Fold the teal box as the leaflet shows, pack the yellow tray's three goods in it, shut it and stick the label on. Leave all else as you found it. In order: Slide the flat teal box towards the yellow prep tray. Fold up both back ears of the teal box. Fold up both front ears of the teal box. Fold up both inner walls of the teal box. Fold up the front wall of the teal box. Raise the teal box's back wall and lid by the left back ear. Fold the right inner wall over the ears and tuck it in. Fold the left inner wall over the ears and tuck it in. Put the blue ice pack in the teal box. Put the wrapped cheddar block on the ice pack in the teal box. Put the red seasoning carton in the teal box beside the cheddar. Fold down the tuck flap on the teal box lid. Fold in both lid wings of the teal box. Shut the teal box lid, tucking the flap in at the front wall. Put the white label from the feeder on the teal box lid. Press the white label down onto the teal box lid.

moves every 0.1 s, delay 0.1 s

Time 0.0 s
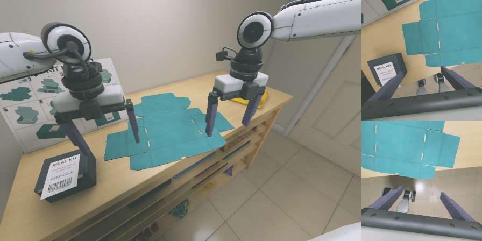C538 R539575333500600500594500534128e601496293 L450579318500600500594500534128e400521263

hold
R500497500 L500497500
R500490500e500491500 L500490500e500491500
R500482500e500482500 L500482500e500482500
R500477500e500478500 L500477500e500477500
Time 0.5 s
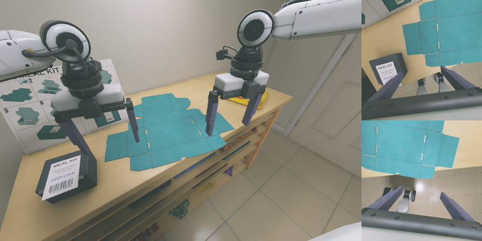C538 R539574333500600500594500534128e601496293 L450578318500600500594500534128e400520263

R500475500e500478499 L500476500e501477500
R500477500e500479499 L500477500e500479500
R500482500e500480500 L500481500e500481500
R500488500e500482502 L500488500e499484500
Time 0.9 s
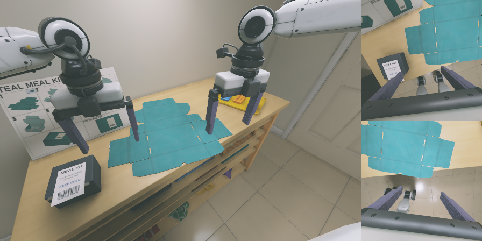C538 R539574333500600500594500534128e601495292 L450577318500600500594500534128e400520263

hold
hold
hold
R500499500
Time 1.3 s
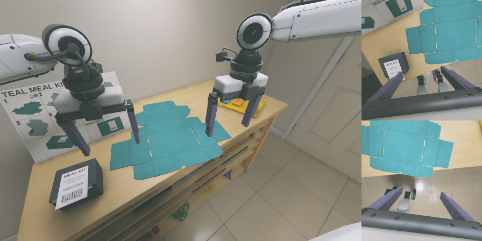C538 R539575333500600500594500534128e601496293 L450579318500600500594500534128e400521263

hold
hold
L502500500500500499500
L507502498499499496500
L513503497498498493500
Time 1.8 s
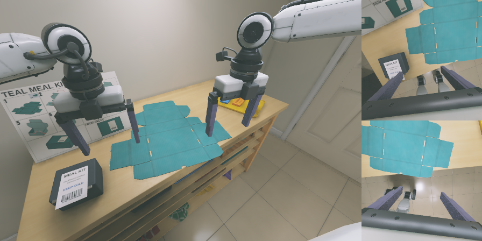C538 R539575333500600500594500534128e601496293 L451579318501600500594499534128e400521263

L518504496498498491500
L523503495497497488500
L529502493496495485500e496508499
L534500492495494482500e495509498
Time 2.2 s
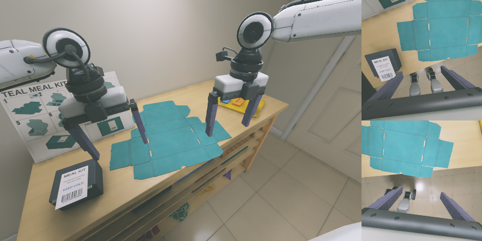C538 R539575333500600500594500534128e601496293 L460581316517598496591485539128e398525263

L538497491493493479500e493514497
L541492491492491476500
L543485492490489474500
L543478493488488473500
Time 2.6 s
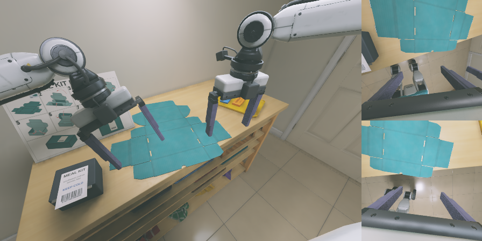C538 R539575333500600500594500534128e601496293 L477578312549587491576462552128e396533262

L540470496486486471500e493522496
L536462500484484469500e491522493
L530455506481483467500e491526491
L521450512478482466500e491530489
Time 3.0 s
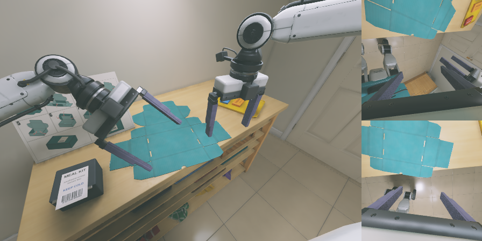C538 R539575333500600500594500534128e601496293 L494564311584554490541450576128e392543259

L510446518475481465500e491527488
L497446524473481465500e491527486
L484448530471482465500e492529484
L472453534470483465500e493527484
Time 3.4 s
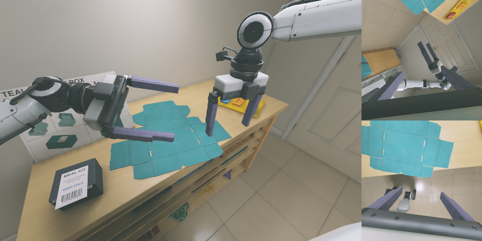C538 R539575333500600500594500534128e601496293 L496540320600503506495476597128e388555253

L462463538469484466500e493526482
L454473539468485467500e494525481
L449485539467486468500e494523480
L447497537467489469500e494519481
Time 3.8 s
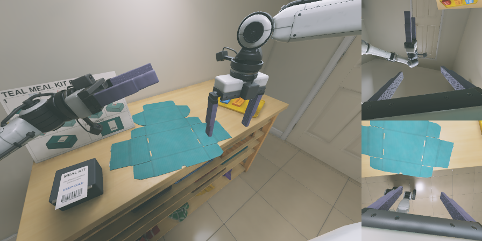C538 R539575333500600500594500534128e601496293 L479526337586465538473532591128e385565245

L451508534467491471500e495515483
L459515529467494473500e495509485
L469520523468497476500e495504488
L479525518470500478500e496501492
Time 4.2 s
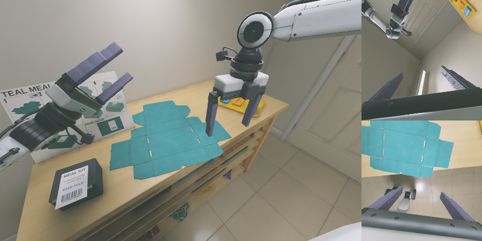C538 R539575333500600500594500534128e601496293 L459530350563460567489580558128e383568238

L486528514470501479500e495498493
L491532510470502480500e495497493
L495535505469503480500e495496493
L499539501468504480500
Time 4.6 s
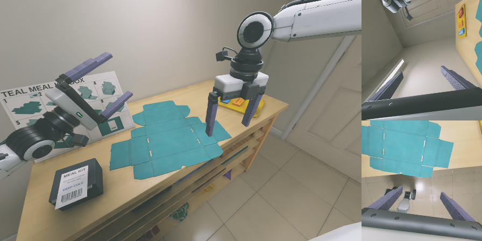C538 R539575333500600500594500534128e601496293 L453543356554476581519597516128e380567235

L503542496467505481500
L505546490462506480500e493489494
L504545484455505479500e492485494
L499540479453502481500e491479495
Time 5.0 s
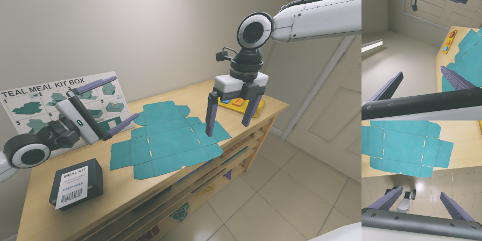C538 R539575333500600500594500534128e601496293 L454563353557505582547580462128e378563232

L491532477456498485500e491475495
L486525477460494489500
L482520476463491491500
L479517474465488493500
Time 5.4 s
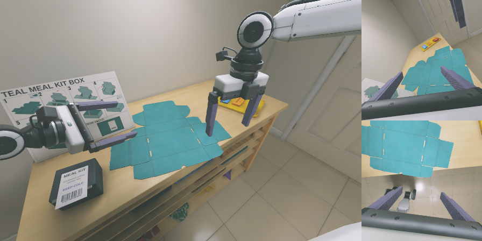C538 R539575333500600500594500534128e601496293 L450576343559541570563530429128e374553230

L478514471466487494500
L477512470468485495500
L476510469470483496500e496481493
L476507468472483497500e497482494
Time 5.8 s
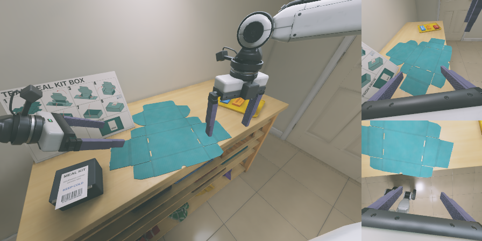C538 R539575333500600500594500534128e601496293 L440582330550567554579489440128e372545227

L477504468474483497500e497485493
L478502468476482498500e497486494
L478500469478482500500e499487494
L480499469480483501500e499487494
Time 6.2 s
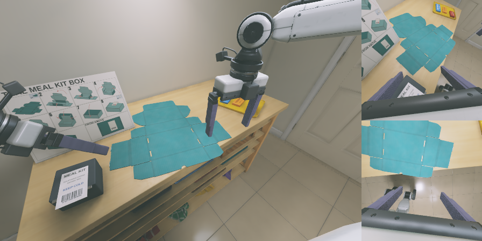C538 R539576333500600500594500534128e601496293 L430583316541583538591468472128e371539223

L481498471482484501500
L483497473483485501500
L484496475485486501500
L486496477487487502500
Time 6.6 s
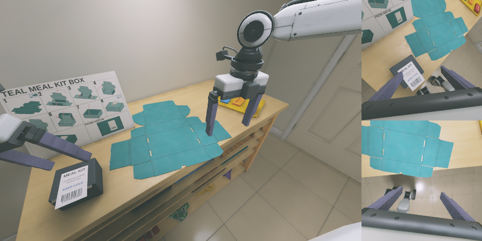C538 R539575333500600500594500534128e601496293 L422581303532592523594466504128e370535220

L488496479489489502500
L490496482491491502500
L491496485492492502500
L493497488494493502500
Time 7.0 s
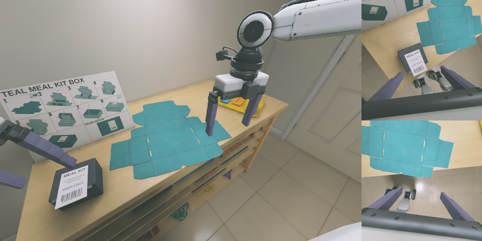C538 R539575333500600500594500534128e601496293 L417580294527595513592471525128e370533218

L495498491495495501500
L496499494497497501500
L498499497
L500500499499500500500
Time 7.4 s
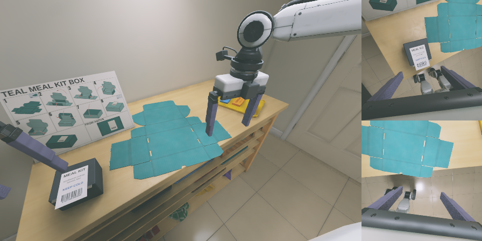C538 R539575333500600500594500534128e601496293 L415579291524597509591474533128e370532217

hold
L500500500500500500500
hold
L500500500
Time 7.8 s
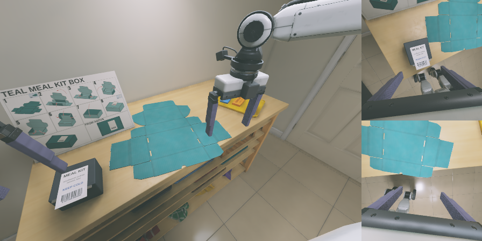C538 R539575333500600500594500534128e601496293 L415579290524597509591474533128e370532217

R501499501
R504498502500501500500
R508497503501503500500
R512496504502504501500e508498492
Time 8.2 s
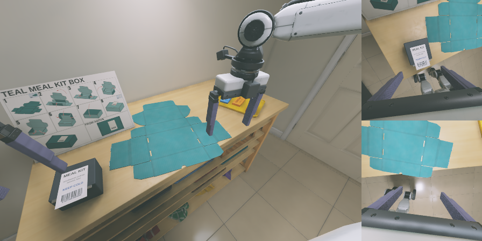C538 R540574334500600500594500533128e602496292 L415579290524597509591474533128e370532217

R515496504502505501500e510498490
R518494505502506501500e512500489
R521494505501507501500e513502487
R523494505501508502500e515503485
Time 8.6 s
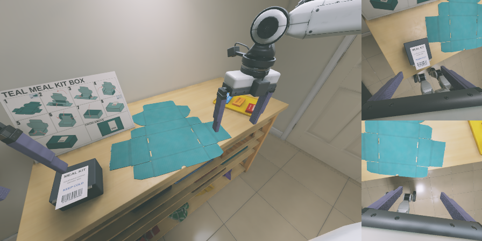C538 R547572336498600503597501525128e607497287 L415579290524597509591474533128e370533217

R525494504502509503500e517505484
R526494503502509503500e518506483
R526496502501509503500e518509483
R526498501501510504500e518512482
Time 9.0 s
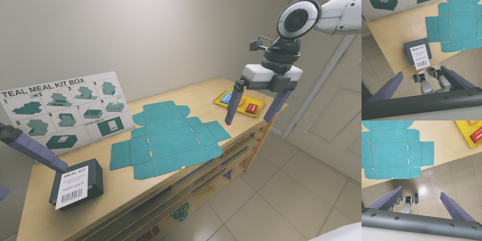C538 R558570338494600506599505512128e616500279 L415579290524597509591474533128e370533217

R526499500500510505500e519514482
R523501499500509506500e519517483
R520505498500508506500e518520485
R516508496499507507500e516522487
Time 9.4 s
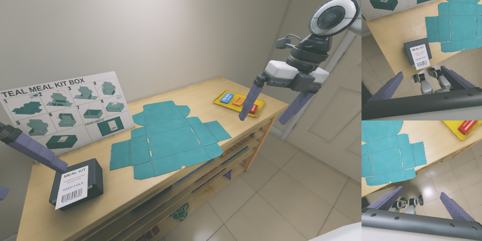C538 R568570338486599508599515498128e624508272 L415579290524597509591474533128e370532217

R511509495498506508500
R506511496497505508500
R501513496497504508500e510528497
R496514496497502508500e509531499
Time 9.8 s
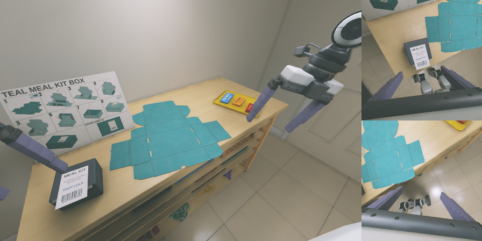C538 R573574336474596506596527488128e630520268 L415579290524597509591474533128e370533217

R490514496497500508500e506531503
R485513497497499508500e503529507
R480512498497497507500e501530511
R475510498498495506500e498526515
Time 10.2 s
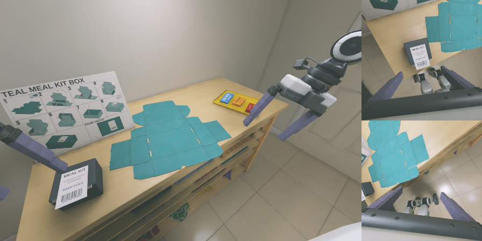C538 R567580334462592502591538487128e632533271 L415579290524597509591474533128e370532217

R473509498498494506500
R471506498498493505500e493521519
R470504498498493503500
R470502498499492502500e488517525
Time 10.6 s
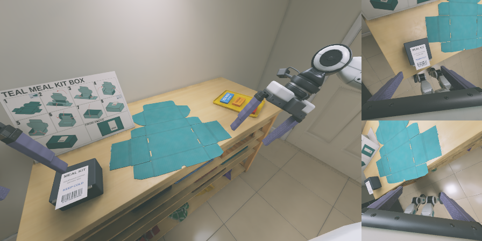C538 R555584333455589495589545495128e628544280 L415579290524597509591474533128e370533217

R470501498500491501500e489502522
R471498498501491500500e487495523
R474497497502491498500e486496522
R477497497502491497500e487496520
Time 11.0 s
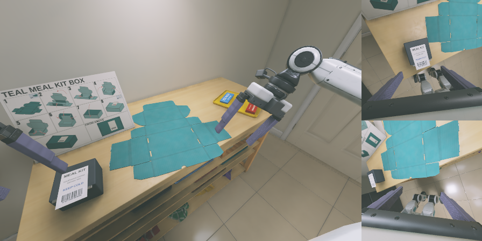C538 R542584332456589489589545507128e622544290 L415579290524597509591474533128e370532217

R479497498502492497500e486494519
R482496499502493496500e486493518
R484496499503493496500e487490516
R487496499503494496500e488489513 Le500500499
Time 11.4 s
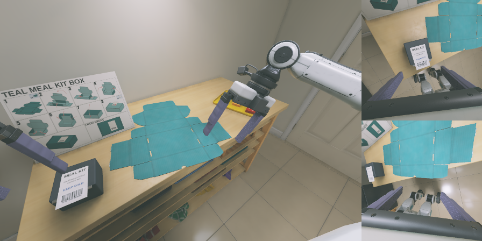C538 R534583331463592487590539519128e616541298 L415580290524597509591474533128e370532217

R490496499503494496500e488488511
R492495499503495495500e489488510
R493495500503496496500e491490508
R495497500503497496500e493492506
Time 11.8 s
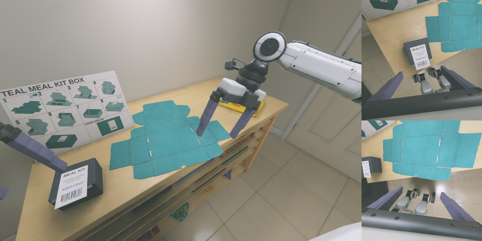C538 R529580331470595489590532528128e611535302 L415579290524597509591474533128e370532217

R497498501502498497500e493491505
R497498501502498498500
R498498500501499498500
R499499500501499499500
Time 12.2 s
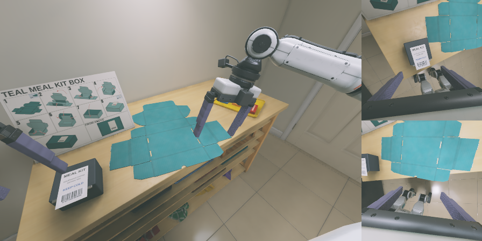C538 R528579331475596491591527532128e609533304 L415579290524597509591474533128e370532217

hold
R500500500500500500500
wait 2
B500500499
B500500494
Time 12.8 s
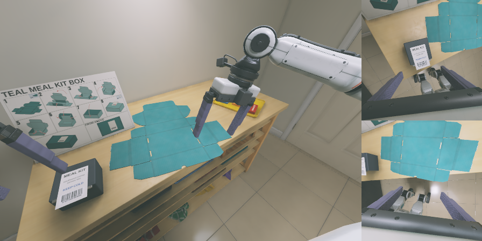C538 R527579331476597491591526533128e609533304 L415579290524597509591474533128e370532217

B500500487
B500500478
R501500500 B500500469
L501500501 B500500461
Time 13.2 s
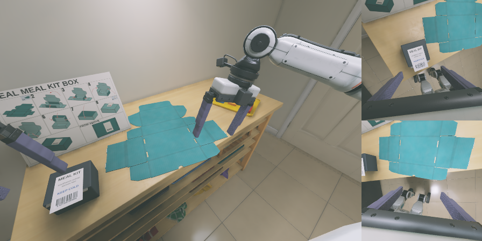C538 R528579331476597491591526533128e610533302 L415579290524597509591474533128e370532219

B500500454
B500500447
B500500441
R501500500 B500500435
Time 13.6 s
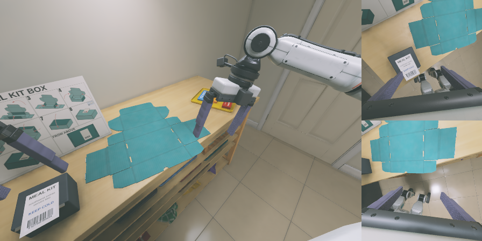C538 R528579331475597491591526533128e611533301 L415579291524597509591474533128e370532221

B500500430
B500500426
B500500423
B500500421
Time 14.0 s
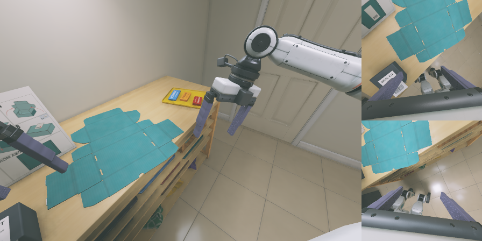C538 R528579331475597491591526533128e612533300 L415579291524597509591474533128e370532222

B500500420
L501500501 B500500419
B500500419
L500500500 B500500421
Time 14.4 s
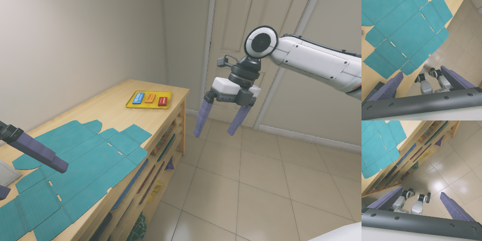C538 R528579331475597491591526533128e612533300 L415579291524597509591474533128e370532222

B500500423
B500500426
B500500430
B500500435
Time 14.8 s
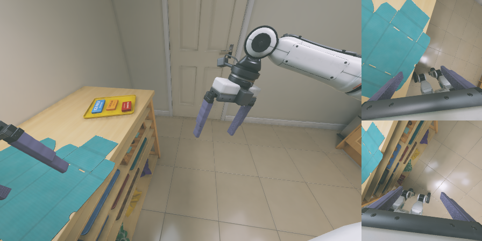C538 R528579331475596491591526533128e611533301 L415579291524597509591474533128e370532221

B500500441
B500500447
B500500454
L499500499 B500500461
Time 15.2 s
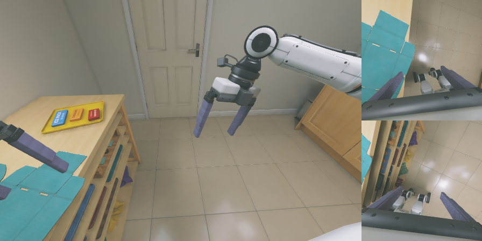C538 R528579331475596491591526533128e610533302 L415579291524597509591474533128e370532220

R499500500 B500500469
B500500477
B500500485
R499500500 L499500499
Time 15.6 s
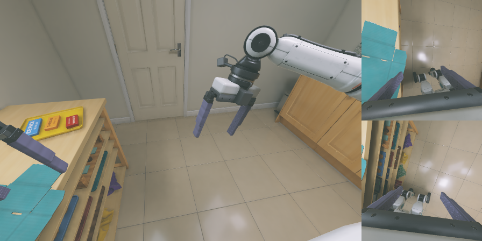C538 R528579331475597491591526533128e609533303 L415579291524597509591474533128e370532218

B505500499
B515500500
B527500499
L500501503 B538500498
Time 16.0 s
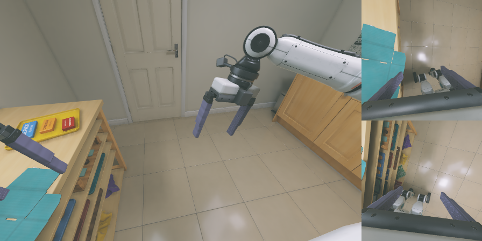C538 R527579332475597492591526533128e608533306 L414579290524597509591474533128e369532219

B547500498
B554500497
B560500497
B564500497
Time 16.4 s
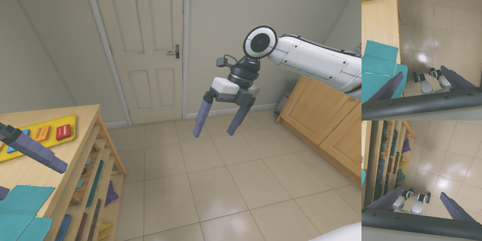C538 R527579331475597491591526533128e608533307 L415579290524597509591474533128e369532221

B565500497
B564500497
B561499497
B556499498
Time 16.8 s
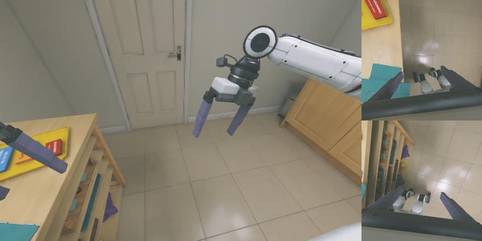C538 R527579331476597491591526533128e608533307 L415579290524597509591474533128e369532220

B549500498
B541500498
B531500498
B520500499
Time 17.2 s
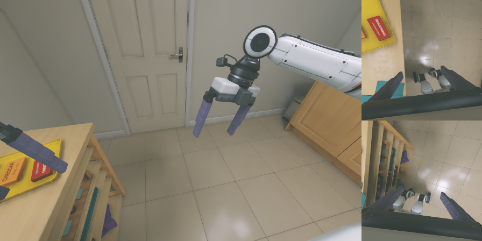C538 R528579331476597491591526533128e608533305 L415579290524597509591474533128e370532218

B509500500
B502500503
B500500508
B500500515
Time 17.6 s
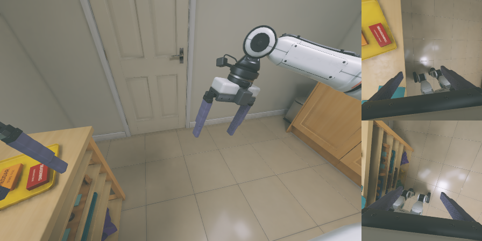C538 R527579331475597491591526533128e608533304 L415579290524597509591474533128e370532217

B501500522
R499500500 B502500528
B503500534
B503500541
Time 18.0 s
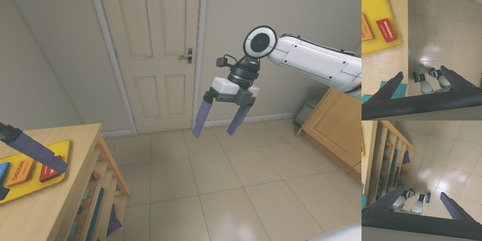C538 R527579331475597491591526533128e607533306 L415579290524597509591474533128e370532215

L499500499 B503500547
B503500552
B503501557
R499500500 B503501561
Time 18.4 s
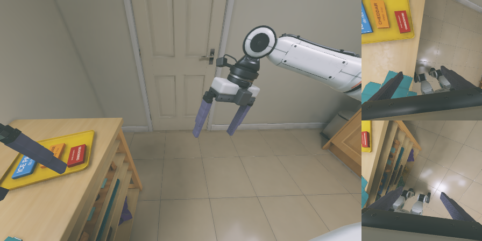C538 R527579331475597491591526533128e606533307 L414579290524597509591474533128e370532214

B503500566
B503500570
B504500574
B504500576
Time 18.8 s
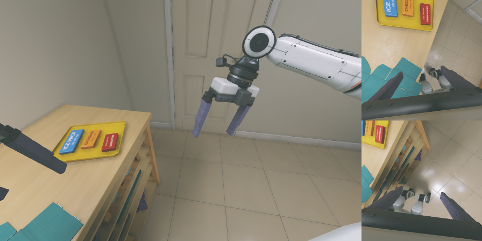C538 R527579331475597491591526533128e605533307 L414579290524597509591474533128e370532213

B504500579
L500500499 B504501581
B504501582
B504500583
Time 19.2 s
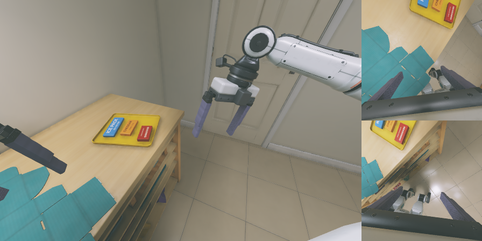C538 R527579331476597491591526533128e605533308 L414579290524597509591474533128e370532212

B504500583
R500500500 B504500583
B505500582
B505500581
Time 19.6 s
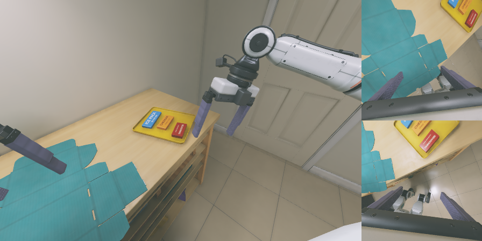C538 R527579331476597491591526533128e605533308 L414579290524597509591474533128e370532212

B504501579
B503501576
B504500573
B504500570
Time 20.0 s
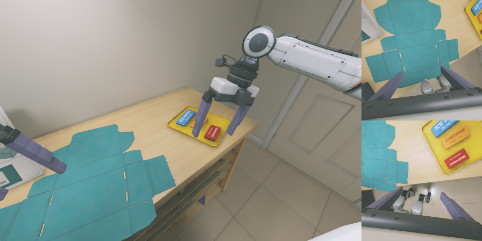C538 R527579331476597491591526533128e606533307 L414579290524597509591474533128e370532213

B503500566
B503500561
L500500500 B503500557
R501500500 B503500552
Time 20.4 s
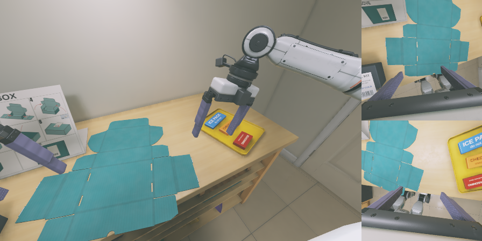C538 R527579331476597491591526533128e606533307 L414579290524597509591474533128e370532214

B502500546
B502500540
B502500534
R501500500 L501500501 B502500528
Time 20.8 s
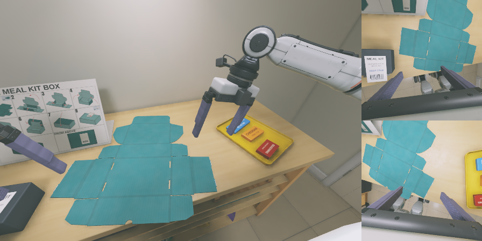C538 R527579331476597491591526533128e607533306 L414579290524597509591474533128e370532215

B501500521
B501500515
R501500500 B500500508
hold
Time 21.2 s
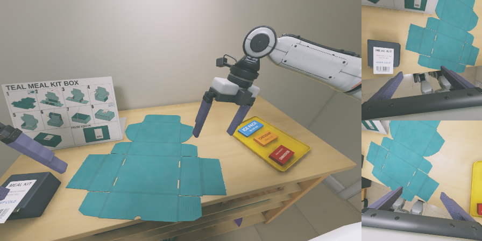C538 R527579331476597491591526533128e608533304 L415579290524597509591474533128e370532217

hold
hold
hold
R488513494501506496460 L508509516500505503460
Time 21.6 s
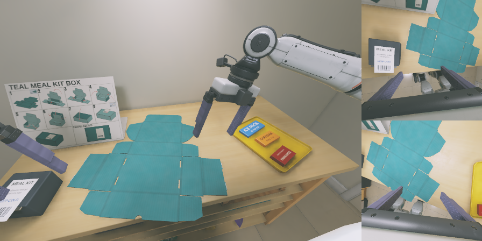C538 R527579331475597491591526533128e609533304 L415579290524597509591474533128e370532217

R477526489501513491460 L516518531499510507460
R473532489501515490460 L518523538498512508460
R475533489501515490500 L518523537499512508500
R478534489502515491460 L518524535500512508460
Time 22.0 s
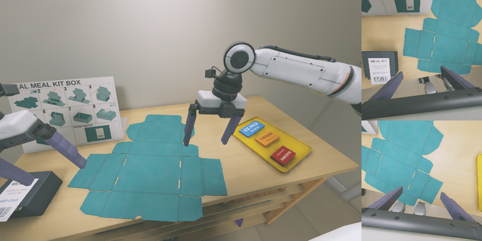C538 R518590327487599496598514516111e597533312 L421587303516599503597484520107e377532237

R480536490502514491460 L517526533500512508460
R483539492501511493460e472506513 L515530532500512508460
R486537493501508496460e477509509 L514533530500511508460e525506532
R492522496501504498460 L514535527500508506460e524507527
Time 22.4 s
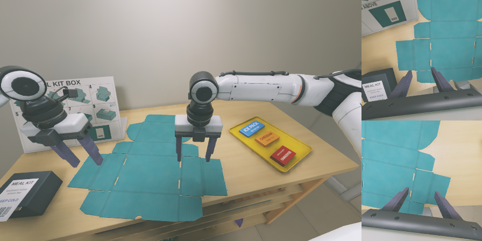C538 R510606323499600500600501497069e585536318 L428599317505600500600495502043e388535255

R497507499500501500460 L512533525501505503464
R500501500500500501460 L507522515
R500500500500500501460
R500499500500500500460
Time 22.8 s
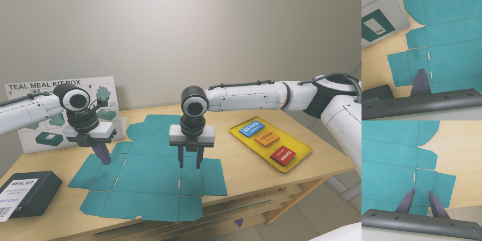C538 R509610322500600500600500495033e584538318 L432610326500600499600500495000e394538261

R500499500500500500477
hold
hold
hold
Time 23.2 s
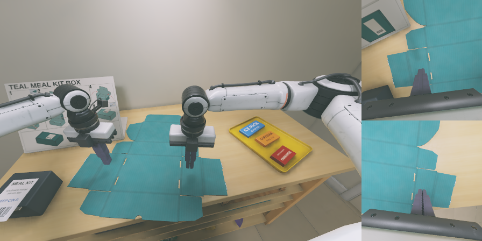C538 R509610322500600500600500495000e584538318 L432610326500600500600500495000e394538261

hold
R500513499 L500513499
R500525498 L500525498
R500526498 L499527498
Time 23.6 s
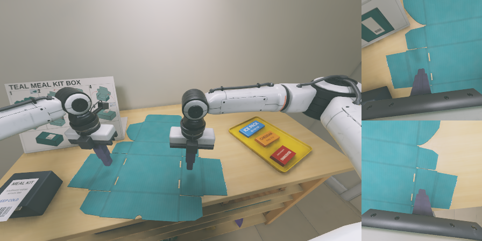C538 R509616322500600500600500495000e583540318 L432616325500600500600500495000e394541261

R500521499 L499521499
R500517499 L500516499
R500513499 L500513500
R500507500 L500507500
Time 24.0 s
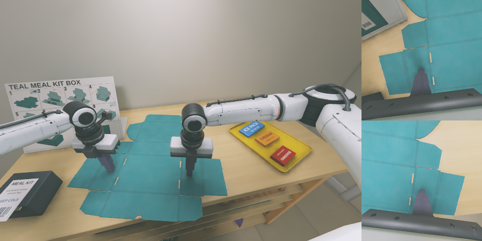C538 R509623322500600500600500495000e583544319 L432623325500600500600500495000e394545261

L500506500
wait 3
R501506501 L501506499
R507506504500497500500 L507506496499497500500
R514506508500494499500 L514506492499495500500
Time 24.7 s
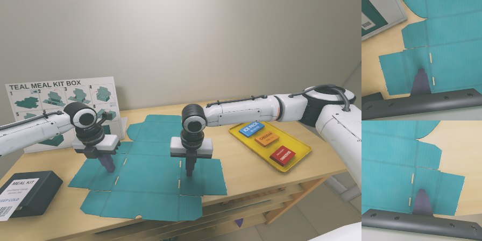C538 R509623322499600500600501496000e584544318 L432623325500600501600500496000e394545261

R519507510500493499500 L520507489499494500500
R521507511500493499500 L521507489499493499500
R521507511500493499500e515497494 L522507488499493499500
R521507511500493499500 L521507488499494499500e504500504
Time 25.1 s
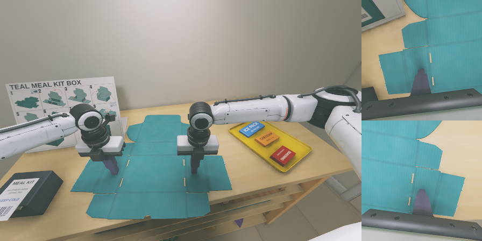C538 R515622326499600500600501506000e590543316 L439622322499600501600501506000e395545262

R521507510500494499500 L522507488499494499500
R521507510500494499500 L522507488499493499500
R520507511500493498500 L522507489499493499500
R519507511500493498500 L522507489498493499500
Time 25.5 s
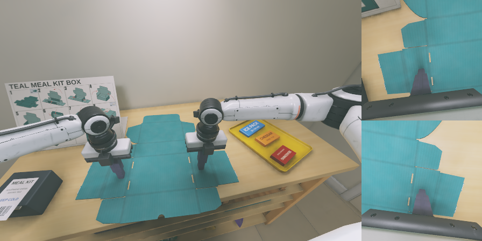C538 R522622329499600500599501516000e596542314 L447622318499600501599500516000e397544263

R519507511500493499500 L523507488498494499500
R518507510500494499500 L522507489499494499500
R513507506 L515507492
R508504504500499499500 L507504496
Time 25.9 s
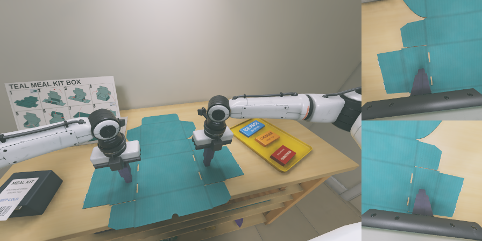C538 R528622333499600500597501526000e600542312 L454622315499600501597501526000e399544265

R506488506 L500488501
R506472512e502486499 L493472508e498495499
R506474526 L481473521e498486499
R509488539500501499500 L470489530e501488501
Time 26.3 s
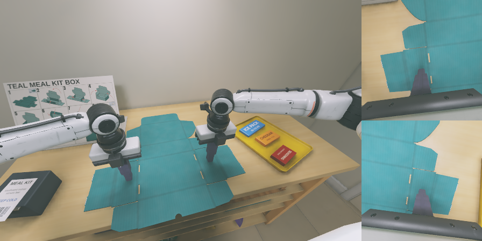C538 R530614337499600500597501526000e600538311 L452614316500600500597500525000e398541264

R511497546 L466497537e504495503
R511501546 L467501536500501500500
R510506541 L469506532
R508511534501501500500 L474512526
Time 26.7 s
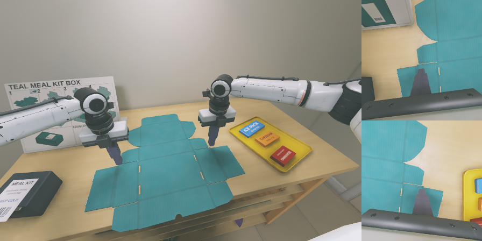C538 R535614356500600499597500525000e594539314 L438614331500600500597500525000e401542267

R505510520 L485510516
L495504506
hold
hold
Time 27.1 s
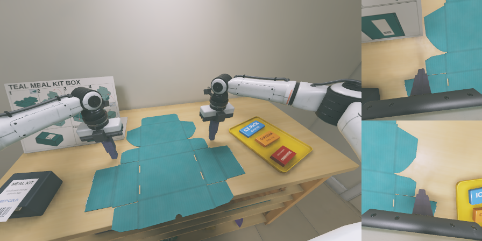C538 R536617363500600499597500524000e593540315 L432617337500600500597500525000e403543268

R497513500501500500500 L499513502500501500500
R495524499 L498524503
R494519498 L502519503
R492506499 L506506502
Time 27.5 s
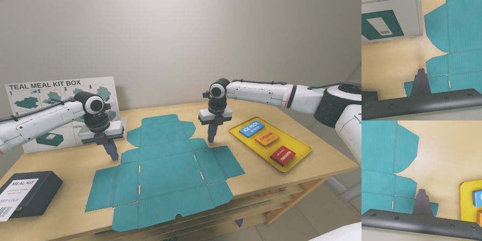C538 R535623363500600500597500524000e591543315 L432623338500600500597500524000e404547268

R491501498 L509501502
R491501498500500501500 L508501502
R494501498 L506501502
R494500498 L505500502
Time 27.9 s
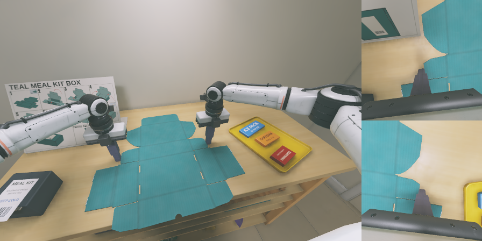C538 R533623363501600501597499524000e590543316 L434623338499600500597501524000e406547270

R494493498 L506493502
R492485498 L507484502
R490479498 L510479502e501487501
R488480497 L513480502
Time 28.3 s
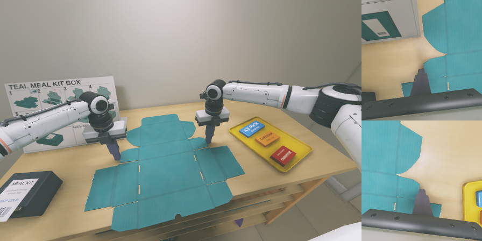C538 R533619362501600501597498523000e590541316 L434619339499600500597501524000e406544270

R486482497 L515482503
R487486497 L514486503
R500501500e504497498 L501502499
R514518503 L487519496
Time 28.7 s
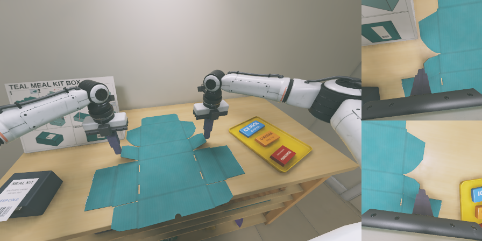C538 R529612362501600501597499524000e589539316 L437612340499600500597501524000e407541271

R514527504 L486528496
R507526502 L493526499
R499516499 L502516501
R493503498 L508503502
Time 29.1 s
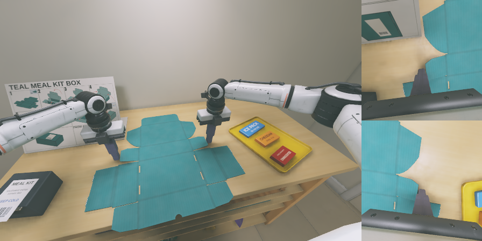C538 R534623363500600500597500524000e591543315 L433623338500600500597500524000e405547269

R488486498 L512486503
R485474497 L515474504
R477472494 L523472505
R470478492 L529478506
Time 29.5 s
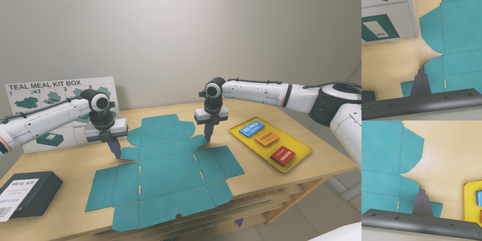C538 R529616362500600501597499524000e588540317 L438616340500600500597500524000e408543271

R465486491e478492508 L535485508e523491512
R463494491499500501500e477494507 L537493509500500498500e526495511
R465502492498500508500 L535502509502500492500e513505505
R467512492497500515500 L533513507504500486500e499515500
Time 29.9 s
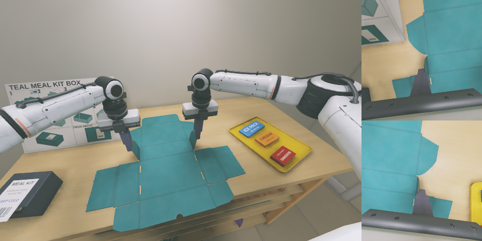C538 R515611358498600500597502524000e580538319 L452610343503600500597497524000e417541275

R474523494496500517500 L526524506504500484500e492522496
R481529496496500515500 L519530505504500485500e490526494
R491524498498500509500 L509524503502500490500
hold
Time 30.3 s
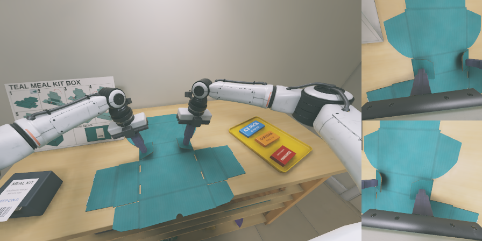C538 R504621355476597494594525523000e583546318 L463621345524597506594475523000e414550273

R500486500 L499485500
R502465500 L498464499500500501500
R504451498501500498500 L496451496500500503500
R509453493501500496500 L495454490499500504500e494472499
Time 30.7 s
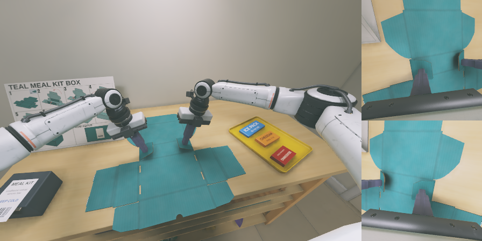C538 R505611355475597495594525523000e585542318 L462611345525597506594475523000e412544273

R519470483501500494500 L491470476498500505500
R530488472501500493500 L486487462498500506500
R534501466501500493500 L485500455498500507500
R534507465501500494500e530496484 L485507453498500507500
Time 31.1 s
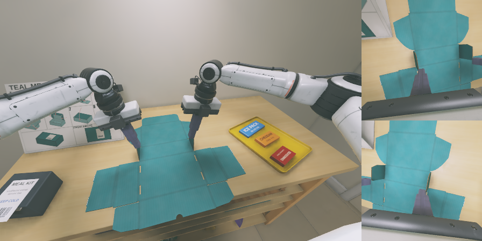C538 R515601346484599497596516523000e594537314 L458601333516599504596483523000e402538267

R533513465501500494500 L486513454498500506500e474497480
R531516465501500493500 L487516454498500506500e478500482
R531517465500500493500 L488517454497500506500e481504483
R531518465500500493500 L488518455497500506500e484502484
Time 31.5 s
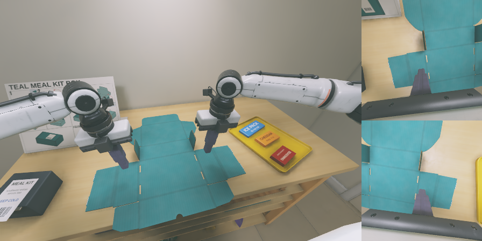C538 R529607331493600500597507524000e606538306 L452607312507600503597493524000e391539258

R531518466500500495500 L488518455498500505500
R531517466500500497500 L488517455499500503500
R531517465500500498500e528503473 L488517455
R528516467 L490516458
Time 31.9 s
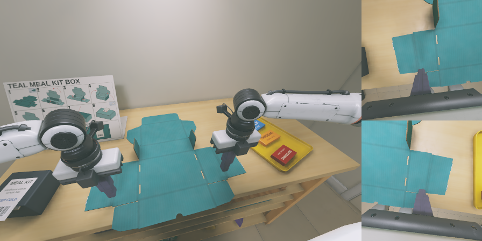C538 R543613316499600501597500524000e618539296 L447613292500600501597499524000e383539248

R517510480 L494510474
hold
hold
hold
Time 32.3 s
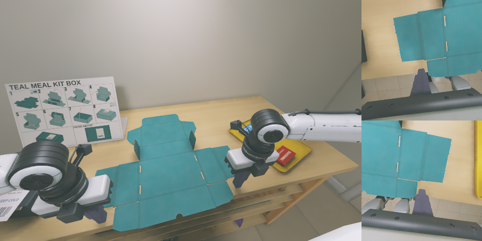C538 R549618309500600501597500523000e622541291 L444617283501600501597499524000e380541244

hold
L500500500
R500507500 L501507500
R501520500 L502520500
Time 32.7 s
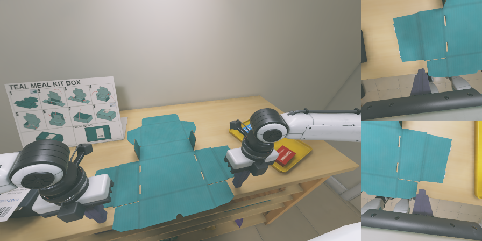C538 R549618309500600501597500524000e621541291 L444617283501600501597499524000e380542245

R499521499 L504521501
R495510499 L507511502
R492503498 L508502502
R489503498 L509501502
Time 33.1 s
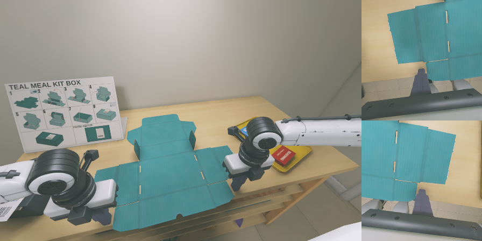C538 R548623309501600501597499523000e620543293 L446623284500600501597500524000e382545247

R490503498 L507501502499501500500
R492503498
R492498498 L503497501
R492490498 L504489501
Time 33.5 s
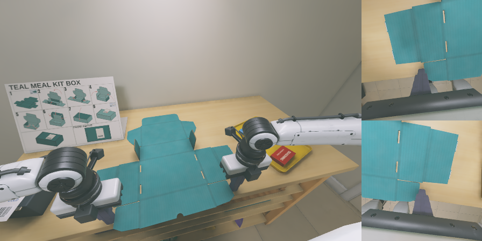C538 R547623308502600501597498523000e618543295 L448623284499600499597501523000e383545249

R492482498 L508481502501500498500
R490480497 L511479502
R488481497 L513481503
R485483497 L515483503
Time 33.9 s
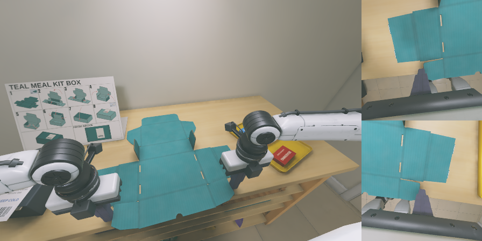C538 R545616308502600501597498523000e617541296 L449616285498600499597502524000e384541251

R493493498 L507493501
R508511502 L492510498
R515524504 L485523496
R511527503 L489528497
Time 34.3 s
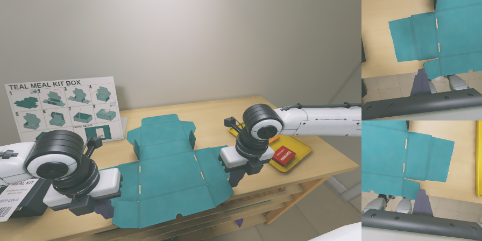C538 R546617308501600501597499523000e620542293 L448616284500600500597500523000e382543248

R502521501 L498522499
R495510499 L505510502
R491495498e494496508 L509495503e506493509
R487481497e492492510 L512479503e506486510
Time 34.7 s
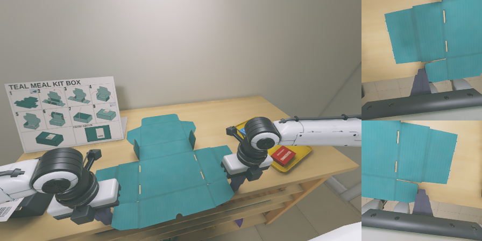C538 R547623308500600500597500524000e619543294 L448623284500600500597500523000e383545249

R480472495 L519472504
R473474493 L526474506
R467482492 L532482507
R463490491 L536490508
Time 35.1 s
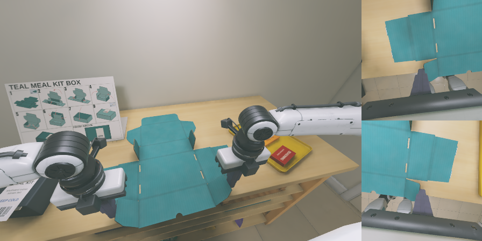C538 R538612306501600501597499524000e611539303 L456612287500600500597500524000e389539257

R464498492499500505500 L536497509501500495500
R465507492497500512500 L535506508503500488500
R470518492496500516500 L530518507504500484500
R477527495496500517500 L523527505504500483500
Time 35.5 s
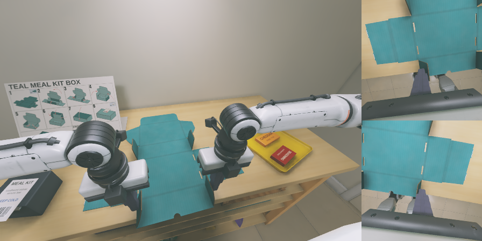C538 R523613302489599498597511524000e606542307 L471613290511599503597489523000e393545260

R487527497497500513500 L514527503503500487500
R495518499e508505494 L505518501
R499498500 L501498500
R500476502500500500500 L499475500e498484501
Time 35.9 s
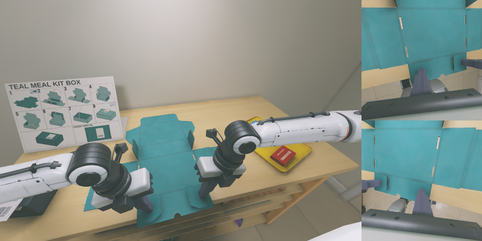C538 R518622302475597495594526523000e609545304 L476621291525597506594474523000e391552257

R502457504501500499500 L497457501500500501500e498473502
R505451503501500497500 L494451502499500503500
R508461513501500495500 L487461510498500505500
R512479531501500494500 L475479524498500506500
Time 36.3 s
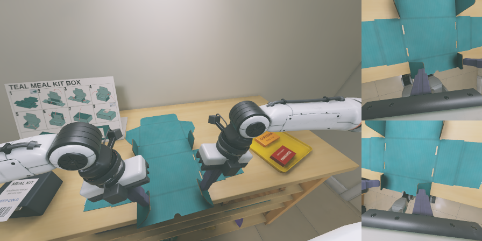C538 R519604303478597496595523523000e609538304 L474604292522597506595477523000e391540258

R517494541501500494500 L466495529498500507500
R524503540501500493500 L460504525499500507500
R532510534502500493500 L457510517499500507500
R537514528502500493500 L455514508499500507500
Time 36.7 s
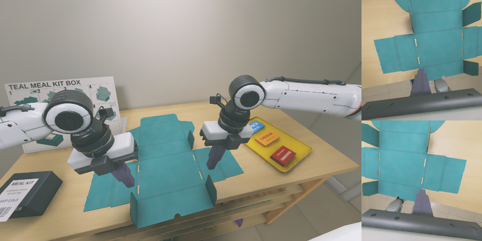C538 R528602319487599497596513524000e611538303 L459602303513599503596487523000e389539256

R539517524502500493500e513502488 L454517503499500507500e487501485
R540517523502500493500e511501489 L454518502499500506500
R540516523502500494500e512502488 L454517503499500506500
R540517523501500496500 L454517503499500505500
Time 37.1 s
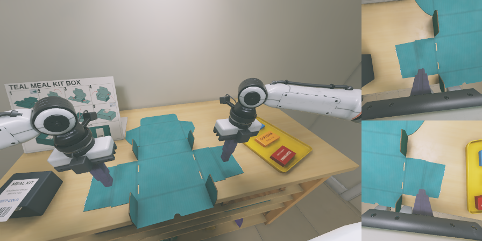C538 R546609330497600499597503524000e616539297 L439609304504600501597496523000e383540249

R540517523501500498500 L454517502
R540517522 L454517502
R531513517501500499500 L464513502
R515506508 L483506501
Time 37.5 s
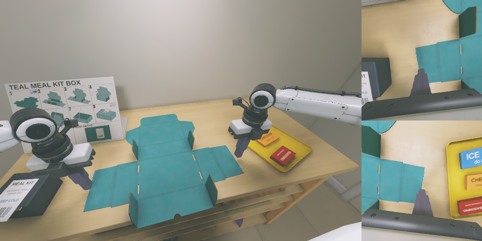C538 R563617340499600500597501524000e621541292 L419617305501600500597499523000e378543241

hold
L501500500
hold
hold
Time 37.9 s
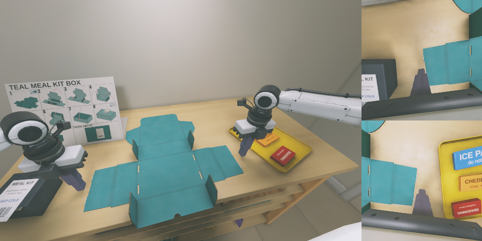C538 R565617341500600501597500524000e621541292 L416617305500600500597500523000e378543241

hold
hold
L501500501
hold
L500500500
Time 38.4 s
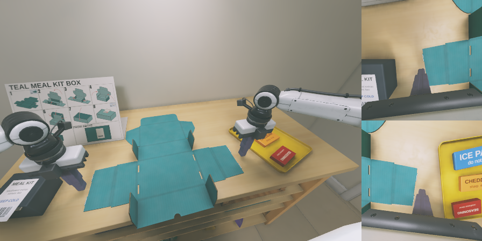C538 R565617341500600501597500524000e621541292 L417617305500600500597500523000e378543241

hold
R499502500 L499502500
R496513501 L498513500
R493523502 L496523501
R491518501 L500517501
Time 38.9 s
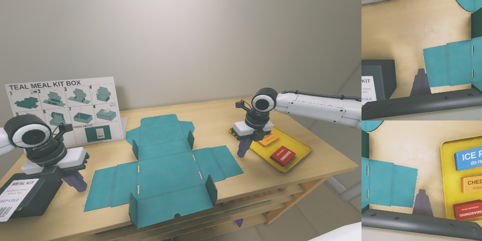C538 R563623342500600501597500524000e620542293 L416623306500600500597500523000e378546241

R492506499 L505505502
R491502498 L508502502
R490502498 L508501502
R492502498
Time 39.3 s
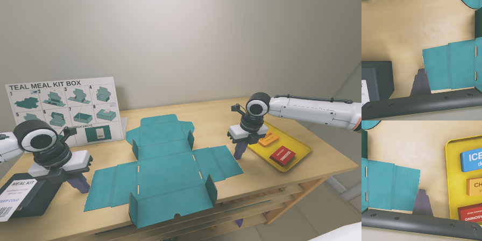C538 R561624341501600501597499524000e618543295 L418624306500600500597500523000e379546243

R495500499 L504500501
R494492498 L505491501e500493501
R493482498 L506481501500500499500
R490476498 L510476502
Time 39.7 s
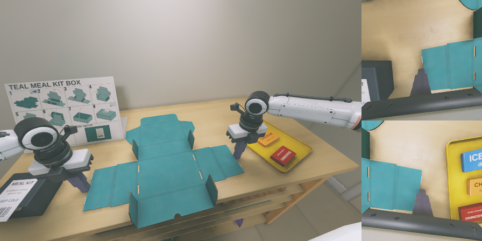C538 R560620341501600501597498524000e618542295 L418620306499600500597501524000e379544243

R487477497e498492504 L514477503
R484479496e496493505 L517479504
R485485496e496495504 L516485504
R501503500 L500502500
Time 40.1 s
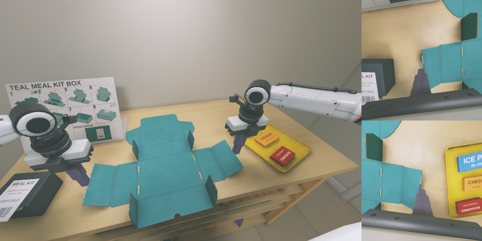C538 R556612340502600501597498523000e617540297 L422612307499600500597502524000e381540246

R517521504 L483521496
R517530504 L483531496
R508529502 L492530498
R498519500 L502519500
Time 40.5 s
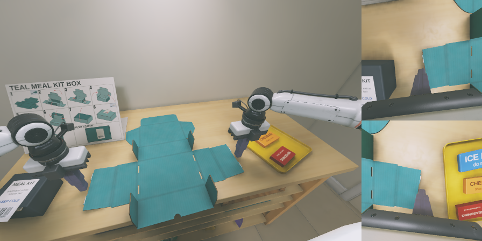C538 R561623341500600500597500524000e619543294 L417623306500600500597500524000e379546242

R493507499 L507505502
R494501499 L507493502
L507486502
L509483502
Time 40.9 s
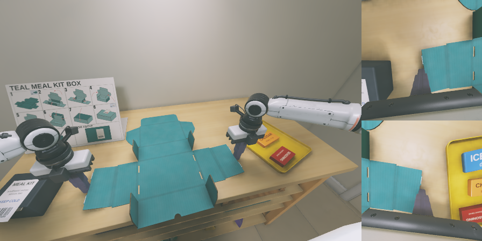C538 R560624341501600501597499524000e618543295 L419621306500600500597500524000e380545243

L511483503
L513485503
L517488504
L526493506
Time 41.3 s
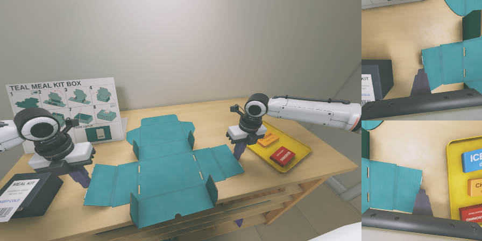C538 R560624342501600501597499524000e618543295 L423615308499600500597501524000e381543246

L535496508e514497520
L538496509e515495521
R495501499e500498501 L533494507
L523479506
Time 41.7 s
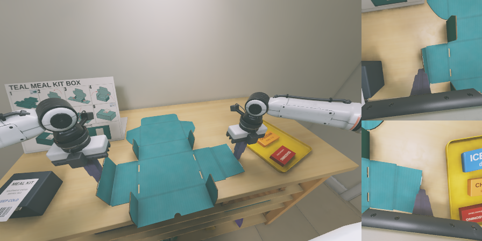C538 R560623341501600501597499524000e618542295 L436610311500600500597500523000e387540254

L520474504
L524476506501500498500
L530481508501500496500
L532487508501500494500
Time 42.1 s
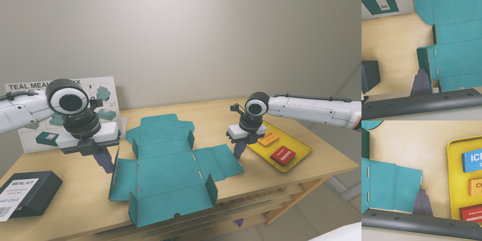C538 R560623341501600501597499524000e618542295 L446600313502600501597498524000e392536259

L533492508502500492500
L534498508502500492500
L534503508502500492500e510505509
L533509508502500492500e511507509
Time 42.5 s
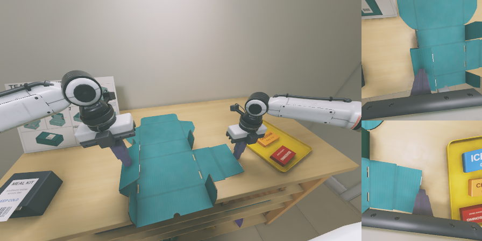C538 R560624341500600501597499524000e618542295 L461599317513599503596486523000e397538264

L530509508502501493500e509507507
L521488507502504495500
L513464507504509498510
L513461508508520499507
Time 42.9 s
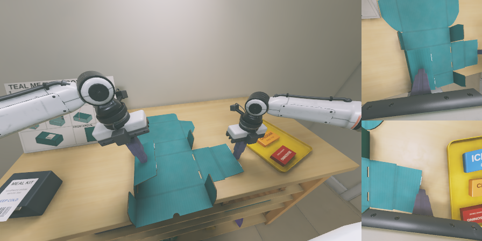C538 R560623341500600501597500524000e618542295 L471592320521598506596478516000e401536267

L517471511511531499538
L523489514513536499500
L526505515513537498540
L521520512513537498540e508516506
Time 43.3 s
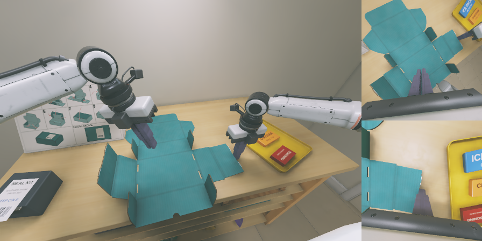C538 R560623341500600501597500524000e618542295 L481586325527596511590478463016e406536270

Re499502500 L513529508514537498540e499520500
L506535503514537498540
L501537501513537499540
L500537500513537499527
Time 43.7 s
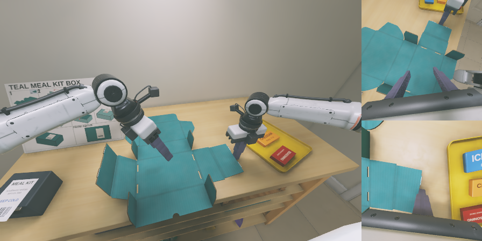C538 R560623341500600501597500524000e618543295 L484601327536593512555489417096e405547269

L499537501513534498500
L499541500508522499500
L500543500503509500500e502519497
L501534500
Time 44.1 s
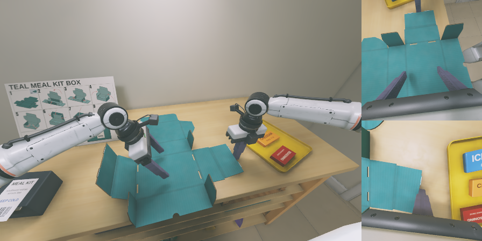C538 R560623341500600501597500524000e618543295 L484619328541591509523499403104e405557267

L500522500
L500514499
hold
hold
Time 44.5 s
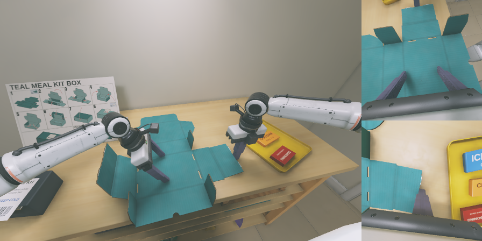C538 R560623342500600501597500524000e618543296 L484621328542590510523500403104e405559267

hold
R497494499
R493487498
R490484498
R489484497499500501500
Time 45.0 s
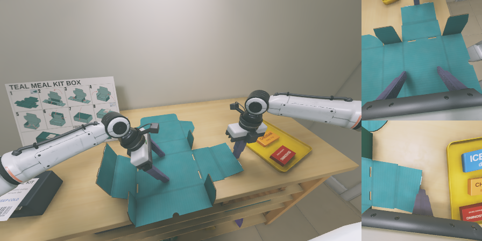C538 R558620341501600501597499523000e617542296 L484621328542590510523500403104e404559267

R486485496499500501500e496493505
R482488496
R473493493
R464498491
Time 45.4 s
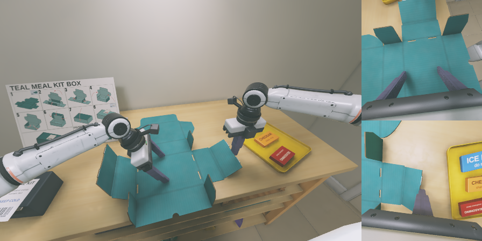C538 R554614340501600502597498523000e615540299 L484622328542590510523500403104e404559267

R461498490
R470493494
R477480496 L500514499
R479474497e489489509
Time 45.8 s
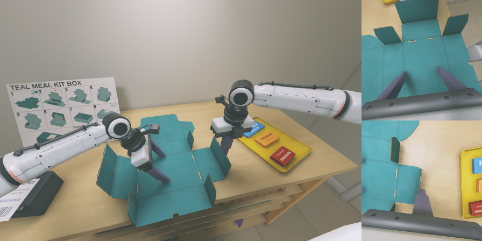C538 R540610336500600501597499523000e608539306 L484622328542590510523500403104e405559267

R475476496500500502500e488489509
R471482495499500504500e487491509
R468488494498500506500
R466494494498500507500
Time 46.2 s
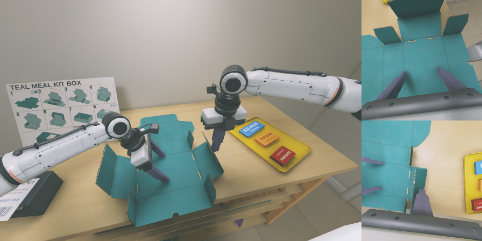C538 R529599334497600500597503523000e601535310 L484622328542590510523500403104e405559267

R466500494498500508500
R466504494498500509500
R467509494498500508500
R469509494498499507500
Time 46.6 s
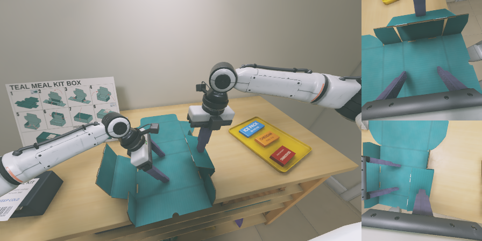C538 R514599330485599497596515523000e596537313 L484622328542590510523500403104e405559267

R479489493499497504500
R491467491500493501500e494484502
R501465485502481499500e497483500
R509475479504470498525e501489498
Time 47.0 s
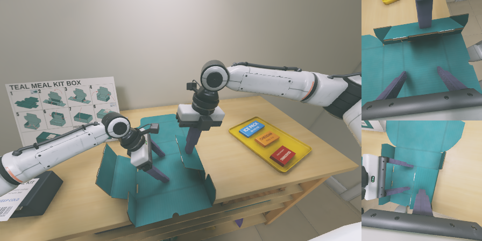C538 R507591326481598496593520532000e593533315 L484622328542590510523500403104e405559267

R516490475504464497500e507495496
R521501473504463496540
R523507472504464496540
R522510472504464497540
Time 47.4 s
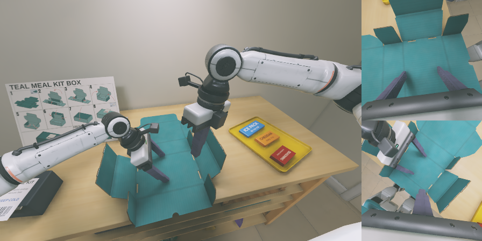C538 R514587314488599494564512576001e597532313 L484621328542590510523500403104e405559267

R521516475504464497540
R518523480504464496540
R512531488504464496537e502508500
R507536496503465497500
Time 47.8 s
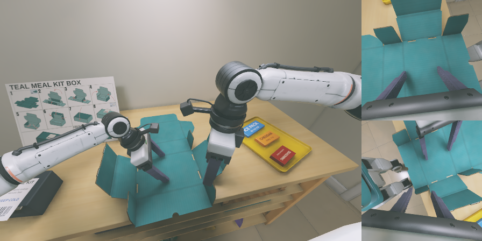C538 R523595303496600498514503599084e600535311 L484621328542590510523500403104e405559267

R505541500502472497500
R505541501502481498500
R503526501501490500500
R501509501
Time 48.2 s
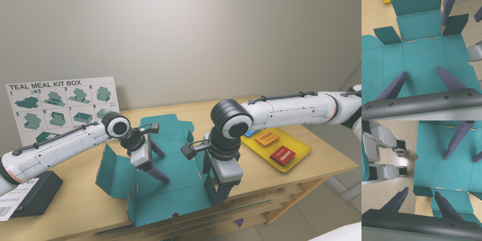C538 R525612302500600500477500597089e600542311 L484621328542590510523500403104e405559267

hold
hold
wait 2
R500501502
R500501503
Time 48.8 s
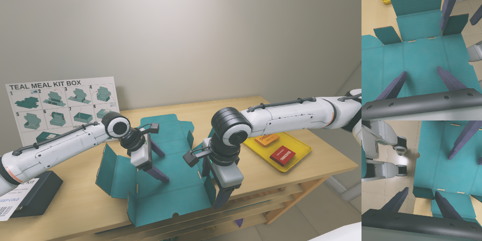C538 R525613302500600501476499597089e600542311 L484621328542590510523500403104e405559267

hold
hold
hold
R498501508
R496500514
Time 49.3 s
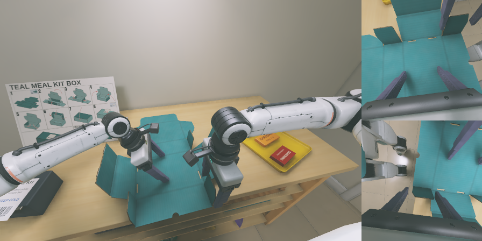C538 R525613303500600500477499597089e600542311 L484621328542590510523500403104e405559267

R495492519
R495483522
R493481529
R492483534
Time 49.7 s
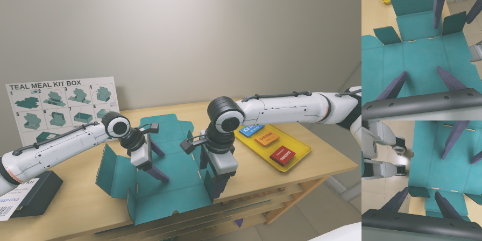C538 R523608310500600499476501597091e598540313 L484621329542590510524500403104e405559267

R491489538
R491495534
R490501509503500503500e498497501
R488504481503500506500
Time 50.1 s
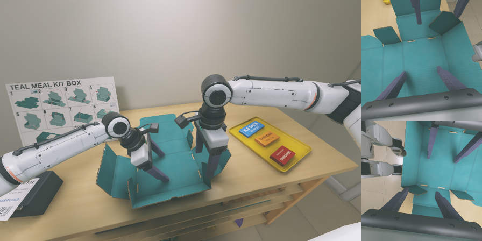C538 R519602322500600499476501597090e594538314 L484621329542590510524500403104e405559267

R486505466502500507500
R483505465501500507500
R478509469500500507500
R474513473500500507500
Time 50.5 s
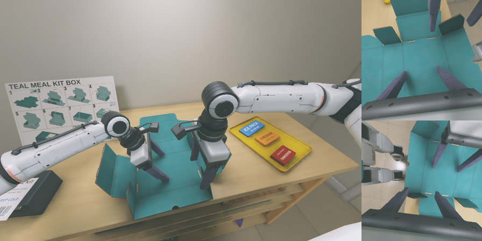C538 R513604308490600501476497597089e593539315 L484621328542590510524500403104e405559267

R472515476500500507500
R473518479499500507500
R481527488499500507500
R490531500499499507500
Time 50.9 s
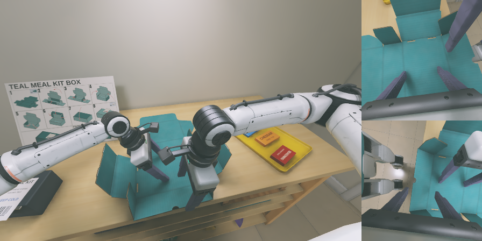C538 R501611297480598501477495597089e587546317 L484621328542590510524500403104e405559267

R494514512e507505497
R494493521
R494483525
R494482529501501501494
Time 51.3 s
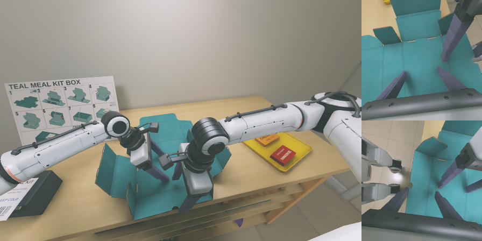C538 R498614302476597498476496597091e589545317 L484621329542590510524500403104e405559267

R493487535
R493496532500501500463
R497506517498501499500
R500516502497501499460
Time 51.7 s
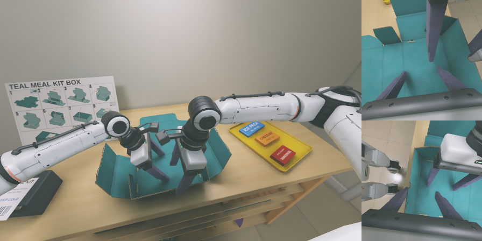C538 R496609313476597497476497597073e587545317 L484621329542590510524500403104e405559267

R502520494498500500471
R503519491500500500469
R504519490
R503519494501501500493
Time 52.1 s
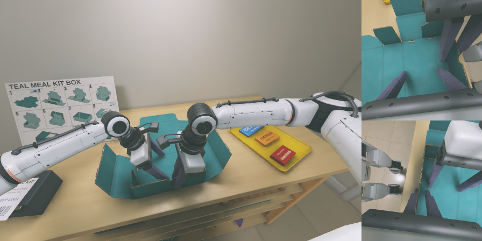C538 R497617309476597495476499597014e588548317 L484621329542590510524500403104e405559267

R502516495499500500500
R501512499498500499494
R500511501
R501514499497500499500
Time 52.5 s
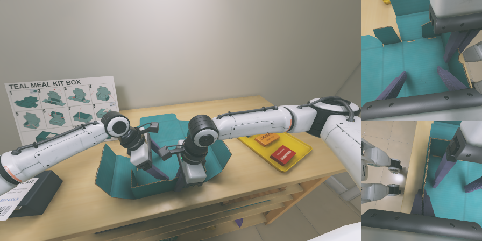C538 R497621307476597495476499597003e588550317 L484621329542590510524500403104e405559267

R501515499
hold
hold
L500493499500500501504
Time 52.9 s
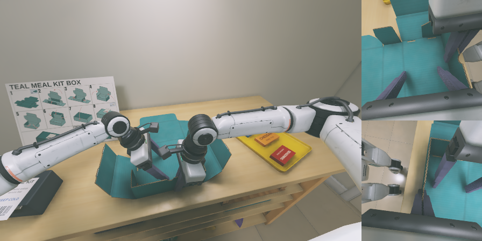C538 R497621308476597494476500597003e588551317 L484621329542590510524500403104e405559267

L499473500499500502509
L498456504498499504500
L497455504495499508514e514464514
L491461506492498511500
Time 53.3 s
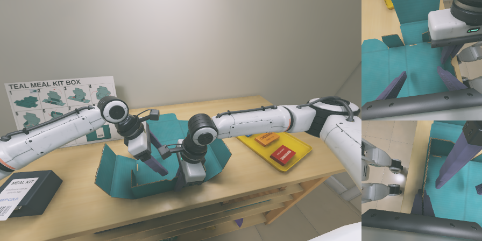C538 R497621307476597494476500597003e588551317 L483606329536593507525498403118e407549271

L483468510491497513503
L473482514491497514500
L466494518491498514500
L462501519491498514500
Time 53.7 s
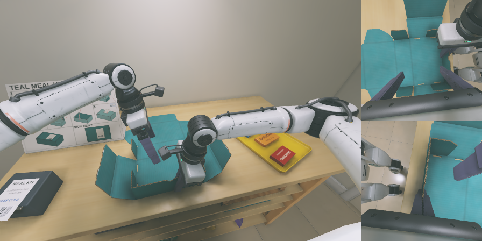C538 R497622307476597494476500597003e588551317 L472597334516599495530490405121e419538277

L461503519492497513500
L461507520495498509500
L463514519
L474529513
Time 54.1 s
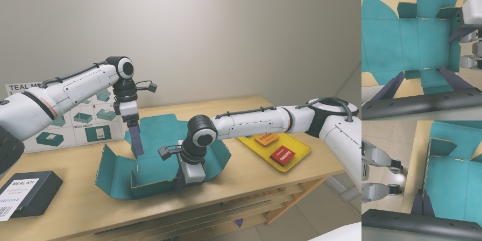C538 R497622307476597494476500597003e588551317 L456599341504599486534486407121e429537280

L488540507
L497529504
L500511502
hold
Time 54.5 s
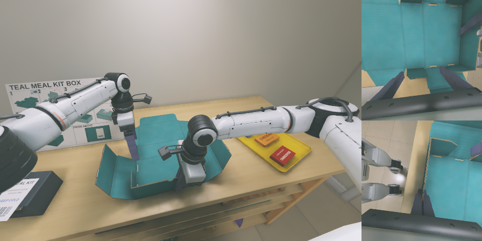C538 R497622307476597494476500597003e588551316 L453610342504599487534486407121e430543280

hold
hold
hold
L499502503
hold
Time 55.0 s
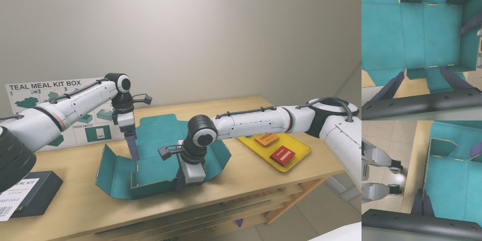C538 R497622307476597494476500597003e588551317 L453610343503599487534487407121e430543280

L499502502
hold
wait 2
L501501496499500500500
L503498489e483497496
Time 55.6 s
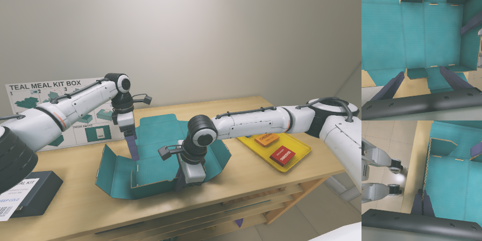C538 R497622307476597494476500597003e588551317 L453610343503599487534487407121e429543280

L504491486499500500500e480491496
L504484484498500499500
L506483480
L508485477
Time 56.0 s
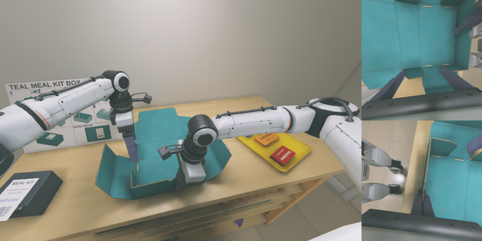C538 R497621307476597494476500597003e588550316 L455605336504599487534486407122e420539277

L509489475
L510493473498499500500
L511498472498496500500
L513503473498493500500
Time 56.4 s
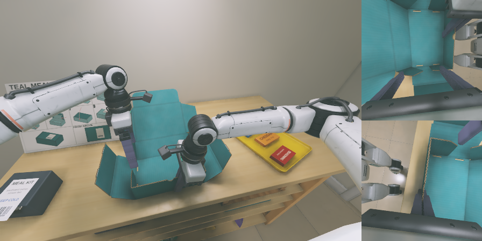C538 R497621307476597494476500597003e588551316 L458600326503599487535487407121e411537273

L513509475501491501500
L511514477504492502500
L506514485505495502500e488500493
L503511493505498501500e493500496
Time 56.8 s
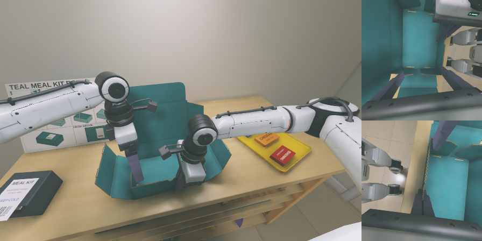C538 R497621307476597494476500597003e588551317 L463602316501600494546494411121e405538270

L501511498503499500500e496504498
L501512500
hold
hold
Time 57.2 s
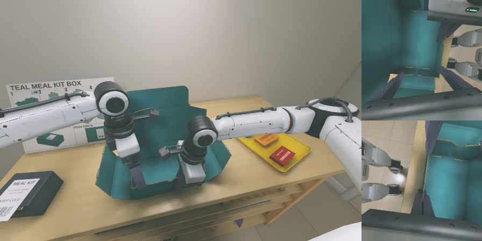C538 R497622308476597494476500597003e588551317 L463604315501600500547499412120e404539270

R501508499498501499518 L500512501
R501502499498501499522
R501501499
R500501499498500499500
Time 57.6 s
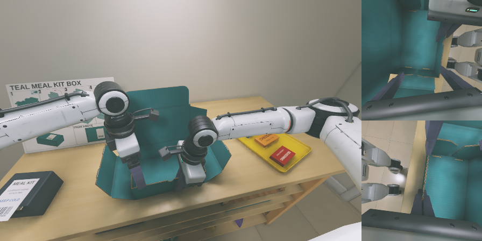C538 R497622307476597494477500597017e588551316 L464604314500600499547499412121e404539269

hold
R500497501
R502478502
R504458504
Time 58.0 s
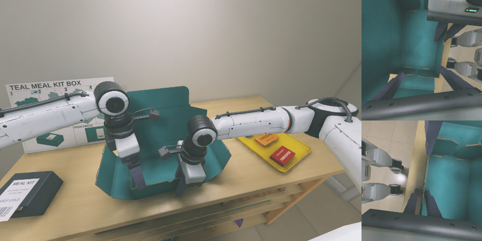C538 R498620306477597493476502597025e588549316 L464604314500600499547499412121e404539269

R506450504e506473500
R509451505499502500500 Le501506502
R516456510495512505500e528485486
R524464517490523511510
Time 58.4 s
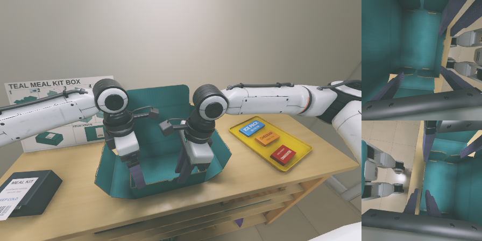C538 R501598308475597493480502598025e595539314 L464604314500600499547499412121e404539269

R533474521487529514500
R536479524487531514519
R537482525487532514500
R537483526487532515509
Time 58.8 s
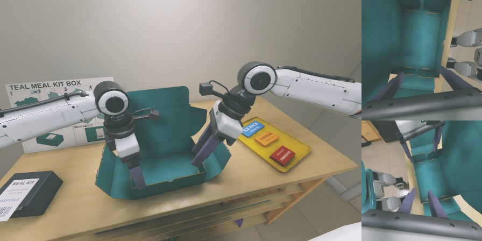C538 R515586317452587492522520596044e619540294 L464604314501600499547499412121e404539269

R536487528487531515500
R535493532487531514510
R532503536487531514500
R529513538487532514509
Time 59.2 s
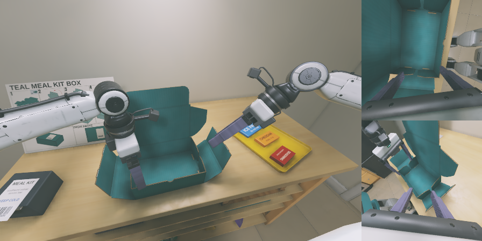C538 R531581330432573505555546570063e631540274 L464604314501600499547499412121e404539269

R528518538488532514500
R526519538489531514500e507500482
R523525537490526512500
R517531533492519509500
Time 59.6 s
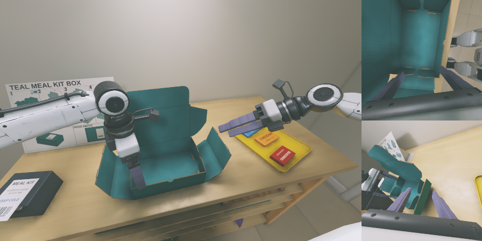C538 R543588346425560526566569530072e634539266 L464604314501600499547499412121e404539269

R505542523496510504500
R495545513
R494530506
R498511502
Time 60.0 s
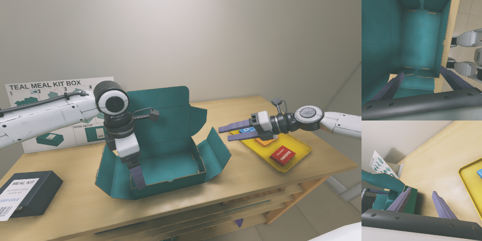C538 R545605354425557533564574517072e632541272 L464604314501600499547499412121e404539269

hold
hold
R486500499
R473500496
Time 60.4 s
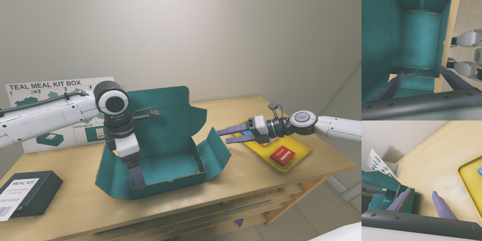C538 R544606354425558533565574517072e632541273 L464604314500600499547499412121e404539269

R468500493
R469500493
R470500493500501501500
R470499494500502502500
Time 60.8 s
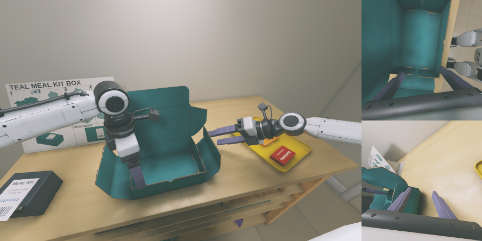C538 R531605351425557533565574517072e630543278 L464604314500600499547499412121e404539269

R470499494501503503500
R471499494502504504500
R478500495502504503500
R484501496502503501500
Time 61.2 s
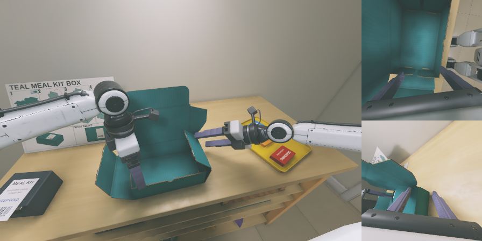C538 R518604348424552539562577516072e628544282 L464604314501600499547499412121e404539269

R487501497503503500500
R487500498503503500500
R487502497503504499500
R488507497506506495500
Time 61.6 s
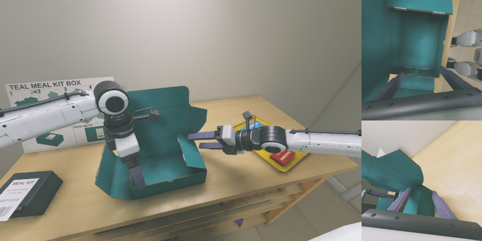C538 R513603346426550545562577516072e626547284 L464604314500600499547499412121e404539269

R489509499510508492497
R493509502511508489500
R495509502510506486500
R496511501509504484492
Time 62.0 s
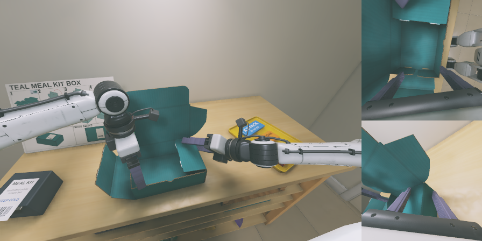C538 R509606345439552560574565519072e621555290 L463604314500600499547499412121e404539269

R497512501508503484487
R497512501507501484500
R497511500507500484490
R499511501507501484500
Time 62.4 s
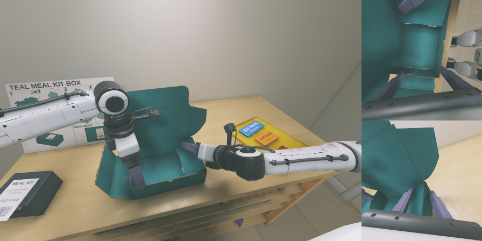C538 R510610345456556571588541522050e612561298 L463604314500600499547499412121e404539269

R498510500507500484490
R501511501506500483490
R501511501505499483490 L500512502500500500491
R505513503504499485490
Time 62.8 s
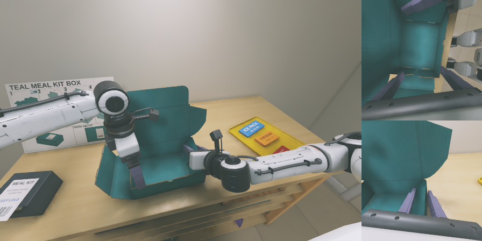C538 R511612345472555579596515523032e602568304 L463604314500600499547499412121e404539269

R507514503503499488490
R508513504501500492490
R506510505499500496490
R505509505498500497490
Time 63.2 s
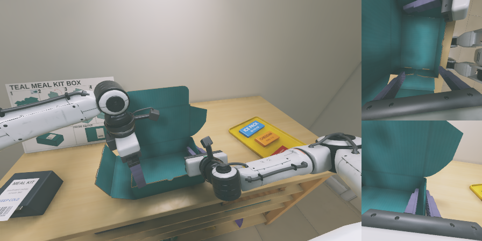C538 R512614346479553582597501524018e600569305 L464604314501600499547499412113e404539269

R503507504498500498492
hold
hold
hold
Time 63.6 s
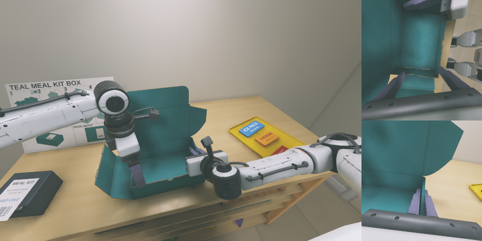C538 R513614346479554581597501525011e600569304 L464604314501600499547499412113e404539269

hold
hold
hold
hold
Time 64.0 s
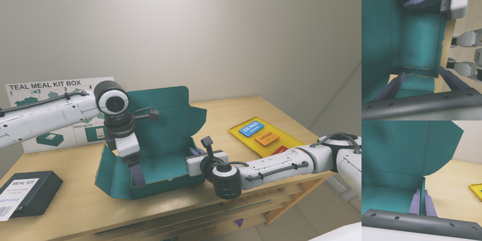C538 R513615346479555581597501525010e600569304 L464604314501600499547499412113e404539269

hold
hold
hold
hold
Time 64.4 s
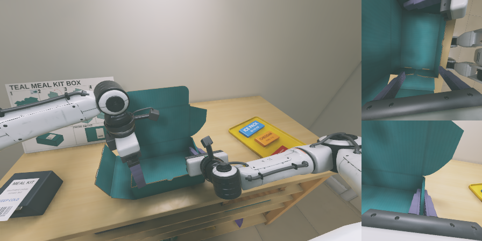C538 R513615346479555581597501525009e600569304 L464604314501600499547499412113e404539269

hold
hold
R500505504
R500509504
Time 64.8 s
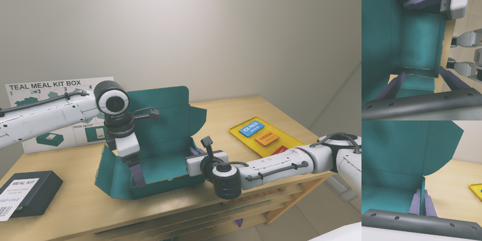C538 R513615346479555581597501525009e600569304 L464604314501600499547499412113e404539269

R499513505499499499500
R499516506
R499519506
R499522506499498499500
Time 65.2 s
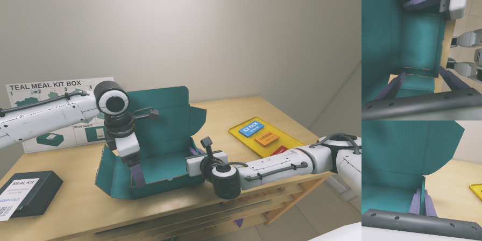C538 R513616347479555581597500525009e600569305 L464604315501600499547499412113e404539270

R499524507
R499523507
L499511504
hold
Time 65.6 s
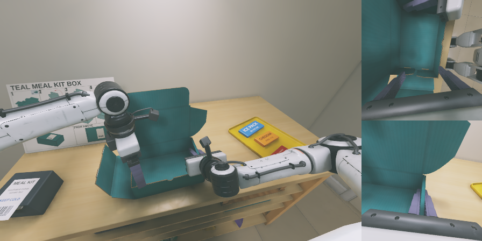C538 R513617347480557580597500525010e600569305 L464604315501600498547498412112e404539270

hold
hold
R499517508 L498490504501497498500
R499515507 L497469503502491495500e489484492
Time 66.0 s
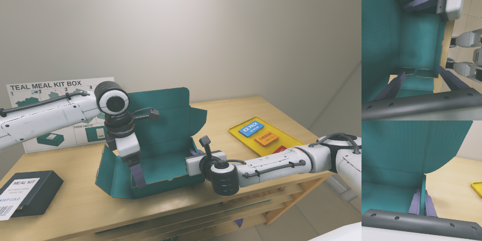C538 R513618347480558579597500525010e600569305 L464604314502600498548497412112e403539270

R500513506504499501500 L493460501503481488500
R501510505504500501500 L488464497503473481494
R501509505 L480471495503469478500
R501507504504501500500 L474476493503469477485
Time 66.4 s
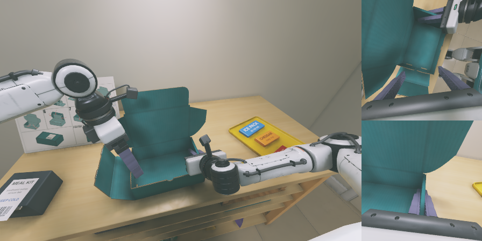C538 R513618346479559578597500526010e601568304 L460587312523597506572488431112e388536255

R501506503e498503500 L470483495503469477500
R503504503e501500499 L467492500502468478486
R510504504503500501500 L466503506502469478500
R517504505503499500500 L467511512503469478492
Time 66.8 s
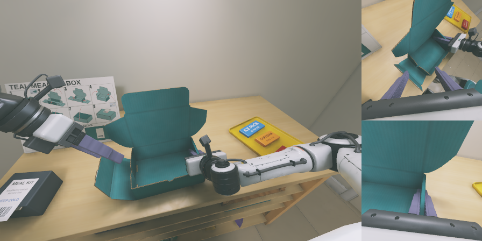C538 R513618345479559578597500526010e602567304 L446582311546584528587462470088e373544229

R514504505503498500500 L469515515503468478500
L471518515503469478492
L473523516503472480500
L478529517503476484500e499507477
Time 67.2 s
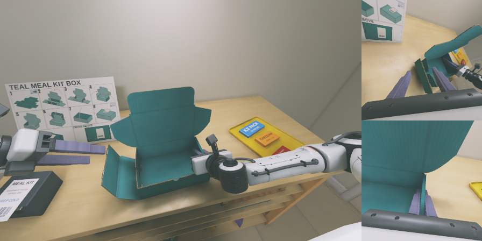C538 R517618346478559578596501527009e606565302 L433589317552565555575434507072e369550209

L489539516502485490500e501509495
L499545513
L503531508
L502511502
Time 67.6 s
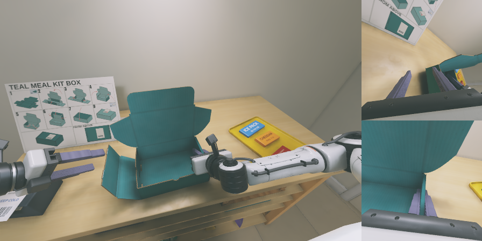C538 R517618346478559577596500527009e606565302 L429605322549558566564425518072e370555209

R503504502 L500501500
hold
hold
hold
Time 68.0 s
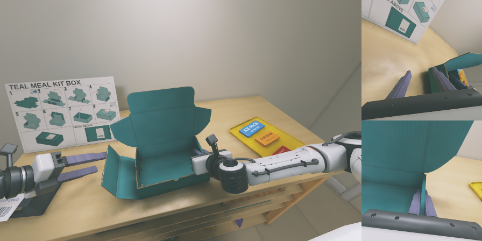C538 R517618346478559578596501527009e606565302 L429606323548558566564425518072e370555209

L501499500
hold
hold
L500500500
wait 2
L513500504
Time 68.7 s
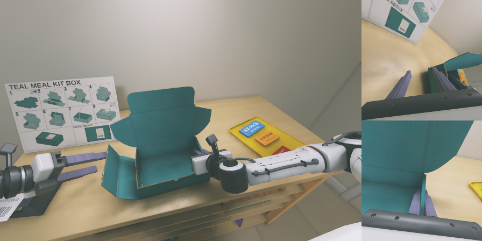C538 R517618346478559578596501527009e606565302 L429605323548558566564425518072e370555209

L525500509
L530499511
L529499510
L530498508501500499500
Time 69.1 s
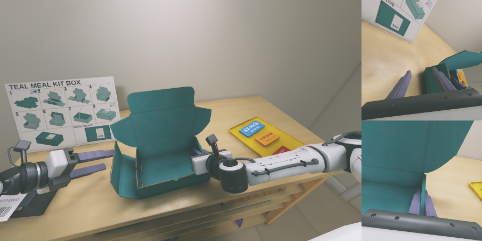C538 R517618346478559578596500527009e606565302 L439605326549558566564425518072e372557217

L530498508502499499500
L530498508503497498500
L530498507504496498500
L530499507506494500500
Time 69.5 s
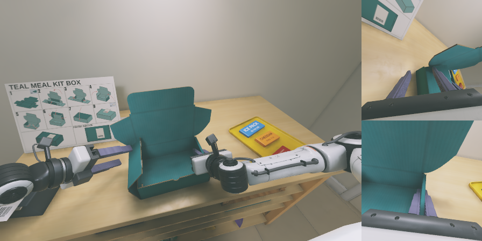C538 R517618346478559577596500527009e606565302 L452604330548554569562423517072e375564224

L529500507507492504500
L521503506506491509500
L512508504505491513497
L505510502503493516500
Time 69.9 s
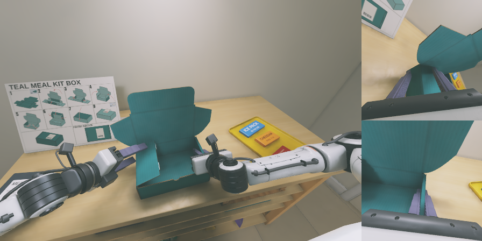C538 R517618346478560577596500527009e606565302 L463604332534551579566427518072e384577231

L504510501501495518500e517509522
L503511501500496518500e516504524
L503510500500497518490
L501511500499498519490
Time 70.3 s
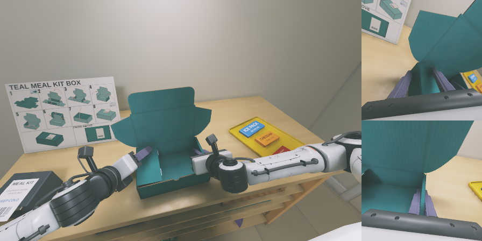C538 R518618346479560577596500526009e606565302 L463608332513554583581446523061e391581240

L501509500498499518490
L499509500498499518490
L500509499498500518490
L498510499497500518490e514496518
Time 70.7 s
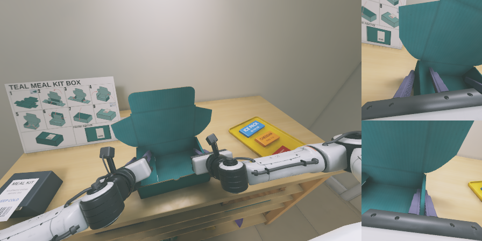C538 R518618346479560577597500526009e606565302 L463611332494556583592471526042e399582249

L497510499496500517490e513494517
L493510498497500516490e508496511
L491511498497501513490
L490510499497500508479
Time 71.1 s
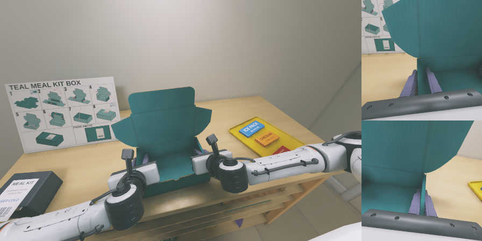C538 R517618346479560577596500526009e605565302 L461613331480555581596495527025e403580255

L492508501
hold
L496505503499500500496
hold
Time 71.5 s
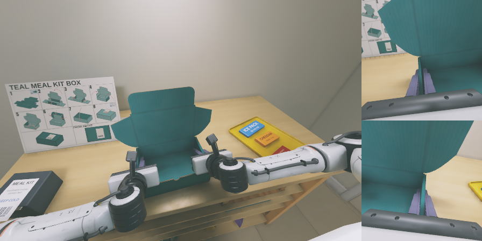C538 R517618347479560577596500526009e606565302 L460614331478555581596499526011e402580254

hold
hold
hold
hold
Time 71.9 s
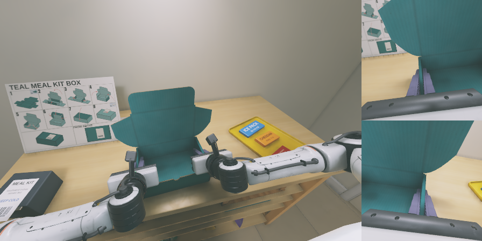C538 R518618347479560577596500526009e606565302 L460614331479555581597499526010e402580254

hold
hold
hold
hold
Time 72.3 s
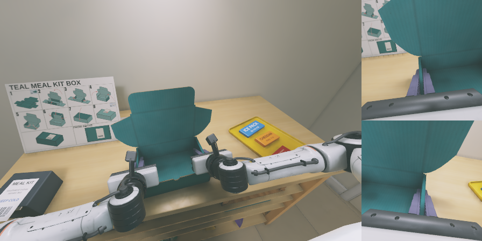C538 R518618347479560577596500526009e606565302 L460615331478555581596499526009e402580254

L497504502499500500496
L497504502499500500508
hold
L498506503
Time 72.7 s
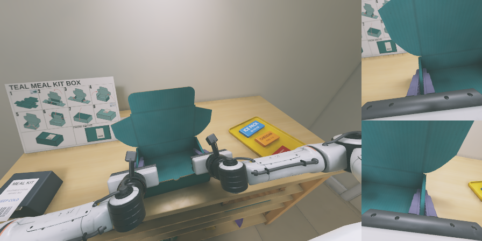C538 R518618347479560577596500526009e606565302 L460615331478555581596499526009e402580254

L498510503499500500500
L498514503
L499516502
L499519502
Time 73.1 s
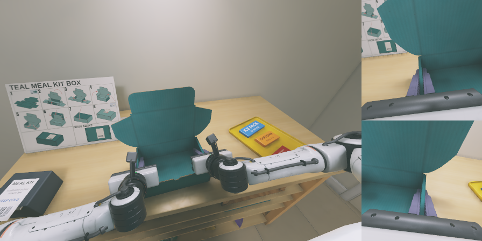C538 R518618347479560577596500526009e606565302 L459616332478555581596500526010e403581254

L499521503
L499521504
hold
hold
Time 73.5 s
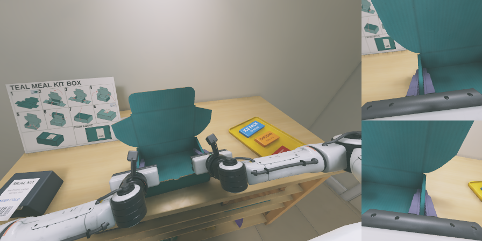C538 R518618347479560577597500526009e606565302 L460618332479558578596500527010e403581255

hold
R499503502502499500500 L500509503502500501500
R500503502501499500519 L500503501501500500518
R500502502 L501500501501500500500e499497502
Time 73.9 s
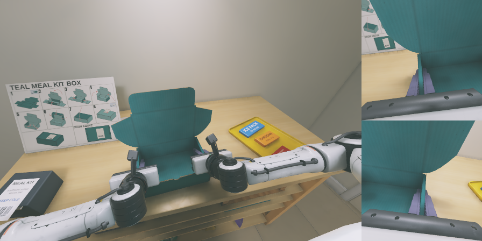C538 R518618347479560577597500526010e606565302 L460618331479559578596500526010e403581254

R500501502501500500523 L501499502502500501522e500497502
hold
hold
L499501501501500500500
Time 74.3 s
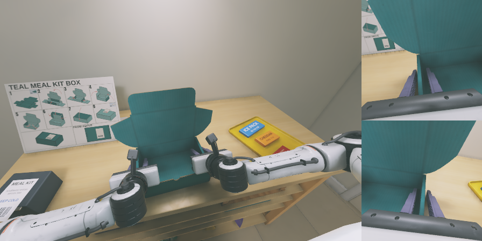C538 R517618346479560577597500526033e605565302 L460617331479559578596500526032e403580255

R501499501500500500500 L499498500499500500500
R502482500494500498500 L499480498493500498500
R503463497488500496500 L499460496486501497500
R506456495485497494500 L498453492484506498500e492468514
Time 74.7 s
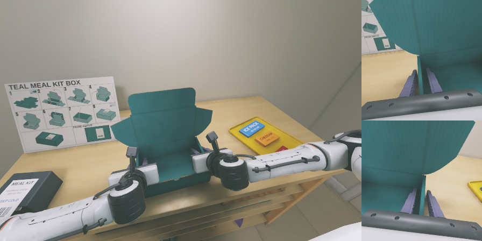C538 R518612346480565573597501526033e606560303 L460611330480565573597500526032e403575257

R513459496486492492500 L495455488485513500500
R527470498490484490500 L488461483489523503500
R540482498493477489503 L484467479494533506491
R546489494495474489500 L481470478496537507500
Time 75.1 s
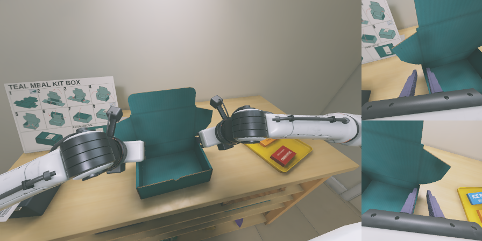C538 R527596344479579557590493543033e619546294 L456592324497578562600505499032e390562252

R546491492496473489511 L480469480496538507479
R543497505496473488500 L481468484495538507500
R540502521496473488508 L481467486495537507469
R538505530496472488500 L481467488495538507500
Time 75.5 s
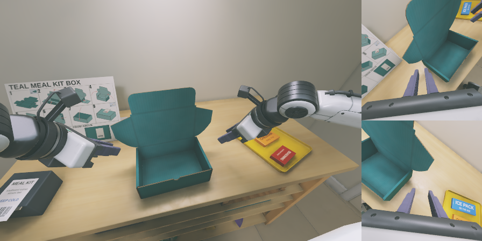C538 R546594346473587542564484575051e629541279 L448578316521583552582513445000e378551239

R538506531496472488509 L481466487495538507500
R537507531496472488500 L481466487496538507500
R538507532496471487509 L483468488496536506500
R538506533496471487500e482502529 L490481492497522504500
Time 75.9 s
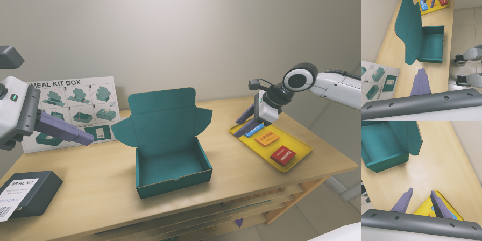C538 R563596359474594524524482595069e625542286 L439563310537588529538515409000e378543241

R539506533497472487500e479500531 L497495497499508502500
R539506533497472487500e475499532 L500501499
R539506533497471486500e469501535
R539506533497472486500e466497534
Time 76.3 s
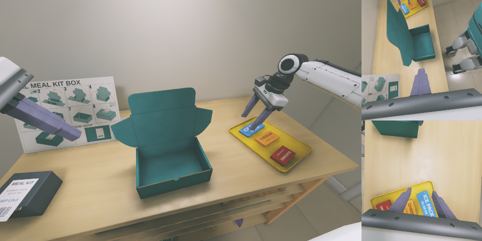C538 R580598374484598509478488597070e614543300 L438559309538590523525514404000e379542242

R537508532497473487503
R530519525498480490500
R520532516499488493500
R512525509500494495500
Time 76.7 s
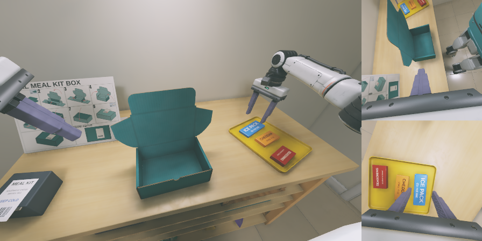C538 R593605385497600500446498584073e600543311 L438560309538590523525514404000e379542242

R505510504
hold
hold
R500500501
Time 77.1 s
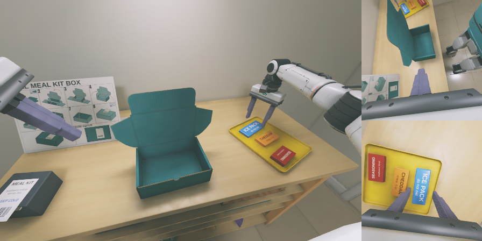C538 R595609387500600500443500582073e599544311 L438560309538590523525514404000e379542242

hold
hold
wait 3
R500500499 L499500500
hold
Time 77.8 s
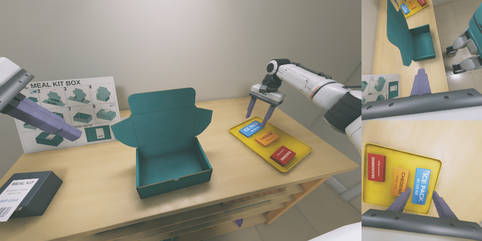C538 R595609387500600501443500582073e599544311 L437560309538590523525514404000e379542242

R500500499
hold
hold
R500510498500500500497
R500520497
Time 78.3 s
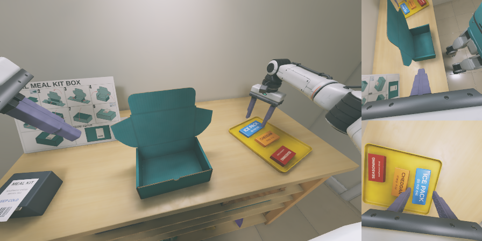C538 R595610386500600501443500582073e599545311 L437560309538590523525514404000e379542242

R500527498
R500528500
R500519501500499500497
R500507500
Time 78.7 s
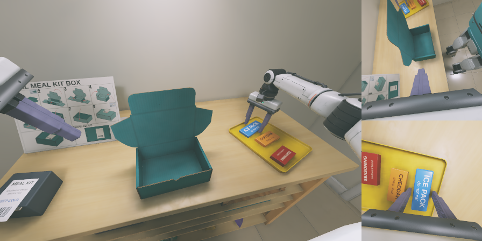C538 R595621386500600500443500582067e599549311 L437560309538590523525514404000e378542242

R500500500501500500497
hold
R500500500500500500497
hold
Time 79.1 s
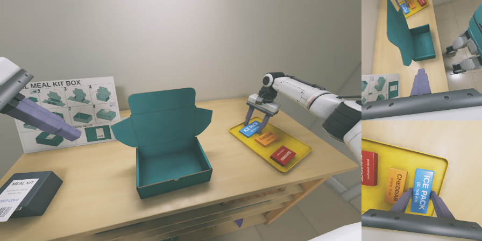C538 R595622386500600501442499582061e599549310 L437560309538590523525514404000e378542242

R500500500500500500497
hold
R499497499500500500497
R496480496
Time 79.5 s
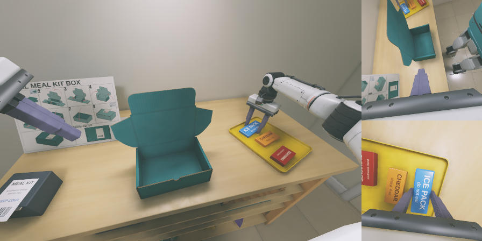C538 R595622386500600501442499582058e600549310 L437560309538590523525514404000e378542242

R492463491
R482465478500502500500
R472478467500504500500
R468487462499506501500e524495480
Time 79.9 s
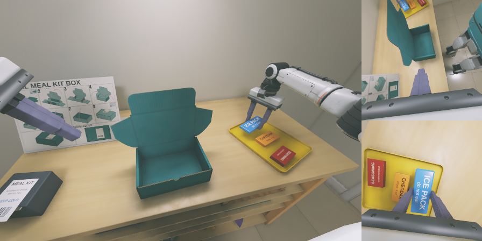C538 R589609379501600501444499583058e609545304 L437560309538590523525514404000e379542242

R467489461499507501500e519494483
R467490461499506501500e514495487
R466490460499506501500
R466490460499507501500
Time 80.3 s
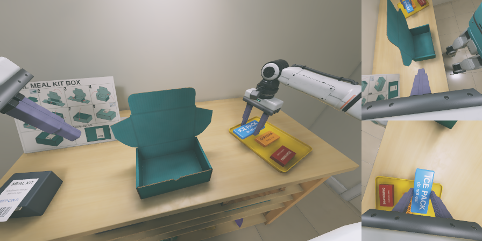C538 R575604362500600502452499588058e616543297 L437560309538590523525514404000e379542242

R466490461499507500500
R466489462499506500500
R466489462499506501500
R464491463499506501500
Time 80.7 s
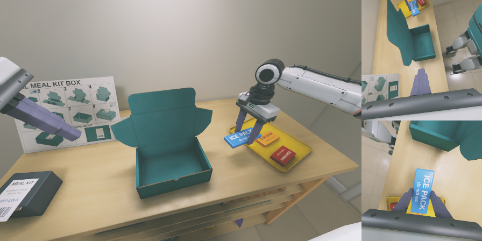C538 R561600345501600502461499592058e617543296 L437560309538590523525514404000e379542242

R461492466499506501500
R456494473499507501500
R451497481499507501500e472500526
R449499486499505500500e466498529
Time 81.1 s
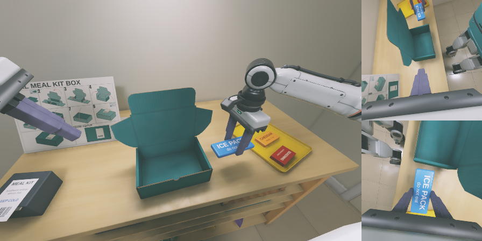C538 R543597331500600502471498596058e609543304 L437560309538590523525514404000e378542242

R449500488
R449501490499501501500
R449501492
R449502494
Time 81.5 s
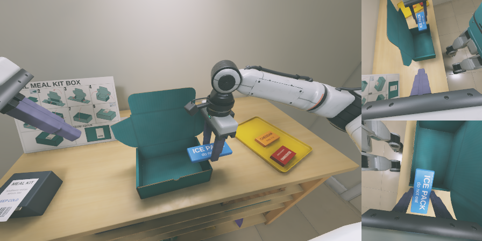C538 R520597326500600501474499597058e591543315 L437560309538590523525514404000e379542242

R448503495
R448503496e453499513
R452503496e456498509
R471501498e474499504
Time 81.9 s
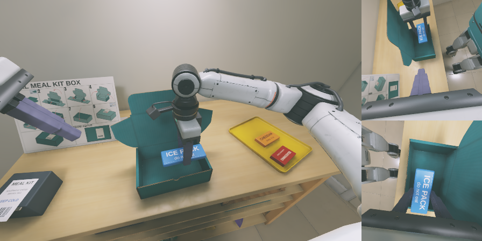C538 R498599324500600500474500597058e569544321 L437560309538590523525514404000e378543241

R491500499e493500501
hold
hold
R500499501
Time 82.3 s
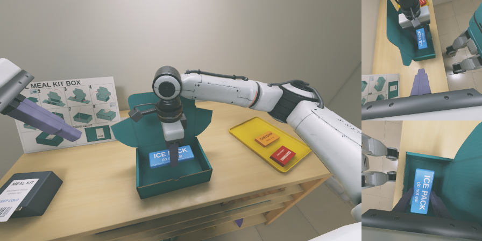C538 R493599323500600500474499597058e567543322 L437560309538590523525514404000e378542242

hold
R500511500
R501531500500499500500
R501545500
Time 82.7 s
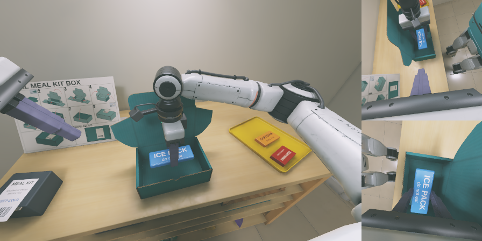C538 R493602324500600501474499597058e568547321 L437560309538590523525514404000e378542242

R501546500
R500538500
R500527500
R500515500
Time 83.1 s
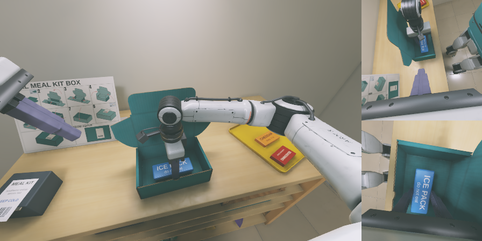C538 R493621324500600500473500596058e569555320 L437560309538590523525514404000e378542242

hold
hold
hold
R500500501
hold
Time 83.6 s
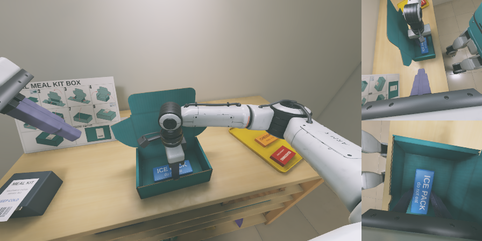C538 R493622324499600501473499596058e569555320 L437560309538590523525514404000e378542242

hold
hold
R500500500500500500516
hold
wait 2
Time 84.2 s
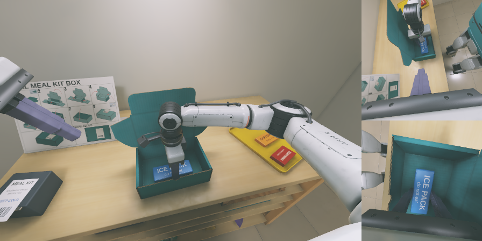C538 R493622324500600501473499596066e569555320 L437560309538590523525514404000e378542242

hold
R500485499
R501465499
R501452499
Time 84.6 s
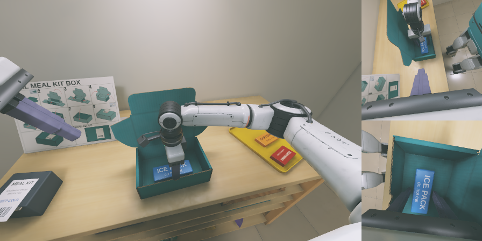C538 R493618324499600501473499596074e569552321 L437560309538590523525514404000e378542242

R502448499
R515456501
R532470505500500499500
R546483507500499499500
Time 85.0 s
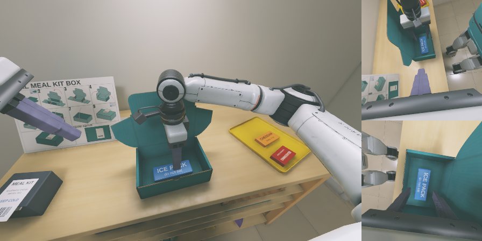C538 R498597324499600501473499596074e574544321 L437560309538590523525514404000e379542242

R551492508500498500500e547493487
R553497507499497500500
R553497507499496499500
R553498509500496499500
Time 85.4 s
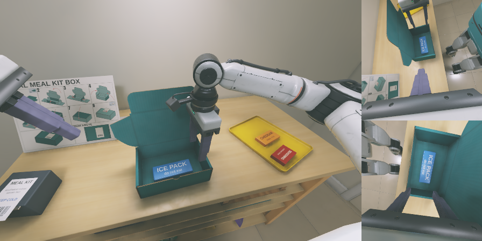C538 R520592327499600501470499595074e596541313 L437558309538590523525514404000e379542242

R553499510500497499500
R551501514500497499500
R549503520500496500500e529496475
R547505524500496500500
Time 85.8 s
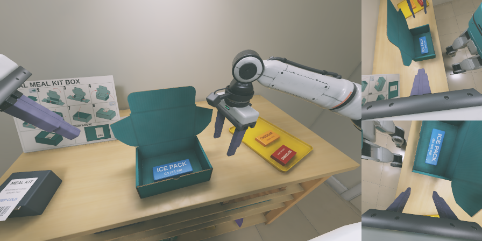C538 R543593333500600501464499593074e612541301 L437559309538590523525514404000e379541242

R547506525500496499500
R547506526500496499500
R547505526500496500500
R547506526501497500500
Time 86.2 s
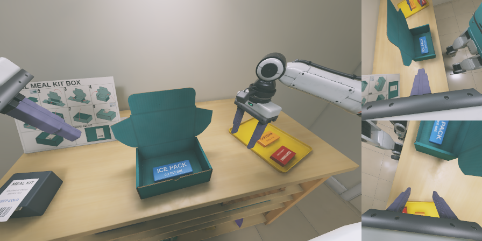C538 R564596344499600500459500591074e619542293 L437560309538590523525514404000e378542242

R547506526501497499500
R546506526501496499500
R546506526501496499500
R547506525500496499500
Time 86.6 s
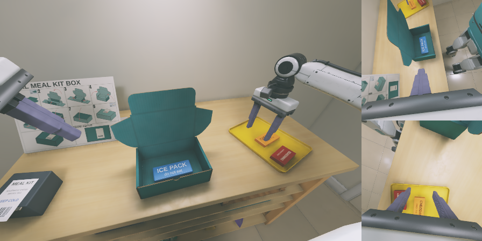C538 R585599356499600500454499589074e622543291 L437560309538590523525514404000e378542242

R546506525500496499500
R539515522
R529528517501499500500e497502504
R517525511
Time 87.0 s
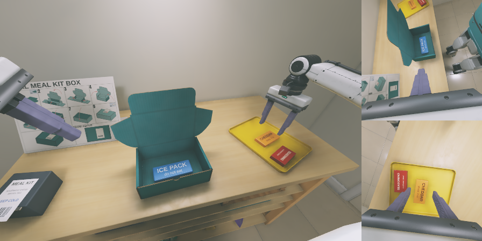C538 R603604366499600500450500587074e620544293 L437560309538590523525514404000e378542242

R506510505
R500502501501500499500
hold
R500500500500500500497
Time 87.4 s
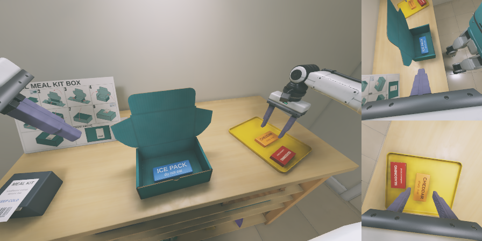C538 R606609368500600501450499587074e620544293 L437560309538590523525514404000e378542242

R499507499
R498517498
R499526498
R500530500500500500497
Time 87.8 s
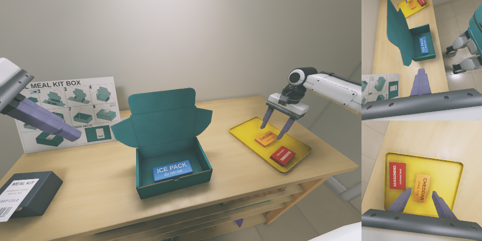C538 R606614367500600500450500587071e620546293 L437560309538590523525514404000e378542242

R500523501
R500510500501499500497
R500502500
R500500500500500500497
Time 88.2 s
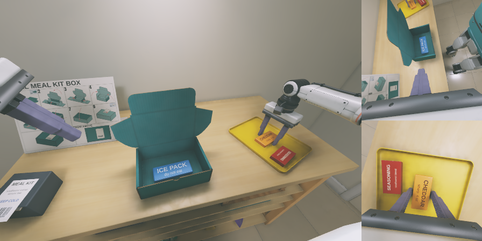C538 R606622367500600501449499586065e620547293 L437560309538590523525514404000e378542241

hold
R500500500500500500497
hold
R500500500500500500497
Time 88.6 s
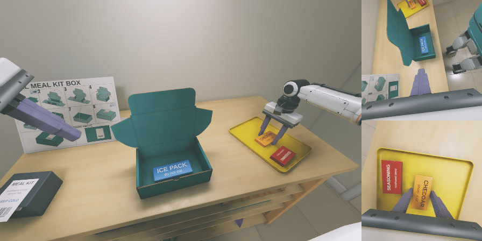C538 R606622367500600501450499586059e619547293 L437560309538590523525514404000e378542242

R500500500
R500500500500500500497
hold
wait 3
R499496499
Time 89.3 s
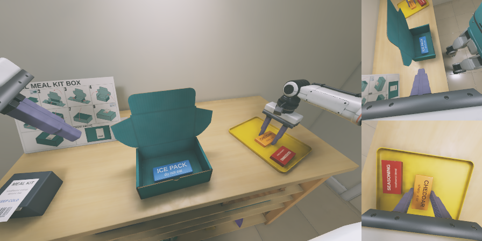C538 R606622367500600501450499586055e619547293 L437560309538590523525514404000e378542242

R494479497
R487462493500502500500
R474464484500512500500
R462477476500522500500
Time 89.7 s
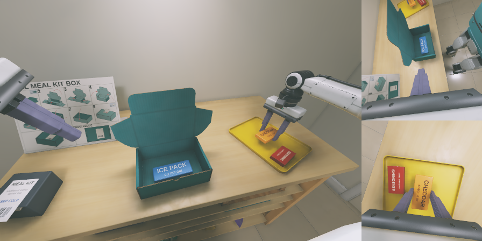C538 R600610364500600501456499590055e621545291 L437560309538590523525514404000e378542242

R456486472499528500500
R454488472499532501500
R454489472499534501500
R454489472499534501500
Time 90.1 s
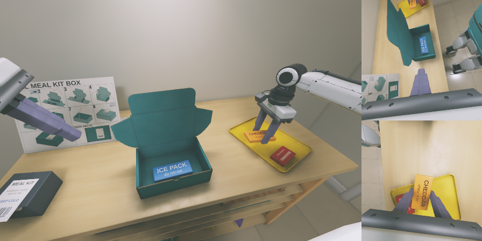C538 R580604351500600501501499600055e623544289 L437560309538590523525514404000e378542242

R453489472499533501500e495498508
R453489472499533501500e492498511
R453488472499533501500e489497515
R452489473499533501500e484499519
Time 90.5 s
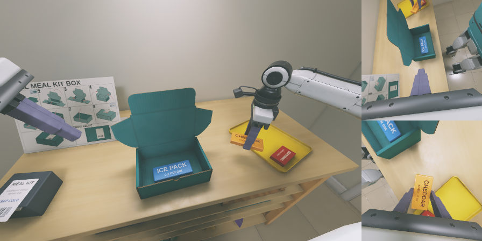C538 R560599339500600501549499587055e619543294 L437560309538590523525514404000e378542242

R451492477499534501500
R449496481499534501500
R447498485500533501500
R447499487500532500500
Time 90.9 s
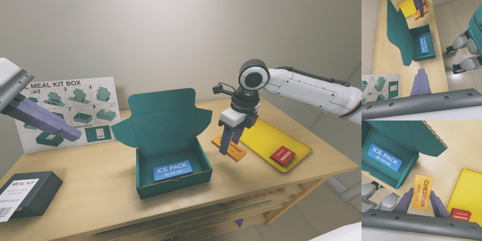C538 R538597330500600501585499552055e607544305 L437560309538590523525514404000e378542242

R447500488499525500500e457500529
R446501490500517501500
R446501493500509501500
R446502495
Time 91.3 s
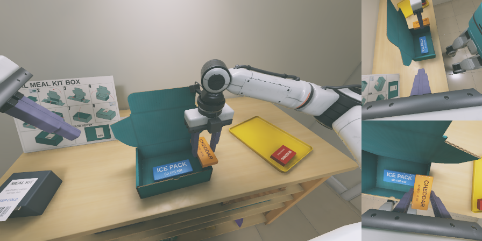C538 R514596326501600501596499527055e587543317 L437559309538590523525514404000e379542242

R446503496
R446502495
R446502496
R449502497e453496503
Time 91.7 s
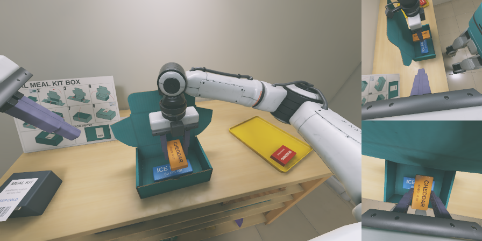C538 R490598324501600500596499527055e563544322 L437559309538590523525514404000e379542242

R469501498
R490500499
hold
hold
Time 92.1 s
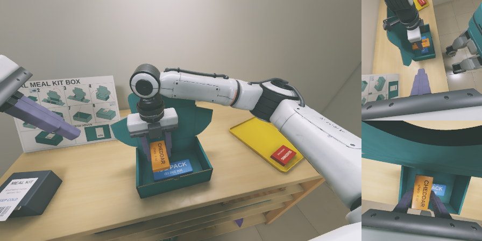C538 R482598323500600501596499527055e556543322 L437559309538590523525514404000e379542242

hold
hold
R500518501
R499535501
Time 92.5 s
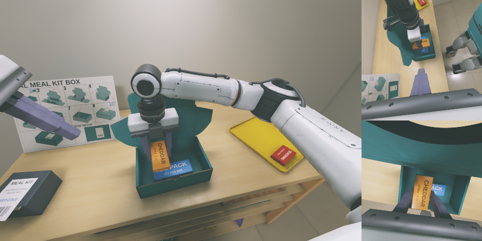C538 R482601323500600501596500527055e556544322 L437559309538590523525514404000e379542242

R500539501
R500534501
R500526500
R500517500
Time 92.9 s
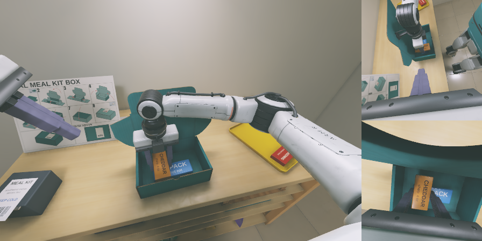C538 R482616323500600500596500527055e557552321 L437559309538590523525514404000e379542242

R500508500
R500502500
hold
hold
R500500500
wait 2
L500500500
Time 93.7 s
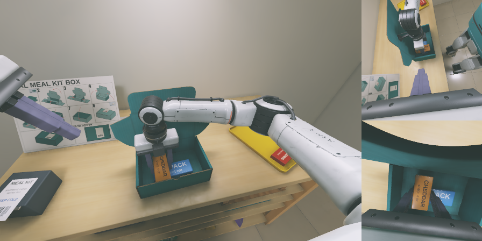C538 R482617323500600501596500527055e557553321 L437559309538590523525514404000e379542242

R500500500500500500516
hold
hold
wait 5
R500492500
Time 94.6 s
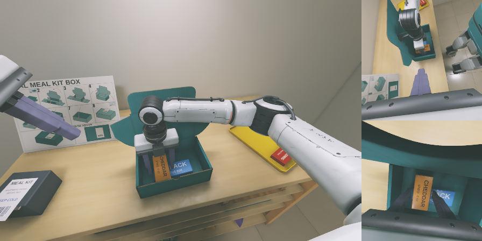C538 R482617323500600501596500527071e557553321 L437559309538590523525514404000e379542242

R500472500
R502454500
R508449500
R520458502
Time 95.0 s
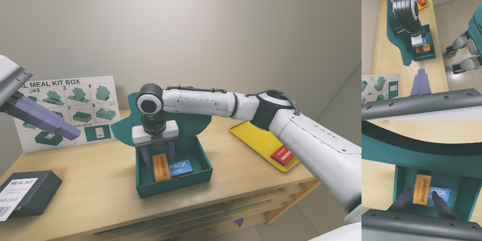C538 R483603323500600501596500527071e558546322 L437559309538590523525514404000e379542242

R537475505
R549490506500497500500e546494496
R554497506500489500500
R554498506499480499500
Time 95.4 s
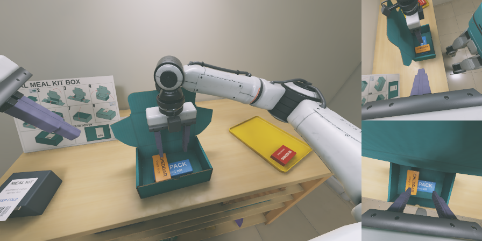C538 R500594326499600501595500531071e577543320 L437559309538590523525514404000e379542242

R553498506499474499500
R553498507500472499500
R554498507500472499500
R554498507500472499503
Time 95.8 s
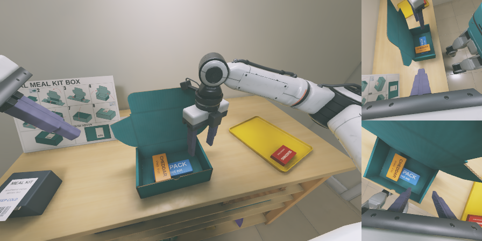C538 R524593329499600501576500565071e598543312 L437559309538590523525514404000e379542242

R554501506500471499500
R553503507500471499500
R553505507500471499500
R553506507500471499500
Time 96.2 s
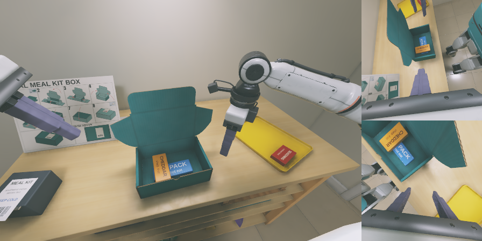C538 R547593332499600501542500591074e616543298 L437559309538590523525514404000e379542242

R553506508500471499500
R553506508500471499500
R553507507501471499500
R554507507501471499500
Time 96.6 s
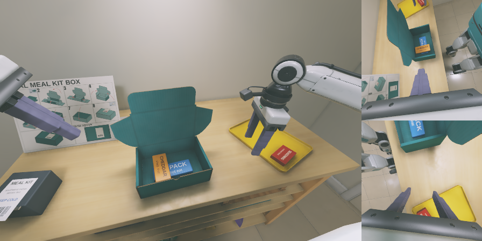C538 R571596335499600500500500600074e627541283 L437559309538590523525514404000e379542242

R553506507500471499500
R553506508500471499500
R553507508500472499500
R549512506501476500500
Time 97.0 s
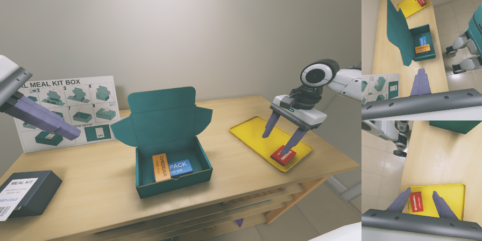C538 R595599338500600500457500591074e632539272 L437559309538590523525514404000e379542242

R539524505501487500500
R526527504
R512516502
R503504500500500499500
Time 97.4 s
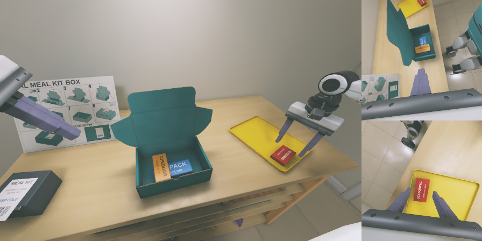C538 R609608340499600500443499582074e633538268 L437559309538590523525514404000e379542242

hold
hold
hold
R500511504500500500497
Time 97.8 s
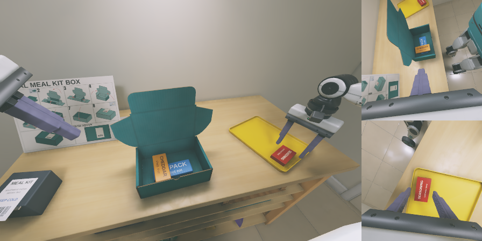C538 R610608340500600501443500582074e633538269 L437559309538590523525514404000e379542242

R501522506
R501528505
R500528502501500500497
R500518500
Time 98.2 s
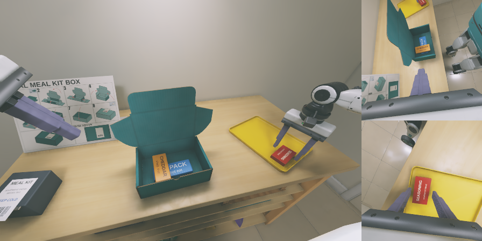C538 R610618342500600500443500582068e632539271 L437559309538590523525514404000e379542242

R500506500500500500497
R500501500
R500501500500500500497
hold
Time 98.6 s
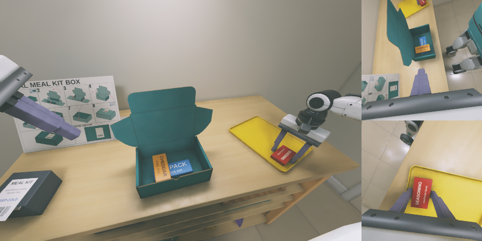C538 R610621342500600500443500582062e632539272 L437559309538590523525514404000e379542242

R500500500500500500497
hold
R500500500500500500497
hold
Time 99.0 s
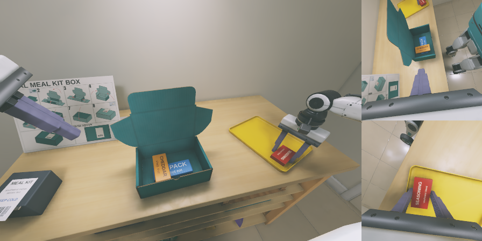C538 R610621342500600500443500582056e632539272 L437559309538590523525514404000e379542242

R500500500500500500497
R500497500
R495481499
R489464498500501500500
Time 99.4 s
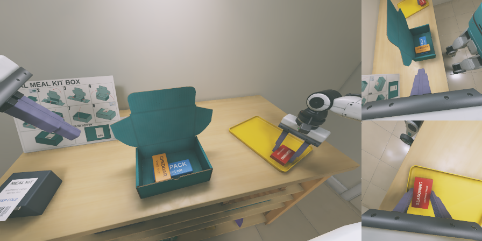C538 R609618342500600500443500582055e632539271 L437559309538590523525514404000e378542242

R475465496500513500500
R462477495500527500500
R455486494500535500500
R454488494500537500500
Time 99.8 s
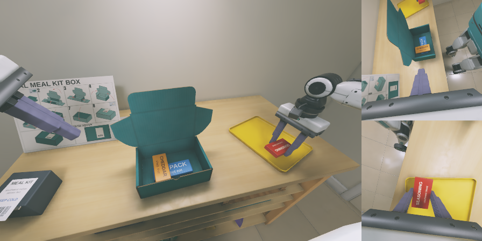C538 R594606340500600501474499597055e631539274 L437559309538590523525514404000e379542242

R454489493499537501500
R454489493499537501500e490504522
R454489493500537501500e488503524
R454489493500537501500e486503526
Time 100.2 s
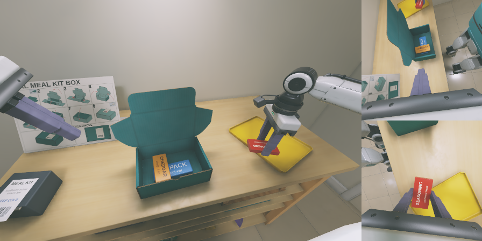C538 R574602337500600501529499596055e627542283 L437560309538590523525514404000e378542242

R454489493500537501500e482504528
R454489494499537501500e479502530
R453491493499537501500
R453493492500537501500
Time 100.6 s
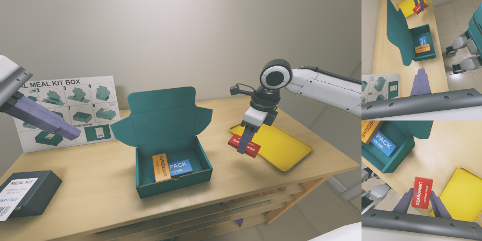C538 R554597334500600501575499566055e617543296 L437559309538590523525514404000e379542242

R453496490500535501500
R453498489500532501500
R452499489500520500500
R450501490499507500500e460499527
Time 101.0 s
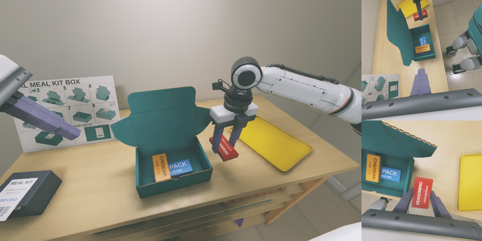C538 R533595329501600501596499528055e603544309 L437559309538590523525514404000e379542242

R449502494
R449502499500500501500
R449504503
R451504505
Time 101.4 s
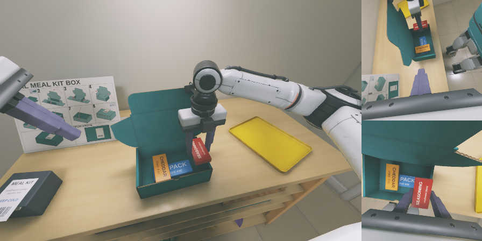C538 R510597328501600500596499527055e583545318 L437559309538590523525514404000e379542242

R469503504
R489501501
R500500500
hold
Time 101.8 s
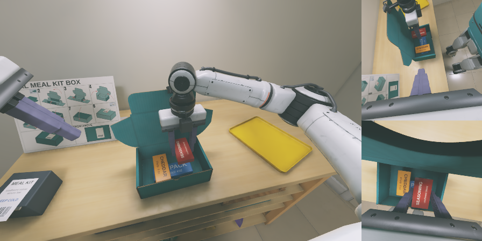C538 R502598329500600500596500527055e575545320 L437559309538590523525514404000e378542242

hold
hold
R500518501
R500536501
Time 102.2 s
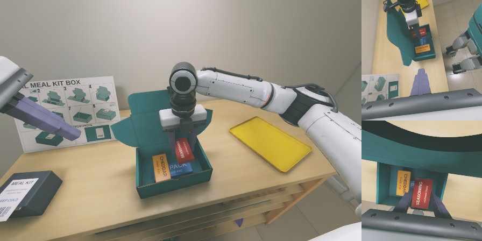C538 R502601329500600501596500527055e575547320 L437559309538590523525514404000e379542242

R500540500
R500534500
R500525500e501507499
R500517500e502505499
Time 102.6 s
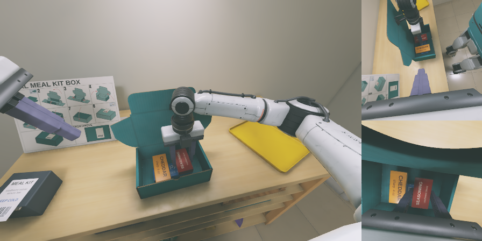C538 R502616329500600500596500527055e576553319 L437559309538590523525514404000e379542242

R500508500e502504499
Re500499500
R500502500500499500500
hold
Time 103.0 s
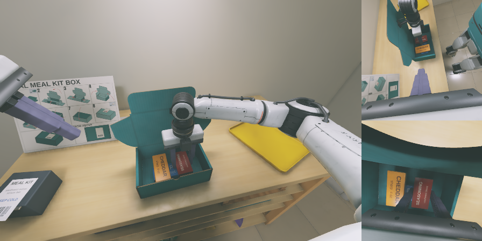C538 R502618329500600501596500527055e576553319 L437559309538590523525514404000e379542242

hold
R500500500
hold
hold
hold
R500500500500500500516
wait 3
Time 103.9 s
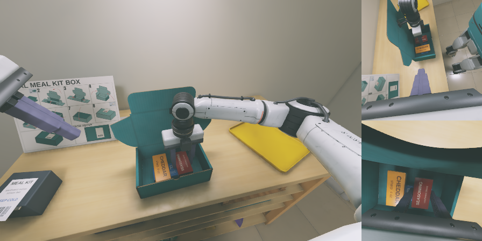C538 R502618329500600501596500527063e577553319 L437559309538590523525514404000e379542242

R500499500
R500483500
R500462500
R502451500
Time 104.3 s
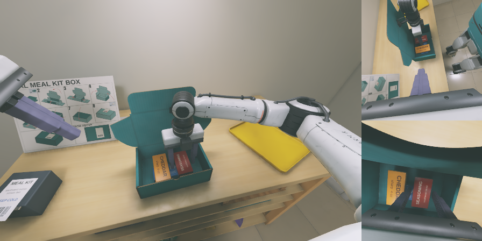C538 R502612329500600501596500527071e576550319 L437559309538590523525514404000e379542242

R507451500500500500496 L501499501
R520459501500496501500 L508489510
R534469502501490502485 L516476522500499500500
R543477503502481505500 L522469528
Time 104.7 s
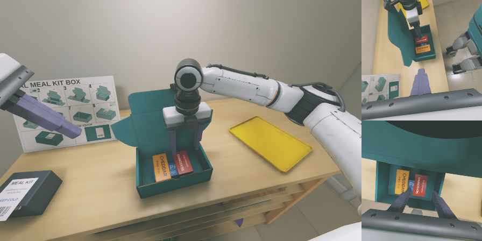C538 R508593329498600501595501532058e585543318 L440555312538590523525514404000e383538248

R545480503503473508489e556494475 L523468529
R544481503503468509500 L523470530e526467523
R543479505503467509489 L525472530e528465520
R535473511503466510500 L529479530501499500500
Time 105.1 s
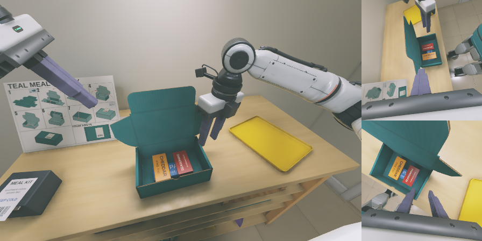C538 R528583331485599503573509568036e608541305 L450542325538590522526513404000e395525260

R524466518503466510496 L534490531
R514461523504465509500 L537496531501499500500
R507459526504465509500 L537498530
R499467531504465509500 L534506526
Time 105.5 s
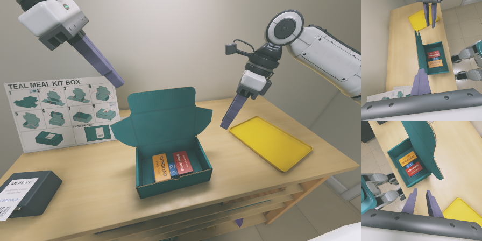C538 R537568339470595496528513595030e610539303 L465537338537590523526513404000e412519270

R491480537504466509500e469490523 L528515522
R482496540504471508500e465491523 L516514514
R477510539503478506500e463494521 L505506505
R483512526503487503500
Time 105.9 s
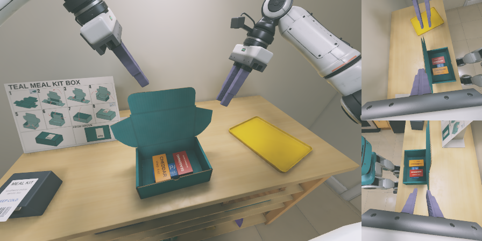C538 R532561355462591483480510598030e594535313 L475542346537590523526513405000e419520273

R492505511 L500499500
hold
hold
R500501500 L500504498
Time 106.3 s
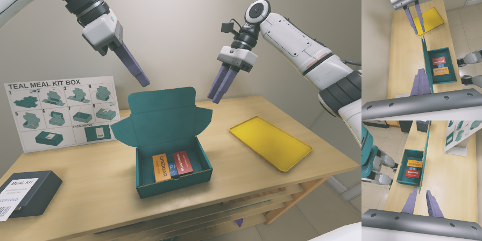C538 R529563360461590482472507596030e592535315 L475542346537590524527514405000e419520273

L501508497
L501510496
L502509495500501500500
L504506488e489503496
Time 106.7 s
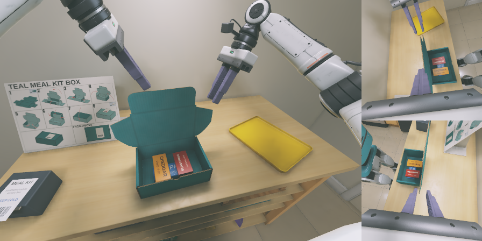C538 R529564360461591483473507596030e592535315 L475545345538590524527514405000e416523273

L506506481
L506507478
L506508477
L506510477
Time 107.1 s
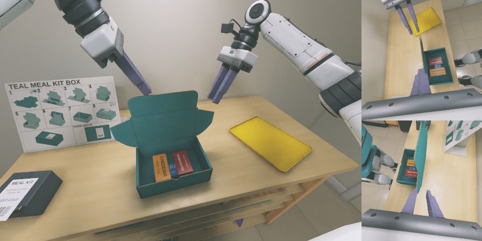C538 R529563360461591483473507596030e592535315 L478546337538589524526515405000e410524270

L506511478
L506513478
L506515478
L507524477
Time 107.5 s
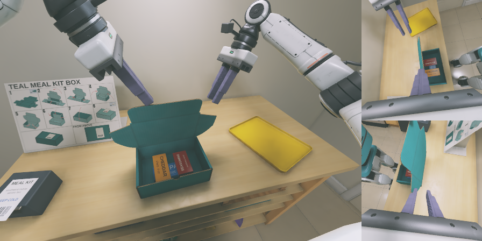C538 R529563360461591483473507596030e592535315 L480548326538589524526515405000e405527268

L507534478
L504545486
L502550497e491525496
L499546506e494522497
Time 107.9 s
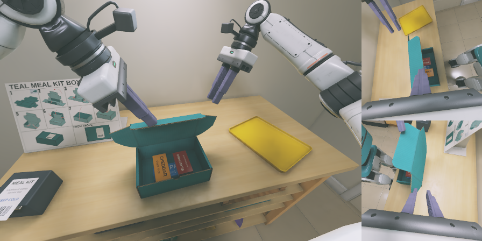C538 R529563360461591483473507596030e592535315 L483562318538589524526514405000e400537266

L496537510
L491511497498500500500
L484484481496500500500
L474471479496500500500
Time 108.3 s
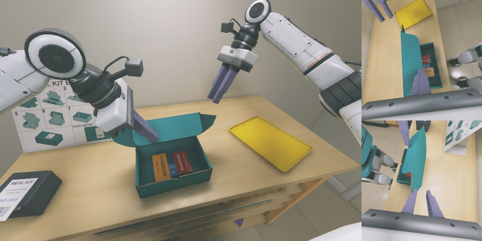C538 R529563359461591483473507596030e592535314 L480571318538590522526512404000e396540263

L467471487496500499510
L462474496495500499508
L460478502495500499516
L461486511496500499500
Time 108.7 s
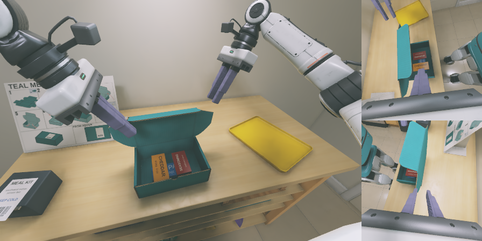C538 R529563360461591483473507596030e592535315 L465559313540590516526506404009e391536257

L464496520496500499516
L470506529496500500500
L475514536496500500504e511497510
L477517538496500500500
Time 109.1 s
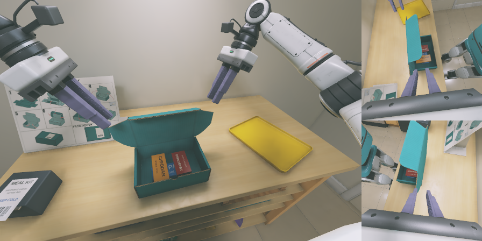C538 R529563360461591483473507596030e592535315 L450558323542590510526499403030e393535259

L478516536497500500500
L487511522
L496504508
L500500501501499501500
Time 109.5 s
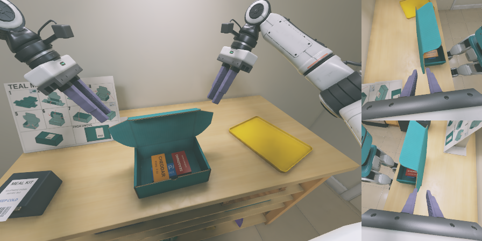C538 R529564359462591483473507596030e592535314 L443564334543590506525494403030e398534264

hold
R500501499 L501502500502500500500
R500504492505500502500 L504508494508500502500
R499507484510501503500 L507515486513500504500
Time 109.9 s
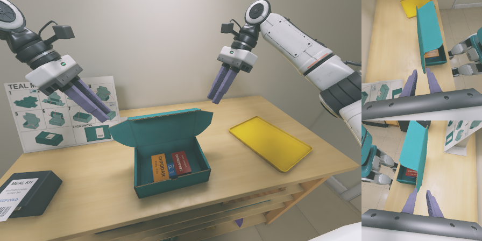C538 R529564359461591483473506596030e595536313 L443564334542590509526498403030e395536261

R497511481511502503500 L511523489510500503500
R494516484510501503500 L513529500504500500470
R491523492 L510523504
R490524497501500501500 L504509502500501500500
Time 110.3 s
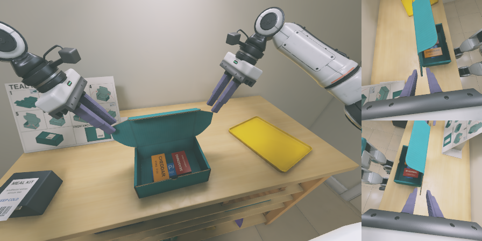C538 R527570352457590499475489596030e606541307 L448575332539590520526510404030e390544257

R493515499
R498505499
hold
R500500500500500500470
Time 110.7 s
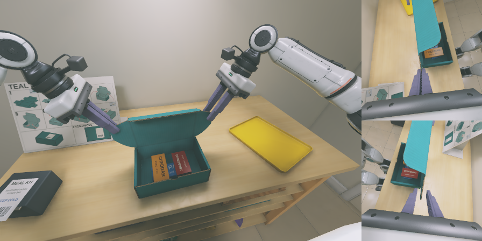C538 R525575351457590499475489596030e606543306 L448576332539590520525510404002e390544257

hold
hold
hold
hold
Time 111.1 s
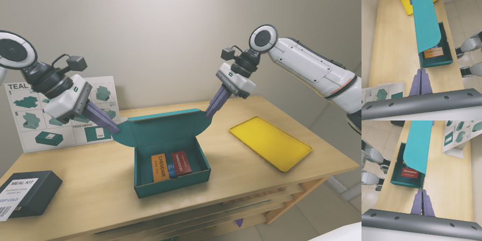C538 R525575352457590499475489596002e606543306 L448576332539590520525511404002e390544257

hold
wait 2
R498500501499507501500 L499500501499492499500
R497501502498515501500 L499500502499484498500
R496501503498518501500 L499500502499482498500
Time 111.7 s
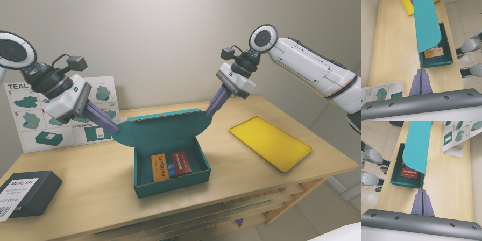C538 R524575352456590501482490598002e607543306 L448576332538590522533509406002e389545256

R495501503498519501500 L499500503499482498500e495497495
R494501503498519501500 L500500503499482498500
R494501503499519501500e503495498 L500500503499482498500
R493500504499519501500e501495499 L500500504499482498500
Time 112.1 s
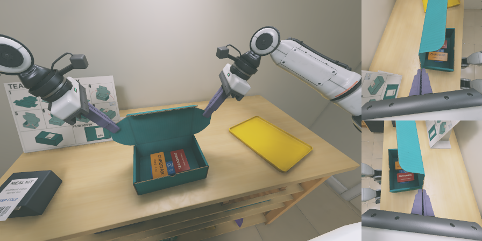C538 R522575353456589510510493599002e609542305 L447575333533589530557506418002e387543254

R493500504498519501500 L501500505499481499500
R492500504498519501500 L501500505499481499500
R492500503498518500500 L502499504498482499500
R491500504498518500500 L502499505498482499500
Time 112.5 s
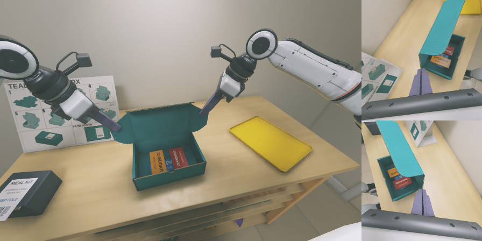C538 R519575354460589520538496592002e607541306 L448575335525589537578504438002e388542255

R491500504498519500500 L503500505499482499500
R491500504499519500500 L503499505499483499500
R490500504499518500500 L503499506499483499500
R490500504500517501500 L503499507499482499500
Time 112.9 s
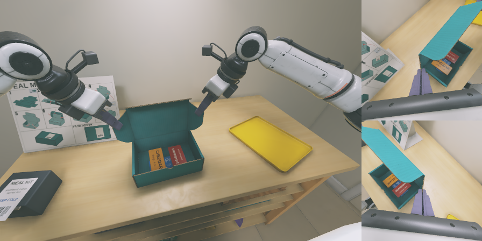C538 R516575356467590529563499578002e602541309 L449575337516590541592501461002e391541258

R490501502502517501500 L504499506499482499500
R491502500504517502500 L504500504501483500500
R491503499506517503500 L505502501503484500500
R491504499507517504500 L506503500504484500500e507496506
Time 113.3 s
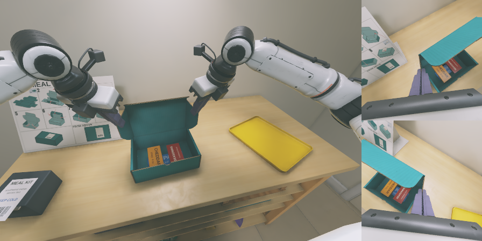C538 R512575356474589539582498558002e597540312 L450575339504589546599502488002e394540261

R491504499507517504500e492499505 L506503500504483500500
R490505500507517504500 L506503501504483499500
R490505501508516505500 L506503502505484499500
R492507500510513506500 L506503502505484499500
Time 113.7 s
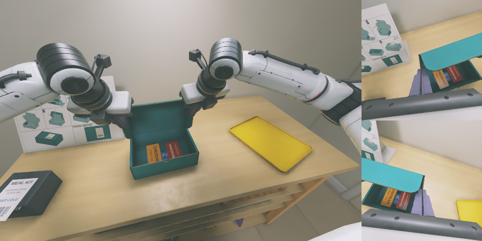C538 R508577356482583553594499533002e592541315 L452577340491584553599502514002e398539264

R494510500512510506500 L505503502505485498500
R496514499515505506500 L504506501508488499500
R498518498517501506500 L503509499511491501500
R499521498517499505500 L502511497514495503500
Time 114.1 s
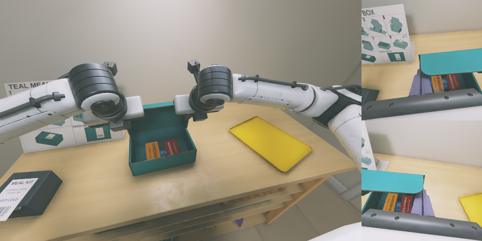C538 R506579356483569571598503521002e592546315 L454579341478576562594498535002e402542267

R499522499516499504500 L501512496515499504500
R498523500516499504500 L500514497514500504500
R498524502515498504500 L500514498514500504500
R499525503515498504500e503522493 L500515499515500504500e502514498
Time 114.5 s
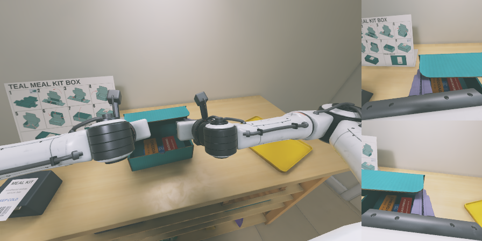C538 R505586355477543587597506523002e595557312 L454585339471556578593496538002e401549266

R498526505514499504500 L500516500515500505500e503514500
R497526507513500503500 L499517501515500505500e505518500
R497525507512500503500 L499517502515500504500e506519500
R499519504507499501500 L499517503516501504500e509520500
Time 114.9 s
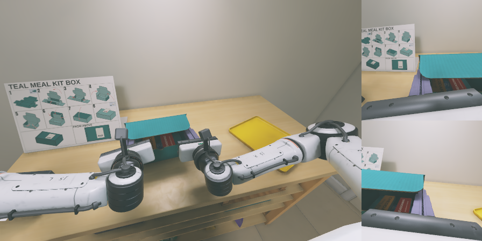C538 R504593356473516595596508526002e593567309 L453592339466532589593494537002e404557267

L500516504515501505500
L500510502510501504500
R500503500497500499500
hold
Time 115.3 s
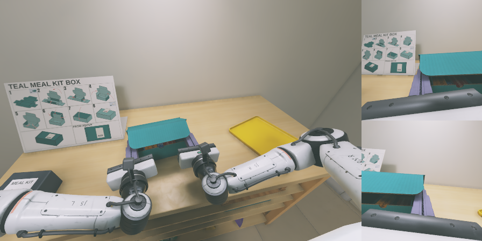C538 R504597357472511595596507527002e593568309 L453597340466515593593492536002e406562266

hold
L500501501e498508496
Le496523488
Le495532482
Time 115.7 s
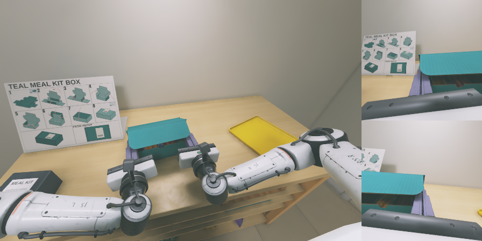C538 R504597357473511595596507527002e593568309 L453597340466515593593492536002e405566264

Le496534480
Le499534479
Le502534477
Le504534476
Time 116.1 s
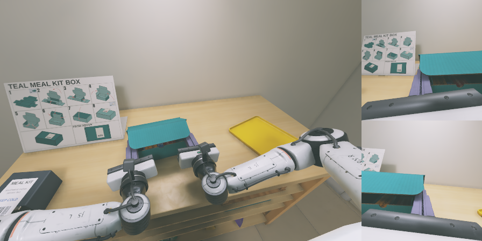C538 R504597357473512596596507527002e593568309 L453597340466514593593492536002e405581255

Le507533476
Le510532475
Le513530475
Le516529475
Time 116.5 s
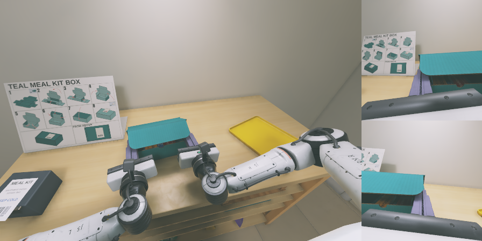C538 R504597357473512595596507527002e593568309 L453597340466514593593493535002e409595244

Le518527476
Le513517484
hold
hold
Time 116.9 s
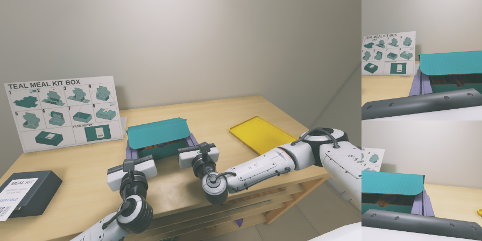C538 R504597357473512595596507527002e593568309 L453597340466514593593493535002e414602238

R499501500498499499514 L500501500500500500514
R500501500499498498500 L500501500500501501500
R501502500499498497518 L499501499500502503518
hold
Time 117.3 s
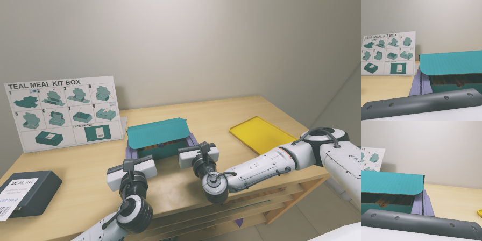C538 R504597356472512595596505528016e594568308 L453597340467514593594494535003e412602237

R501499501
hold
R501499499500499500500 L500499498499501500500
R505498488500494500500 L503498487499505500500
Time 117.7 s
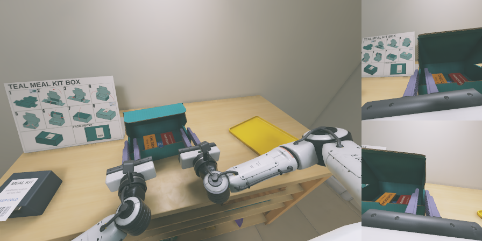C538 R504597357471514595596505529020e595567308 L453597340467514594594495533020e412601237

R511496477500489499500 L504496476500510500500
R521496480497484498500e550467474 L494497472496516500500
R528497489494481496500 L483498474492520499500
R528494497490484494500 L479493481490516499500
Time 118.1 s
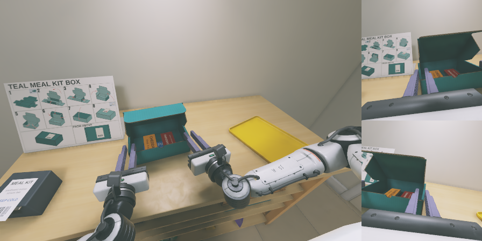C538 R511596349454517587589504546020e615554296 L451596330485518597599496516020e394594224

R523489502488490493500 L481486489487509499500e462459492
R518484505488494493500 L483483495486506499500
R514482507488497493500 L484482498486503499500
R508478507489501493500 L488481500486499499500
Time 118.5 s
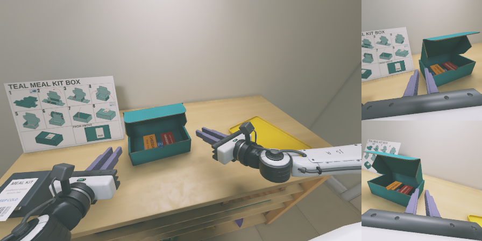C538 R521590351446536576582503557020e628543281 L443590325500537593600496502020e381577222

R504478507489504493500 L492480503486496500500
R504480507488504492500 L493479504486496500500
R506477509486505491500 L491476505484495499500
R506471510484506489500 L488470505481493499500e510466543
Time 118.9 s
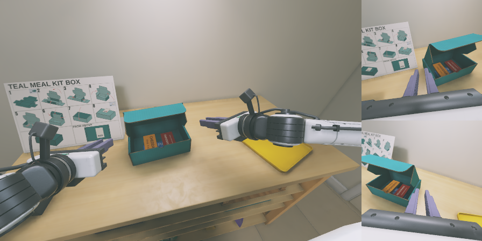C538 R524580354454555570585503553020e625539285 L439580326496555583600496508020e381568236

R505470509484506489500 L489469505480494500500e511461541
R503482504490504493500 L495481502488497500500e507476523
R501495500496501498500 L499494500496499500500e504494508
L500500499
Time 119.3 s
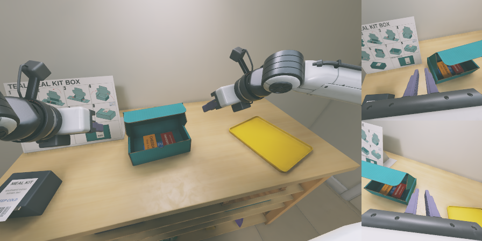C538 R525570357467571562589501546020e619533294 L435570328491572569599498515020e385557248

hold
hold
hold
R500501499
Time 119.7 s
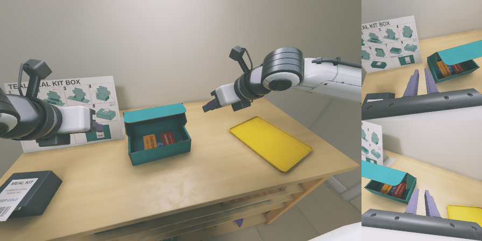C538 R525570357467571561589502546020e619533293 L435570328491572569599498515020e385558248

hold
hold
R497499500500498498519 L497500498501501502503
R488491503498487491500 L485503485504508510500
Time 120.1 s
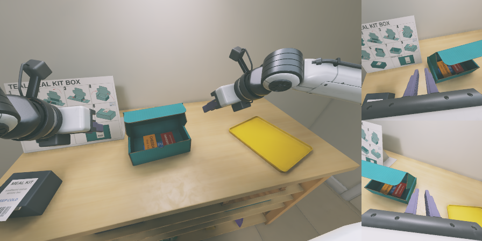C538 R525570357467572561588501547020e619533294 L435570328490572569599499515020e384558247

R477481507497474483537 L470505474507515519504
R471476508496468479500e466474528 L458506481509519524500
R471476507496467479540 L453507495509519525505
R472478507496467479526 L452506497508517523500
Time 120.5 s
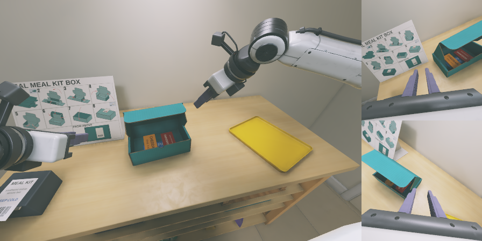C538 R516562360466583544563485577060e604523305 L421573320488560579596527494025e372557221

R470482506496468479524 L451505492507516520500
R467488504497468479500 L452504483506514518500
R464496502497468479500 L455503476506513517500
R464502500497468479500e430484511 L462503469506512516500
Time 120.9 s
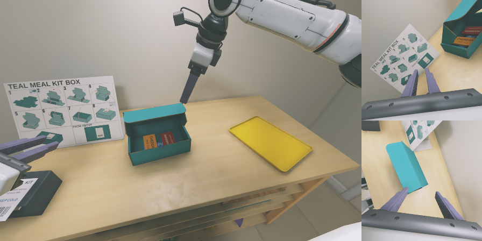C538 R502556361478595523512479597092e577514315 L400575315490549587580556478025e370545187

R464505499497469480500 L467503463506512515503
R463512499499479487500 L474503458506512515500
R466520499500491494500 L481503454506512516504
R480515500501497498500 L491503451506514517500
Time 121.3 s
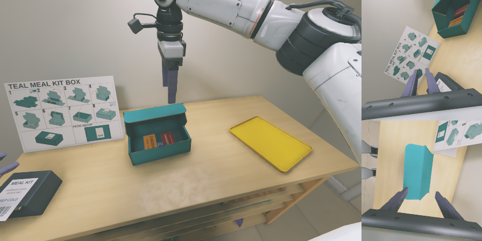C538 R486560361495599514471486595092e551513317 L387577298496539592559575471025e382527162

L499504450506515518506
L504506451507516520500e540517455
R500499501 L505509454508517522500
L495518462508517521500
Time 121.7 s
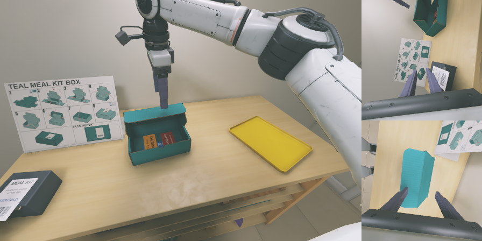C538 R482562360496599514469485594092e549513317 L386579276507529595528591470031e399534142

L484529471506514518503
L486540484503508511500
L495545494
L499529500
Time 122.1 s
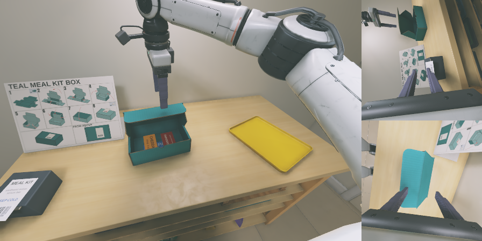C538 R482562361495599514469485594092e550513317 L382593265517524596502597475034e401545140

L500510500
L500501500499500500500
L500500500
hold
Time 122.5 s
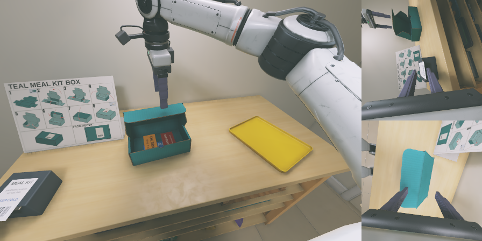C538 R482562361495599514469485594092e550513317 L382598265517525595502597475034e400546141

hold
hold
R500499500
hold
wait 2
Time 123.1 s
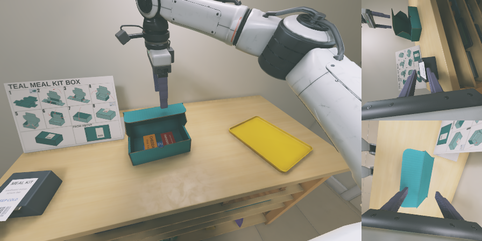C538 R482562361495599514469485594092e550513317 L382598265517525595502597474034e400546141

R501510499500499500500
R501520498499498500500
R502524495497499499500
R502523492496500499500
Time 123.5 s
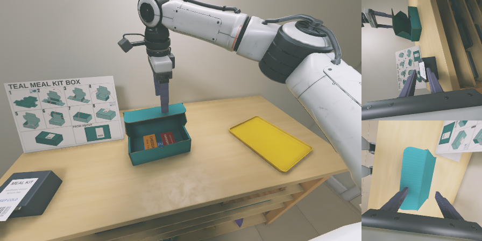C538 R483569359496599512468487594092e551517318 L382598265517525595502597474034e400546141

R503522491495500498500e502507502
R503522491495500498500
R502523494495500498500
R502524495494500498500
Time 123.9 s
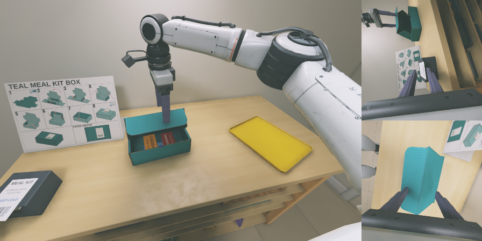C538 R484578356499600505467495594092e551521319 L382598265517525595502597474034e400546141

R501524497494500498500
R501523498495500498500
R500515500
hold
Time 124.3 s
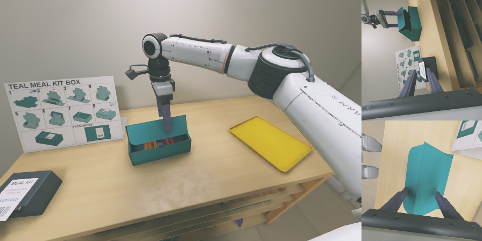C538 R484587354502600497468503595092e549526320 L382598265517525595502597474034e400546141

R500501501
R500500501500500501460
R500500501500500501460
R500500501501500500460
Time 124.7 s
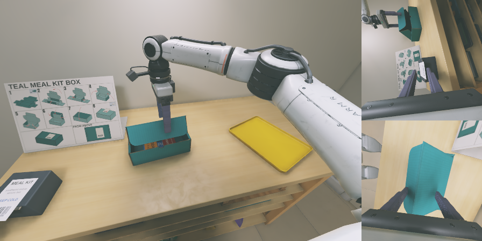C538 R484587355501600497468503595092e549526320 L382598265517525595502597474034e400546141

hold
R500501501500500500460
R500501500500500500490
R500501499500500500491
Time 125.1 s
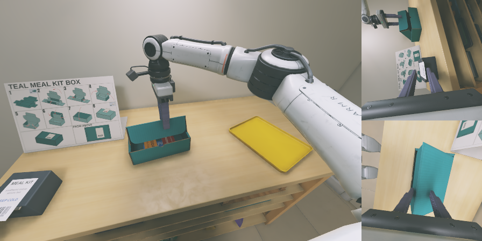C538 R484587355501600498468502595054e549526320 L382598265517525595502597474034e400546141

hold
hold
hold
R501503498500500500500
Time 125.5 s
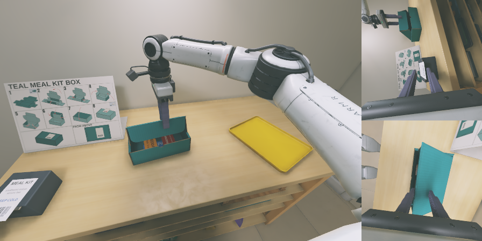C538 R484587355501600498468502595047e549526320 L382598265517525595502597474034e400546141

R502508496506500502500
R503515494513500504500e530498502
R503518493516500505500
R503518494515500505500
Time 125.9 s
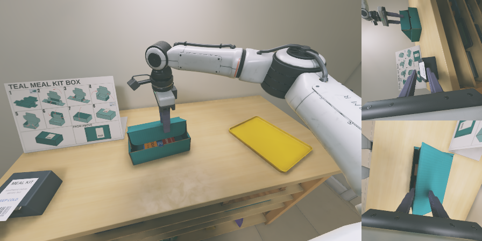C538 R485592353495599516468483593047e560525321 L382598265517525595502597474034e400546141

R502519495515499505500
R502518496514499505515
R501511497508500503500
hold
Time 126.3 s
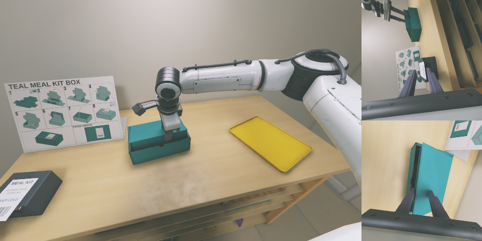C538 R485598351488593535470463588057e568527321 L382598265517525595502597474034e400546141

hold
R500500500498499499516 L500501502500500500497
R501501497493500497500 L499507510
R502502494488500496514 L498514520
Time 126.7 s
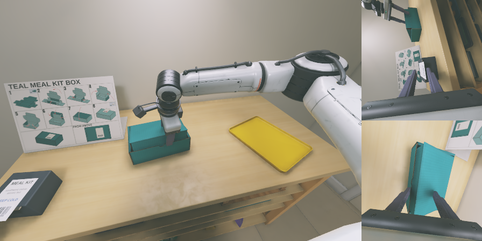C538 R486599351490595531469467589078e567527321 L381599267517525595502597474033e398548143

R502502493485500495500 L497514524
R502502493485500495500e485500501 L498508523
R501502494485500495500 L498504521
R501503496485500495500 L498502519500500500484
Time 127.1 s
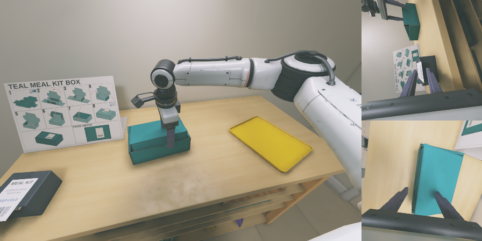C538 R487599348497600509468490594092e561528321 L380603277517525595502597475031e391552150

R501506497486500495500 L499500511
R501510498488500496500 L499498504500500500485
R501512498 L500498500
R500512499498500499500 L500500499
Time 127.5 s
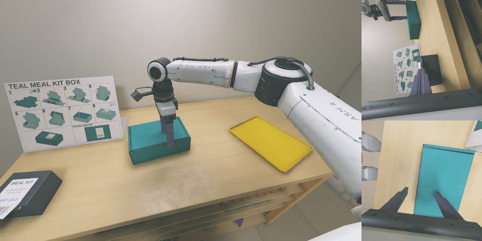C538 R487602347502600493468507594092e554531321 L380602280517524595502597475000e389552152

R500509499
hold
hold
R501487501501500500491 L501495494499500500500
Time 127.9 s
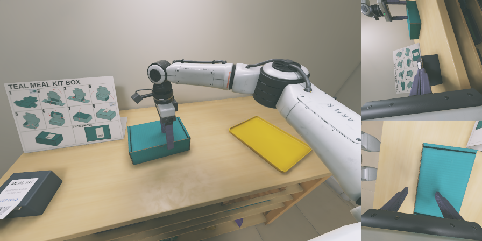C538 R487602348502600494468506595091e554532322 L380602280517524595502597475000e389552152

R502469506503500501460 L502487487
R505467521507500502460e507482497 L503473479
R508480536511500503460e509487498 L505462479
R510490544512500504500e512494499 L518466494
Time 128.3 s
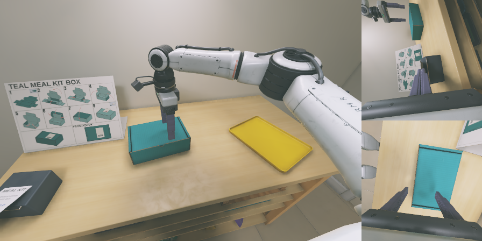C538 R489591356499600504468496595071e557526321 L381591273517525595502596474000e395544145

R510494546513500505460e513498500 L531477513
R510495547513500505460e512500500 L537488526
R509495543513500504460 L538495533
R506497526508500502460 L530499540501498500500
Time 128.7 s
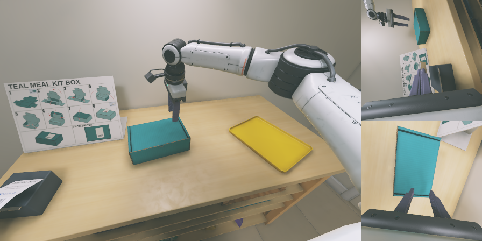C538 R493589376492597523469476592041e562525321 L396585282517525595502596474000e392543148

R502500509503500501460 L521499545500497500500
R499500501501500500500 L518500545500497500500
L518501543500497500500e470510550
L518500538500497500500e470487556
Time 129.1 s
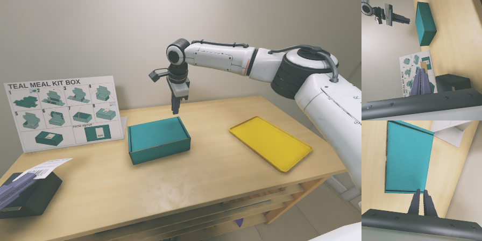C538 R493588378492596525469473591000e562526321 L406585302513525596504597474000e378550167

L519500532500497500500e473468562
L522499530500498500500e478465566
L530500531500498500500e486472572
L537499532500497500500e494485576
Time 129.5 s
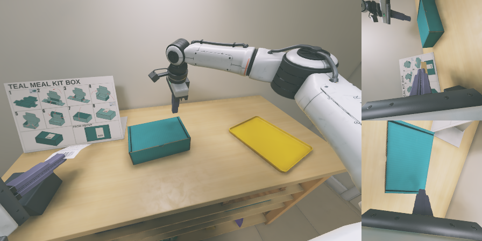C538 R493588378492596525469473591000e562526321 L416584316510525596504597475000e369537196

L543499529500497500500e502501573
L546500524500497500500e510508571
L547500518500496500500
L549499513500496500500
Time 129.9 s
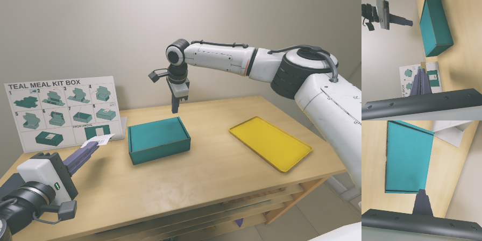C538 R493589378492596525469473591000e562526321 L436585327505525597506597475000e372538228

L550499511500496500500e530506566
L548499512500496500500e538507563
L546499519500496500500e542507556
R500500500 L543500527500496500500e544509548
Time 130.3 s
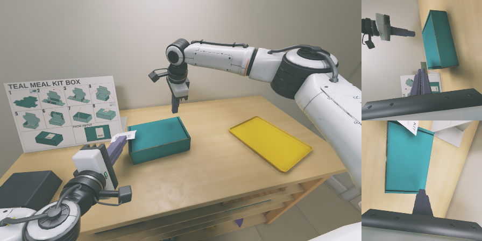C538 R493588378492596525469473591000e562526321 L457584333499525597508596475000e388541255

L543501529500497500500e546508541
L544504526500498500500e548509535
L545504525e545510528
L544505523500500500500e542510522
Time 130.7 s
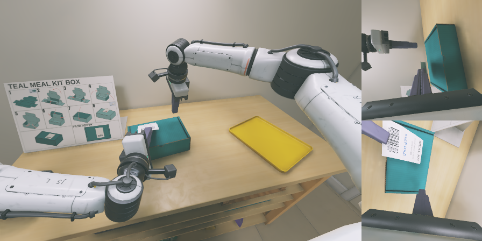C538 R493588378492596525469473591000e562526321 L476585346495525597509597475000e409545271

L528503514
L510501505
hold
hold
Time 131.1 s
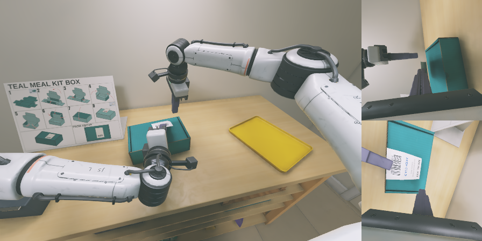C538 R493588378492596525469473591000e562526321 L483586349494525597509596475000e416547275

hold
hold
L500512500
R497501499 L500523500
R481504494 L500523500
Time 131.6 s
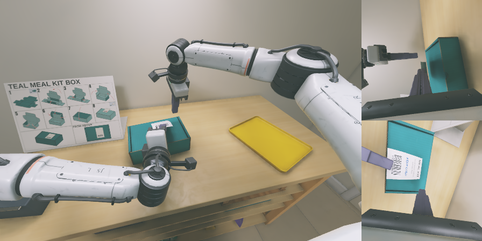C538 R493588378492596525469473591000e562526321 L483590349495525597509596475000e416550274

R465507488 L500518500
R459512486 L500516499e506506501
R464517488 L500514500e505505501
R479521493 L501508500500500500500
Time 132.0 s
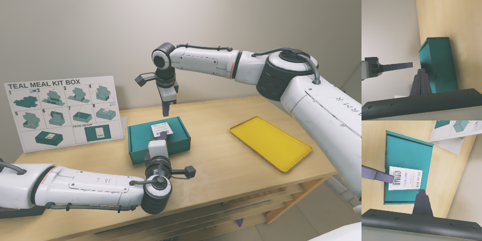C538 R479593373492596525469474591000e549528321 L483598349495525597509597476000e418554274

R493522498
R500521500e501507501 L500500500
R501518500
R500510500
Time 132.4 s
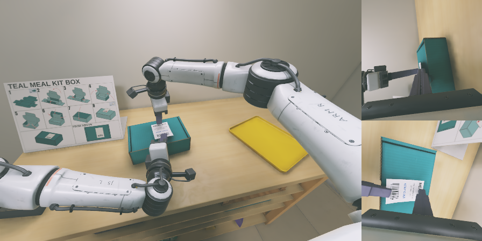C538 R475602372492596525469473591000e548532321 L483599349495525597509597475000e418554274

hold
hold
L500498500
L500496500500500500514
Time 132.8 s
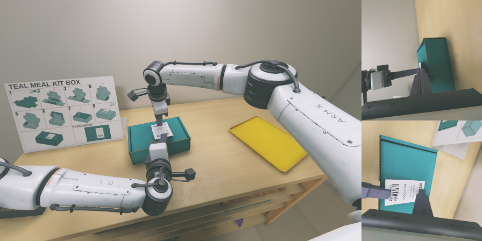C538 R475602372491596526469473591000e548532321 L483599350495525597509597475000e418554275

L500497500
hold
hold
L500499496
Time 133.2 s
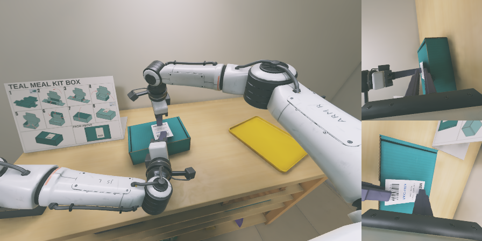C538 R475602372491596526469473591000e548532321 L483598350495525597509597476014e418554275

L497495481
R500504500 L491490468499499500500
R500495500 L478485470493497500500
R501487497 L465482481487495499504e469475488
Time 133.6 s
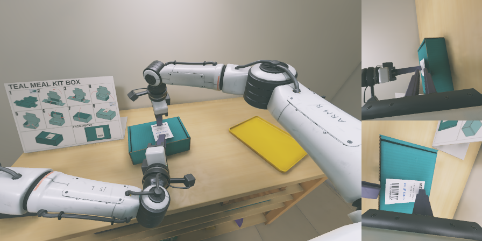C538 R475602372492596526469473591000e548532321 L481595340494527596509596473014e412552272

R506488483 L457482489484493499500e465470484
R511499470 L455485492483493499526e465472480
R508512477e515498501 L455489495483493498500e467475477
R503518492e505506501 L453491498483493498529
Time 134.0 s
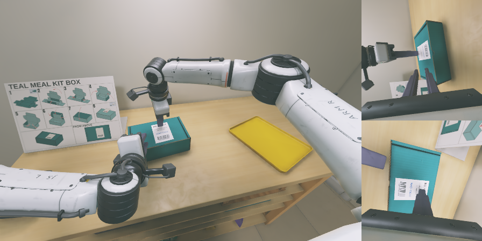C538 R478600364491596526469473591000e555529321 L462588335486549586514587452040e397540264

R500513500 L452491499483493499500
R500505500 L453491498484494499522
R500495500 L454492499486494499500
R501486497 L453492499489495499507
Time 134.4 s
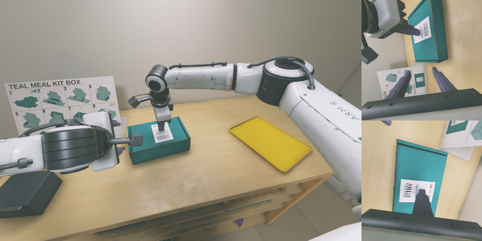C538 R478602363491596526469473591000e555530321 L441584334480569570521572434083e386532253

R506488483 L453491498494498499500
R511499470 L456492498498499500500
R508511478 L473495499
R503518493e502505501
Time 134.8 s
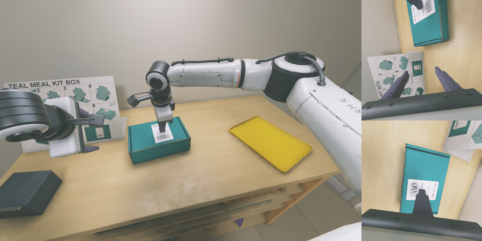C538 R481600355491596526469473591000e561528321 L422580333479575563524567429090e379532242

R501514500e500502500
R500506500
hold
hold
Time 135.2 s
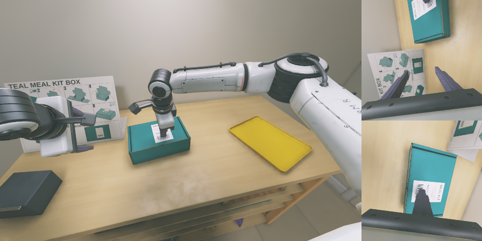C538 R482602354491596526469473591000e560528321 L422580333479574563524567430090e379531242

hold
R503485501
R509466503499500500530
R523462508
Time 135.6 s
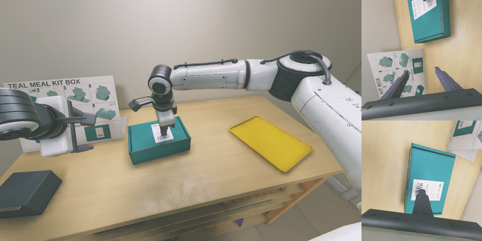C538 R484595354491596525469473591000e563525320 L422580333479575563524567430090e379531242

R537473511500500500540
R545482515500500500540e538493493
R548486516500500500540e538495491
R547487515500500500540e536498490
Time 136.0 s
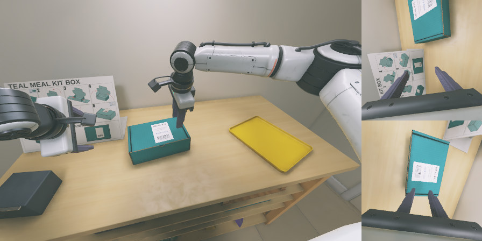C538 R502586361491596526469473591064e579522317 L422580333479574563524567430090e379531242

R547488515500500499525e533500489
R547487516e531500488
R545489514e528502488
R527493509e517501492
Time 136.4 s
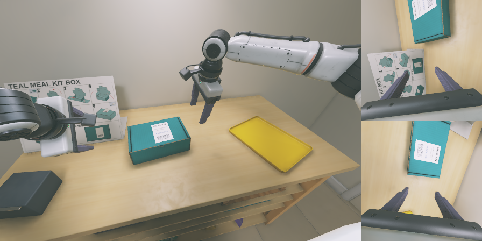C538 R522581367491596526469473591089e593523312 L422580333479574563524567430090e379532242

R509498503
hold
hold
hold
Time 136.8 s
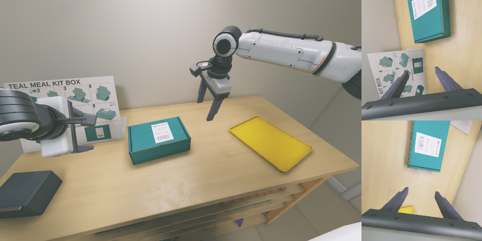C538 R525580368492596526469473591089e594523312 L422580333478574563524567430090e379532242

hold
hold
hold
hold
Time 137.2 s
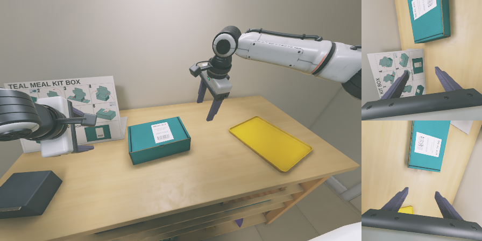C538 R525580368492596526469473591089e594523312 L422580333478574563524567430090e379532242

hold
hold
hold
hold
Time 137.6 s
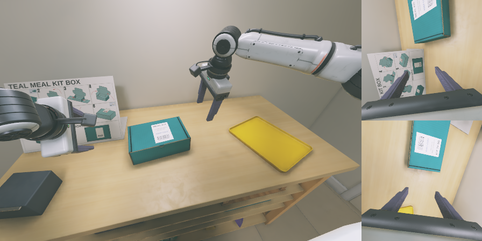C538 R525580368492596526469473591089e594523312 L422580333478574563524567430090e379532242

done
